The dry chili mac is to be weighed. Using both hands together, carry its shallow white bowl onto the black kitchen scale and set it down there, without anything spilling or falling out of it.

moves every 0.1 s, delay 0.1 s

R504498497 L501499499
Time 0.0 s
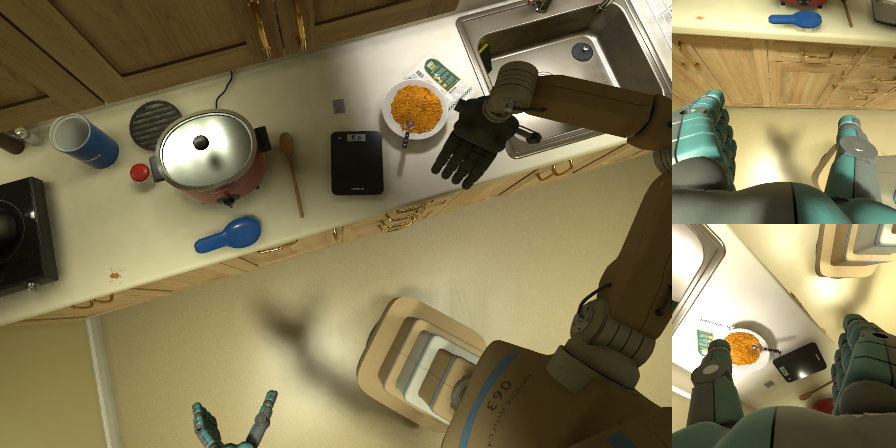C579 R582737347500600500452500412156t500404681i543593684m514593684r486593684l457593684e658663313 L432782178485564575596491527157t500597680i543407683m514407683r486407683l457407683e515748090

R501500496500500501500t500506500i500494500m500494500r500494500l500494500
R496504495501501502500t500511500i500489500m500489500r500489500l500489500
R491509493502501504500t500511500i500489500m500489500r500489500l500489500
R485514492502501505500t500510499i500489500m500489500r500489500l500489500
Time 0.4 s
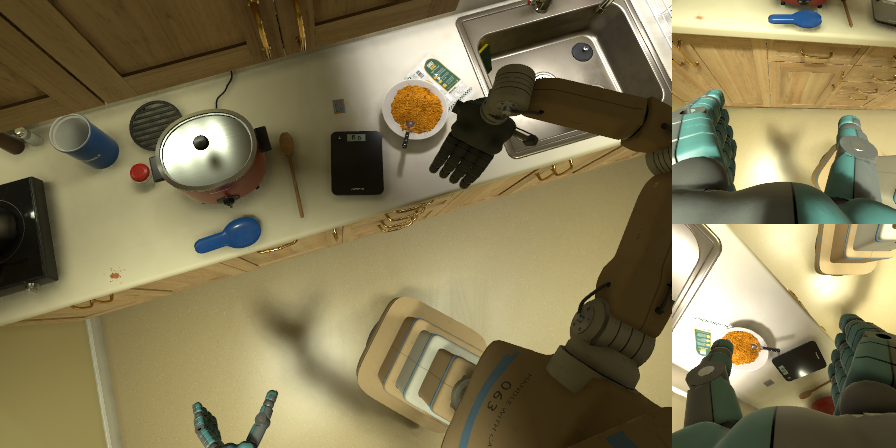C579 R580738346499600500451499413149t500411682i543585684m514585684r486585684l457585684e658667314 L432782179485564575596491527157t500597680i543407683m514407683r486407683l457407683e515748090

R481516491502502506500t500509499i500489500m500489500r500489500l500489500 L500498498
R479517491502502506500t500510499i500489499m500489499r500489499l500489499
R479516492502502506500t500510499i500490499m500490499r500490499l500490499
R478516491502501506500t500510500i500489500m500489500r500489500l500489500
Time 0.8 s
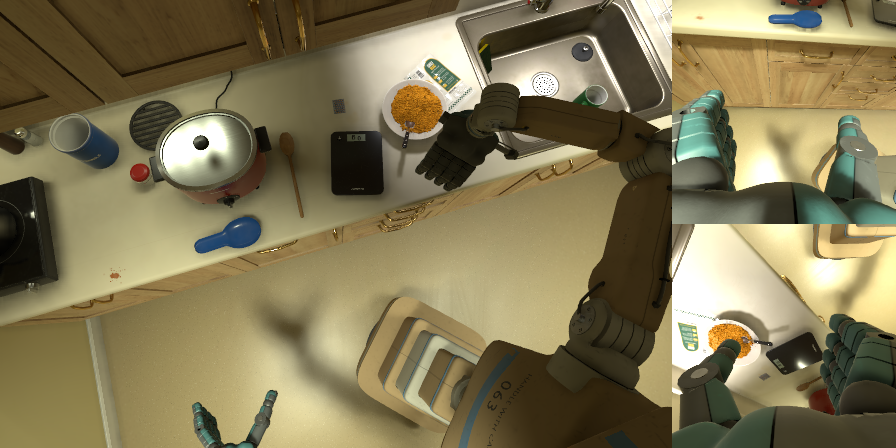C579 R571746344490599503449498414124t500422681i543572684m514572684r486572684l457572684e657683316 L432782179485564575596491527157t500597680i543407683m514407683r486407683l457407683e515748090

R479516491503501507500t500511500i500488500m500488500r500488500l500488500
R479516491503502507500t500511500i500488500m500488500r500488500l500488500
R479516491502502506500t500511500i500488500m500488500r500488500l500488500
R478515491502501506500t500511500i500488500m500488500r500488500l500488500
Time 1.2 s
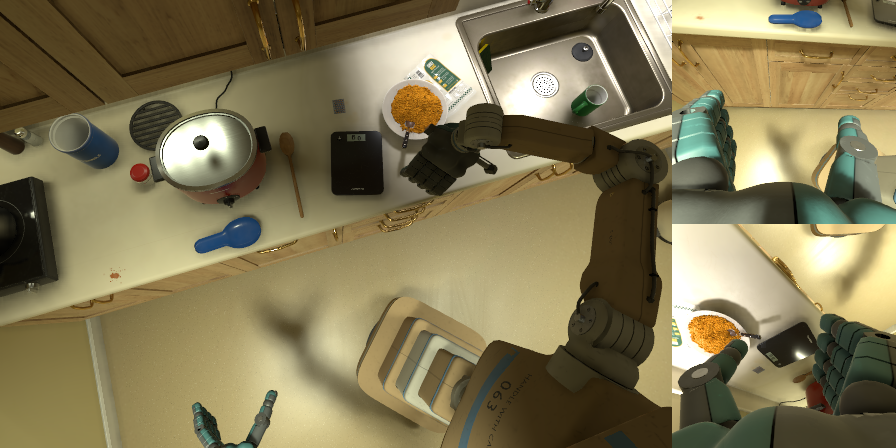C579 R561754341481598507447496415100t500433681i543559684m514559684r486559684l457559684e653699316 L432782178485564575596491527157t500597680i543407683m514407683r486407683l457407683e515748090

R478516492502502507500t500511500i500488500m500488500r500488500l500488500
R478516492502502507500t500511500i500488500m500488500r500488500l500488500
R478516492502501506500t500511500i500488500m500488500r500488500l500488500
R478516492502501506500t500511500i500488500m500488500r500488500l500488500
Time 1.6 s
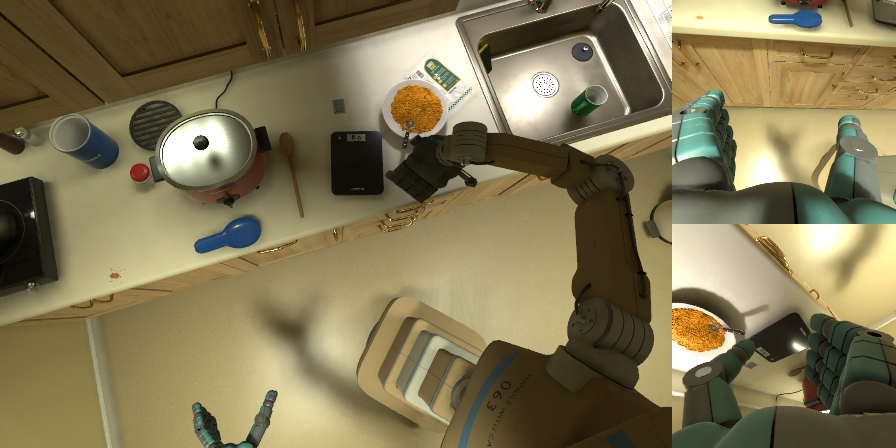C579 R550762338473596511445494417075t500444681i543545684m514545684r486545684l457545684e648715314 L432782178485564575596491527157t500597680i543407683m514407683r486407683l457407683e515748090

R478517492502502506500t500512500i500488500m500488500r500488500l500488500
R479517493503502506500t500512500i500488500m500488500r500488500l500488500
R479517493503502507500t500512500i500495500m500495500r500495500l500495500
R479517493502502507500t500512500i500495500m500495500r500495500l500495500
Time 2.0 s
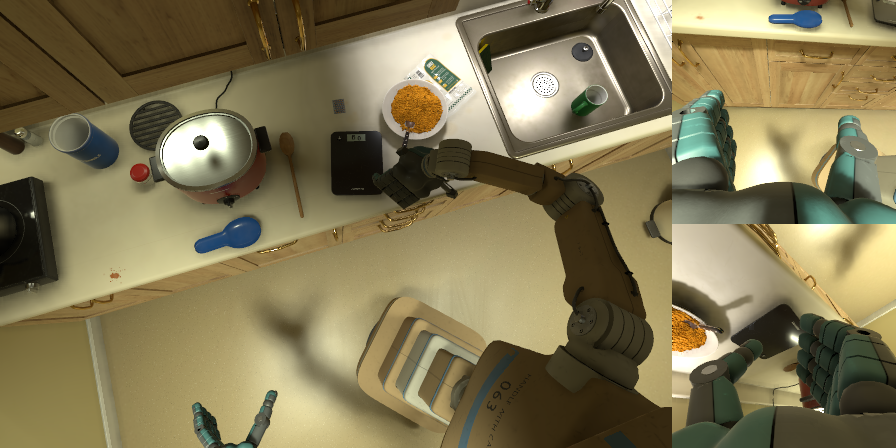C579 R540771336465592515444492418050t500455681i543531684m514531684r486531684l457531684e641730308 L432782178485564575596491527157t500597680i543407683m514407683r486407683l457407683e515748090

R479518494502502506500t500512500i500498500m500498500r500498500l500498500
R479519495502501506500t500506498i500496499m500496499r500496499l500496499
R479520495502501506500t500503500i500499500m500499500r500499500l500499500
R480520497503502506500t500502499
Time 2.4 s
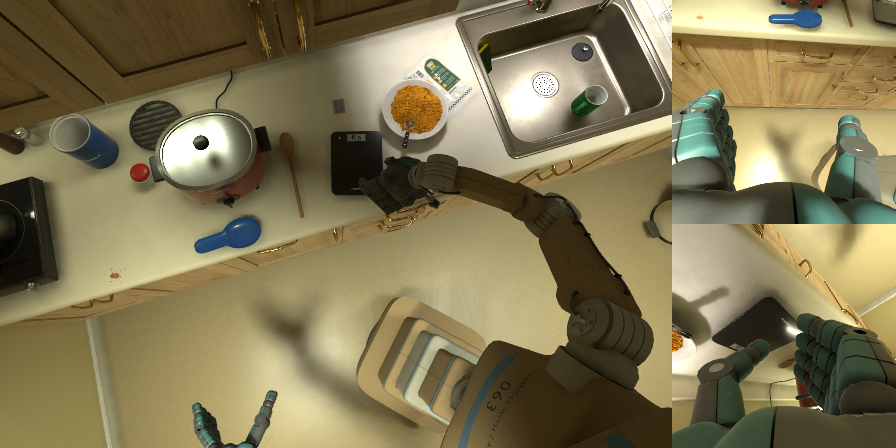C579 R530779334457589518442489419036t500465680i543527683m514527683r486527683l457527683e635743300 L432782178485564575596491527157t500597680i543407683m514407683r486407683l457407683e515748090

R483519499502502505500t500509498i500497499m500497499r500497499l500497499
R488517501501501504500t500502500i500501500m500501500r500501500l500501500
R493513503t500503500i500499500m500499500r500499500l500499500
R497510504501500501500t500500501i500501501m500501501r500501501l500501501
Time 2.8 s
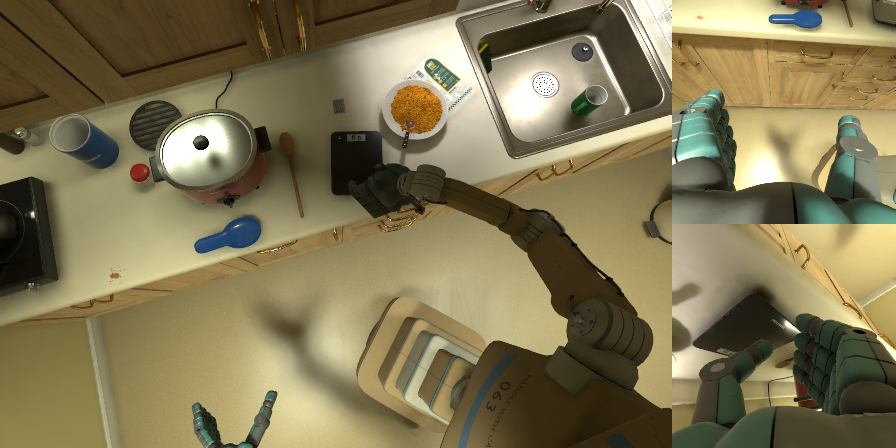C579 R522788334452585521442487420031t500469680i543527683m514527683r486527683l457527683e629752292 L432782178485564575596491527157t500597680i543407683m514407683r486407683l457407683e515748090

R499505503
R501501501i500501500m500501500r500501500l500501500
hold
hold
hold
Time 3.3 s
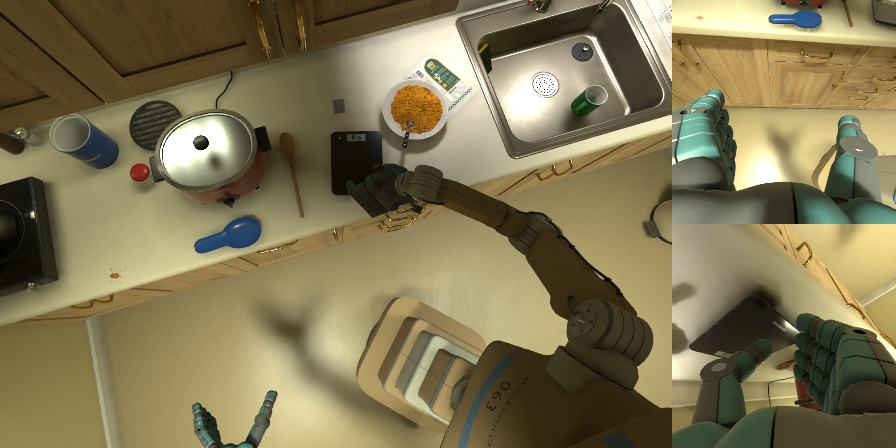C579 R522790335452585522442487420033t500469680i543528683m514528683r486528683l457528683e628753291 L432782178485564575596491527157t500597680i543407683m514407683r486407683l457407683e515748090

hold
hold
R502497500
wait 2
R501500499
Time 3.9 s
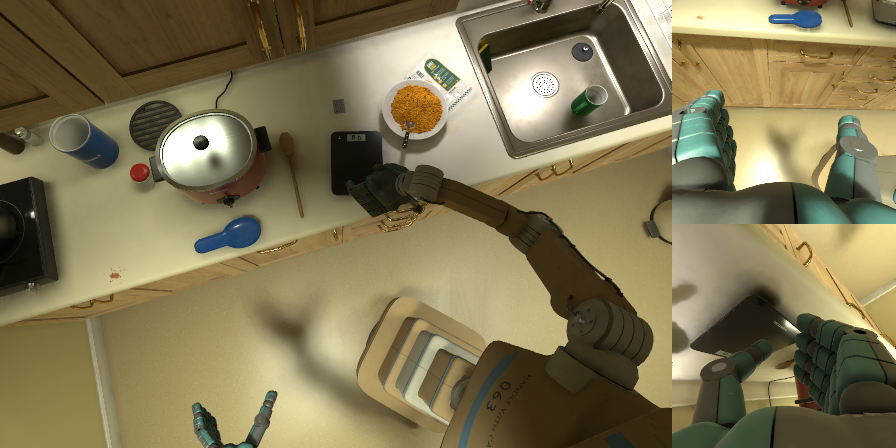C579 R522790335452585522442487420033t500469680i543528683m514528683r486528683l457528683e629753291 L432782178485564575596491527157t500597680i543407683m514407683r486407683l457407683e515748090

R500508501
R499516503
R499519507500501501500
R500516511
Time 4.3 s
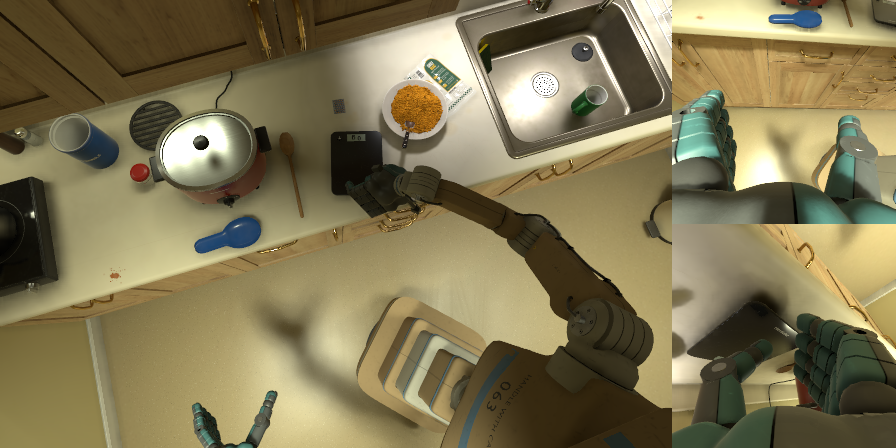C579 R521795336452585521442487420033t500469680i543528683m514528683r486528683l457528683e628754289 L432782178485564575596491527157t500597680i543407683m514407683r486407683l457407683e515748090

R501509512
R501502511
R500499508
R500498506
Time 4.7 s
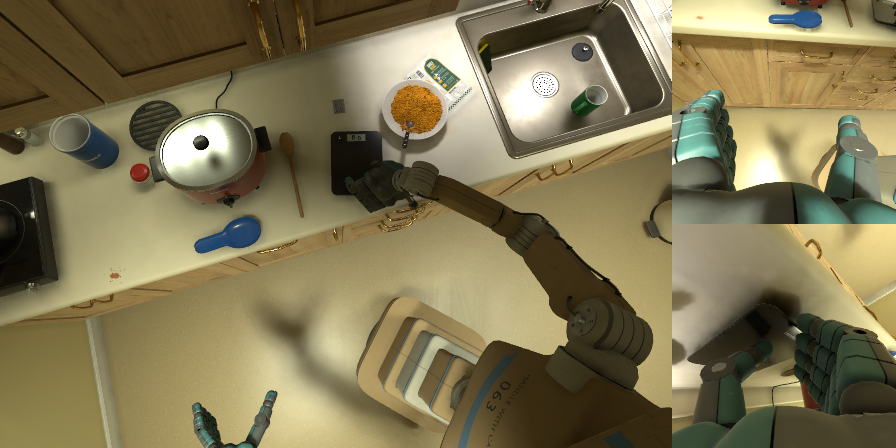C579 R521799341451585522441487420033t500469680i543528683m514528683r486528683l457528683e627754290 L432782178485564575596491527157t500597680i543407683m514407683r486407683l457407683e515748090

R499498506
R498498508
R497498512
R497498515
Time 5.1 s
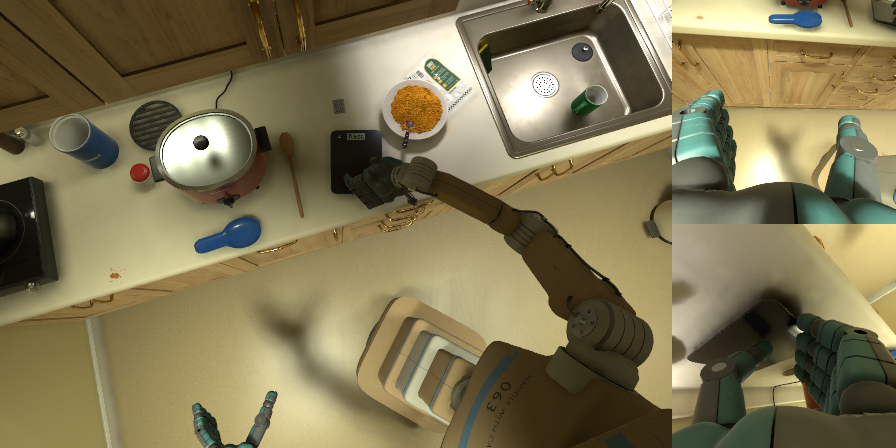C579 R520799345451585521441486420033t500469680i543528684m514528684r486528684l457528684e624752292 L432782178485564575596491527157t500597680i543407683m514407683r486407683l457407683e515748090

R498498514i500499500
R499499512
R499498509
R499498507
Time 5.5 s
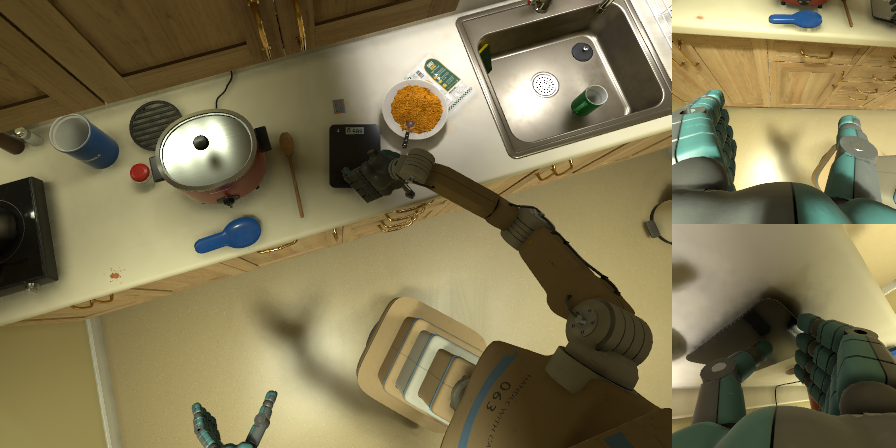C579 R519799349451585521441486420033t500469680i543528684m514528684r486528684l457528684e623751294 L432782178485564575596491527157t500597680i543407683m514407683r486407683l457407683e515748090

Ri500498500
R501499502
hold
hold
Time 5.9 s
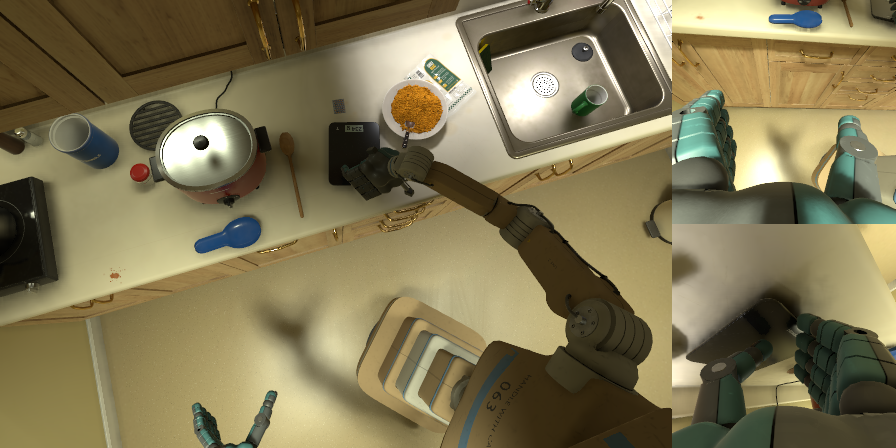C579 R518799350451585522441486420033t500469680i543528684m514528684r486528684l457528684e622750294 L432782178485564575596491527157t500597680i543407683m514407683r486407683l457407683e515748090

hold
hold
R502495494i500498500 L503493506500500498500t500498500i500502500m500502500r500502500l500502500
R503490490501499500500 L506487514500500496500t500492500i500508500m500508500r500508500l500508500
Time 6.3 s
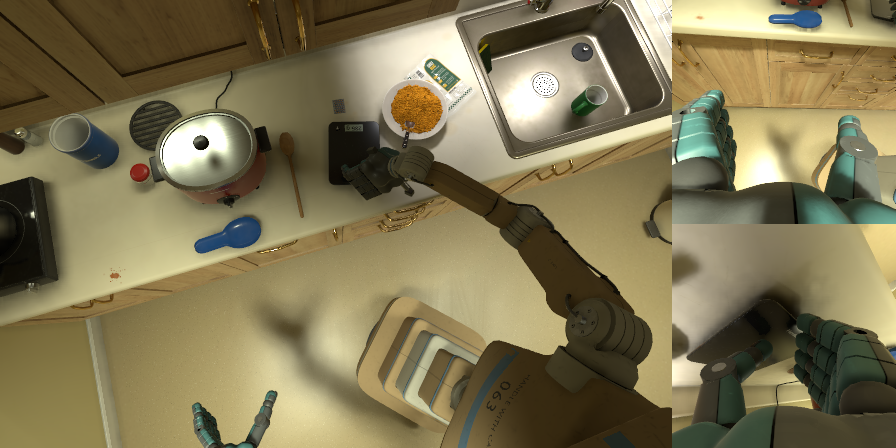C579 R519799350451585522441487420033t500469680i543528683m514528683r486528683l457528683e622750294 L432782178485564575596490527157t500597680i543407683m514407683r486407683l457407683e515748090

R510481491503494499500i500499500 L509480524500500493500t500488500i500512500m500512500r500512500l500512500
R517473495506489497500 L511476529499500491500t500489500i500512500m500512500r500512500l500512500
R522471502508487497500i500499500 L511473533499500491500t500490500i500511500m500511500r500511500l500511500
R524474507508485496500i500499500 L511473533499500491500t500490499i500511500m500511500r500511500l500511500
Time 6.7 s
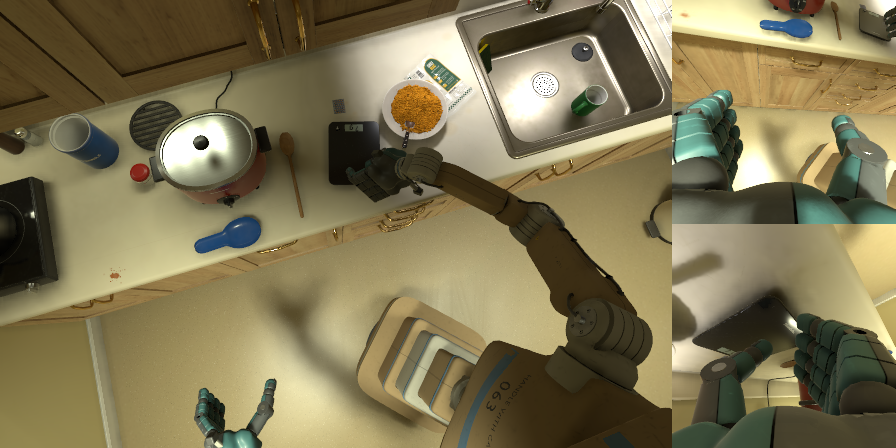C579 R523791347451584522450494414033t500469680i543528683m514528683r486528683l457528683e628749296 L436774189492566575594480528141t500585681i543419684m514419684r486419684l457419684e511749097

R525478509508484496500i500500501 L512472533499500490500t500490500i500511500m500511500r500511500l500511500
R525480510509484496500i500500501 L511473532499500490500t500490500i500511500m500511500r500511500l500511500
R525482511509484496500i500499500 L511473531500500490500t500490500i500511500m500511500r500511500l500511500
R525484512509485497500i500499500 L511473531500500490500t500490500i500511500m500511500r500511500l500511500
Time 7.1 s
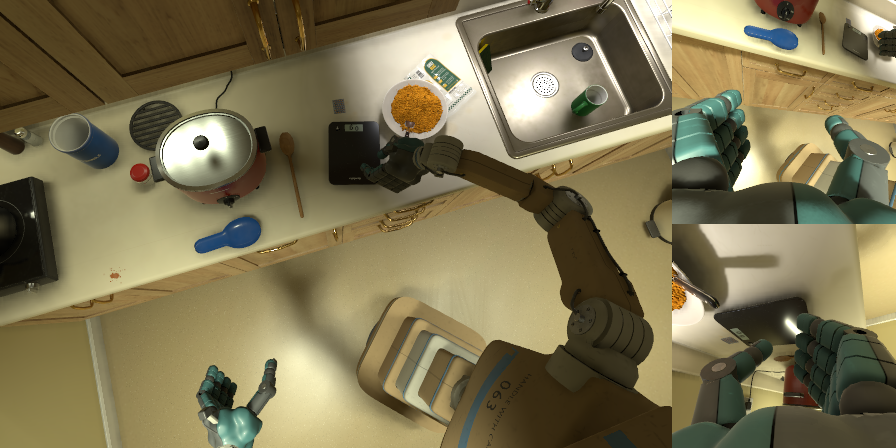C579 R534782351451585522472508404033t500469680i543528684m514528684r486528684l457528684e639739303 L441763204501568573590467529117t500575681i543432684m514432684r486432684l457432684e504748110

R525486512509485497500i500499500 L510473531499500490500t500490500i500511500m500511500r500511500l500511500
R525487512509485496500i500499500 L510473531499500491500t500490500i500511500m500511500r500511500l500511500
R524489513509485496500i500499500 L510474530500500491500t500490500i500511500m500511500r500511500l500511500
R524490513509485497500i500499500 L511474530500499490500t500490500i500512500m500512500r500512500l500512500
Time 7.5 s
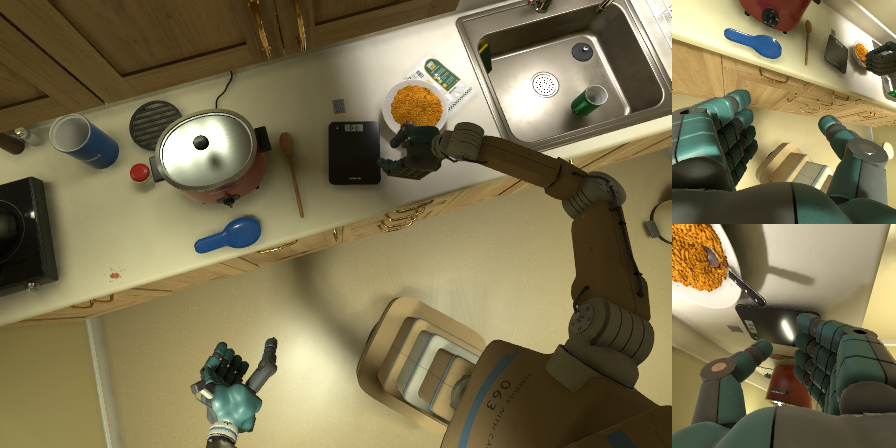C579 R544777357451585522495522403033t500469680i543528684m514528684r486528684l457528684e651726308 L445752218511568572584454530094t500565681i543445684m514445684r486445684l457445684e498744124

R525491513510485497500i500499500 L511473530499499490500t500490500i500512500m500512500r500512500l500512500
R525493514510485496500i500499500 L511473530499500491500t500490500i500512500m500512500r500512500l500512500
R525495515509485496500i500499500 L511474530500500491500t500489500i500512500m500512500r500512500l500512500
R525495515509485497500i500499500 L510474530500500491500t500489500i500513500m500513500r500513500l500513500
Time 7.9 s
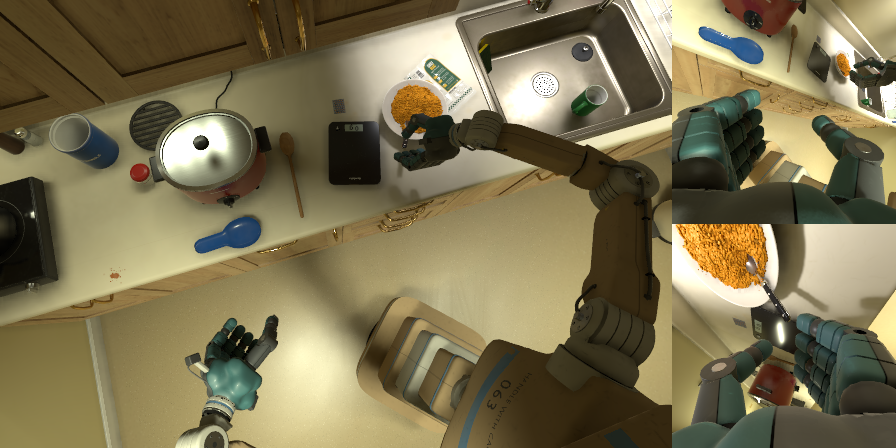C579 R555774364451584522519535408033t500469680i543528684m514528684r486528684l457528684e660713310 L450741232521567571576443532071t500555681i543459684m514459684r486459684l457459684e493738139

R525496515510485497500i500499500 L510474531500500490500t500489499i500512499m500512499r500512499l500512499
R525497515510485496500i500499500 L511474530499499490500t500488499i500506499m500506499r500506499l500506499
R525498515509485496500i500499500 L511474530499499491500t500488500i500504500m500504500r500504500l500504500
R525499516510485497500i500499500 L511474530500500491500t500488500i500502500m500502500r500502500l500502500
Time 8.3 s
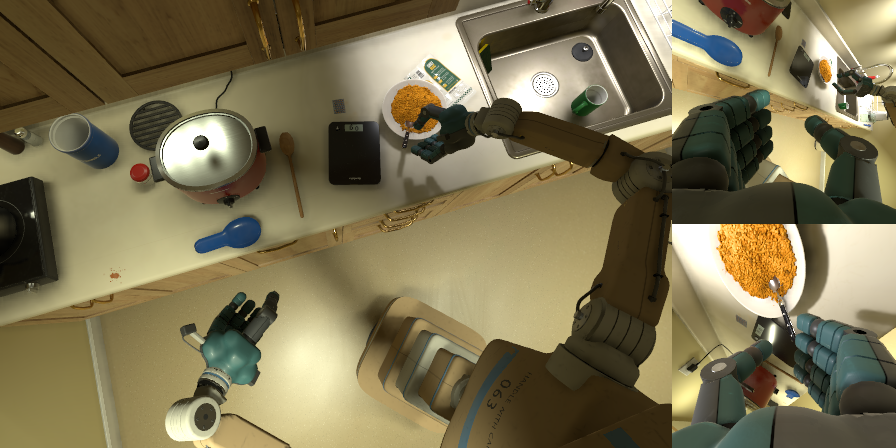C579 R565774371450584522542546421033t500469680i543528684m514528684r486528684l457528684e665702310 L455730247530564570566432533048t500544680i543471683m514471683r486471683l457471683e490730152

R525501517510485497500i500499500 L512475530500500491500t500496500i500500501m500500501r500500501l500500501
R526503517510485496500i500499500 L511474530500499491500t500495498i500503499m500503499r500503499l500503499
R525504516510485496500i500499500 L511474531499499491500t500497500i500501500m500501500r500501500l500501500
R525505516510485497500i500499500 L512475530499499491500t500495500
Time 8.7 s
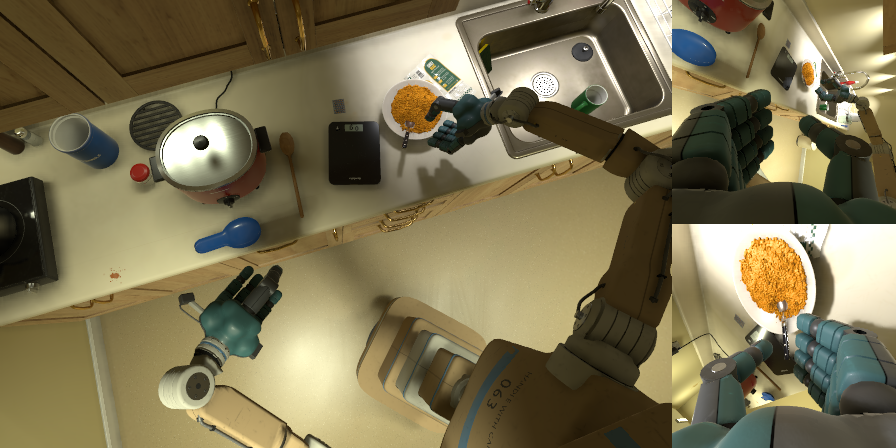C579 R576776379450583523560553440033t500469680i543528684m514528684r486528684l457528684e668697309 L459719261539560570555424534038t500536680i543472683m514472683r486472683l457472683e489720165

R525506517510485497500i500499500 L513475531500499491500
R526509518510485496500i500499500 L512476531500499491500t500497500i500501500m500501500r500501500l500501500
R525511519511485496500i500499500 L512477531500499491500t500492498i500504499m500504499r500504499l500504499
R523512518510485497500i500499500 L513479530500499491500t500498500i500499500m500499500r500499500l500499500
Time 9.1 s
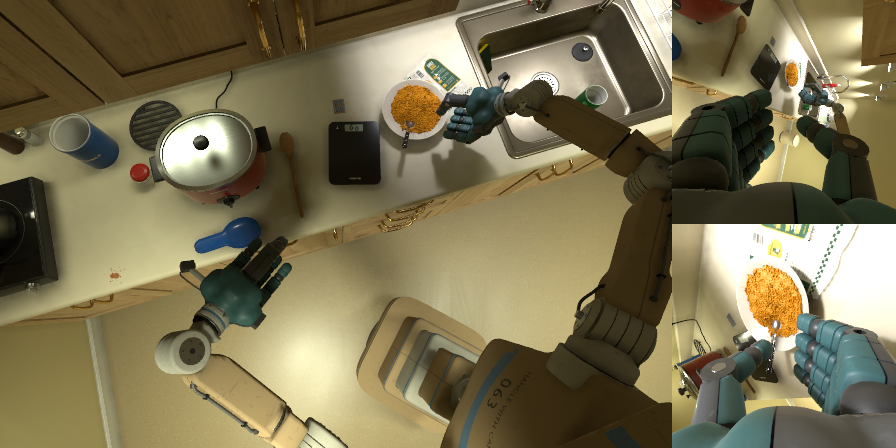C579 R587780388449583523574556464033t500469680i543528684m514528684r486528684l457528684e669699309 L464709276547555569543417536034t500532680i543473683m514473683r486473683l457473683e489707176

R520513516509487497500i500499500 L513482526500499493500i500499500m500499500r500499500l500499500
R516514514508490497500i500499500 L511486521500499495500
R510512510506493498500i500499500 L510492515500499496500
R505510506504496499500i500499500 L508497509
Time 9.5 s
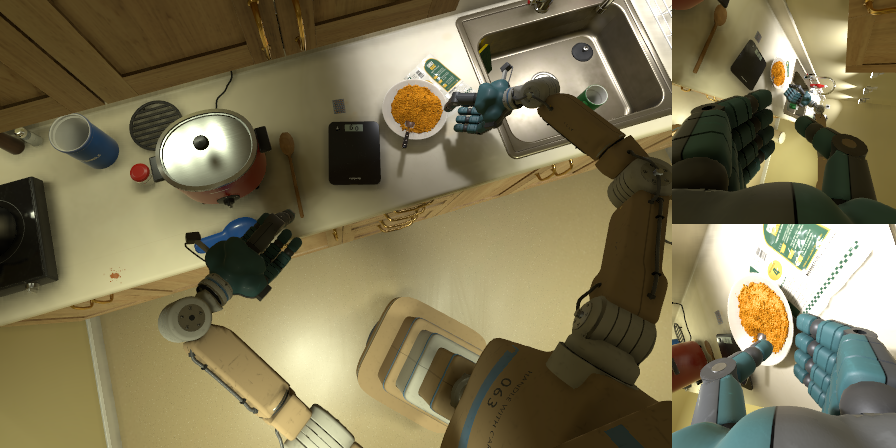C579 R595787396448582523581556485033t500469680i543528684m514528684r486528684l457528684e666707308 L469703288553550569534413537032t500530680i543473683m514473683r486473683l457473683e492694185

R502505502i500499500 L505499503
R501499499501500499500i500499500 L503498498500500500500
Ri500499500
R501496498i500499500
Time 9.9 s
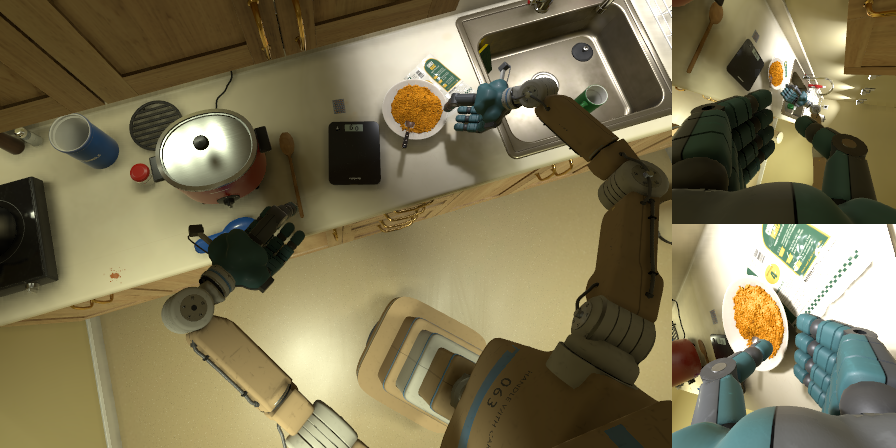C579 R595790397448582524582556489033t500469680i543528684m514528684r486528684l457528684e664711308 L470703291553549569533413537032t500530680i543473683m514473683r486473683l457473683e493690187

Ri500499500
Ri500499500
Ri500499500
R501497497i500499500
R501496496i500499500
Ri500499500
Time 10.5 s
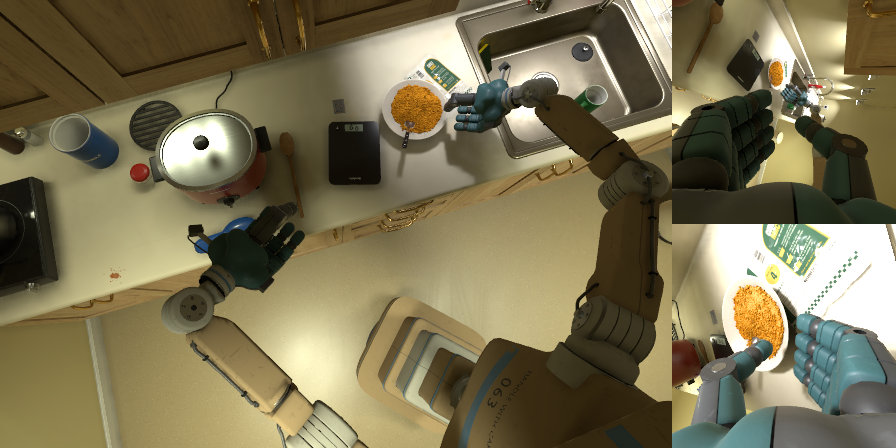C579 R595790397448582524582555488033t500469680i543528684m514528684r486528684l457528684e664711308 L470703291553549569533413537032t500530680i543473683m514473683r486473683l457473683e493690187

Ri500499500
Ri500499500
Ri500499500
R501498499t500503500i500497500m500497500r500497500l500497500 L504498496
R499504501i500499500m500499500r500499500l500499500
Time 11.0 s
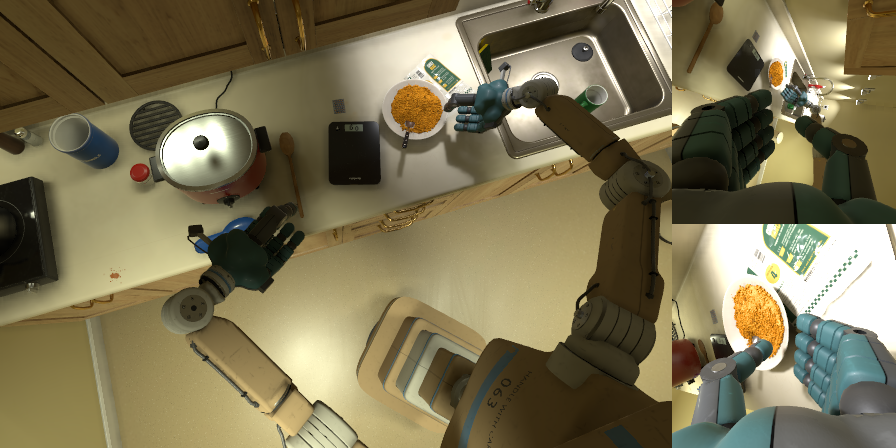C579 R595790397448582524582555488033t500469680i543528684m514528684r486528684l457528684e664711308 L470703291553549569533413537032t500530680i543473683m514473683r486473683l457473683e493690187

R496510504501500500500t500509497i500496499m500496499r500496499l500496499
R493513505t500501500i500499500m500499500r500499500l500499500
R492512504t500507498i500496499m500496499r500496499l500496499
R493510502t500499501i500499500m500499500r500499500l500499500
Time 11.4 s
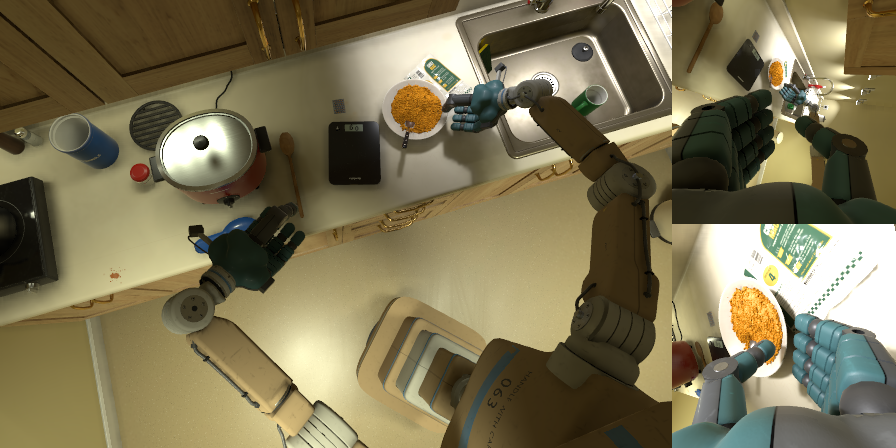C579 R593794399448582524582556489025t500474679i543525683m514525683r486525683l457525683e659716309 L470703291553549569533413537032t500530680i543473683m514473683r486473683l457473683e493690187

R495508501t500503500
R497505500t500507498i500497499m500497499r500497499l500497499
R498503499t500500501i500501500m500501500r500501500l500501500
Rt500497501i500500501m500500501r500500501l500500501
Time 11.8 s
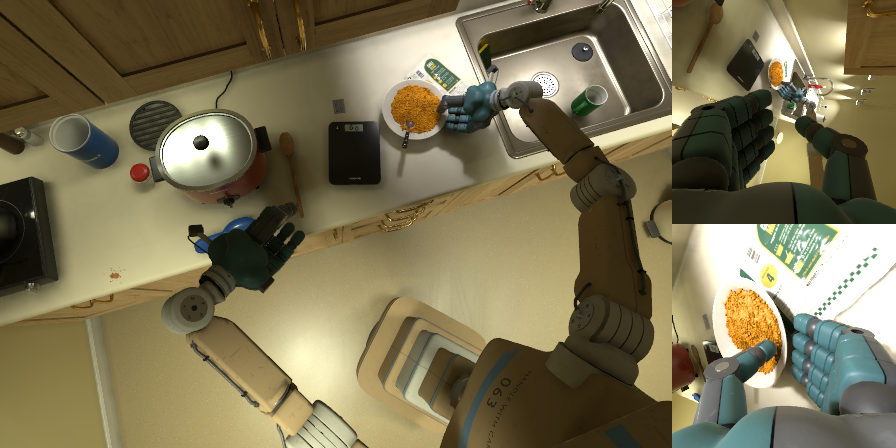C579 R590799401448582524582556489022t500476679i543524683m514524683r486524683l457524683e653721309 L470703291553549569533413537032t500530680i543473683m514473683r486473683l457473683e493690187

R500497498i500501501m500501501r500501501l500501501
hold
hold
hold
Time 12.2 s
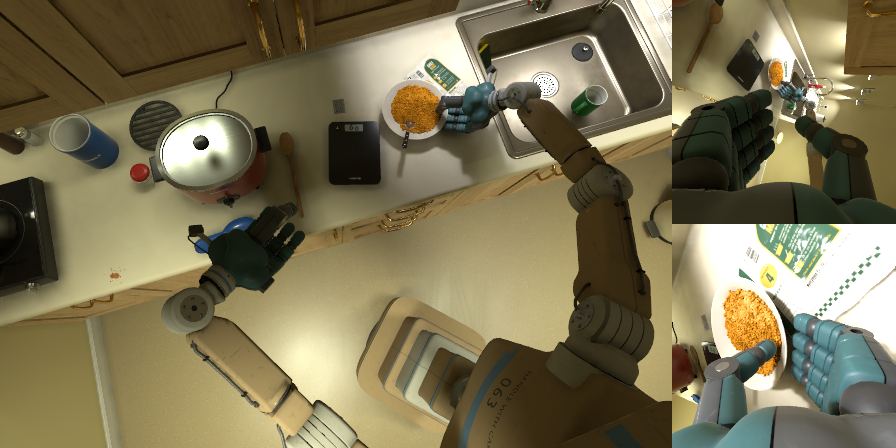C579 R590800401448582524582555489023t500474680i543524683m514524683r486524683l457524683e652722309 L470703291553549569533413537032t500530680i543473683m514473683r486473683l457473683e493690187

hold
Rt500501500i500498500m500498500r500498500l500498500
Rt500504500i500495500m500495500r500495500l500495500
hold
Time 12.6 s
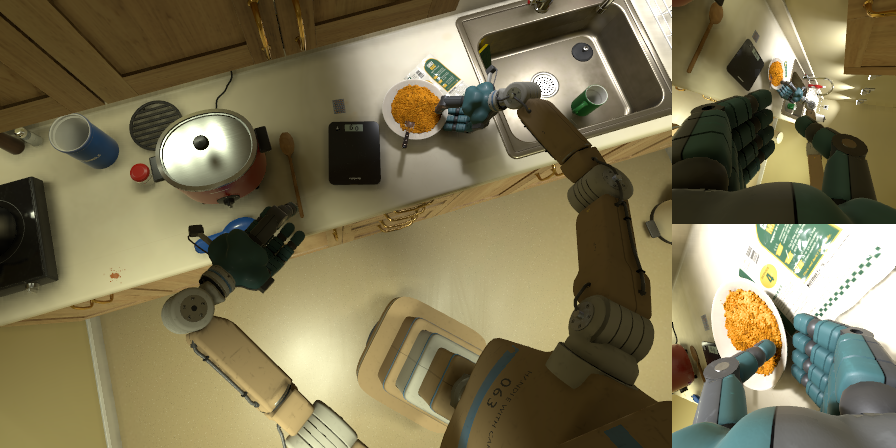C579 R590800401448582524582555489024t500474680i543524683m514524683r486524683l457524683e652722309 L470703291553549569533413537032t500530680i543473683m514473683r486473683l457473683e493690187

Rt500504500i500495500m500495500r500495500l500495500
Rt500504500i500495500m500495500r500495500l500495500
Rt500504500i500495500m500495500r500495500l500495500
Rt500504500i500495500m500495500r500495500l500495500
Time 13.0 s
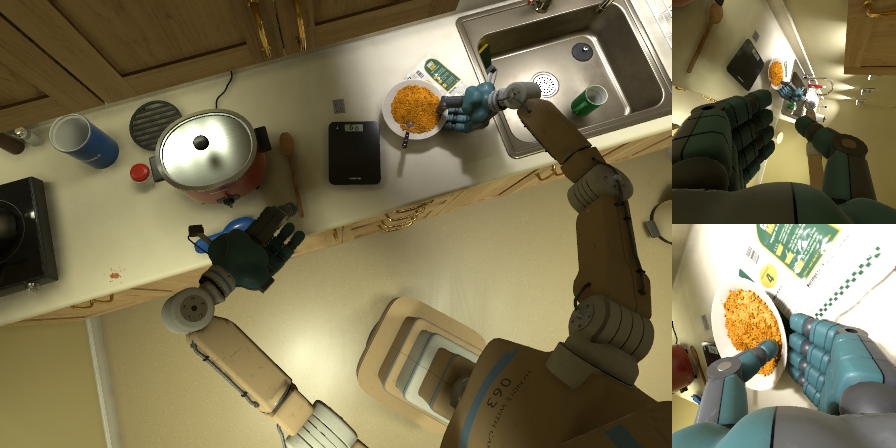C579 R590800401448582524582555489014t500478680i543518683m514518683r486518683l457518683e652722309 L470703291553549569533413537032t500530680i543473683m514473683r486473683l457473683e493690187

Rt500504500i500495500m500495500r500495500l500495500
Rt500504500i500495500m500495500r500495500l500495500
Rt500504500i500495500m500495500r500495500l500495500
Rt500504500i500495500m500501500r500495500l500495500
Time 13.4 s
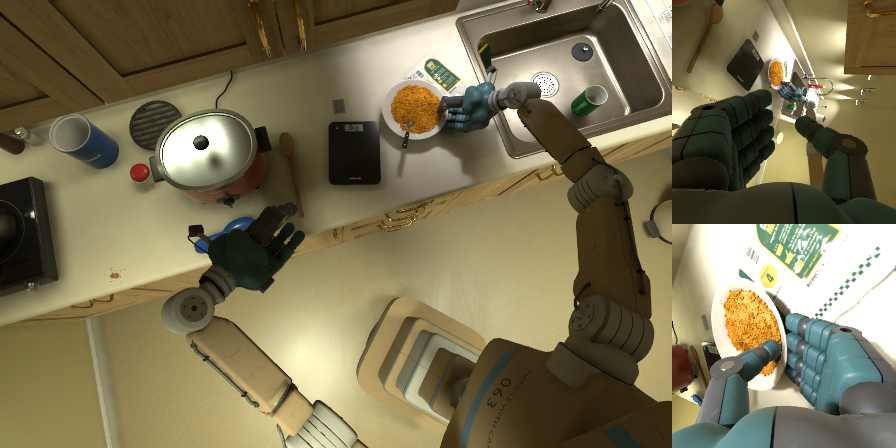C579 R590800401448582524582555489004t500482680i543512684m514512684r486512684l457512684e652722309 L470703291553549569533413537032t500530680i543473683m514473683r486473683l457473683e493690187

Rt500504500i500495500m500501500r500495500l500495500
Rt500499501i500494500r500499500l500494500
Rt500499500
Rt500504499i500497499m500497499r500497499l500497499
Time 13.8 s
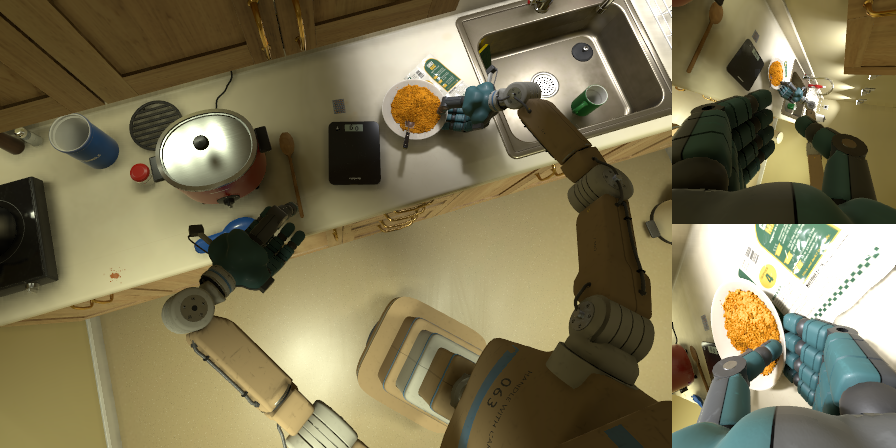C579 R590800401448582524582555489000t500484681i543510684m514510684r486510684l457510684e652722309 L470703291553549569533413537032t500530680i543473683m514473683r486473683l457473683e493690187

Rt500513495i500494497m500494497r500494497l500494497
Rt500521491i500491496m500491496r500491496l500491496
Rt500523488i500489495m500489495r500489495l500489495
R501497497t500522489
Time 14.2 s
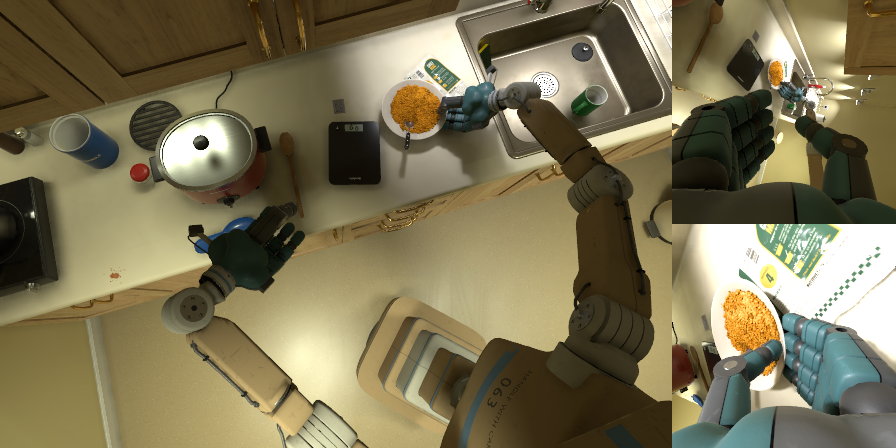C579 R590800401448582524582555489000t500485680i543508684m514508684r486508684l457508684e652722309 L470703291553549569533413537032t500530680i543473683m514473683r486473683l457473683e493690187

R501497494501498500500
R501497489501496500500
R501497483501494500500
R500497478500492499500
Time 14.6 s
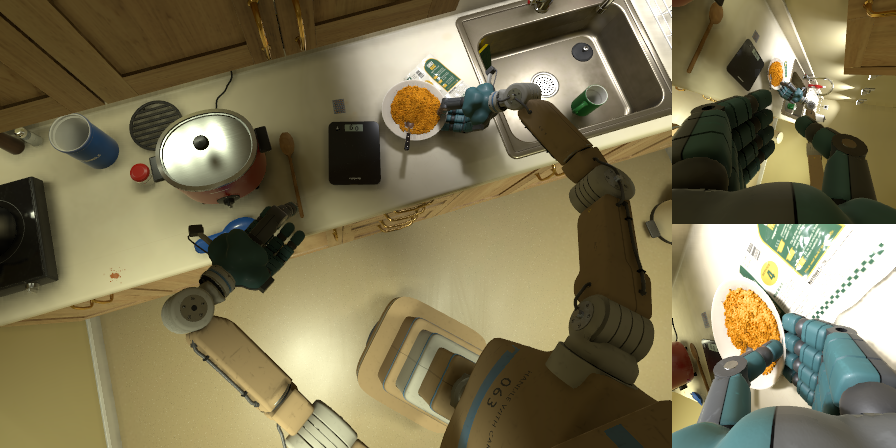C579 R590800400447582523582556491000t500486680i543508684m514508684r486508684l457508684e654721309 L470703291553549569533413537032t500530680i543473683m514473683r486473683l457473683e493690187

R499497472500489499500
R499497468501487500500
R499497466501486500500
R498497467500485500500
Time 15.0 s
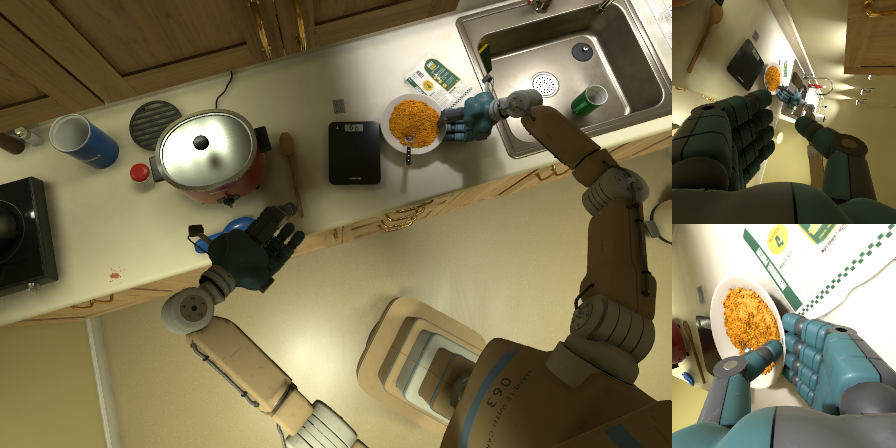C579 R589800389445582516583556502000t500485680i543508684m514508684r486508684l457508684e661720306 L470703291553549569533413537032t500530680i543473683m514473683r486473683l457473683e493690187

R497497468500486500500
R496497467500486500500
R496497466500486500500
R496497467500486500500
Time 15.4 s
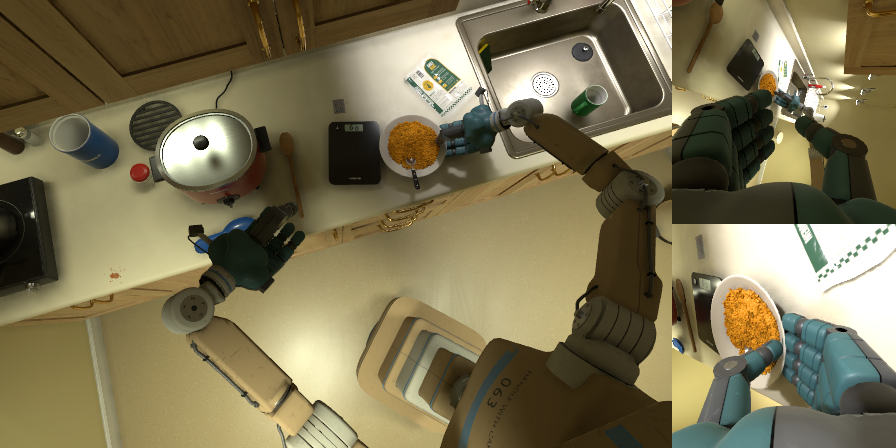C579 R587800375443582505581556519000t500485680i543508684m514508684r486508684l457508684e666717304 L470703291553549569533413537032t500530680i543473683m514473683r486473683l457473683e493690187

R496497471500488500500
R497497475500490500500
R498497481501492500500
R499498486501494500500
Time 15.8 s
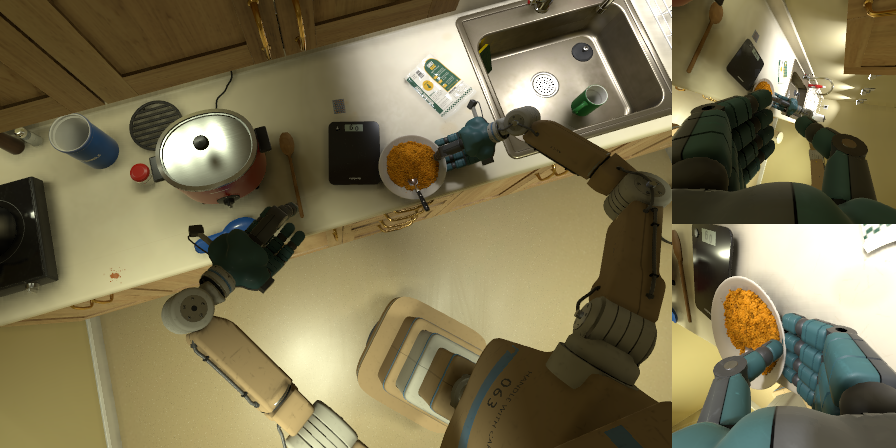C579 R584800363442582495577556532000t500485680i543508684m514508684r486508684l457508684e669716303 L470703290553549569533413537032t500530680i543473683m514473683r486473683l457473683e493690187

R500497491500496500500
R500497495
hold
hold
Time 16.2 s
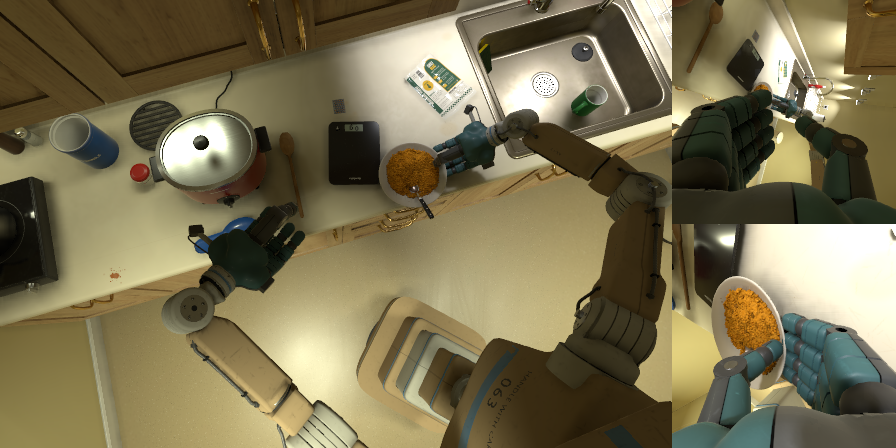C579 R584800359443582492575556536000t500486680i543508684m514508684r486508684l457508684e670716303 L470703291553549569533413537032t500530680i543473683m514473683r486473683l457473683e493690187

hold
hold
hold
hold
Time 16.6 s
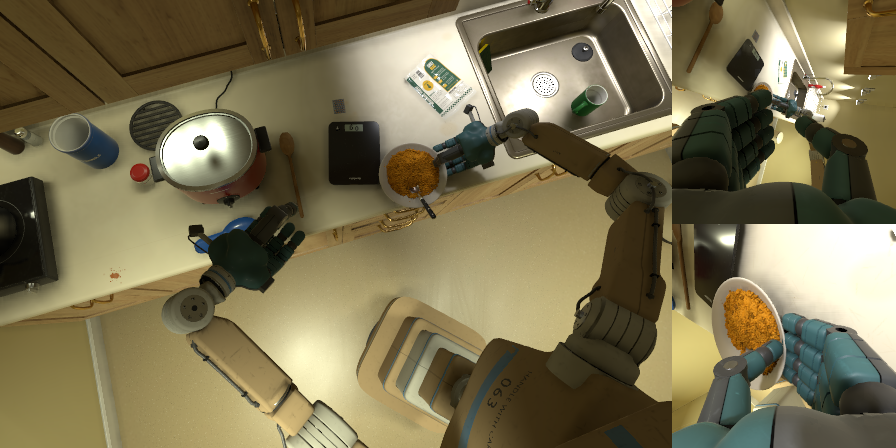C579 R584800359443582491575556536000t500486680i543508684m514508684r486508684l457508684e670716303 L470703291553549569533413537032t500530680i543473683m514473683r486473683l457473683e493690187

hold
hold
R502497493501498500500
R502497488501496500500
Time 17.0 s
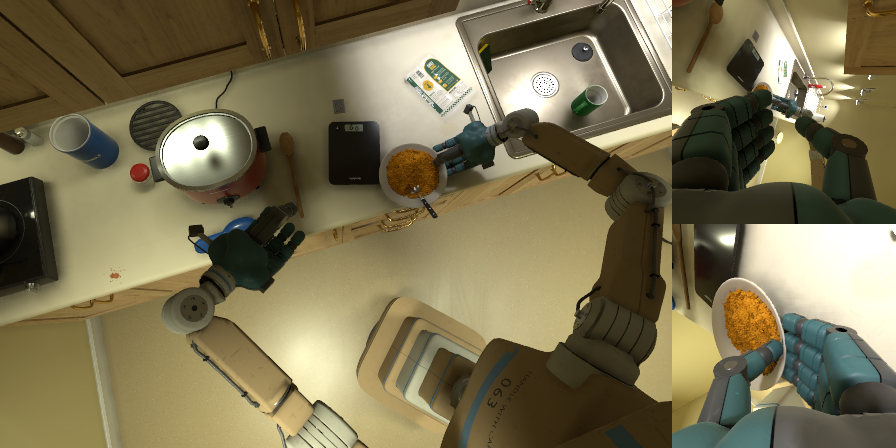C579 R584800359443582491575556536000t500486680i543508684m514508684r486508684l457508684e669716303 L470703291553549569533413537032t500530680i543473683m514473683r486473683l457473683e493690187

R497498483501494500500
R491498480501493500500 L504497495
R484497477500492500500
R477497475500492500500 L503497496
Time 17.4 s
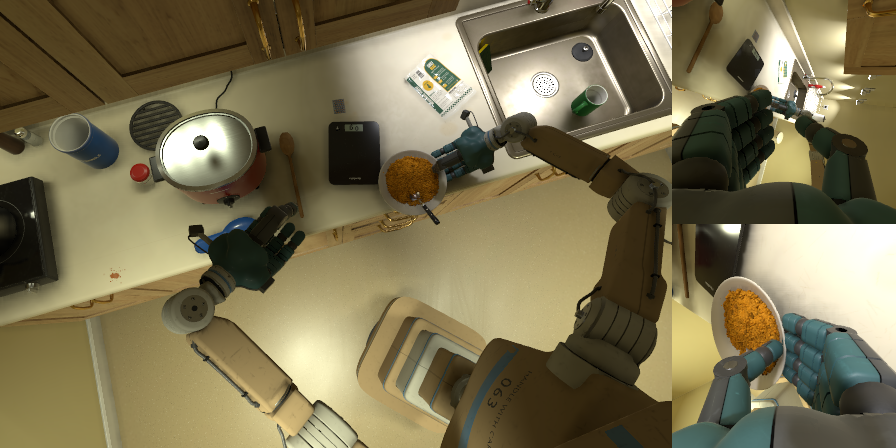C579 R581800353444582487571556543000t500486680i543508684m514508684r486508684l457508684e670717302 L471702290553549569533413537032t500530680i543473683m514473683r486473683l457473683e493691187

R474497475501494500500
R473497475501497500500 L503497496
R473497477
R472497479500499500500 L504497496
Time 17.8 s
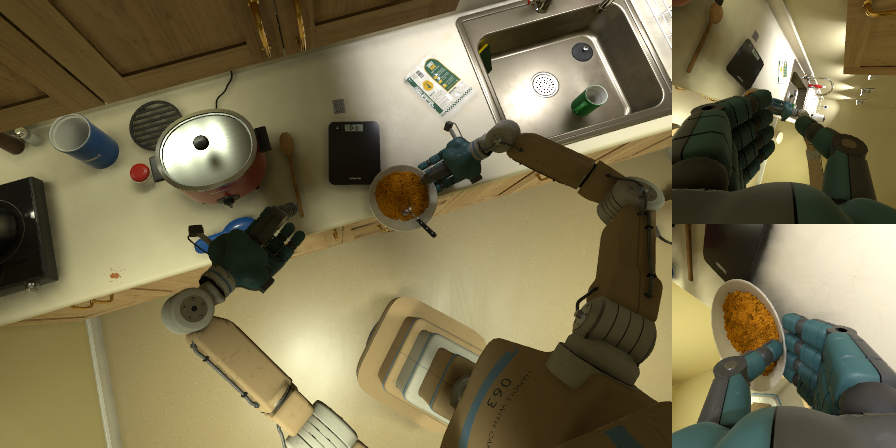C579 R571800344445582483568556547000t500486680i543508684m514508684r486508684l457508684e667722301 L470702290553549569533413537032t500530680i543473683m514473683r486473683l457473683e493690187

R470498483 L504497496
R467498487500499500500 L503497497
R466497492
R466497494 L503497496
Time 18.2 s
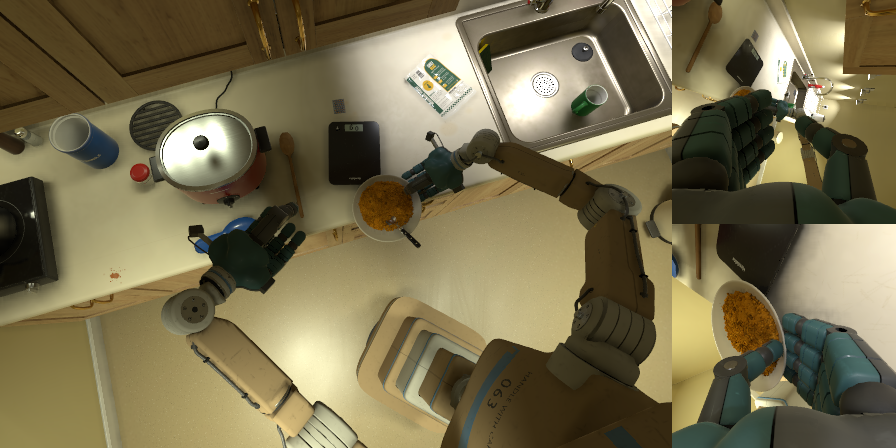C579 R558800337445582482568556548000t500486680i543508684m514508684r486508684l457508684e660731300 L471702290553549569533413537032t500530680i543473683m514473683r486473683l457473683e493690187

R466497495501499500500
R466497496
R466497496 L504497496501501499500
R466498496500500501500 L504496496
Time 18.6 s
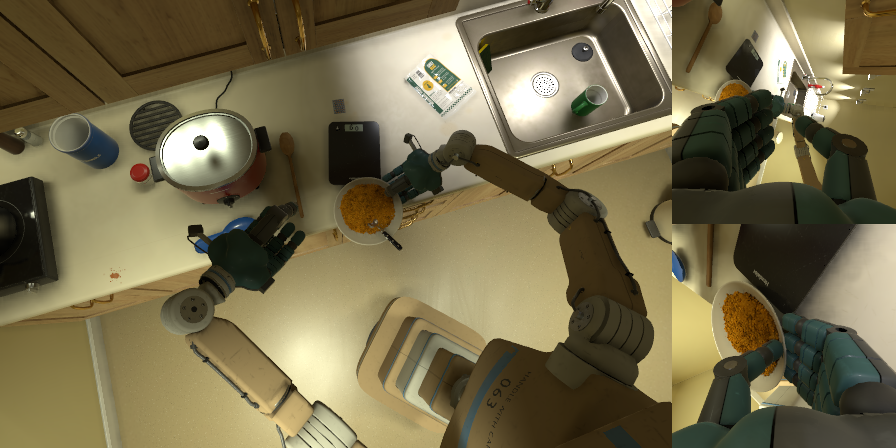C579 R542800336446582481567555550000t500486680i543508684m514508684r486508684l457508684e646740300 L471701290553549569533413537032t500530680i543473683m514473683r486473683l457473683e493690187

R466497497 L503496496500500500500
R467497497501500500500
R470497498501500500500 L504497495
R476497501
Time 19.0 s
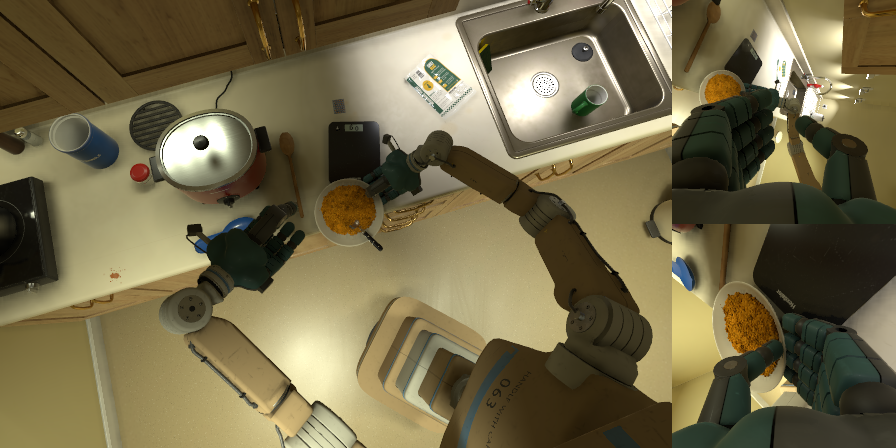C579 R527800335446582481566556550000t500486680i543508684m514508684r486508684l457508684e631745299 L470701290553549569533413537032t500530680i543473683m514473683r486473683l457473683e493689187

R484497502
R489497502501500500500 L505498496
R494497500
R498497499
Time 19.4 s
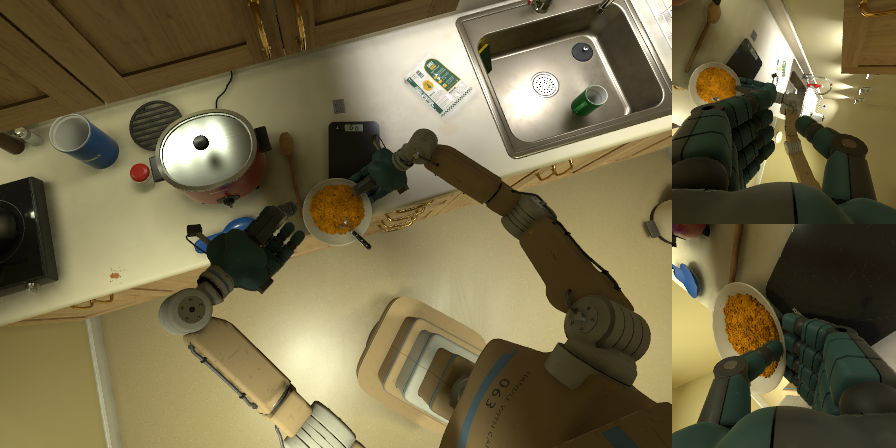C579 R519800336447582480566555551000t500486680i543508684m514508684r486508684l457508684e621745299 L471700290553549569533413537032t500530680i543473683m514473683r486473683l457473683e493690187

hold
hold
hold
hold
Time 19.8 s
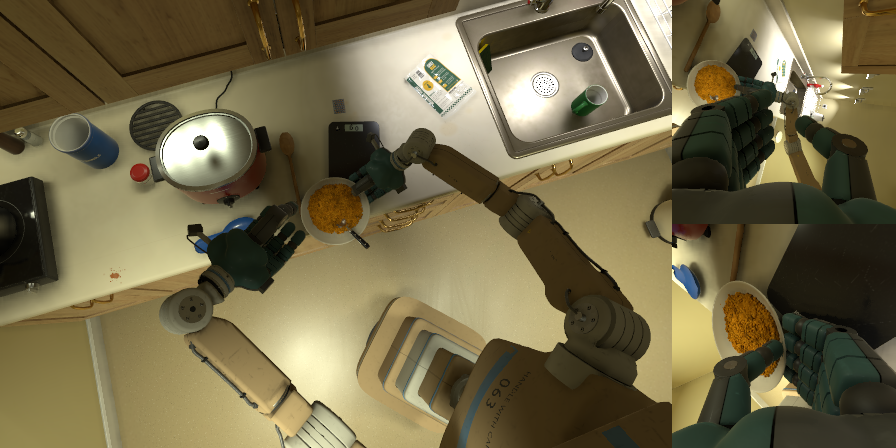C579 R518800336446582480566555551000t500486680i543508684m514508684r486508684l457508684e620745299 L471700290554549569533413537032t500530680i543473683m514473683r486473683l457473683e493690187

hold
R501498500
hold
hold
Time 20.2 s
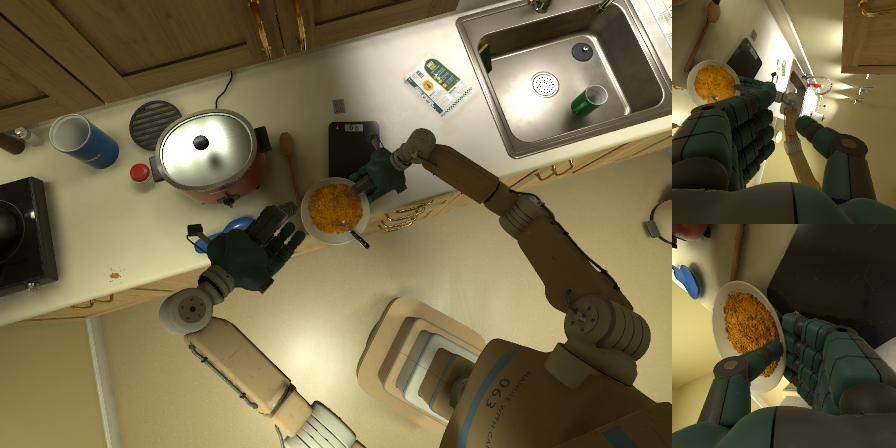C579 R518800336446582480566555551000t500486680i543508684m514508684r486508684l457508684e620746299 L471700290554549569533413537032t500530680i543473683m514473683r486473683l457473683e493690187

hold
hold
hold
hold
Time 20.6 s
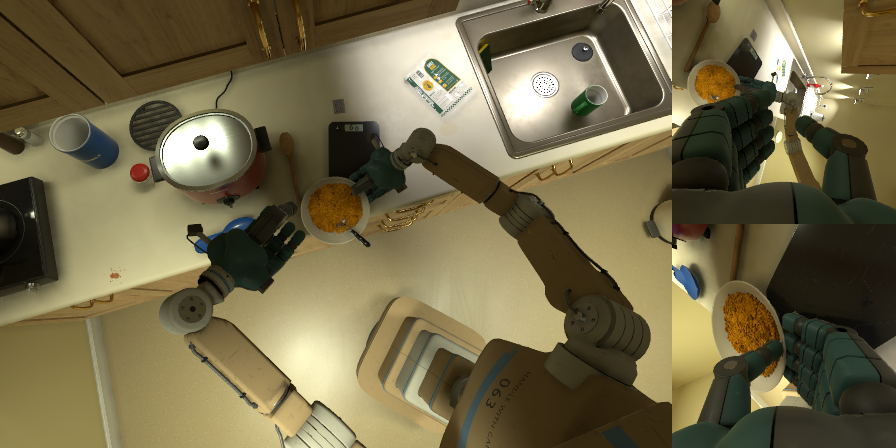C579 R518800337446582480566555551000t500486680i543508684m514508684r486508684l457508684e620745299 L471700290554549569533413537032t500530680i543473683m514473683r486473683l457473683e493690187

hold
hold
hold
R501497498 L504500495
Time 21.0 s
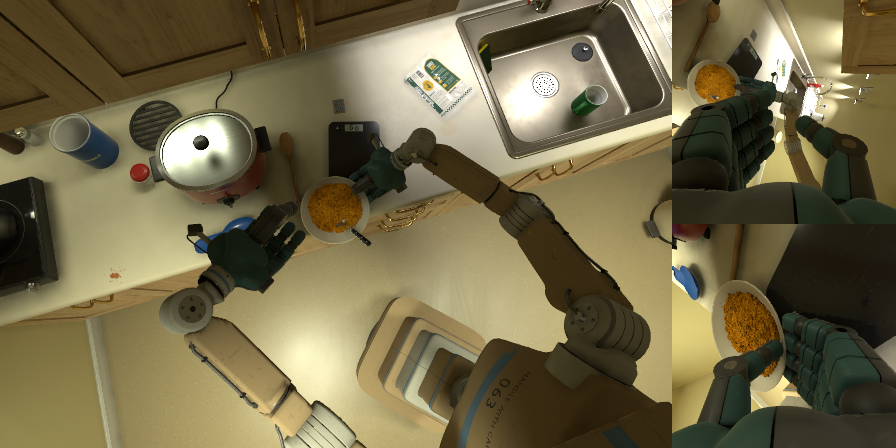C579 R518800337446582480566555551000t500486680i543508684m514508684r486508684l457508684e620745299 L471700290554549569533413537032t500530680i543473683m514473683r486473683l457473683e493690187

Re493502502 L504502495e502491504
L504503496e501491506
R500497498 L503504496e502491506
Re494504503 L503505496e502494504
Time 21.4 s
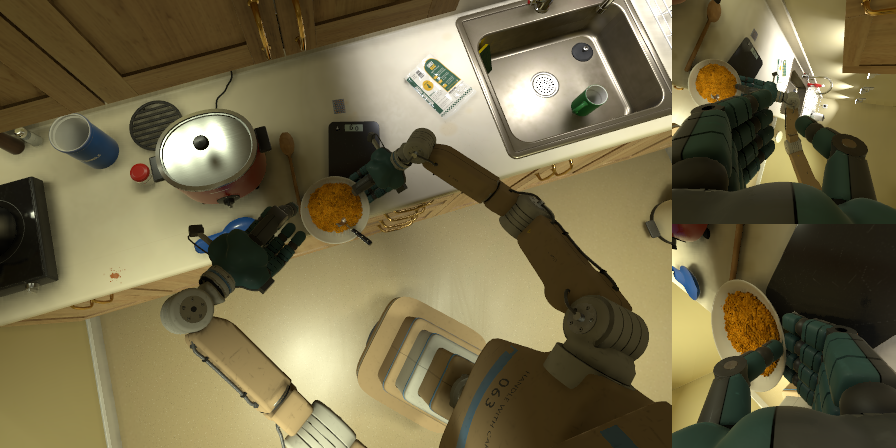C579 R518800337446582480566555550000t500486680i543508684m514508684r486508684l457508684e621746300 L471702290554549569533413537032t500530680i543473683m514473683r486473683l457473683e493691187

Re494505503 L504507495e502497504
Re494506503 L504508495e502499504
Re494506504 L504509496e502499504
R501497499e495507504 L504510496e502500504
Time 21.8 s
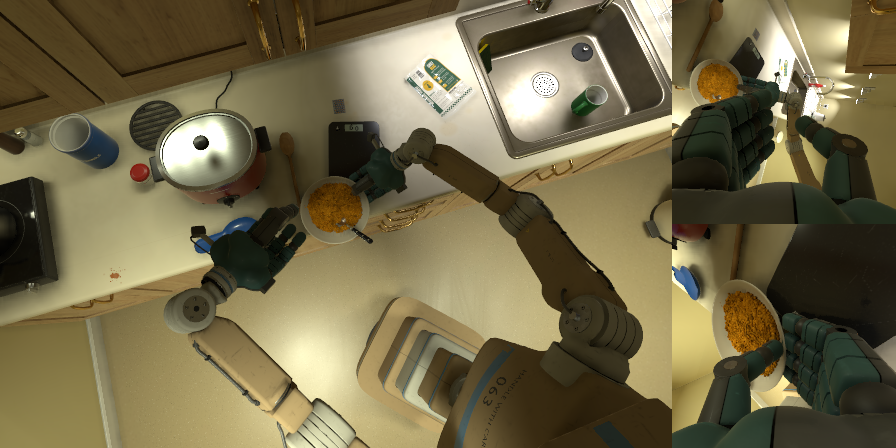C579 R518800337446582481566555550000t500486679i543508684m514508684r486508684l457508684e621749301 L471705290554549569533413537032t500530680i543473683m514473683r486473683l457473683e493694187

R501497499e495508505 L504511496e502501504
Re495509505 L503512495e501502504
Re495510505 L503513495e501504504
Re495510506 L504514495e501505504
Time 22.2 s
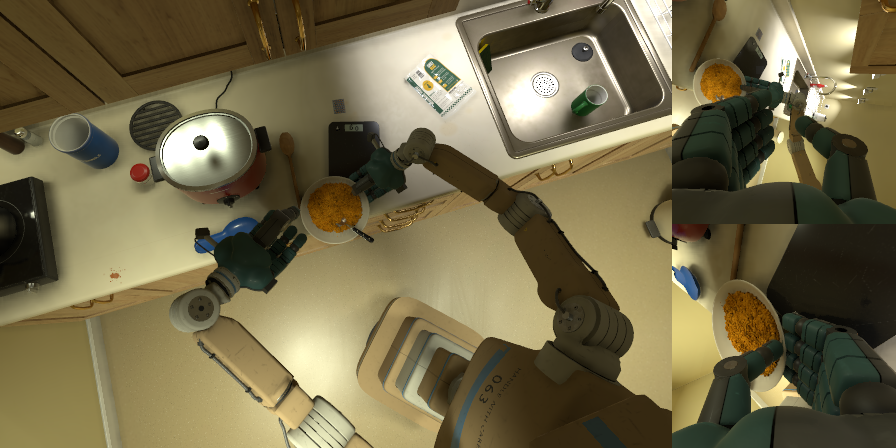C579 R518800337446582481566555551000t500486680i543508684m514508684r486508684l457508684e622752303 L471711290554549569533413537032t500530680i543473683m514473683r486473683l457473683e493700187

Re495510506 L504515496e502506504
Re495511506 L504516496e502507504
Re495511506 L503517496e501508504
Re494511507 L503518496e501509504
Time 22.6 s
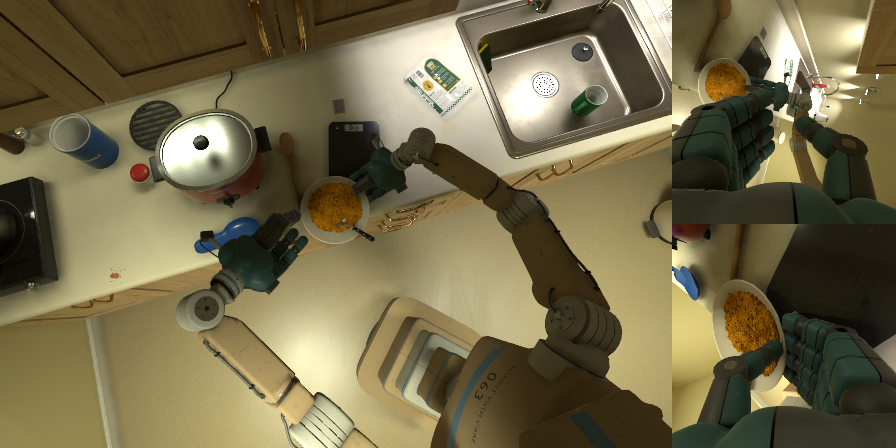C579 R518800337446582481566555551000t500486680i543508684m514508684r486508684l457508684e623757305 L471719290554549569533413537032t500530680i543473683m514473683r486473683l457473683e493708187

Re494512506 L503518496e501510504
R501497498e495512507 L503519496e501511504
Re495512507 L503520496e501512504
Re494512507 L504520496e501513504
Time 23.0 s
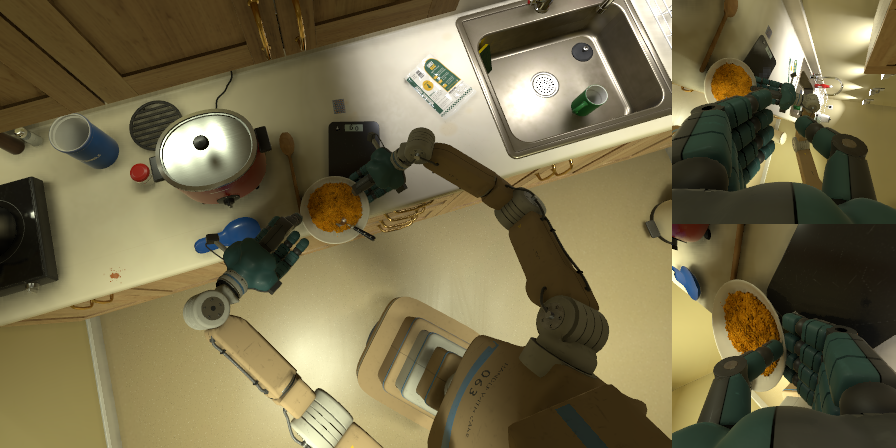C579 R518800337446582481566555551000t500486680i543508684m514508684r486508684l457508684e624761308 L471728290554549569533413537032t500530680i543473683m514473683r486473683l457473683e492718187

Re494511506 L504520496e501513504
Re493511506 L503521496e501512504
Re493511506 L503522496e501513504
Re493511506 L503520496e500513504
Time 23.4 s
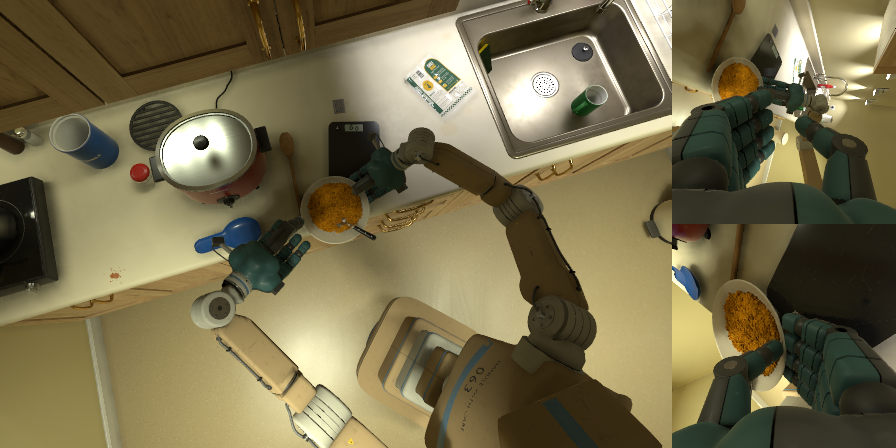C579 R518800337446582481566555550000t500486680i543508684m514508684r486508684l457508684e625766311 L471737290554549569533413537032t500530680i543473683m514473683r486473683l457473683e492728187

Re493511506 L503518497e500511504
Re493511506 L502517497e500510504
Re493511506 L502517497e500511504
Re493511506 L502517496e500512504
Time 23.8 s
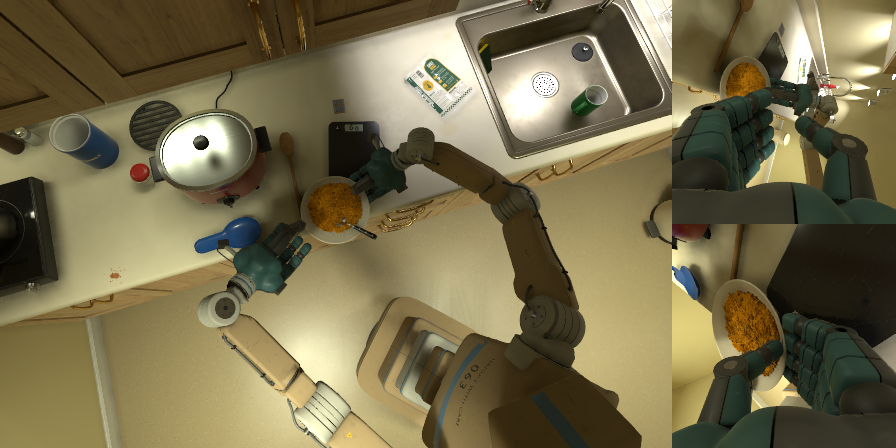C579 R518800337446582481566555550000t500486680i543508684m514508684r486508684l457508684e625770315 L471748290554549569533413537032t500530680i543473683m514473683r486473683l457473683e492740187

Re493511505 L502518496e499513504
Re493511505 L502517497e500512504
Re493514507 L503518497e498517505
Re493508502 Le500504504
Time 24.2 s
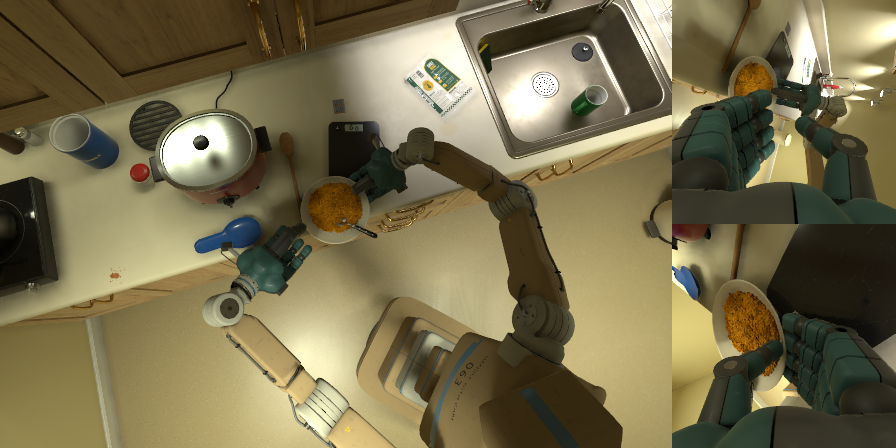C579 R518800337446582481566555551000t500486679i543508684m514508684r486508684l457508684e625773317 L471755290554549569533413537032t500530680i543473683m514473683r486473683l457473683e491748187

Re493512505 L502508497e498505506
Re493509502 Le500498504
Re493512506 L502509498e498506506
Re493508502 Le499499504
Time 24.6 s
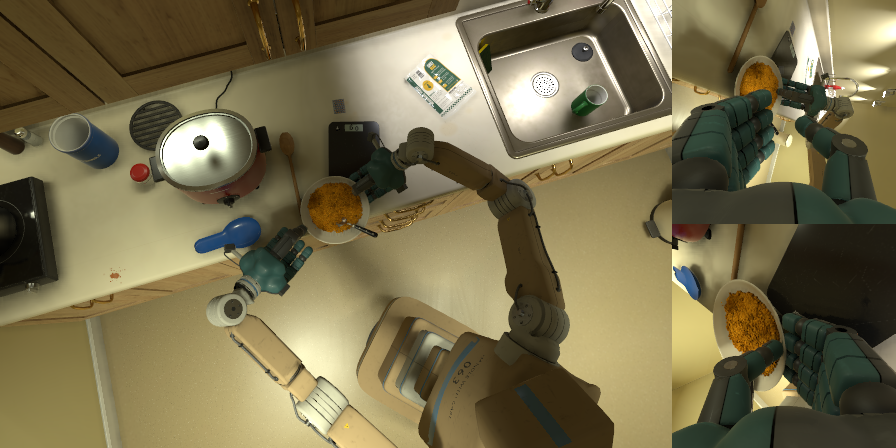C579 R518799337446582481566555551000t500486679i543508684m514508684r486508684l457508684e625774318 L471760290553549569533413537032t500530680i543473683m514473683r486473683l457473683e491753187

R501497499e494507501 Le500494505
Re493510504 L502506497e498502505
Re492513504 L502516497e498513504
Re492511505 L501517498e499514504
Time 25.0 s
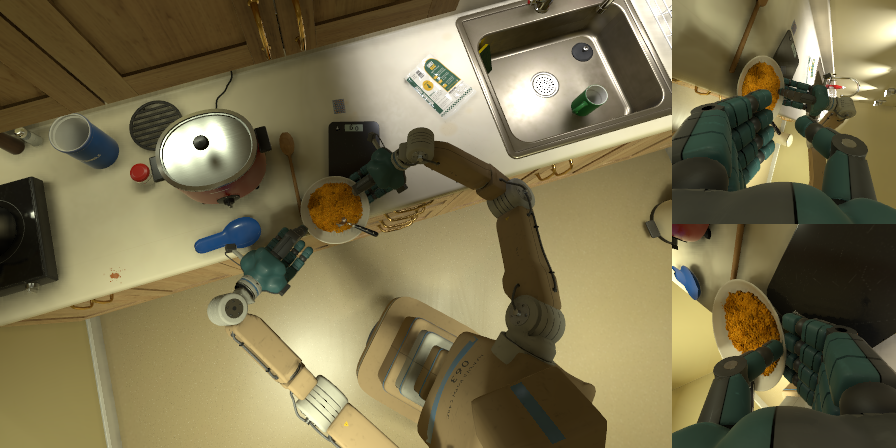C579 R518800337446582481566555551000t500486679i543508684m514508684r486508684l457508684e625776319 L471763290554549569533413537032t500530680i543473683m514473683r486473683l457473683e490757187

R501497498e493511504 L502516497e498514504
Re492510504 L502516497e498515504
Re492512504 L502517497e499515503
Re491512504 L502517497e498515504
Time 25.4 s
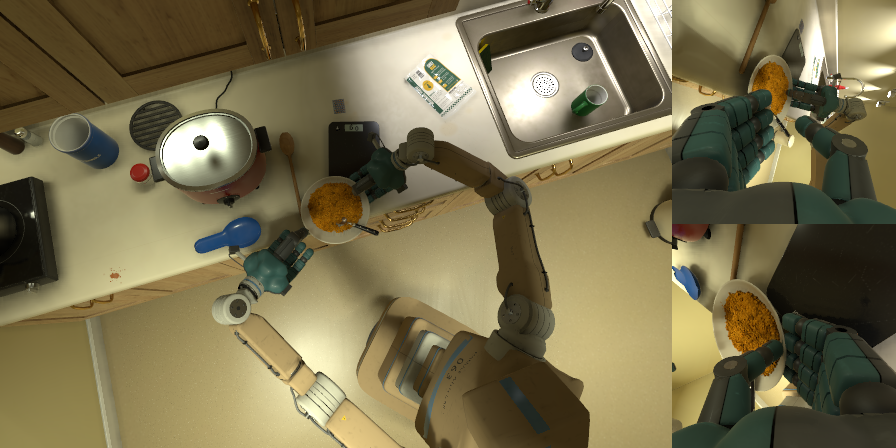C579 R518800337446582481566555551000t500486679i543508684m514508684r486508684l457508684e624778322 L471772290553549569533413537032t500530680i543473683m514473683r486473683l457473683e489768187

Re491512504 L502517498e499516503
Re491513504 L502516498e498515504
R501498498e492512504 L502515498e497515504
Re491513504 L502513497e497515504
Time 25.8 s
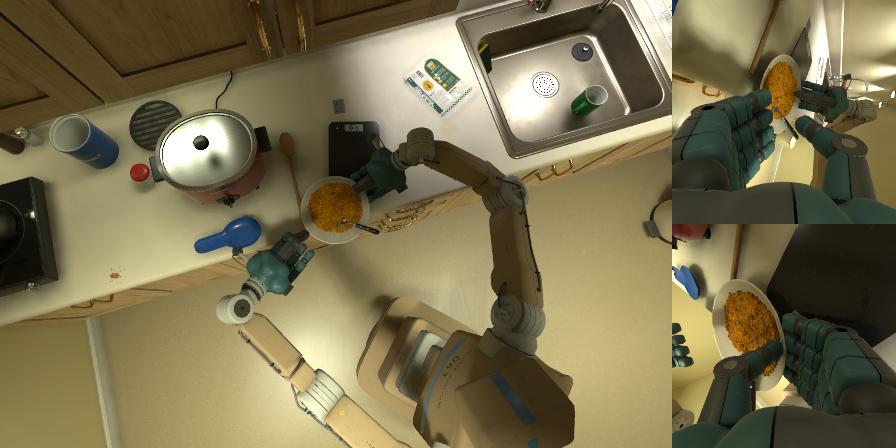C579 R518800337446582481566555551000t500486679i543508684m514508684r486508684l457508684e623781324 L471780290553549569533413537032t500530680i543473683m514473683r486473683l457473683e489778188

Re490513503 L501512497e497514504
Re490512503 L501512498e498511504
L501511498e498509504
Re491511501 L502509498e499508503
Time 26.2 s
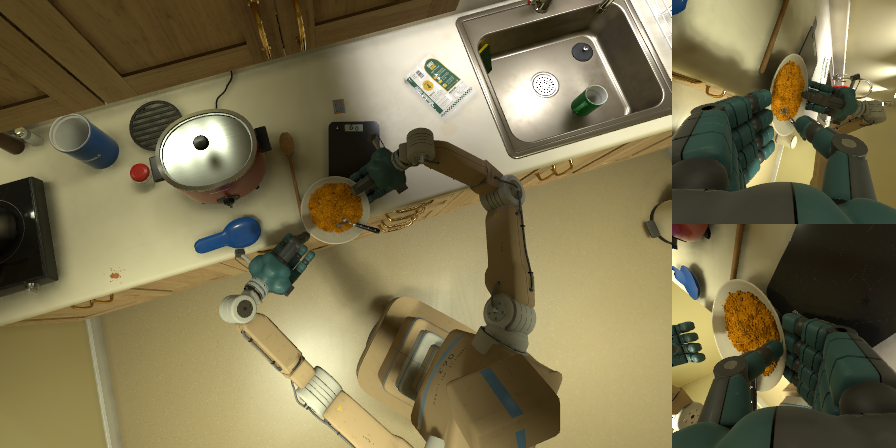C579 R518800337446582480566555550000t500486679i543508684m514508684r486508684l457508684e623784326 L471787290553549569533413537032t500530680i543473683m514473683r486473683l457473683e487787188

L502509497e499507503
L502508498e499506503
L501507498e499504503
R501499499 L501505498e499502503
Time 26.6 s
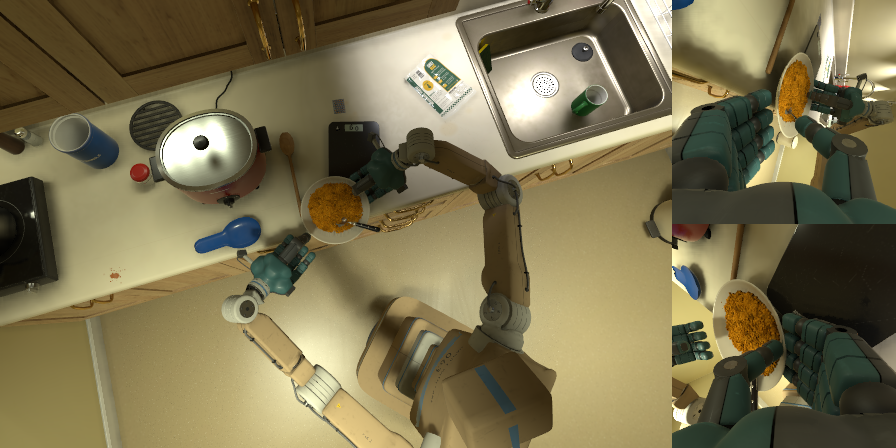C579 R518799337446582480566555551000t500486679i543508684m514508684r486508684l457508684e622786327 L471791290553549569533413537032t500530680i543473683m514473683r486473683l457473683e486793188

L501503498e500500503
R502499498 L501503498e500499503
L501501498
hold
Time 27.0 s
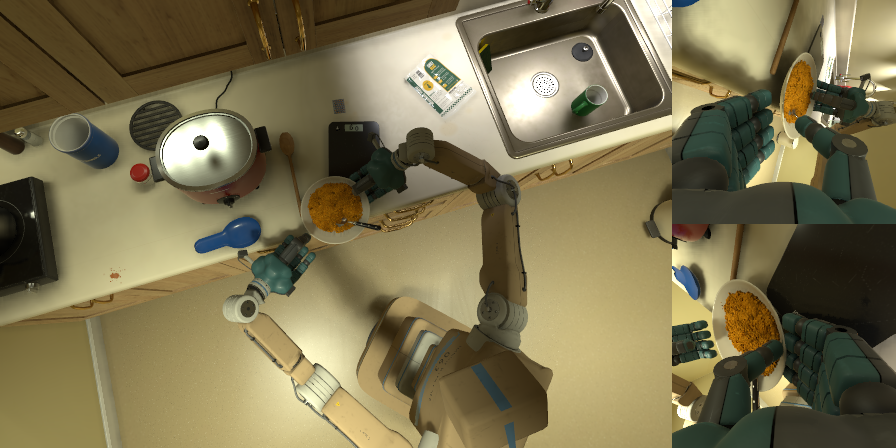C579 R518800337446582480566555551000t500486679i543508684m514508684r486508684l457508684e621786327 L471793290554549569533413537032t500530680i543473683m514473683r486473683l457473683e486796188

L502499497501500500500
hold
L501499498
hold
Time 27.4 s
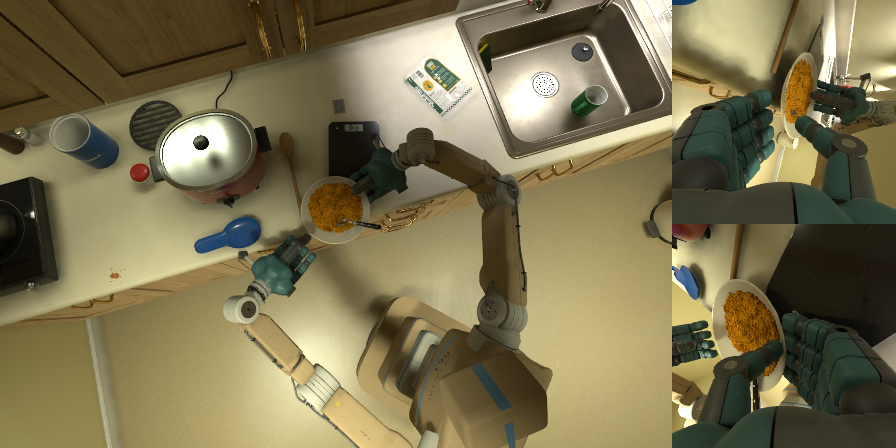C579 R518800337446582480566555551000t500486679i543508684m514508684r486508684l457508684e622786327 L471794290553549569533413536032t500530680i543473683m514473683r486473683l457473683e486797188

hold
hold
hold
hold
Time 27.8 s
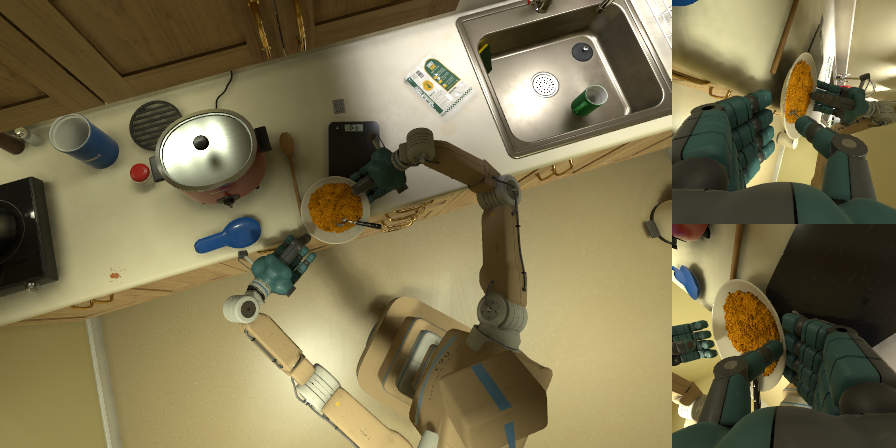C579 R518800337446582480566555550000t500486679i543508684m514508684r486508684l457508684e622787327 L471794290554549569533413536032t500530680i543473683m514473683r486473683l457473683e486797188

hold
hold
L506502504t500499500i500501500m500501500r500501500l500501500
L510505510i500501500m500501500r500501500l500501500
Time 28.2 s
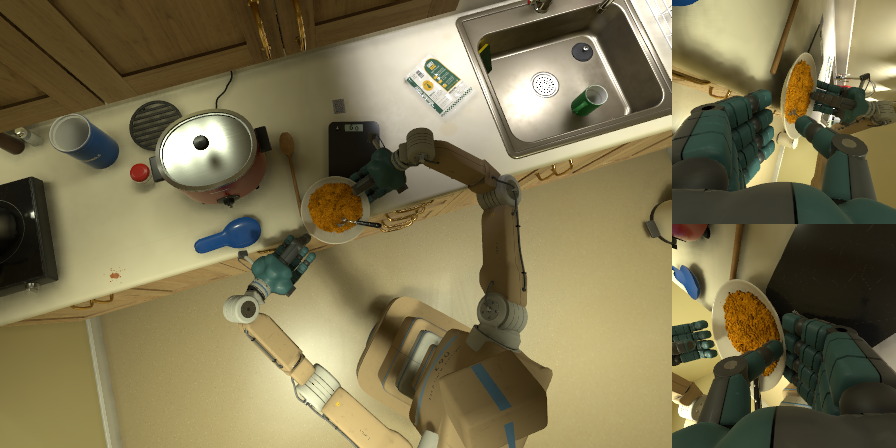C579 R518800337446582480566555550000t500486679i543508684m514508684r486508684l457508684e622787327 L471794290554549569533413536032t500530680i543473683m514473683r486473683l457473683e486797188

L512507512t500492497i500503499m500503499r500503499l500503499
L512507511499500500500t500499500i500499500m500499500r500499500l500499500
L510506509t500493498i500503499m500503499r500503499l500503499
L509504507t500501502i500501501m500501501r500501501l500501501
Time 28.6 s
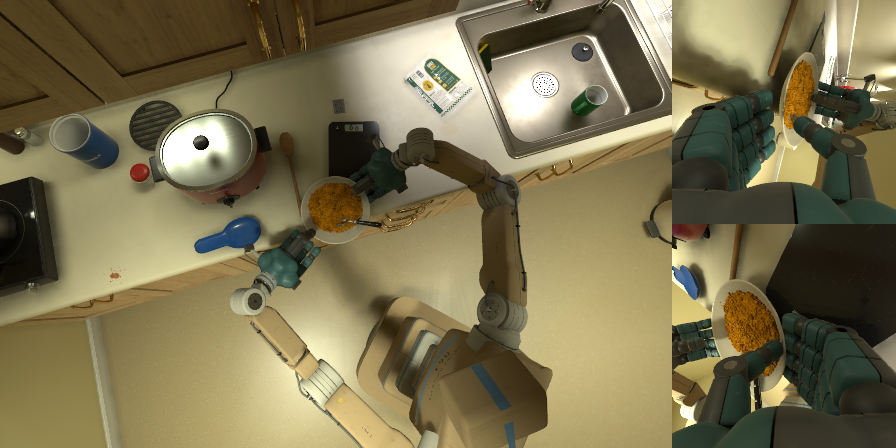C579 R518800337446582480566555550000t500486679i543508684m514508684r486508684l457508684e621787327 L475797295554549569533413537027t500527679i543474683m514474683r486474683l457474683e489798191

L507503505t500498500i500501500m500501500r500501500l500501500
L505502503t500491497i500503499m500503499r500503499l500503499
Lt500499500i500500501m500500501r500500501l500500501
Lt500495499i500502500m500502500r500502500l500502500
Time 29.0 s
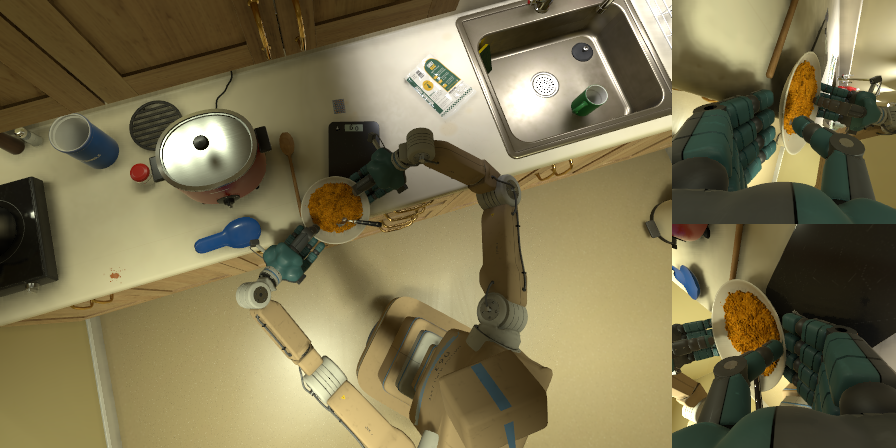C579 R518800337446582480566555550000t500486679i543508684m514508684r486508684l457508684e621787327 L478799299554549568533413537024t500525679i543476683m514476683r486476683l457476683e491798193

Lt500504502i500500501m500500501r500500501l500500501
hold
hold
hold
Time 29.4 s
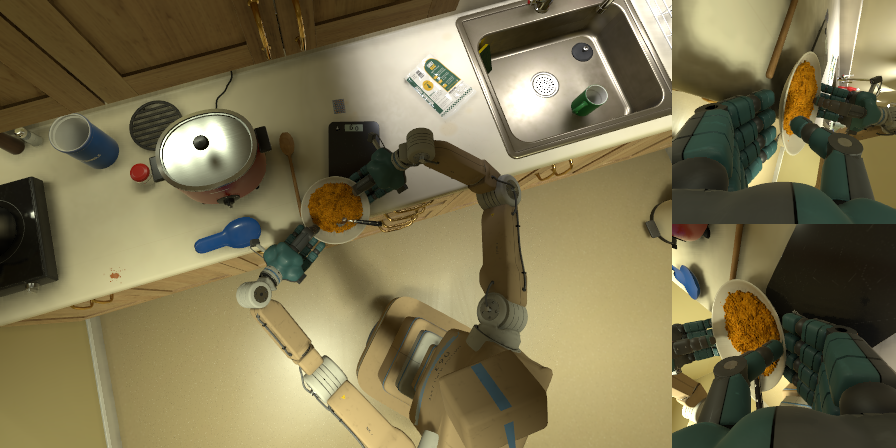C579 R518800337446582480566555550000t500486679i543508684m514508684r486508684l457508684e621787327 L478799299554549568533413537022t500524679i543477683m514477683r486477683l457477683e491798194

L502498497
L502497496
L502497496
L502497497
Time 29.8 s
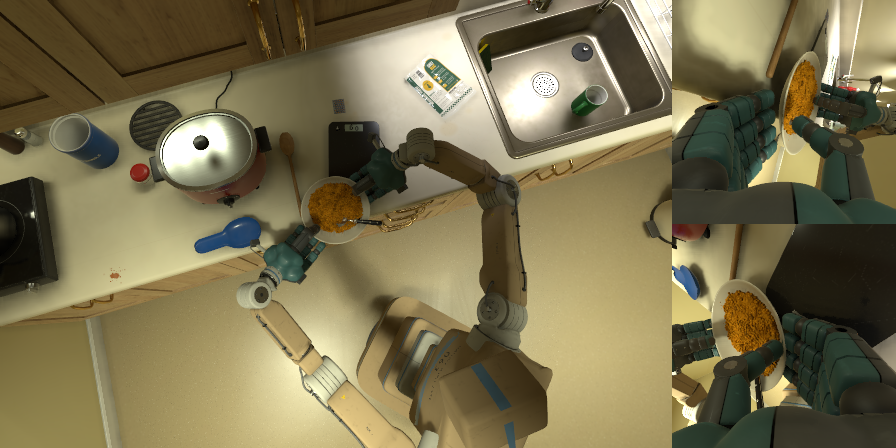C579 R518800337446582480566555550000t500486679i543508684m514508684r486508684l457508684e621787327 L478799298554549569533413537024t500526680i543476684m514476684r486476684l457476684e491799193

hold
hold
hold
Lt500496500i500505500m500505500r500505500l500505500
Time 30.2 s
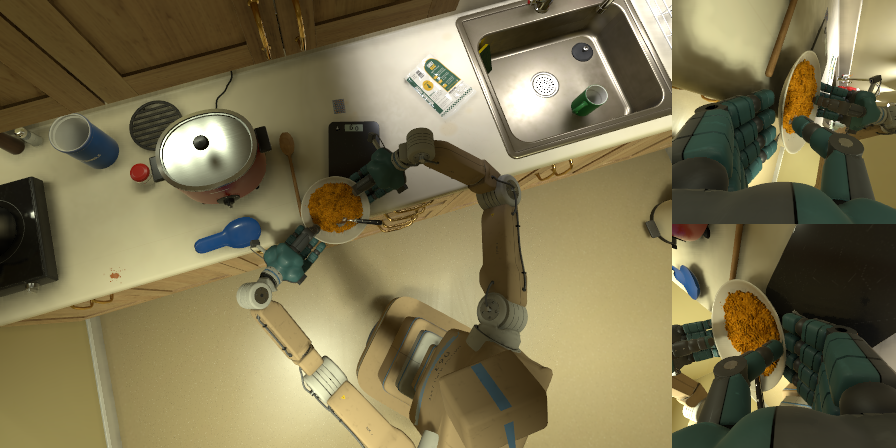C579 R518800337446582480566555550000t500486679i543508684m514508684r486508684l457508684e621787327 L478799298554549569533413537024t500526680i543476684m514476684r486476684l457476684e491799193

Lt500495500
Li500505500m500505500r500505500l500505500
Lt500495500i500505500m500505500r500505500l500505500
Lt500495500i500505500m500505500r500505500l500505500
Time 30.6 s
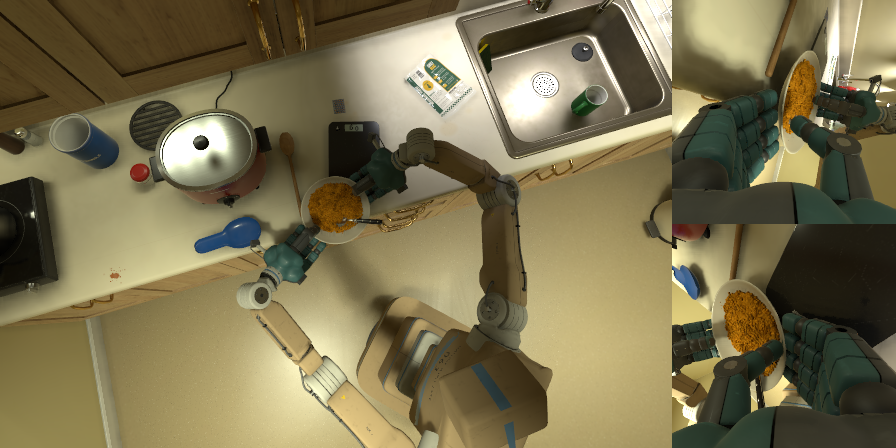C579 R518800337446582480566555550000t500486679i543508684m514508684r486508684l457508684e621787327 L478799298554549569533413537016t500523680i543481684m514481684r486481684l457481684e491799193

Li500505500m500505500r500505500l500505500
Lt500495500i500505500m500505500r500505500l500505500
Lt500495500i500505500m500505500r500500499l500505500
Li500506500m500500499r500499500l500506500
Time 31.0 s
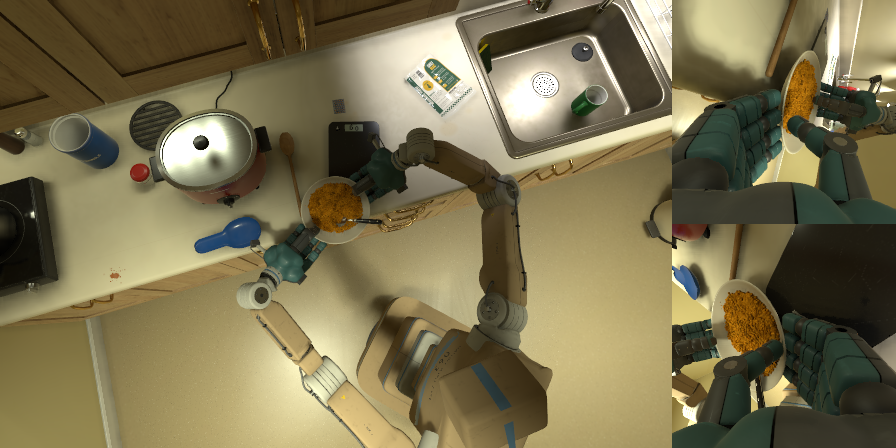C579 R518800337446582480566555550000t500486679i543508684m514508684r486508684l457508684e621787327 L478799298554549568533413537007t500518680i543486684m514486684r486486684l457486684e491799193

Lt500495500i500506500m500499500l500506500
Lt500495500
Lt500500499i500501499m500501499r500501499l500501499
Lt500494497i500504498m500504498r500504498l500504498
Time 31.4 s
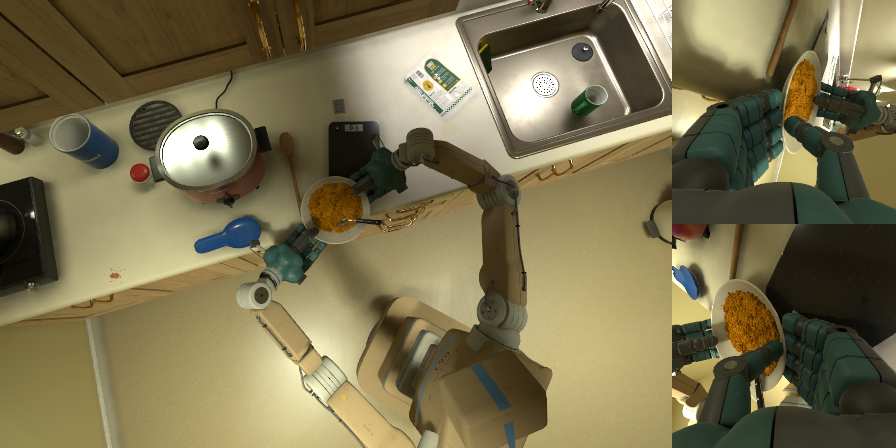C579 R518800337446582480566555550000t500486679i543508684m514508684r486508684l457508684e622787327 L478799298554549568533413537001t500514680i543487684m514487684r486487684l457487684e491799193

Lt500487494i500508497m500508497r500508497l500508497
Lt500480490i500511496m500511496r500511496l500511496
hold
Lm500510496r500510496
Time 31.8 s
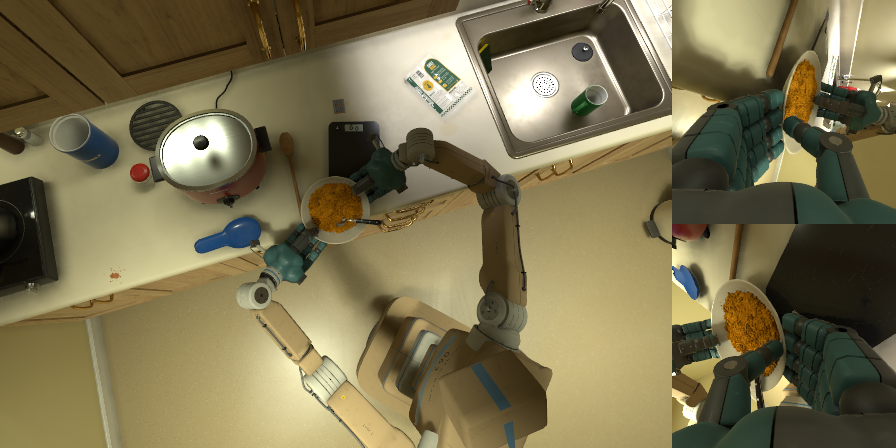C579 R518800337446582480566555550000t500486679i543508684m514508684r486508684l457508684e622787327 L478799298554550568533413537000t500511679i543489683m514489683r486489683l457489683e491799193

hold
hold
hold
hold
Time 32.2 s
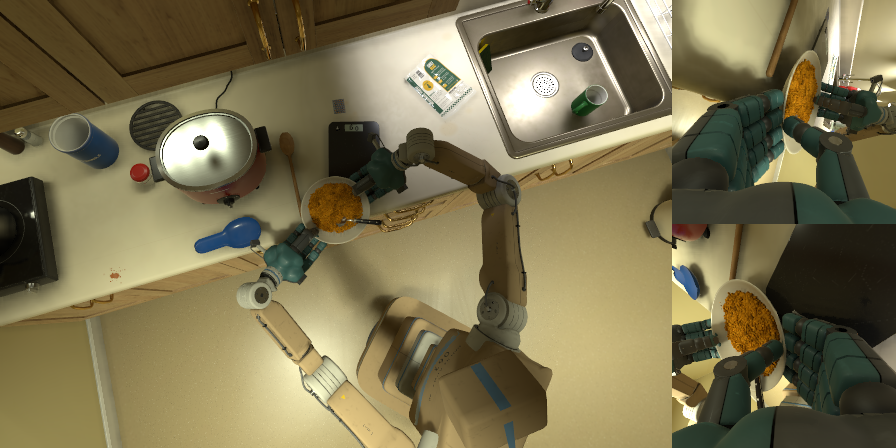C579 R518800337446582480566555550000t500486679i543508684m514508684r486508684l457508684e622787327 L478799298553550568533413537000t500511679i543489683m514489683r486489683l457489683e491799193

hold
hold
hold
hold
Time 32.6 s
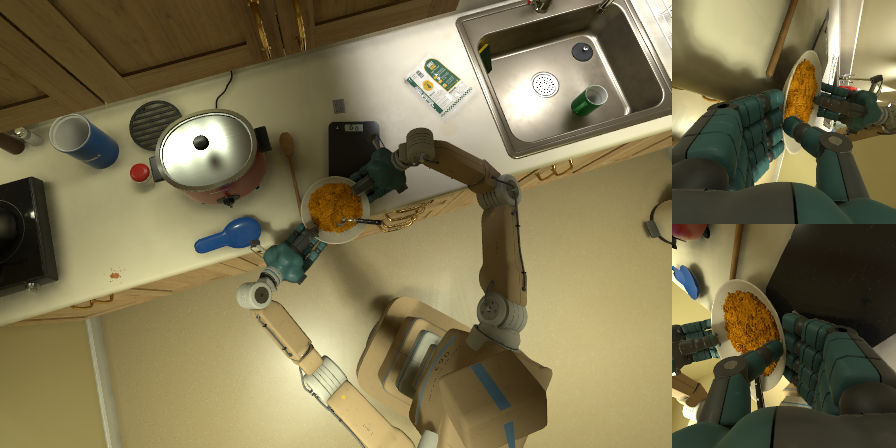C579 R518800337446582480566555550000t500486679i543508684m514508684r486508684l457508684e622786327 L478799298553550568533413537000t500511679i543489683m514489683r486489683l457489683e491799193

hold
hold
hold
hold
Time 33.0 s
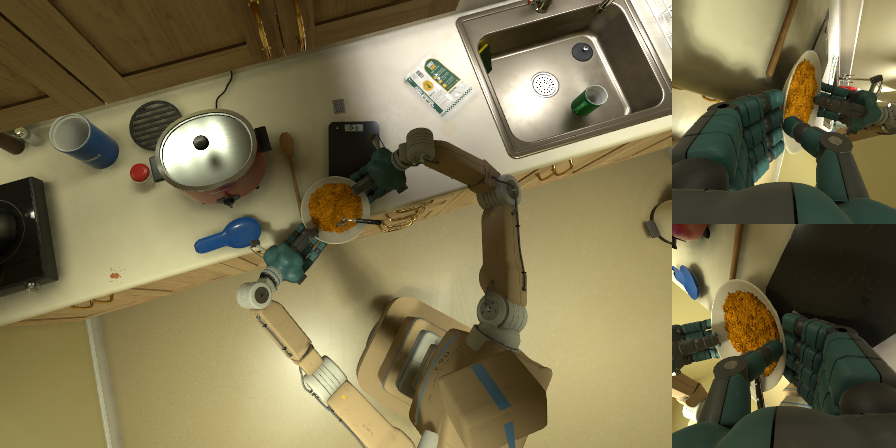C579 R518800337446582480566555550000t500486679i543508684m514508684r486508684l457508684e622786327 L478799298553550568533413537000t500511679i543489683m514489683r486489683l457489683e491799193

hold
hold
hold
hold
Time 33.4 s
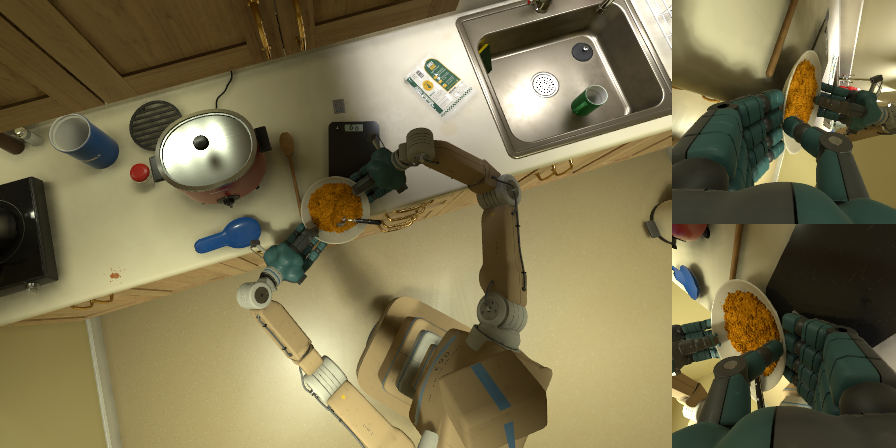C579 R518800337446582480566555550000t500486679i543508684m514508684r486508684l457508684e622787327 L478799298553550568533413537000t500511679i543489683m514489683r486489683l457489683e491799193

hold
hold
hold
hold
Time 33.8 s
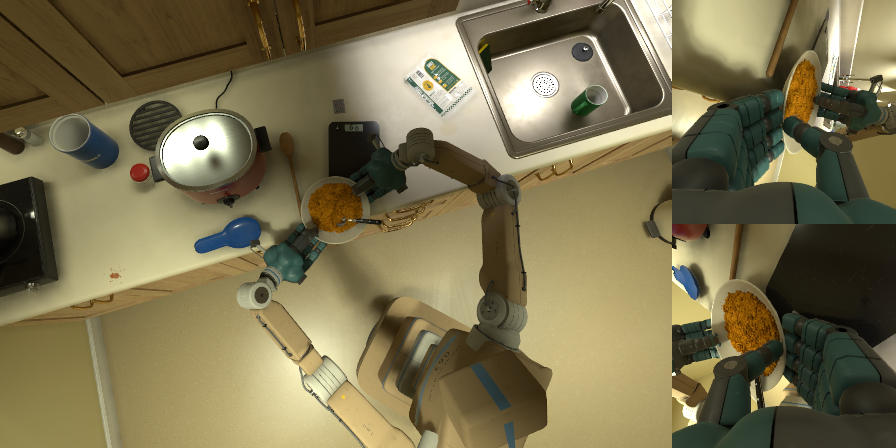C579 R518800337446582480566555550000t500486679i543508684m514508684r486508684l457508684e622787327 L478799298553550568533413537000t500511679i543489683m514489683r486489683l457489683e491799193

hold
hold
hold
hold
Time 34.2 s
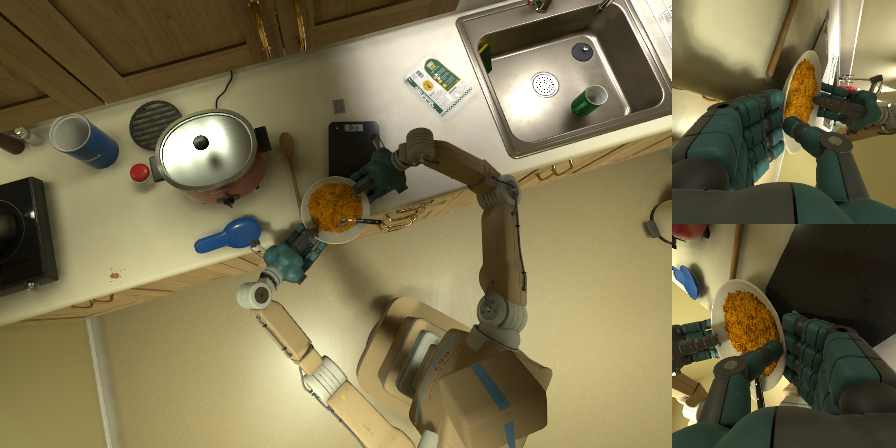C579 R518800337446582480566555550000t500486679i543508684m514508684r486508684l457508684e622787327 L478799298553550568533413537000t500511679i543489683m514489683r486489683l457489683e491799193

hold
hold
hold
hold
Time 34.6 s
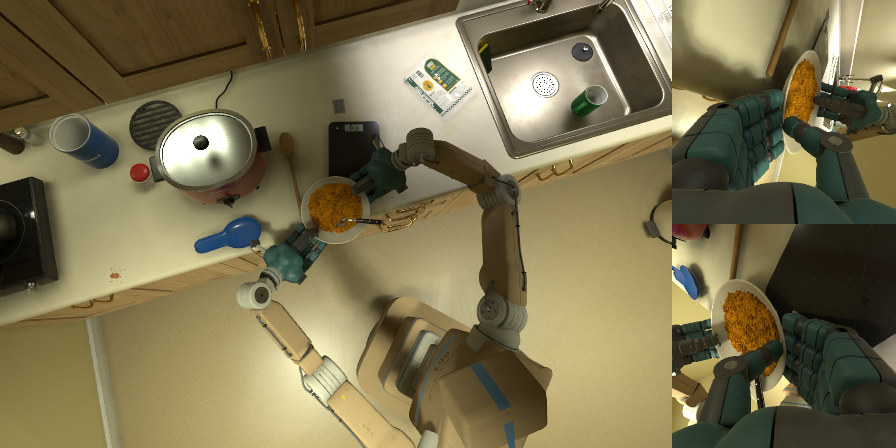C579 R518800337446582480566555550000t500486679i543508684m514508684r486508684l457508684e622787327 L478799298553550568533413537000t500511679i543489683m514489683r486489683l457489683e491799193

hold
hold
hold
hold
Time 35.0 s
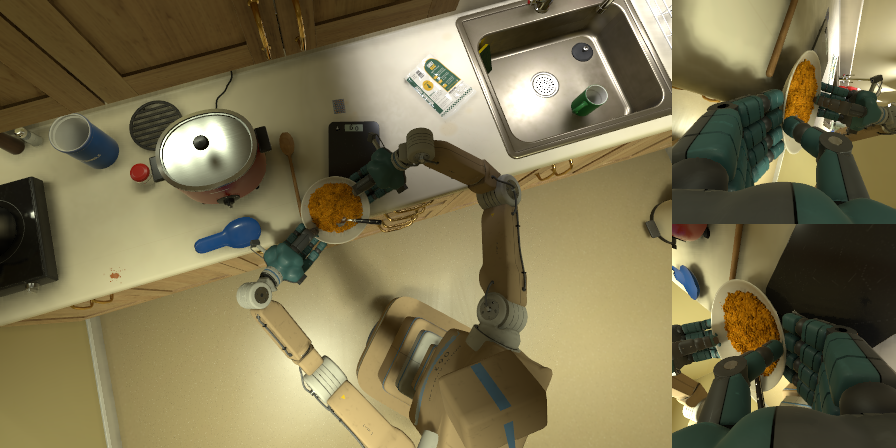C579 R518800337446582480566555550000t500486679i543508684m514508684r486508684l457508684e622787327 L478799298553550568533413537000t500511679i543489683m514489683r486489683l457489683e491799193

hold
hold
hold
Lt500484492i500509496l500509496
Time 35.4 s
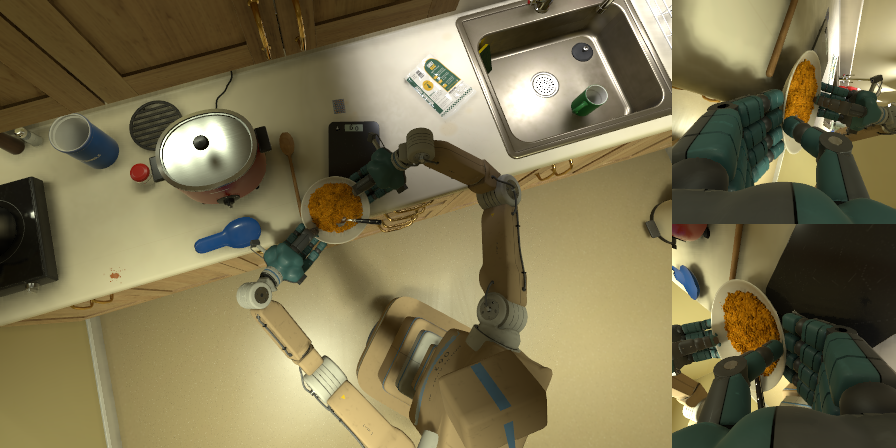C579 R518800337446582480566555550000t500486679i543508684m514508684r486508684l457508684e622787327 L478799298553550568533413537000t500511679i543489683m514489683r486489683l457489683e491799193

Lt500493497i500504499m500504499r500504499l500504499
Lt500501500i500499500m500499500r500499500l500499500
Lt500501500l500499500
Lt500502500i500498500m500498500r500498500l500498500
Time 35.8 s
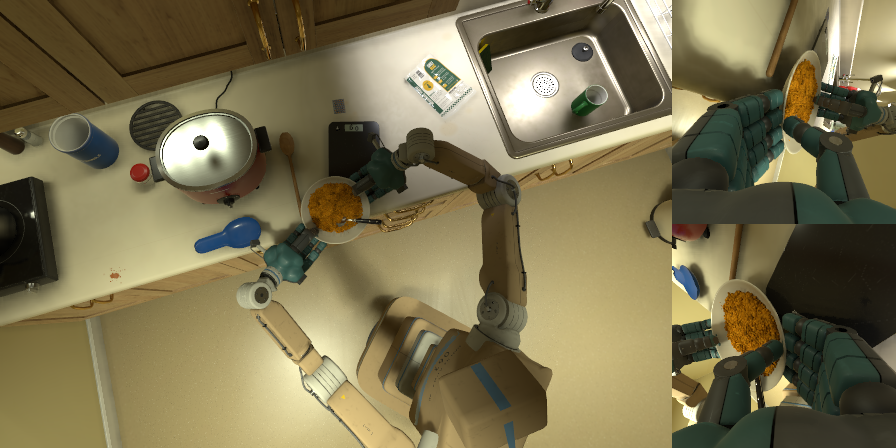C579 R518800337446582480566555550000t500486679i543508684m514508684r486508684l457508684e622787327 L478799298553550568533413537000t500512679i543488684m514488684r486488684l457488684e491799193

Lt500502499i500498499m500498499r500498499l500498499
Lt500504499i500497499m500497499r500497499l500497499
Lt500507500i500496499m500495499r500495499l500496499
Lt500507501i500497500m500495500r500495500l500497500
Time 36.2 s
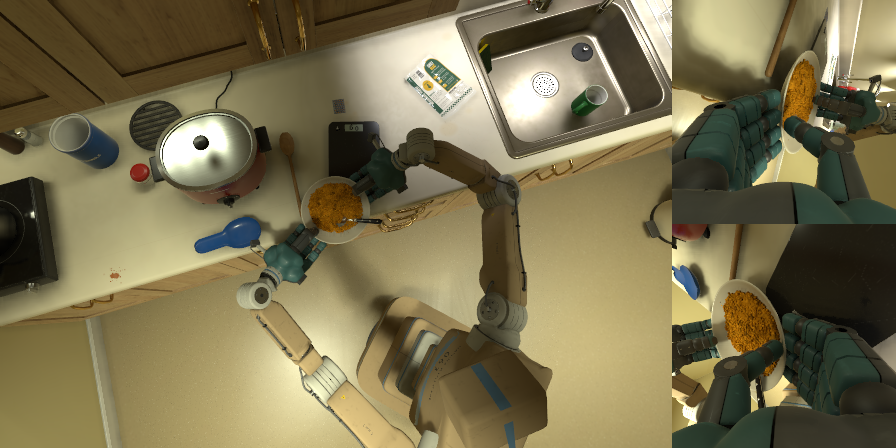C579 R518800337446582480566555550000t500486679i543508684m514508684r486508684l457508684e622787327 L478799298554549569533413537004t500514679i543485684m514485684r486485684l457485684e491799193

Lm500497500r500497500
Lt500504501m500499500r500499500
L503501500
L506504503t500502501
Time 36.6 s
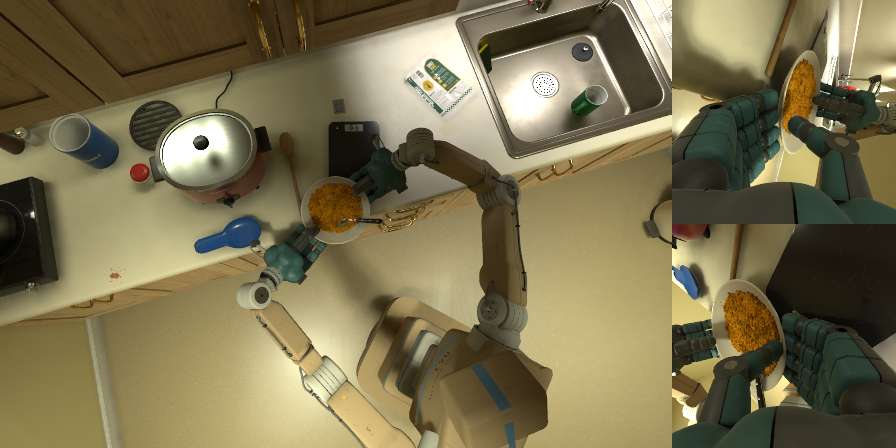C579 R518800337446582480566555550000t500486679i543508684m514508684r486508684l457508684e621787327 L478799298554549569533413537013t500520679i543481683m514481683r486481683l457481683e491799193

L506504503
L503501501
hold
hold
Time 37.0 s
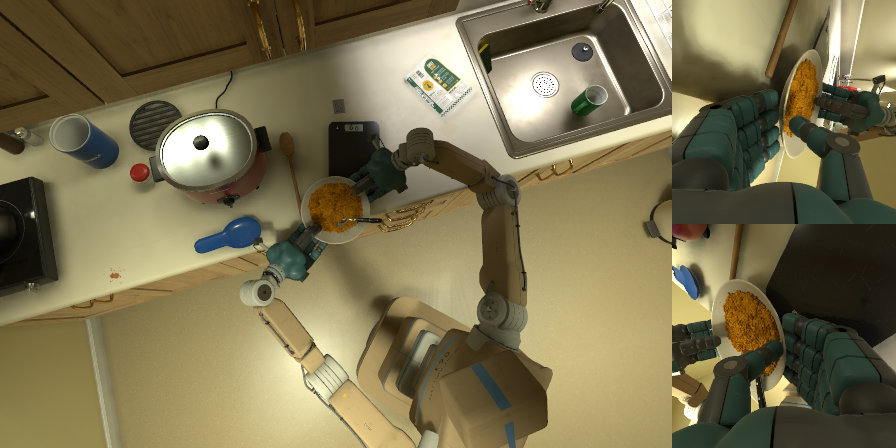C579 R518800337446582480566555550000t500486679i543508684m514508684r486508684l457508684e621787327 L480801300554549568533413537015t500522680i543481683m514481683r486481683l457481683e492799194

hold
hold
Lt500495500i500504500m500504500r500504500l500504500
hold
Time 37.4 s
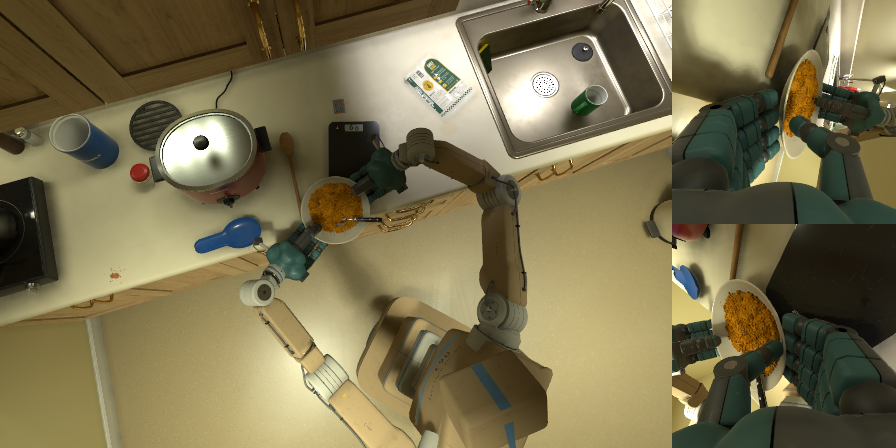C579 R518800337446582480566555550000t500486679i543508684m514508684r486508684l457508684e621787327 L480801300554549568533413537015t500522680i543481683m514481683r486481683l457481683e492799194

Li500505500m500505500r500505500l500505500
Lt500495500i500505500m500505500r500505500l500505500
Lt500495500i500505500m500505500r500499500l500505500
Lt500495500i500505500m500499500l500505500
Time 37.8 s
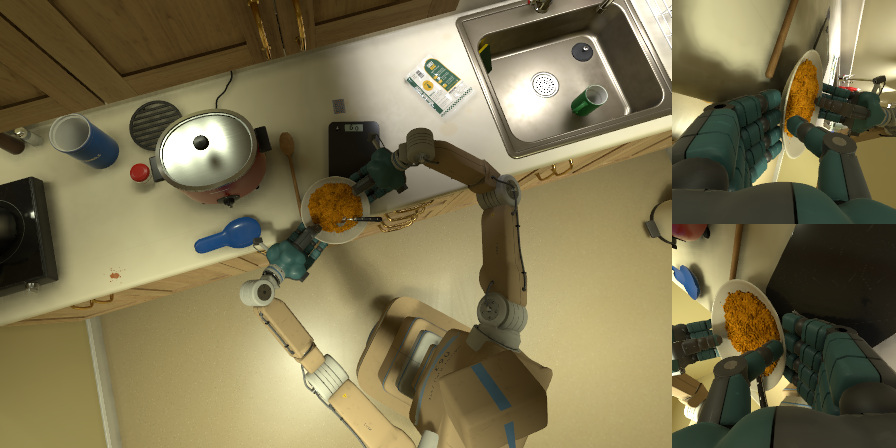C579 R518800337446582480566555550000t500486679i543508684m514508684r486508684l457508684e621787327 L480801300554549568533413537006t500517680i543486683m514486683r486486683l457486683e492799194

Lt500495500i500505500m500499500r500498500l500505500
Lt500496500
Lt500499500i500506500l500506500
Lt500496498i500503499m500503499r500503499l500503499
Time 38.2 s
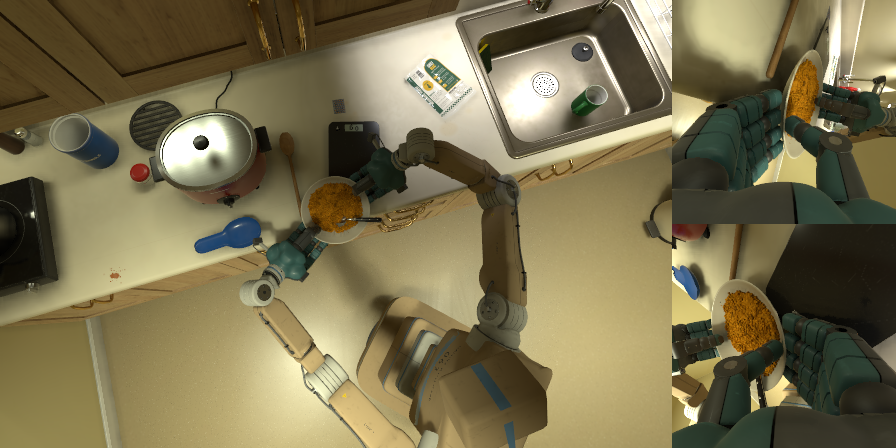C579 R518800337446582480566555550000t500486679i543508684m514508684r486508684l457508684e622787327 L480801300554549568533413537000t500513680i543487684m514487684r486487684l457487684e492800194

Lt500488494i500506497m500507497r500507497l500506497
Lt500480490i500510496m500510496r500510496l500510496
Lt500479489i500510496m500510496r500510496l500510496
Li500510496m500510496r500510496l500510496
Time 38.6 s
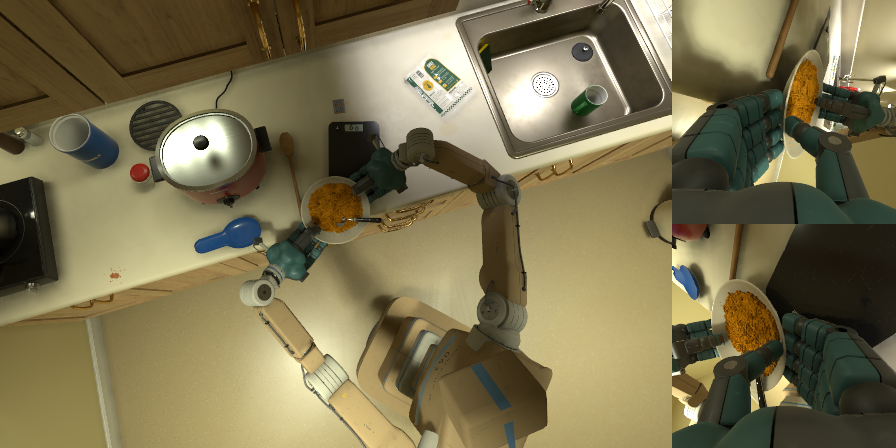C579 R518800337446582480566555550000t500486679i543508684m514508684r486508684l457508684e622787327 L480801300554550568533413537000t500511680i543488684m514488684r486488684l457488684e492800194

hold
L501496498
hold
hold
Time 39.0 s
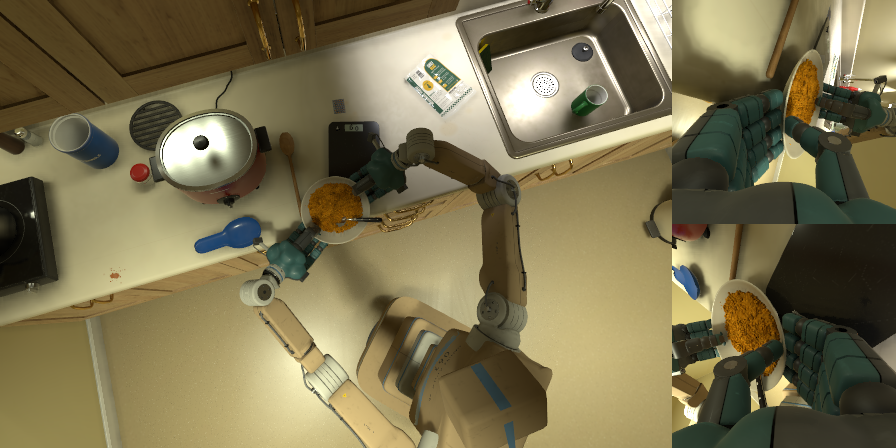C579 R518800337446582480566555550000t500486679i543508684m514508684r486508684l457508684e622787327 L480801300554550568533413537000t500511679i543488683m514488683r486488684l457488683e492799194

hold
hold
hold
L502497498
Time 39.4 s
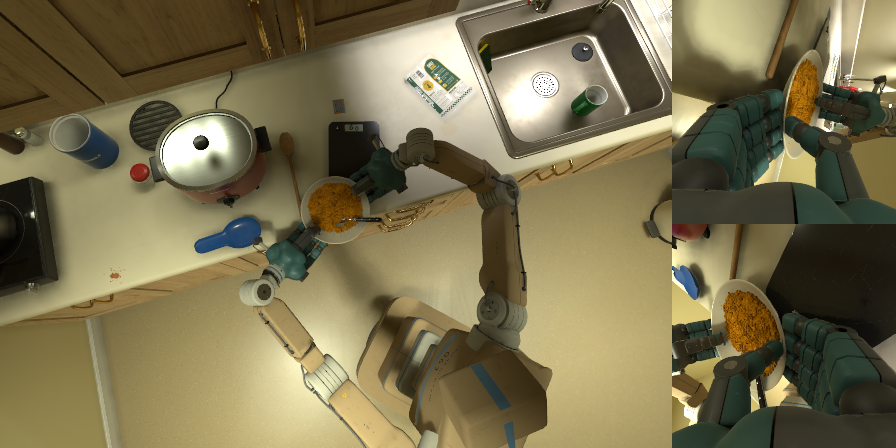C579 R518800337446582480566555550000t500486679i543508684m514508684r486508684l457508684e622787327 L480801300553550568533413537000t500511679i543488683m514488683r486488684l457488683e492799194

hold
hold
hold
hold
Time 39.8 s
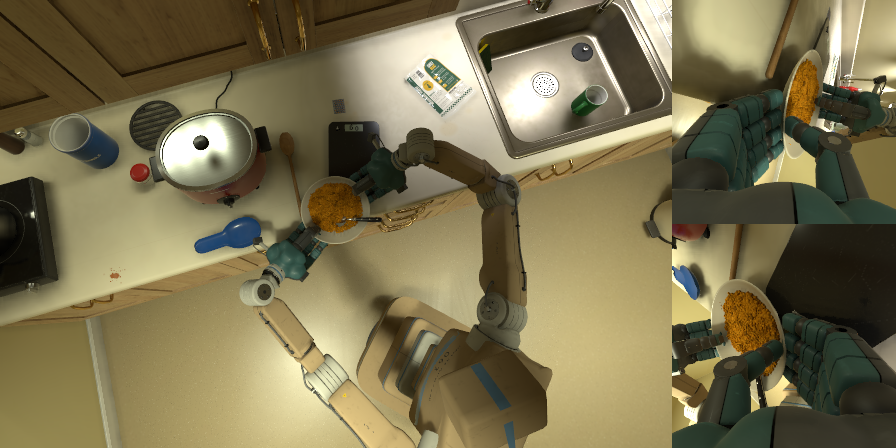C579 R518800337446582480566555550000t500486679i543508684m514508684r486508684l457508684e622787327 L480801300553550568533413537000t500511679i543488683m514488684r486488684l457488683e492799194

hold
hold
hold
hold
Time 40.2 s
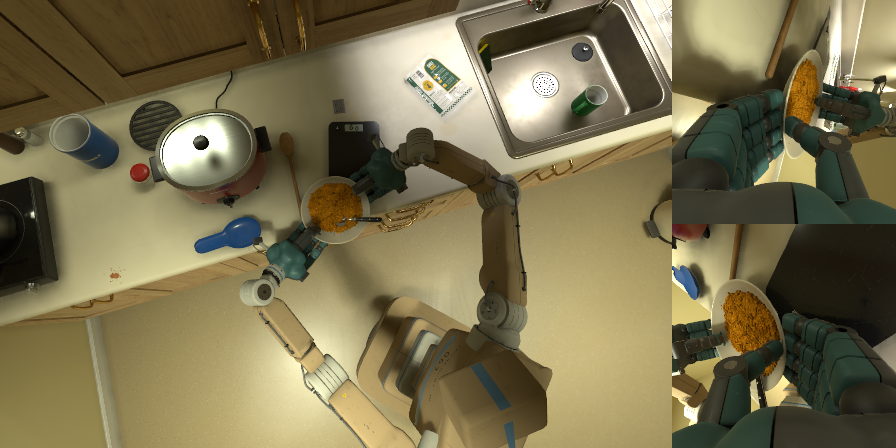C579 R518800337446582480566555550000t500486679i543508684m514508684r486508684l457508684e622787327 L480801300553550568533413537000t500511679i543488683m514488684r486488684l457488683e492799194

hold
hold
hold
hold
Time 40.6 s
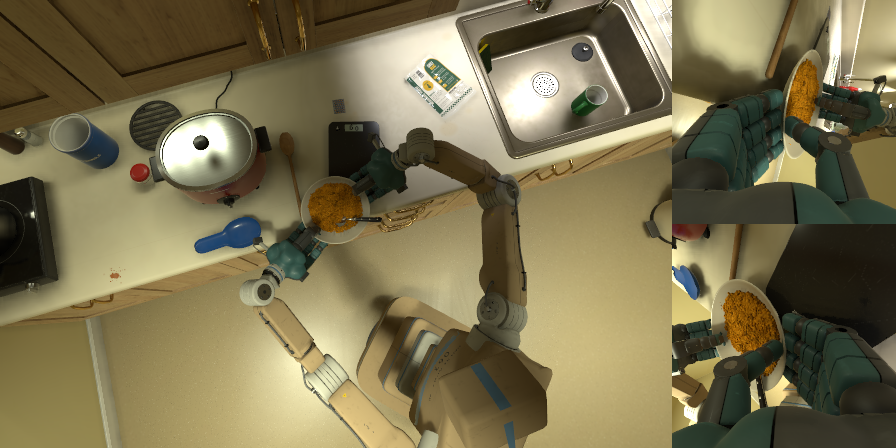C579 R518800337446582480566555550000t500486679i543508684m514508684r486508684l457508684e622787327 L480801300553550568533413537000t500511679i543488683m514488684r486488684l457488683e492799194

hold
hold
hold
hold
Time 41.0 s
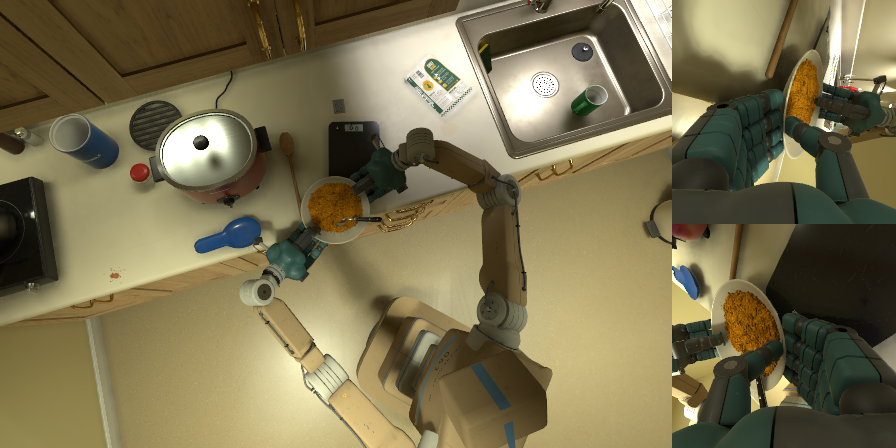C579 R518800337446582480566555550000t500486679i543508684m514508684r486508684l457508684e622786327 L480801300553550568533413537000t500511679i543488683m514488684r486488684l457488683e492799194

hold
hold
hold
hold
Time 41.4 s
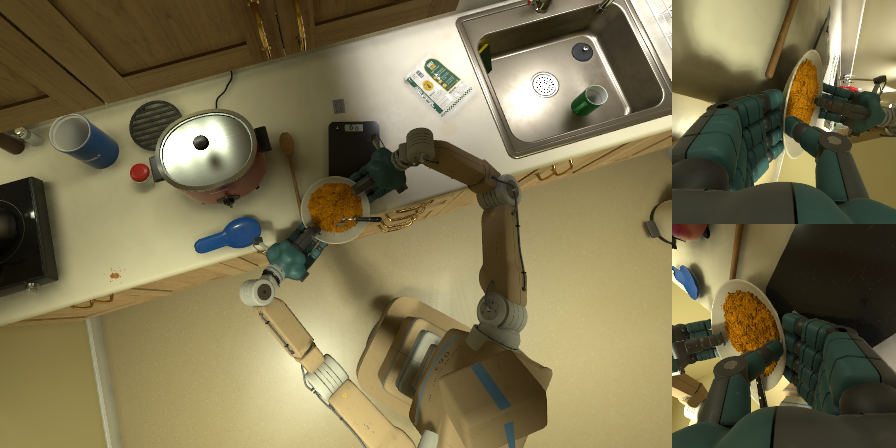C579 R518800337446582480566555550000t500486679i543508684m514508684r486508684l457508684e622787327 L480801300553550568533413537000t500511679i543488683m514488683r486488684l457488683e492799194

Lt500481490m500511495r500511495
hold
hold
hold
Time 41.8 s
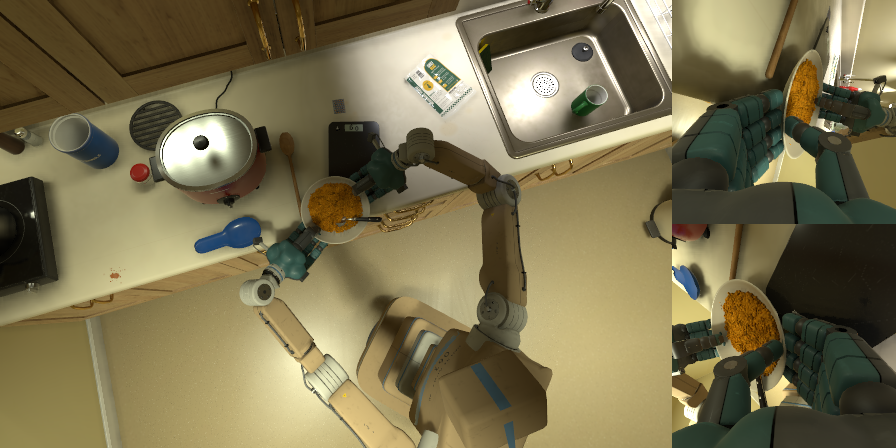C579 R518800337446582480566555550000t500486679i543508684m514508684r486508684l457508684e622787327 L480801300553550568533413537000t500511679i543488683m514488683r486488683l457488683e492799194

hold
hold
hold
hold
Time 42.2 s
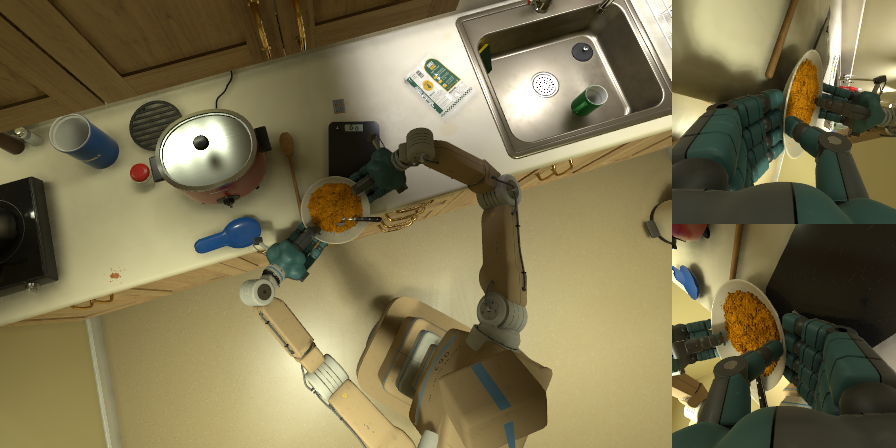C579 R518800337446582480566555550000t500486679i543508684m514508684r486508684l457508684e622787327 L480801300553550568533413537000t500511679i543488683m514488683r486488683l457488683e492799194

hold
hold
hold
hold
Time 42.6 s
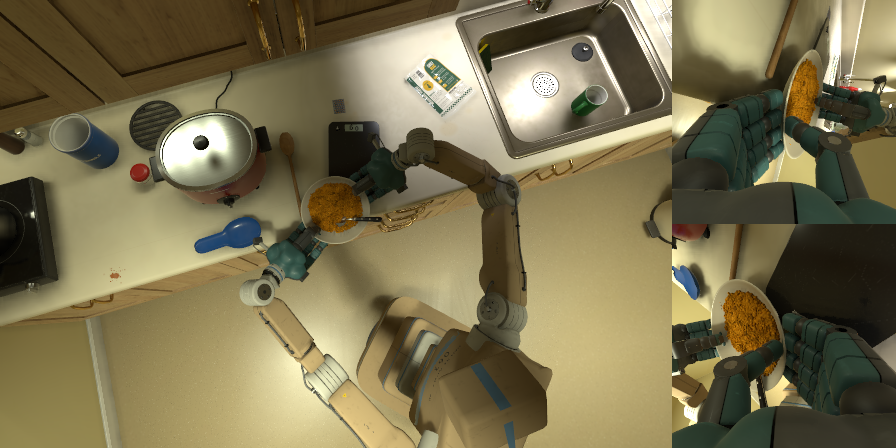C579 R518800337446582480566555550000t500486679i543508684m514508684r486508684l457508684e622787327 L480801300553550568533413537000t500511679i543488683m514488683r486488683l457488683e492799194

hold
hold
hold
hold
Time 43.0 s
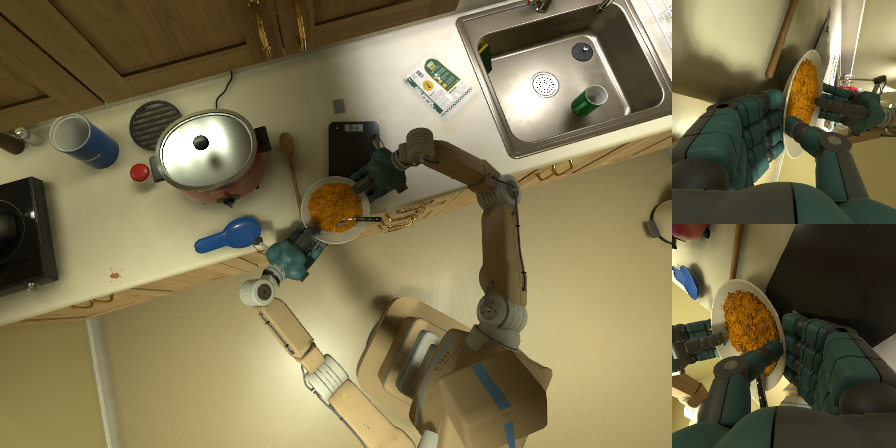C579 R518800337446582480566555550000t500486679i543508684m514508684r486508684l457508684e622787327 L480801300553550568533413537000t500511679i543488683m514488683r486488683l457488683e492799194

R501494499 L502493498
R502490500 L502489499501500499500
R503485502 L503485501
R503483505 L505483503502499499500
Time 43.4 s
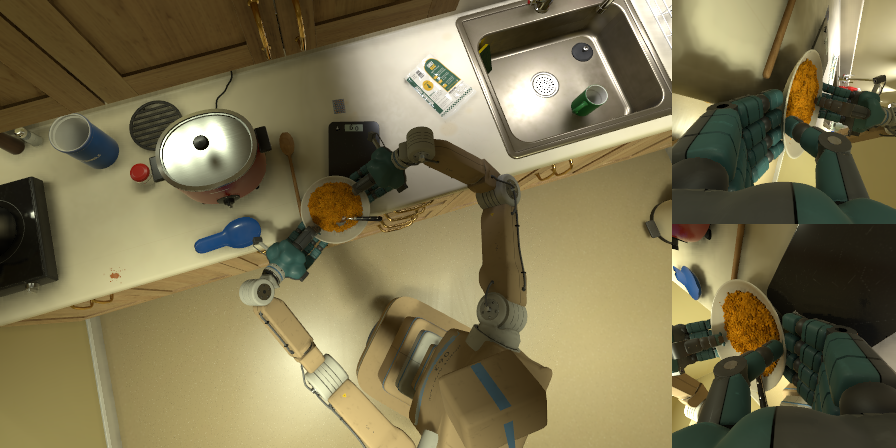C579 R518798337446582480566555550000t500486679i543508684m514508684r486508684l457508684e621785327 L480798301554549568533413537000t500511679i543488683m514488683r486488683l457488683e492797195

R505483511500499501500 L507482508503498498500
R507483517500498501500 L509483513503498497500
R508486521500497501500 L511486517503498497500
R507489522 L511490518504498497500
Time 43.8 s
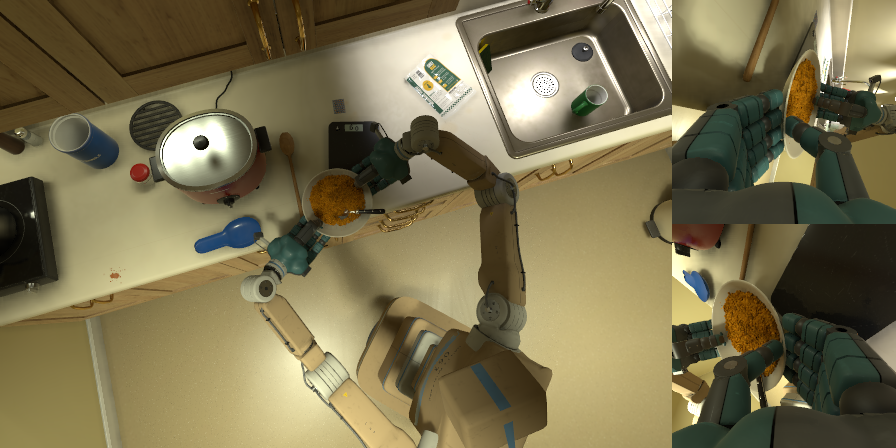C579 R520792342446581479565556551000t500486679i543508684m514508684r486508684l457508684e619783328 L482793305553547570530412535000t500511679i543488683m514488683r486488683l457488683e493794197

R507492523501498501500 L511492518505497496500
R508494523501498501500 L512494518504497496500
R508496523500498501500 L512496518504497497500
R508499523500498501500 L512498518505497497500
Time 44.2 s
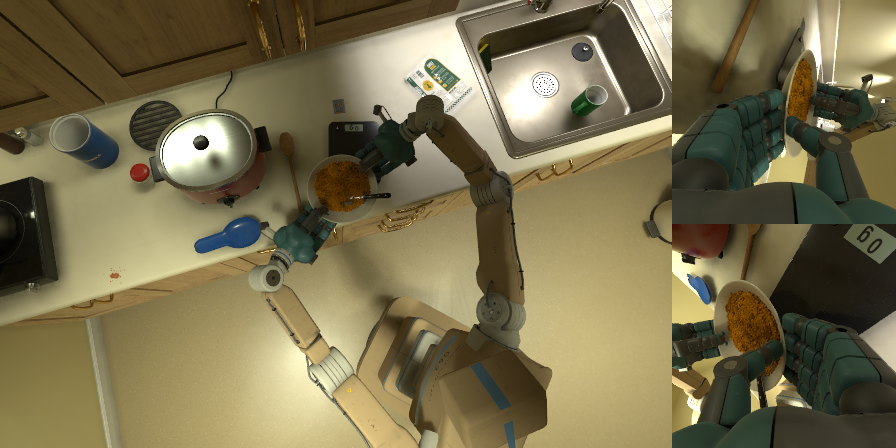C579 R523789355446581476562558553000t500486679i543508684m514508684r486508684l457508684e613781328 L487790316553540575525409532000t500511680i543488683m514488683r486488683l457488683e497792202

R508502523501498500500 L513501517505498496500
R507503521501498500500 L512503516504498497500
R506504518500498500500 L511504514504498497500
R506506515500498501500 L510505511504498497500
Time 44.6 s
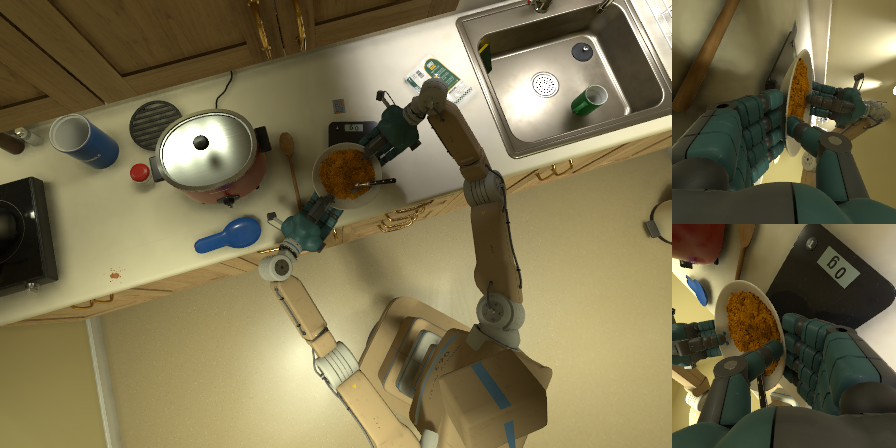C579 R526790364446580474560558555000t500486679i543508684m514508684r486508684l457508684e608780328 L491792324552535578521406528000t500512680i543488683m514488683r486488683l457488683e500791204

R504508510 L508505506
R504508506 L507504502502499499500
R503506502 L504502499502499499500
R502505500501500500500 L503501497
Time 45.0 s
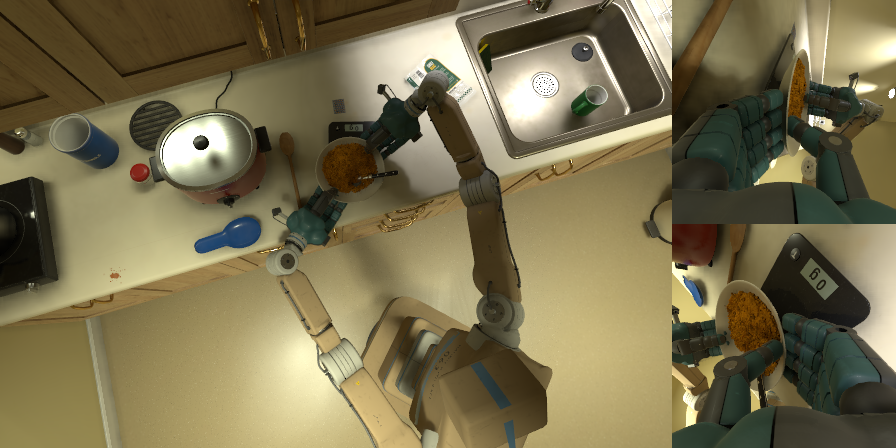C579 R528794370446579472558559556000t500486679i543508684m514508684r486508684l457508684e605779328 L493795329551532580518405526000t500512680i543488683m514488683r486488683l457488683e503792206

hold
hold
hold
hold
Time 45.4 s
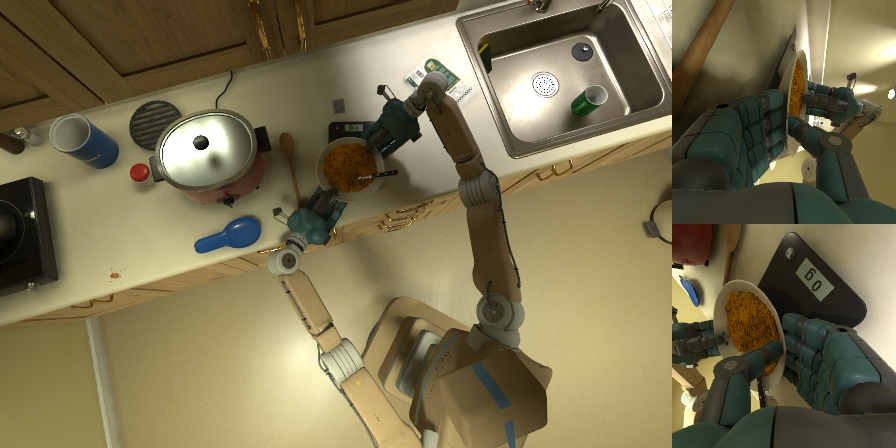C579 R528796371447580471558559556000t500486679i543508684m514508684r486508684l457508684e605780328 L493796329551531580518405526000t500512680i543488683m514488683r486488683l457488683e503793206

hold
hold
hold
hold
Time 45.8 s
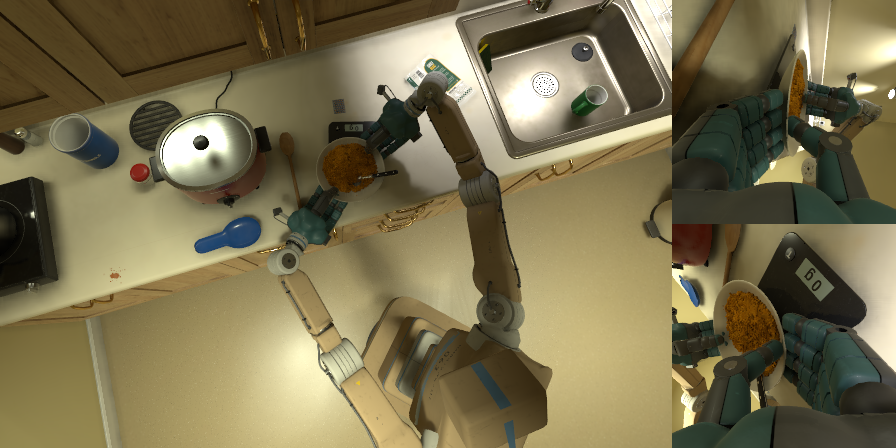C579 R528796371447580472558559556000t500486679i543508684m514508684r486508684l457508684e605780328 L493796329551532580518405526000t500512680i543488683m514488683r486488683l457488683e503793206

L503497495
R501499498 L503498495
hold
R502499497 L503498495
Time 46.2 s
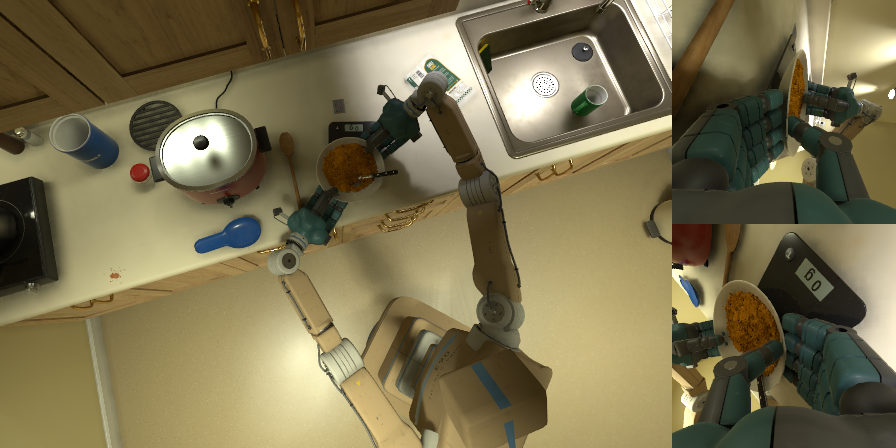C579 R528796371447580472558559556000t500486679i543508684m514508684r486508684l457508684e605780328 L494796329550532580518405526000t500512680i543488683m514488683r486488683l457488683e503793206

R502500497 L503499495
R501497497 L502497495500500500500
hold
R501498498 L503496496501500499500
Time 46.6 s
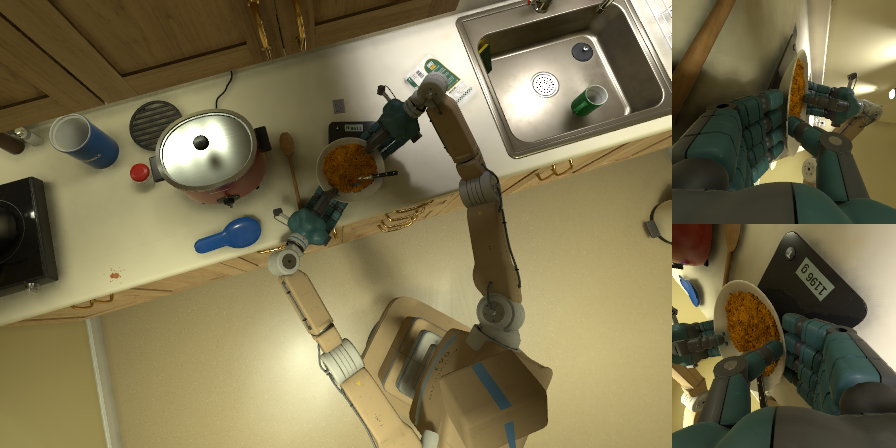C579 R528796370447580472558559556000t500486679i543508684m514508684r486508684l457508684e605780328 L494797329550532580519405526000t500512680i543488683m514488683r486488683l457488683e503793206

L503496495502500498500
hold
hold
hold
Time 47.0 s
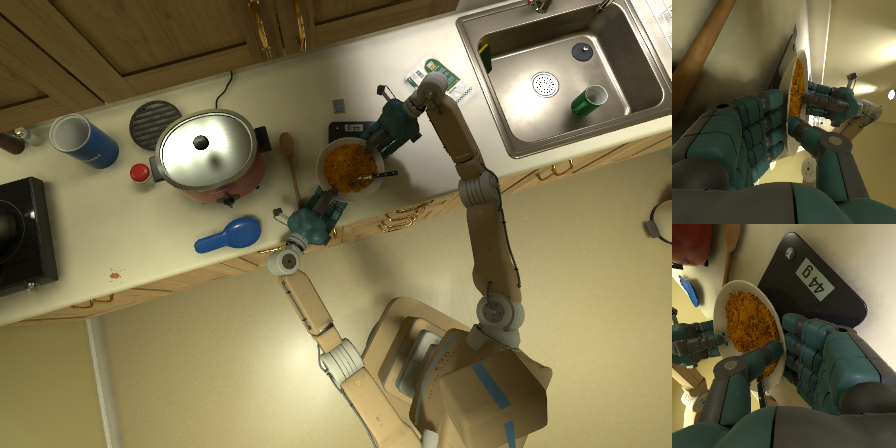C579 R528796371447580472558559556000t500486679i543508684m514508684r486508684l457508684e605780328 L493796329550531580518405526000t500512680i543488683m514488683r486488683l457488683e503793206

hold
L503497495
hold
hold
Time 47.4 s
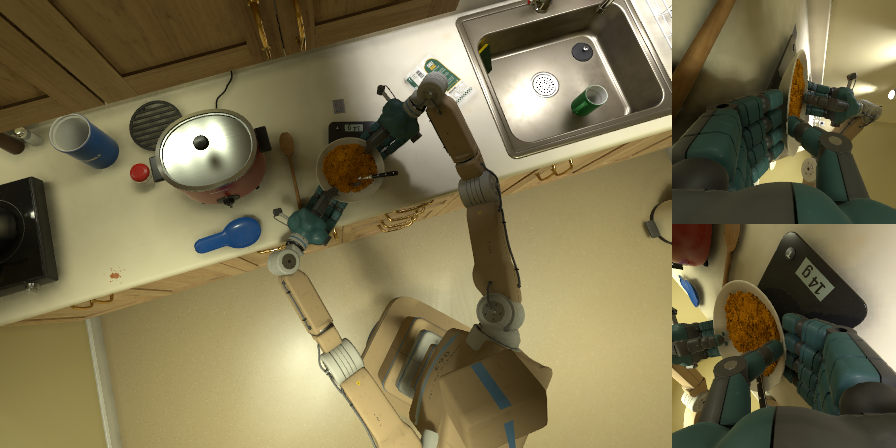C579 R528796371447580472558559556000t500486679i543508684m514508684r486508684l457508684e605780328 L493796329550531580518405526000t500512680i543488683m514488683r486488683l457488683e503793206

hold
hold
hold
hold
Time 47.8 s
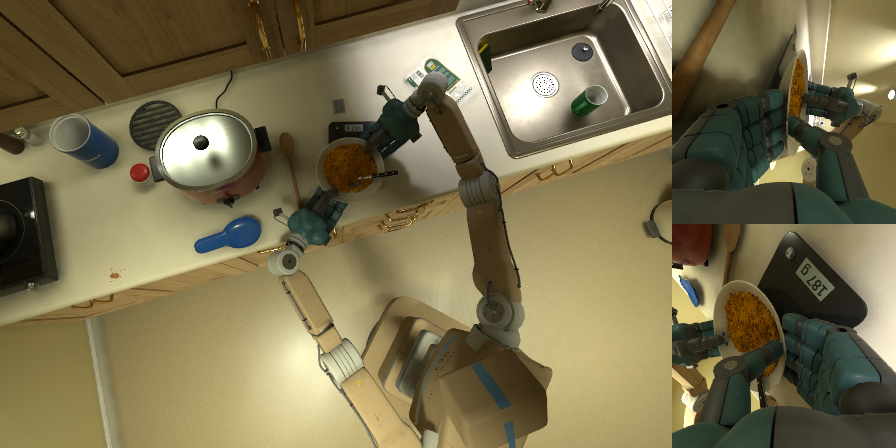C579 R528796371447580472558559556000t500486679i543508684m514508684r486508684l457508684e605780328 L494797329550531581518405526000t500512680i543488683m514488683r486488683l457488683e503794206

hold
hold
hold
hold
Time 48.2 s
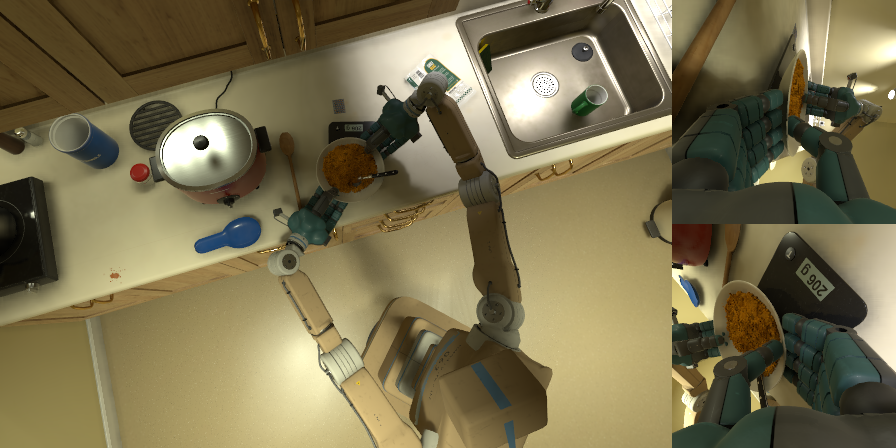C579 R528796371447580472558559556000t500486679i543508684m514508684r486508684l457508684e605780328 L494797329550531581518405526000t500512680i543488683m514488683r486488683l457488683e503794206

hold
hold
hold
hold
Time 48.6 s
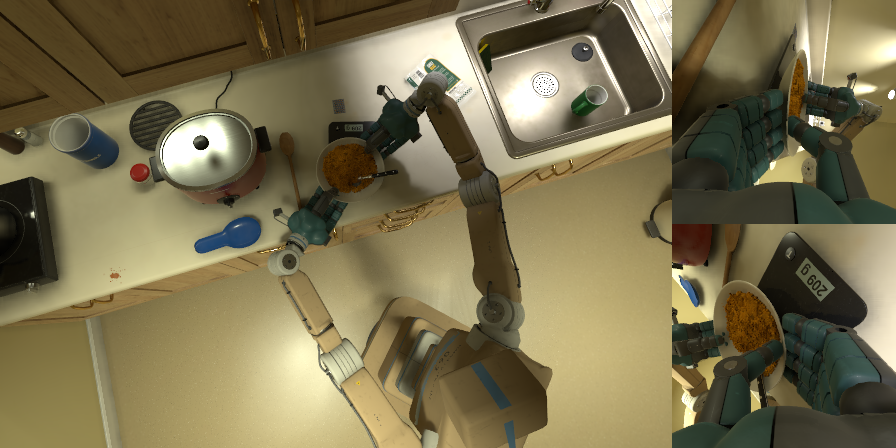C579 R528796371447580472558559556000t500486679i543508684m514508684r486508684l457508684e605780328 L494797329550531581518405526000t500512680i543488683m514488683r486488683l457488683e503794206

hold
hold
hold
hold
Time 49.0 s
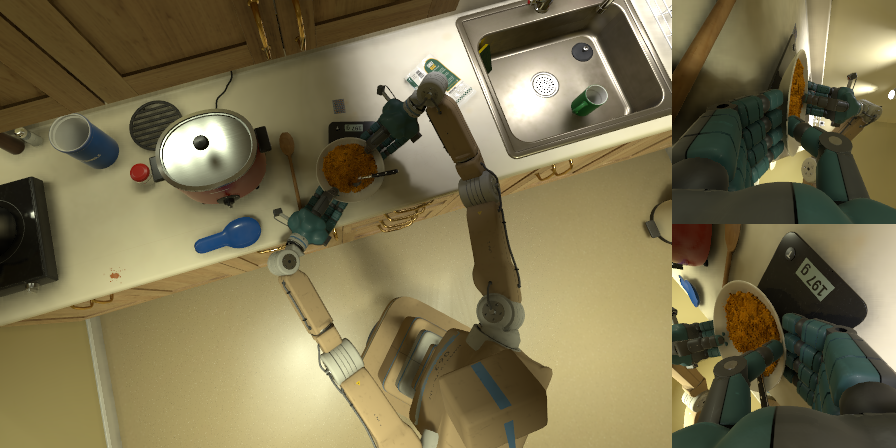C579 R528796371447580472558559556000t500486679i543508684m514508684r486508684l457508684e605780328 L494797329550531581518405526000t500512680i543488683m514488683r486488683l457488683e503794206

hold
hold
hold
hold
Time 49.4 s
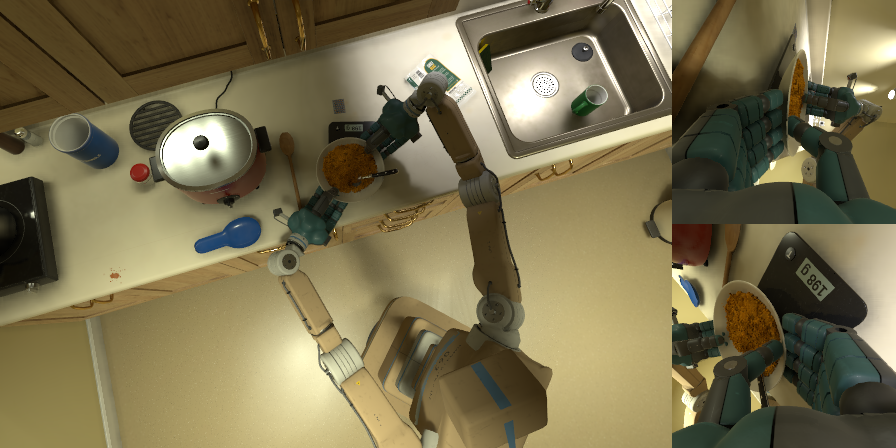C579 R528796371447580472558559556000t500486679i543508684m514508684r486508684l457508684e605780328 L494797329550531581518405526000t500512680i543488683m514488683r486488683l457488683e503794206

Lm500510496r500510496
hold
hold
hold
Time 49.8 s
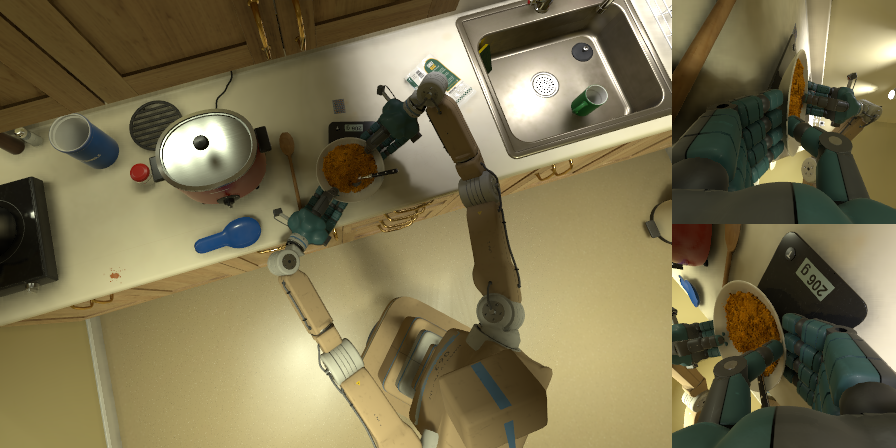C579 R528796371447580472558559556000t500486679i543508684m514508684r486508684l457508684e605780328 L494797329550531581518405526000t500512680i543488683m514488683r486488683l457488683e503794206

hold
hold
hold
hold
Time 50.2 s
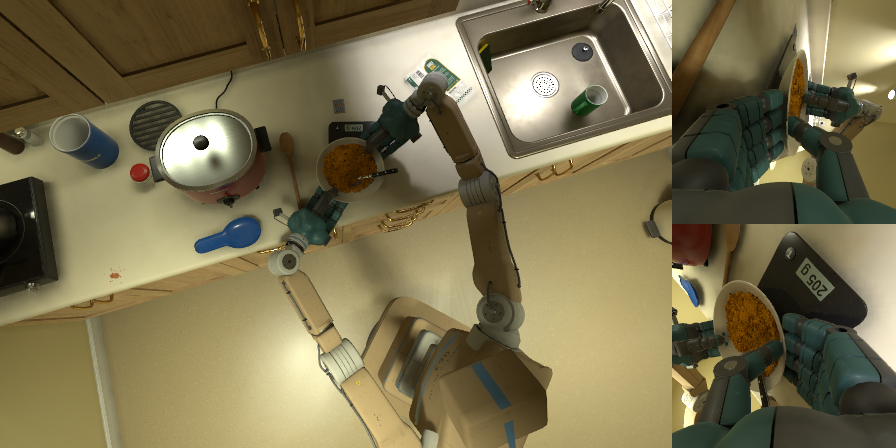C579 R528796371447580472558559556000t500486679i543508684m514508684r486508684l457508684e605780328 L494797329550531581518405526000t500512680i543488683m514488683r486488683l457488683e503794206

hold
L503498496t500483492i500508497m500508497r500508497l500508497
R502498498 Lt500493497i500503499m500503499r500503499l500503499
Lt500501500i500499500m500499500r500499500l500499500
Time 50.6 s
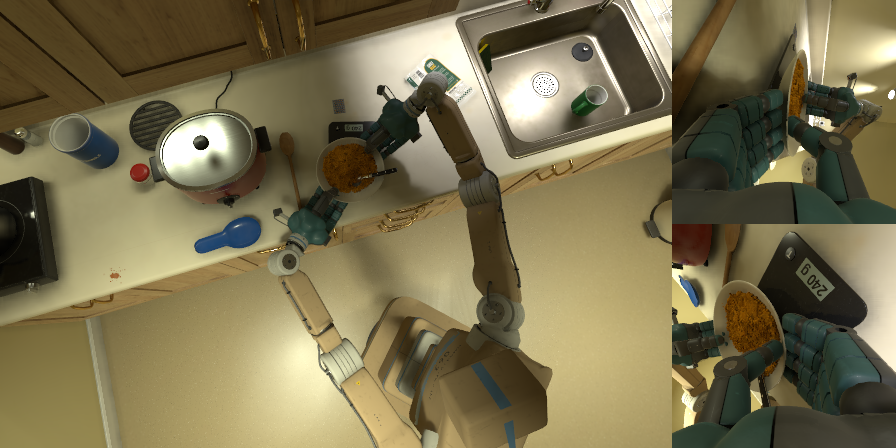C579 R528796371447580472558559556000t500486679i543508684m514508684r486508684l457508684e605780328 L494797329550531581518405526000t500513680i543488683m514488683r486488683l457488683e503794206

Lt500501500i500499500m500499500r500499500l500499500
Lt500501500i500498500m500498500r500498500l500498500
Lt500502500i500498500m500498500r500498500l500498500
Lt500506499i500495499m500495499r500495499l500496499
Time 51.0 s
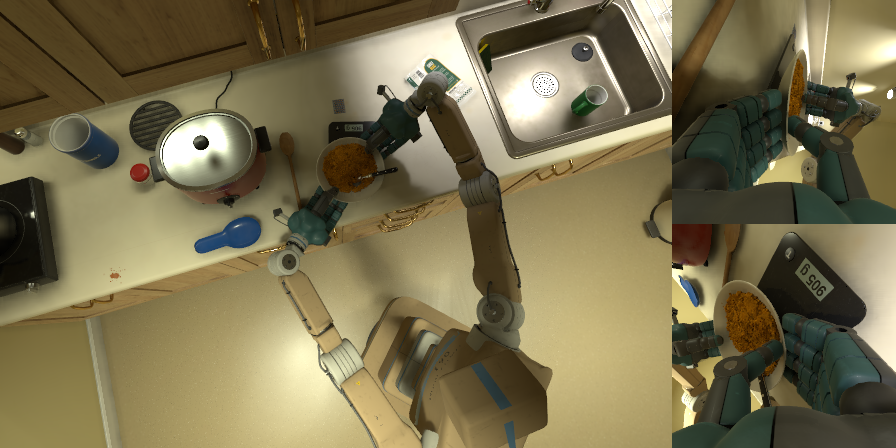C579 R528796371447580472558559556000t500486679i543508684m514508684r486508684l457508684e605780328 L494796329550531581517405525003t500515681i543486684m514486684r486486684l457486684e503794206

L503498496t500512499i500491499m500491499r500491499l500491499
Lt500511500i500492500m500489500r500488500l500492500
Lm500494500r500494500
hold
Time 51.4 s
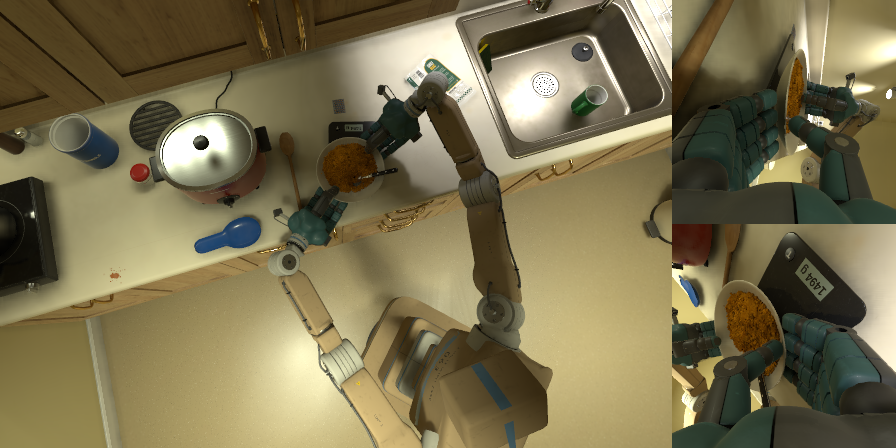C579 R528796371447580472558559556000t500486679i543508684m514508684r486508684l457508684e605780328 L494796329551530581517405525019t500522680i543478683m514478683r486478683l457478683e503794206

hold
R502498498 L502498496
R503498501501502500500 L499496491
R505497505501503500500 L495492486
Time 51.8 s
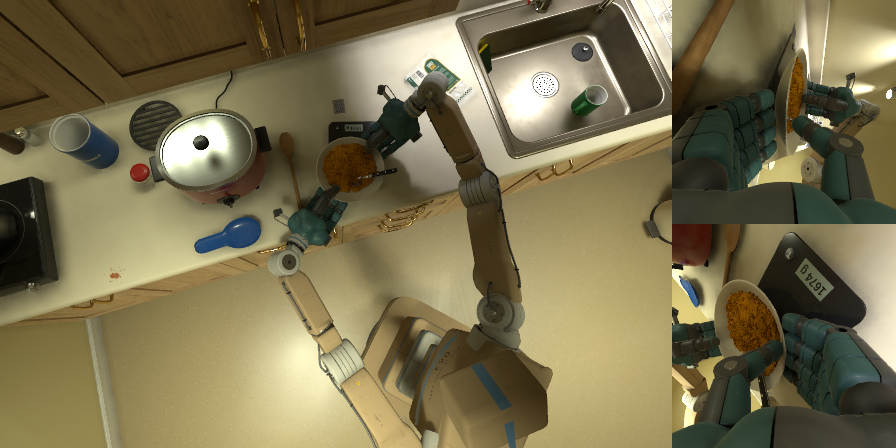C579 R528796371447580472558559556000t500486679i543508684m514508684r486508684l457508684e605780328 L494796329551530581517405525025t500526681i543476683m514476683r486476683l457476683e503795205

R509497511501505500500 L491486481
R511497515501507501500 L489479479
R511497514501507501500 L491467481
R509497511501506500500 L493456485
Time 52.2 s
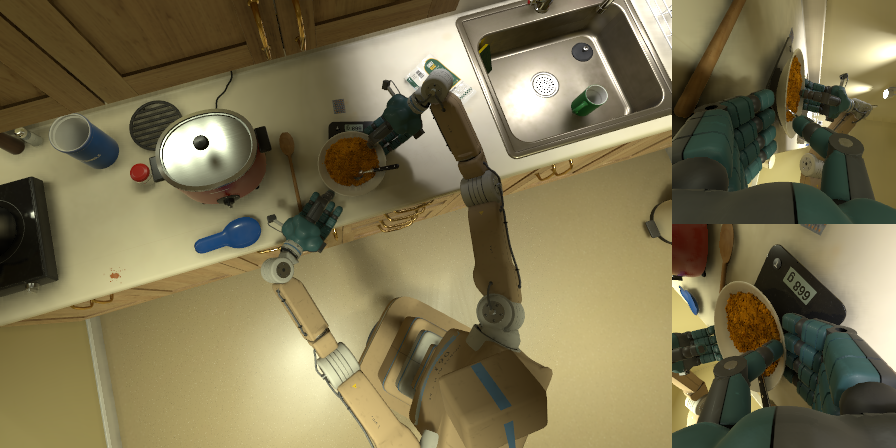C579 R530796376445580476562559552000t500486679i543508684m514508684r486508684l457508684e607779328 L489791323550531581517405525025t500527681i543476683m514476683r486476683l457476683e500796202

R506497508501505500500 L496454490
R505497504 L498462493
R503498501501502500500 L500472495
R502498499 L500479496
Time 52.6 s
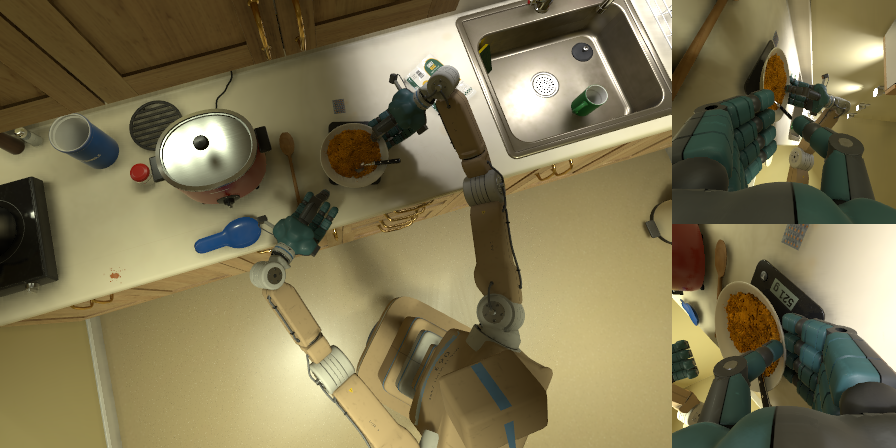C579 R533796381443580480565558548000t500486679i543508684m514508684r486508684l457508684e608778328 L486774319551531581517405525025t500527681i543476683m514476683r486476683l457476683e496786202

L501488496
hold
hold
hold
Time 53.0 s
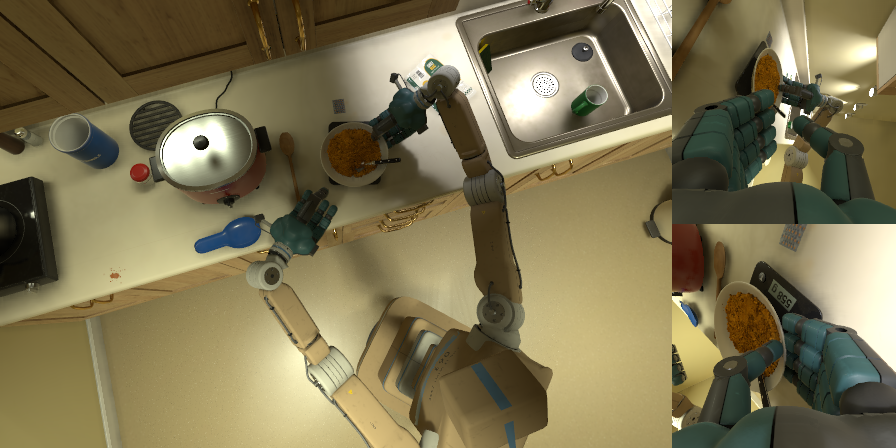C579 R533796381443580480566558548000t500486679i543508684m514508684r486508684l457508684e608778328 L486769319551531581517405525025t500527681i543476683m514476683r486476683l457476683e495782202

hold
L502498497
hold
R501498497 L502498497
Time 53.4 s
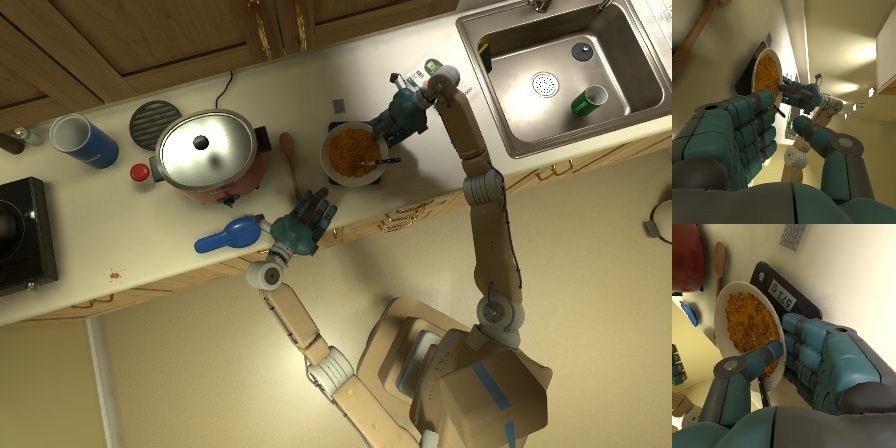C579 R533796381443580480566558548000t500486679i543508684m514508684r486508684l457508684e608778328 L486769319551530581517405525025t500527681i543476683m514476683r486476683l457476683e495782202

hold
hold
hold
hold
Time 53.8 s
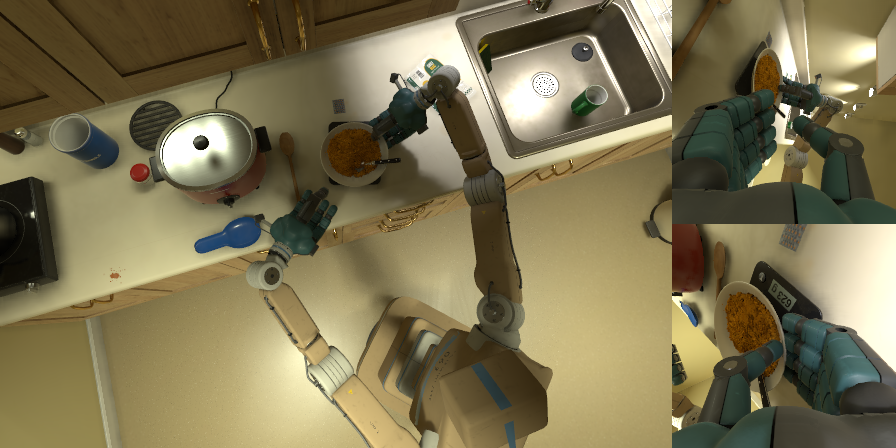C579 R533796381443580480566558548000t500486679i543508684m514508684r486508684l457508684e608778328 L486769319551530581517405525025t500527681i543476683m514476683r486476683l457476683e495782202

hold
hold
R501498497500500500500
Rt500513493i500496497m500496497r500496497l500496497
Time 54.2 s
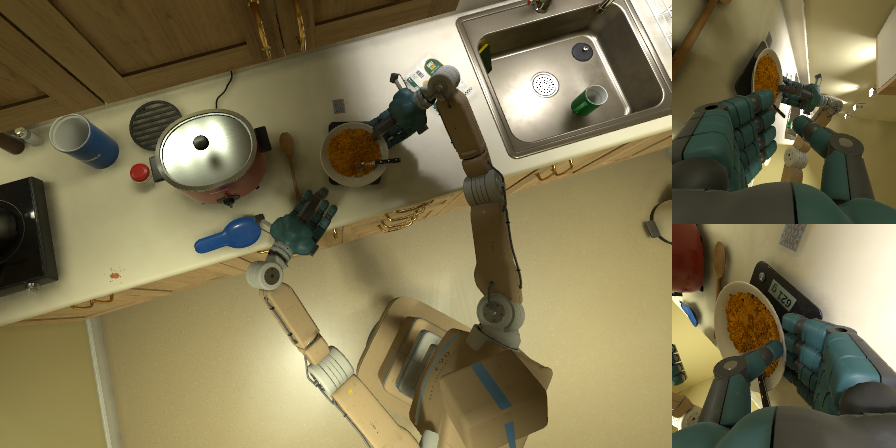C579 R533796381443580480566558548000t500486679i543508684m514508684r486508684l457508684e608778328 L486769319551530581517405525025t500527681i543476683m514476683r486476683l457476683e495782202

Rt500498498i500509499m500507499r500507499l500509499
Rt500485500i500513499m500516500r500516500l500513499
Rt500482502i500514500m500512500r500512500l500514500
Rt500483502i500513501m500514501r500514501l500513501
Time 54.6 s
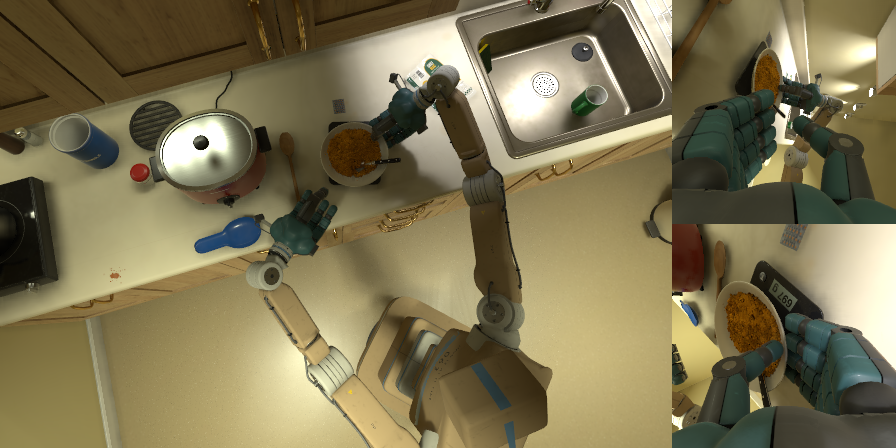C579 R533796381444580480566558548005t500484678i543514683m514514683r486514683l457514683e607777328 L486769319551530581517405525025t500527681i543476683m514476683r486476683l457476683e495782202

R501498497t500491501
Ri500505500m500505500r500505500l500505500
hold
hold
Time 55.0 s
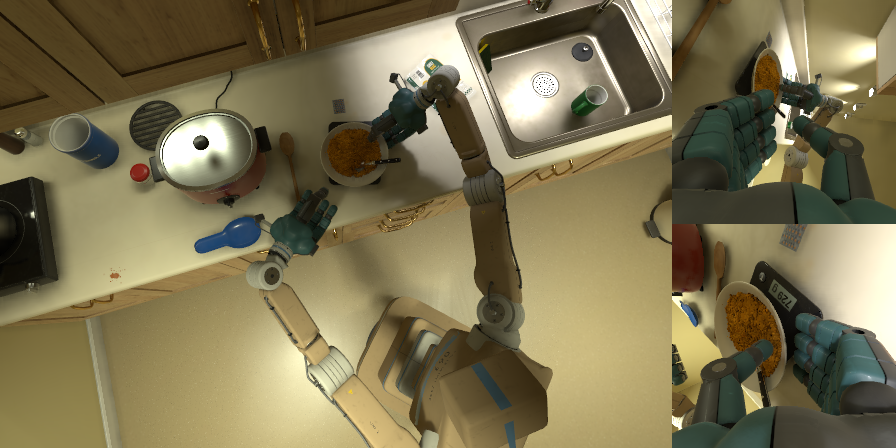C579 R533796381444580480566558548031t500470680i543527684m514527684r486527684l457527684e607777328 L486769319551530581517405525025t500527681i543476683m514476683r486476683l457476683e495782202

R502498497
R504495498
R508490499
R512485501500501501500
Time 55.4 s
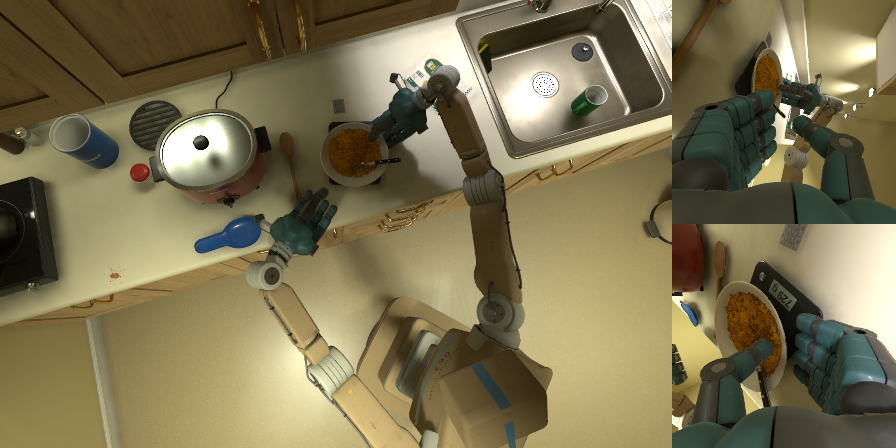C579 R534795381444580480566558548032t500469680i543527683m514527683r486527683l457527683e608777328 L486769319551530581517405525025t500527681i543476683m514476683r486476683l457476683e495782202

R515481504501501502500
R519479509503502503500
R523478513504504504500
R525480517505505505500
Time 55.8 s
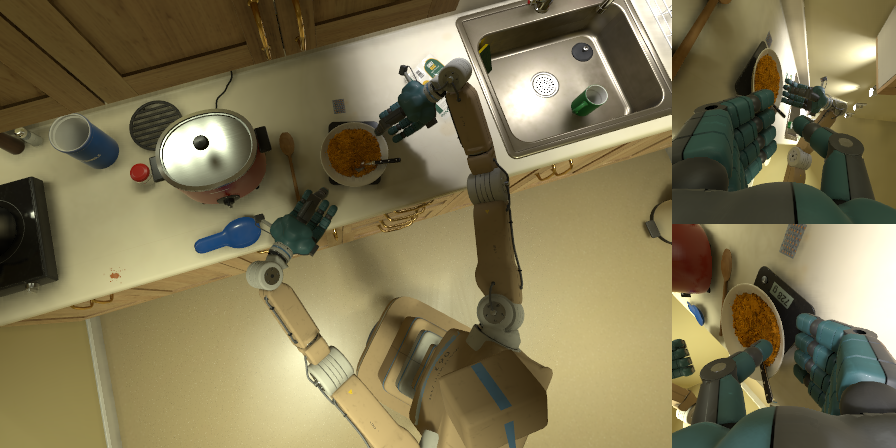C579 R539788384441579482565559548032t500469680i543527683m514527683r486527683l457527683e610772328 L486769319551530581517405525025t500527681i543476683m514476683r486476683l457476683e495782202

R524483519505505506500
R521486518504505505500
R517488514504504504500
R512491509503503503500
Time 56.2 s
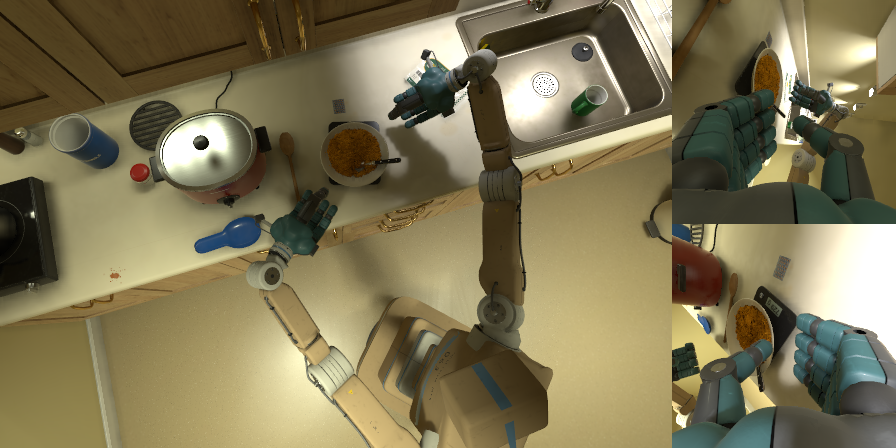C579 R549781394435575491564561547032t500469680i543527683m514527683r486527683l457527683e615767327 L486769319551530581517405525025t500527681i543476683m514476683r486476683l457476683e495782202

R509493506502502502500
R505496501
hold
hold
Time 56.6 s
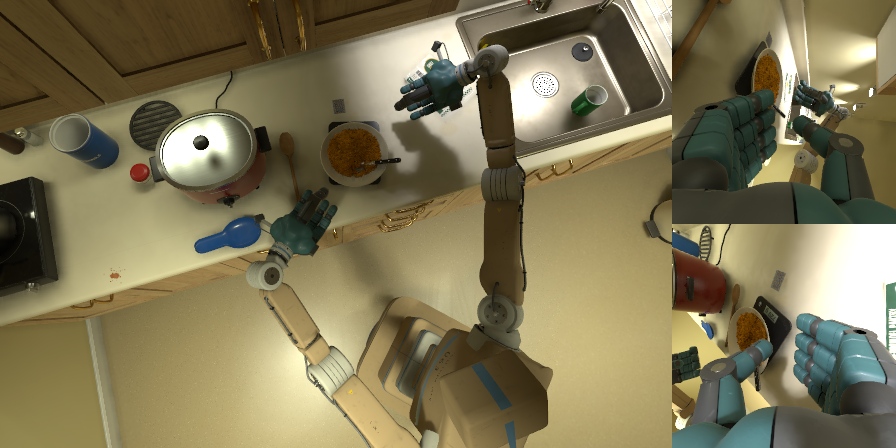C579 R553778398432573495563562547032t500469680i543527683m514527683r486527683l457527683e615764327 L486769319551530581517405525025t500527681i543476683m514476683r486476683l457476683e495782202

R502499496
hold
hold
hold
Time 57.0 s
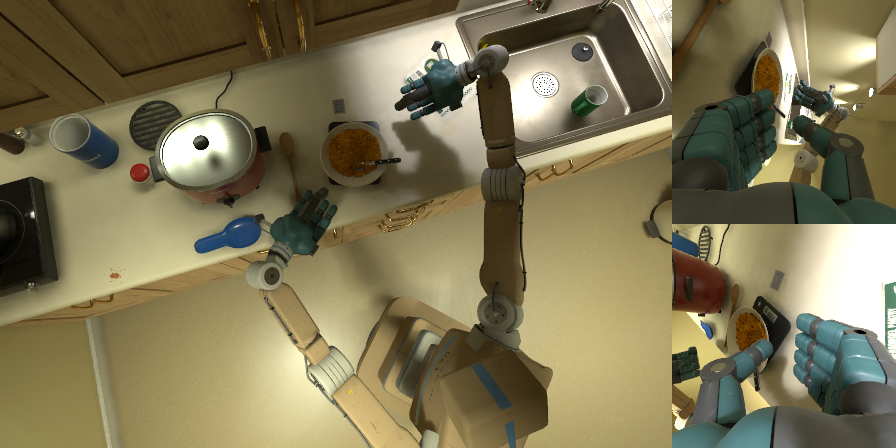C579 R553779398432573495563561547032t500469680i543527683m514527683r486527683l457527683e615764327 L486769319551530581517405525025t500527681i543476683m514476683r486476683l457476683e495782202

hold
hold
hold
hold
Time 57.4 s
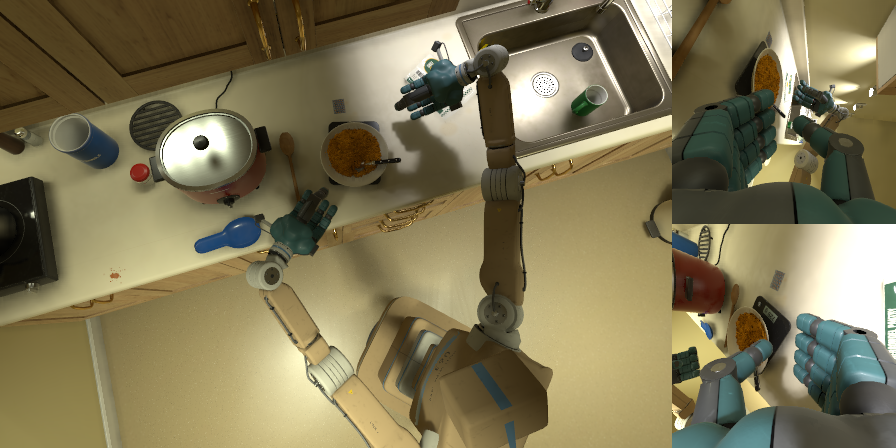C579 R553779398432573495563561547032t500469680i543527683m514527683r486527683l457527683e615764327 L486769319551530581517405525025t500527681i543476683m514476683r486476683l457476683e495782202

hold
hold
hold
hold
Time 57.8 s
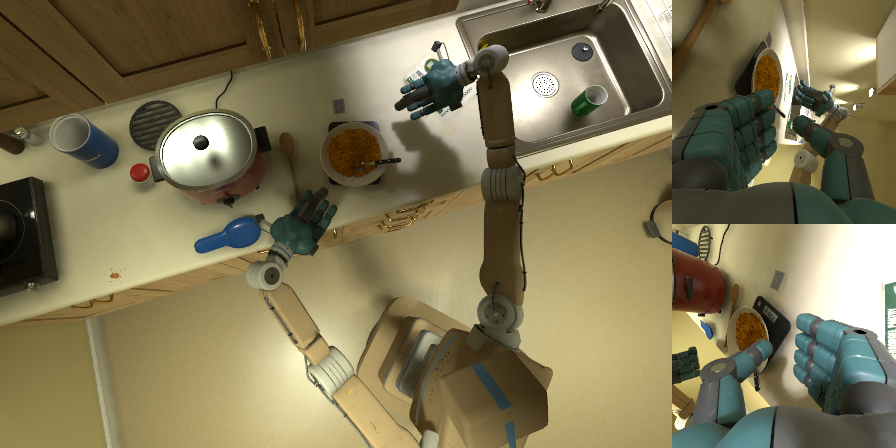C579 R553779398432573495563561547032t500469680i543527683m514527683r486527683l457527683e615764327 L486769319551530581517405525025t500527681i543476683m514476683r486476683l457476683e495782202

hold
hold
hold
hold
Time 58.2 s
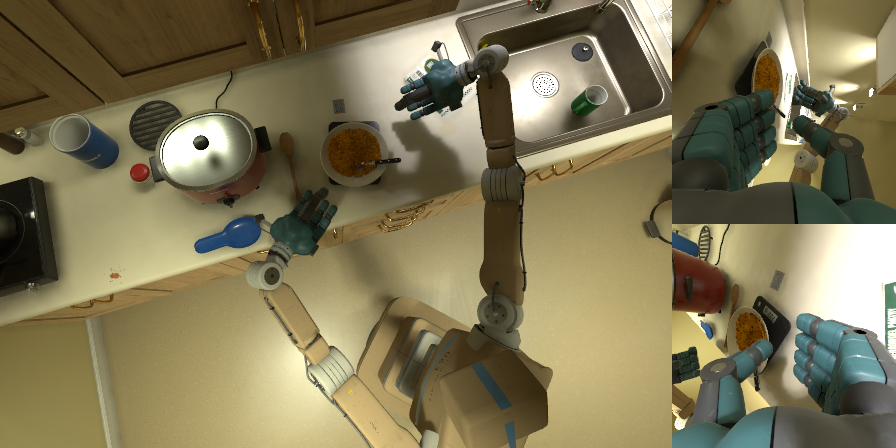C579 R553779398432573495563561547032t500469680i543527683m514527683r486527683l457527683e615764327 L486769319551530581517405525025t500527681i543476683m514476683r486476683l457476683e495782202

done
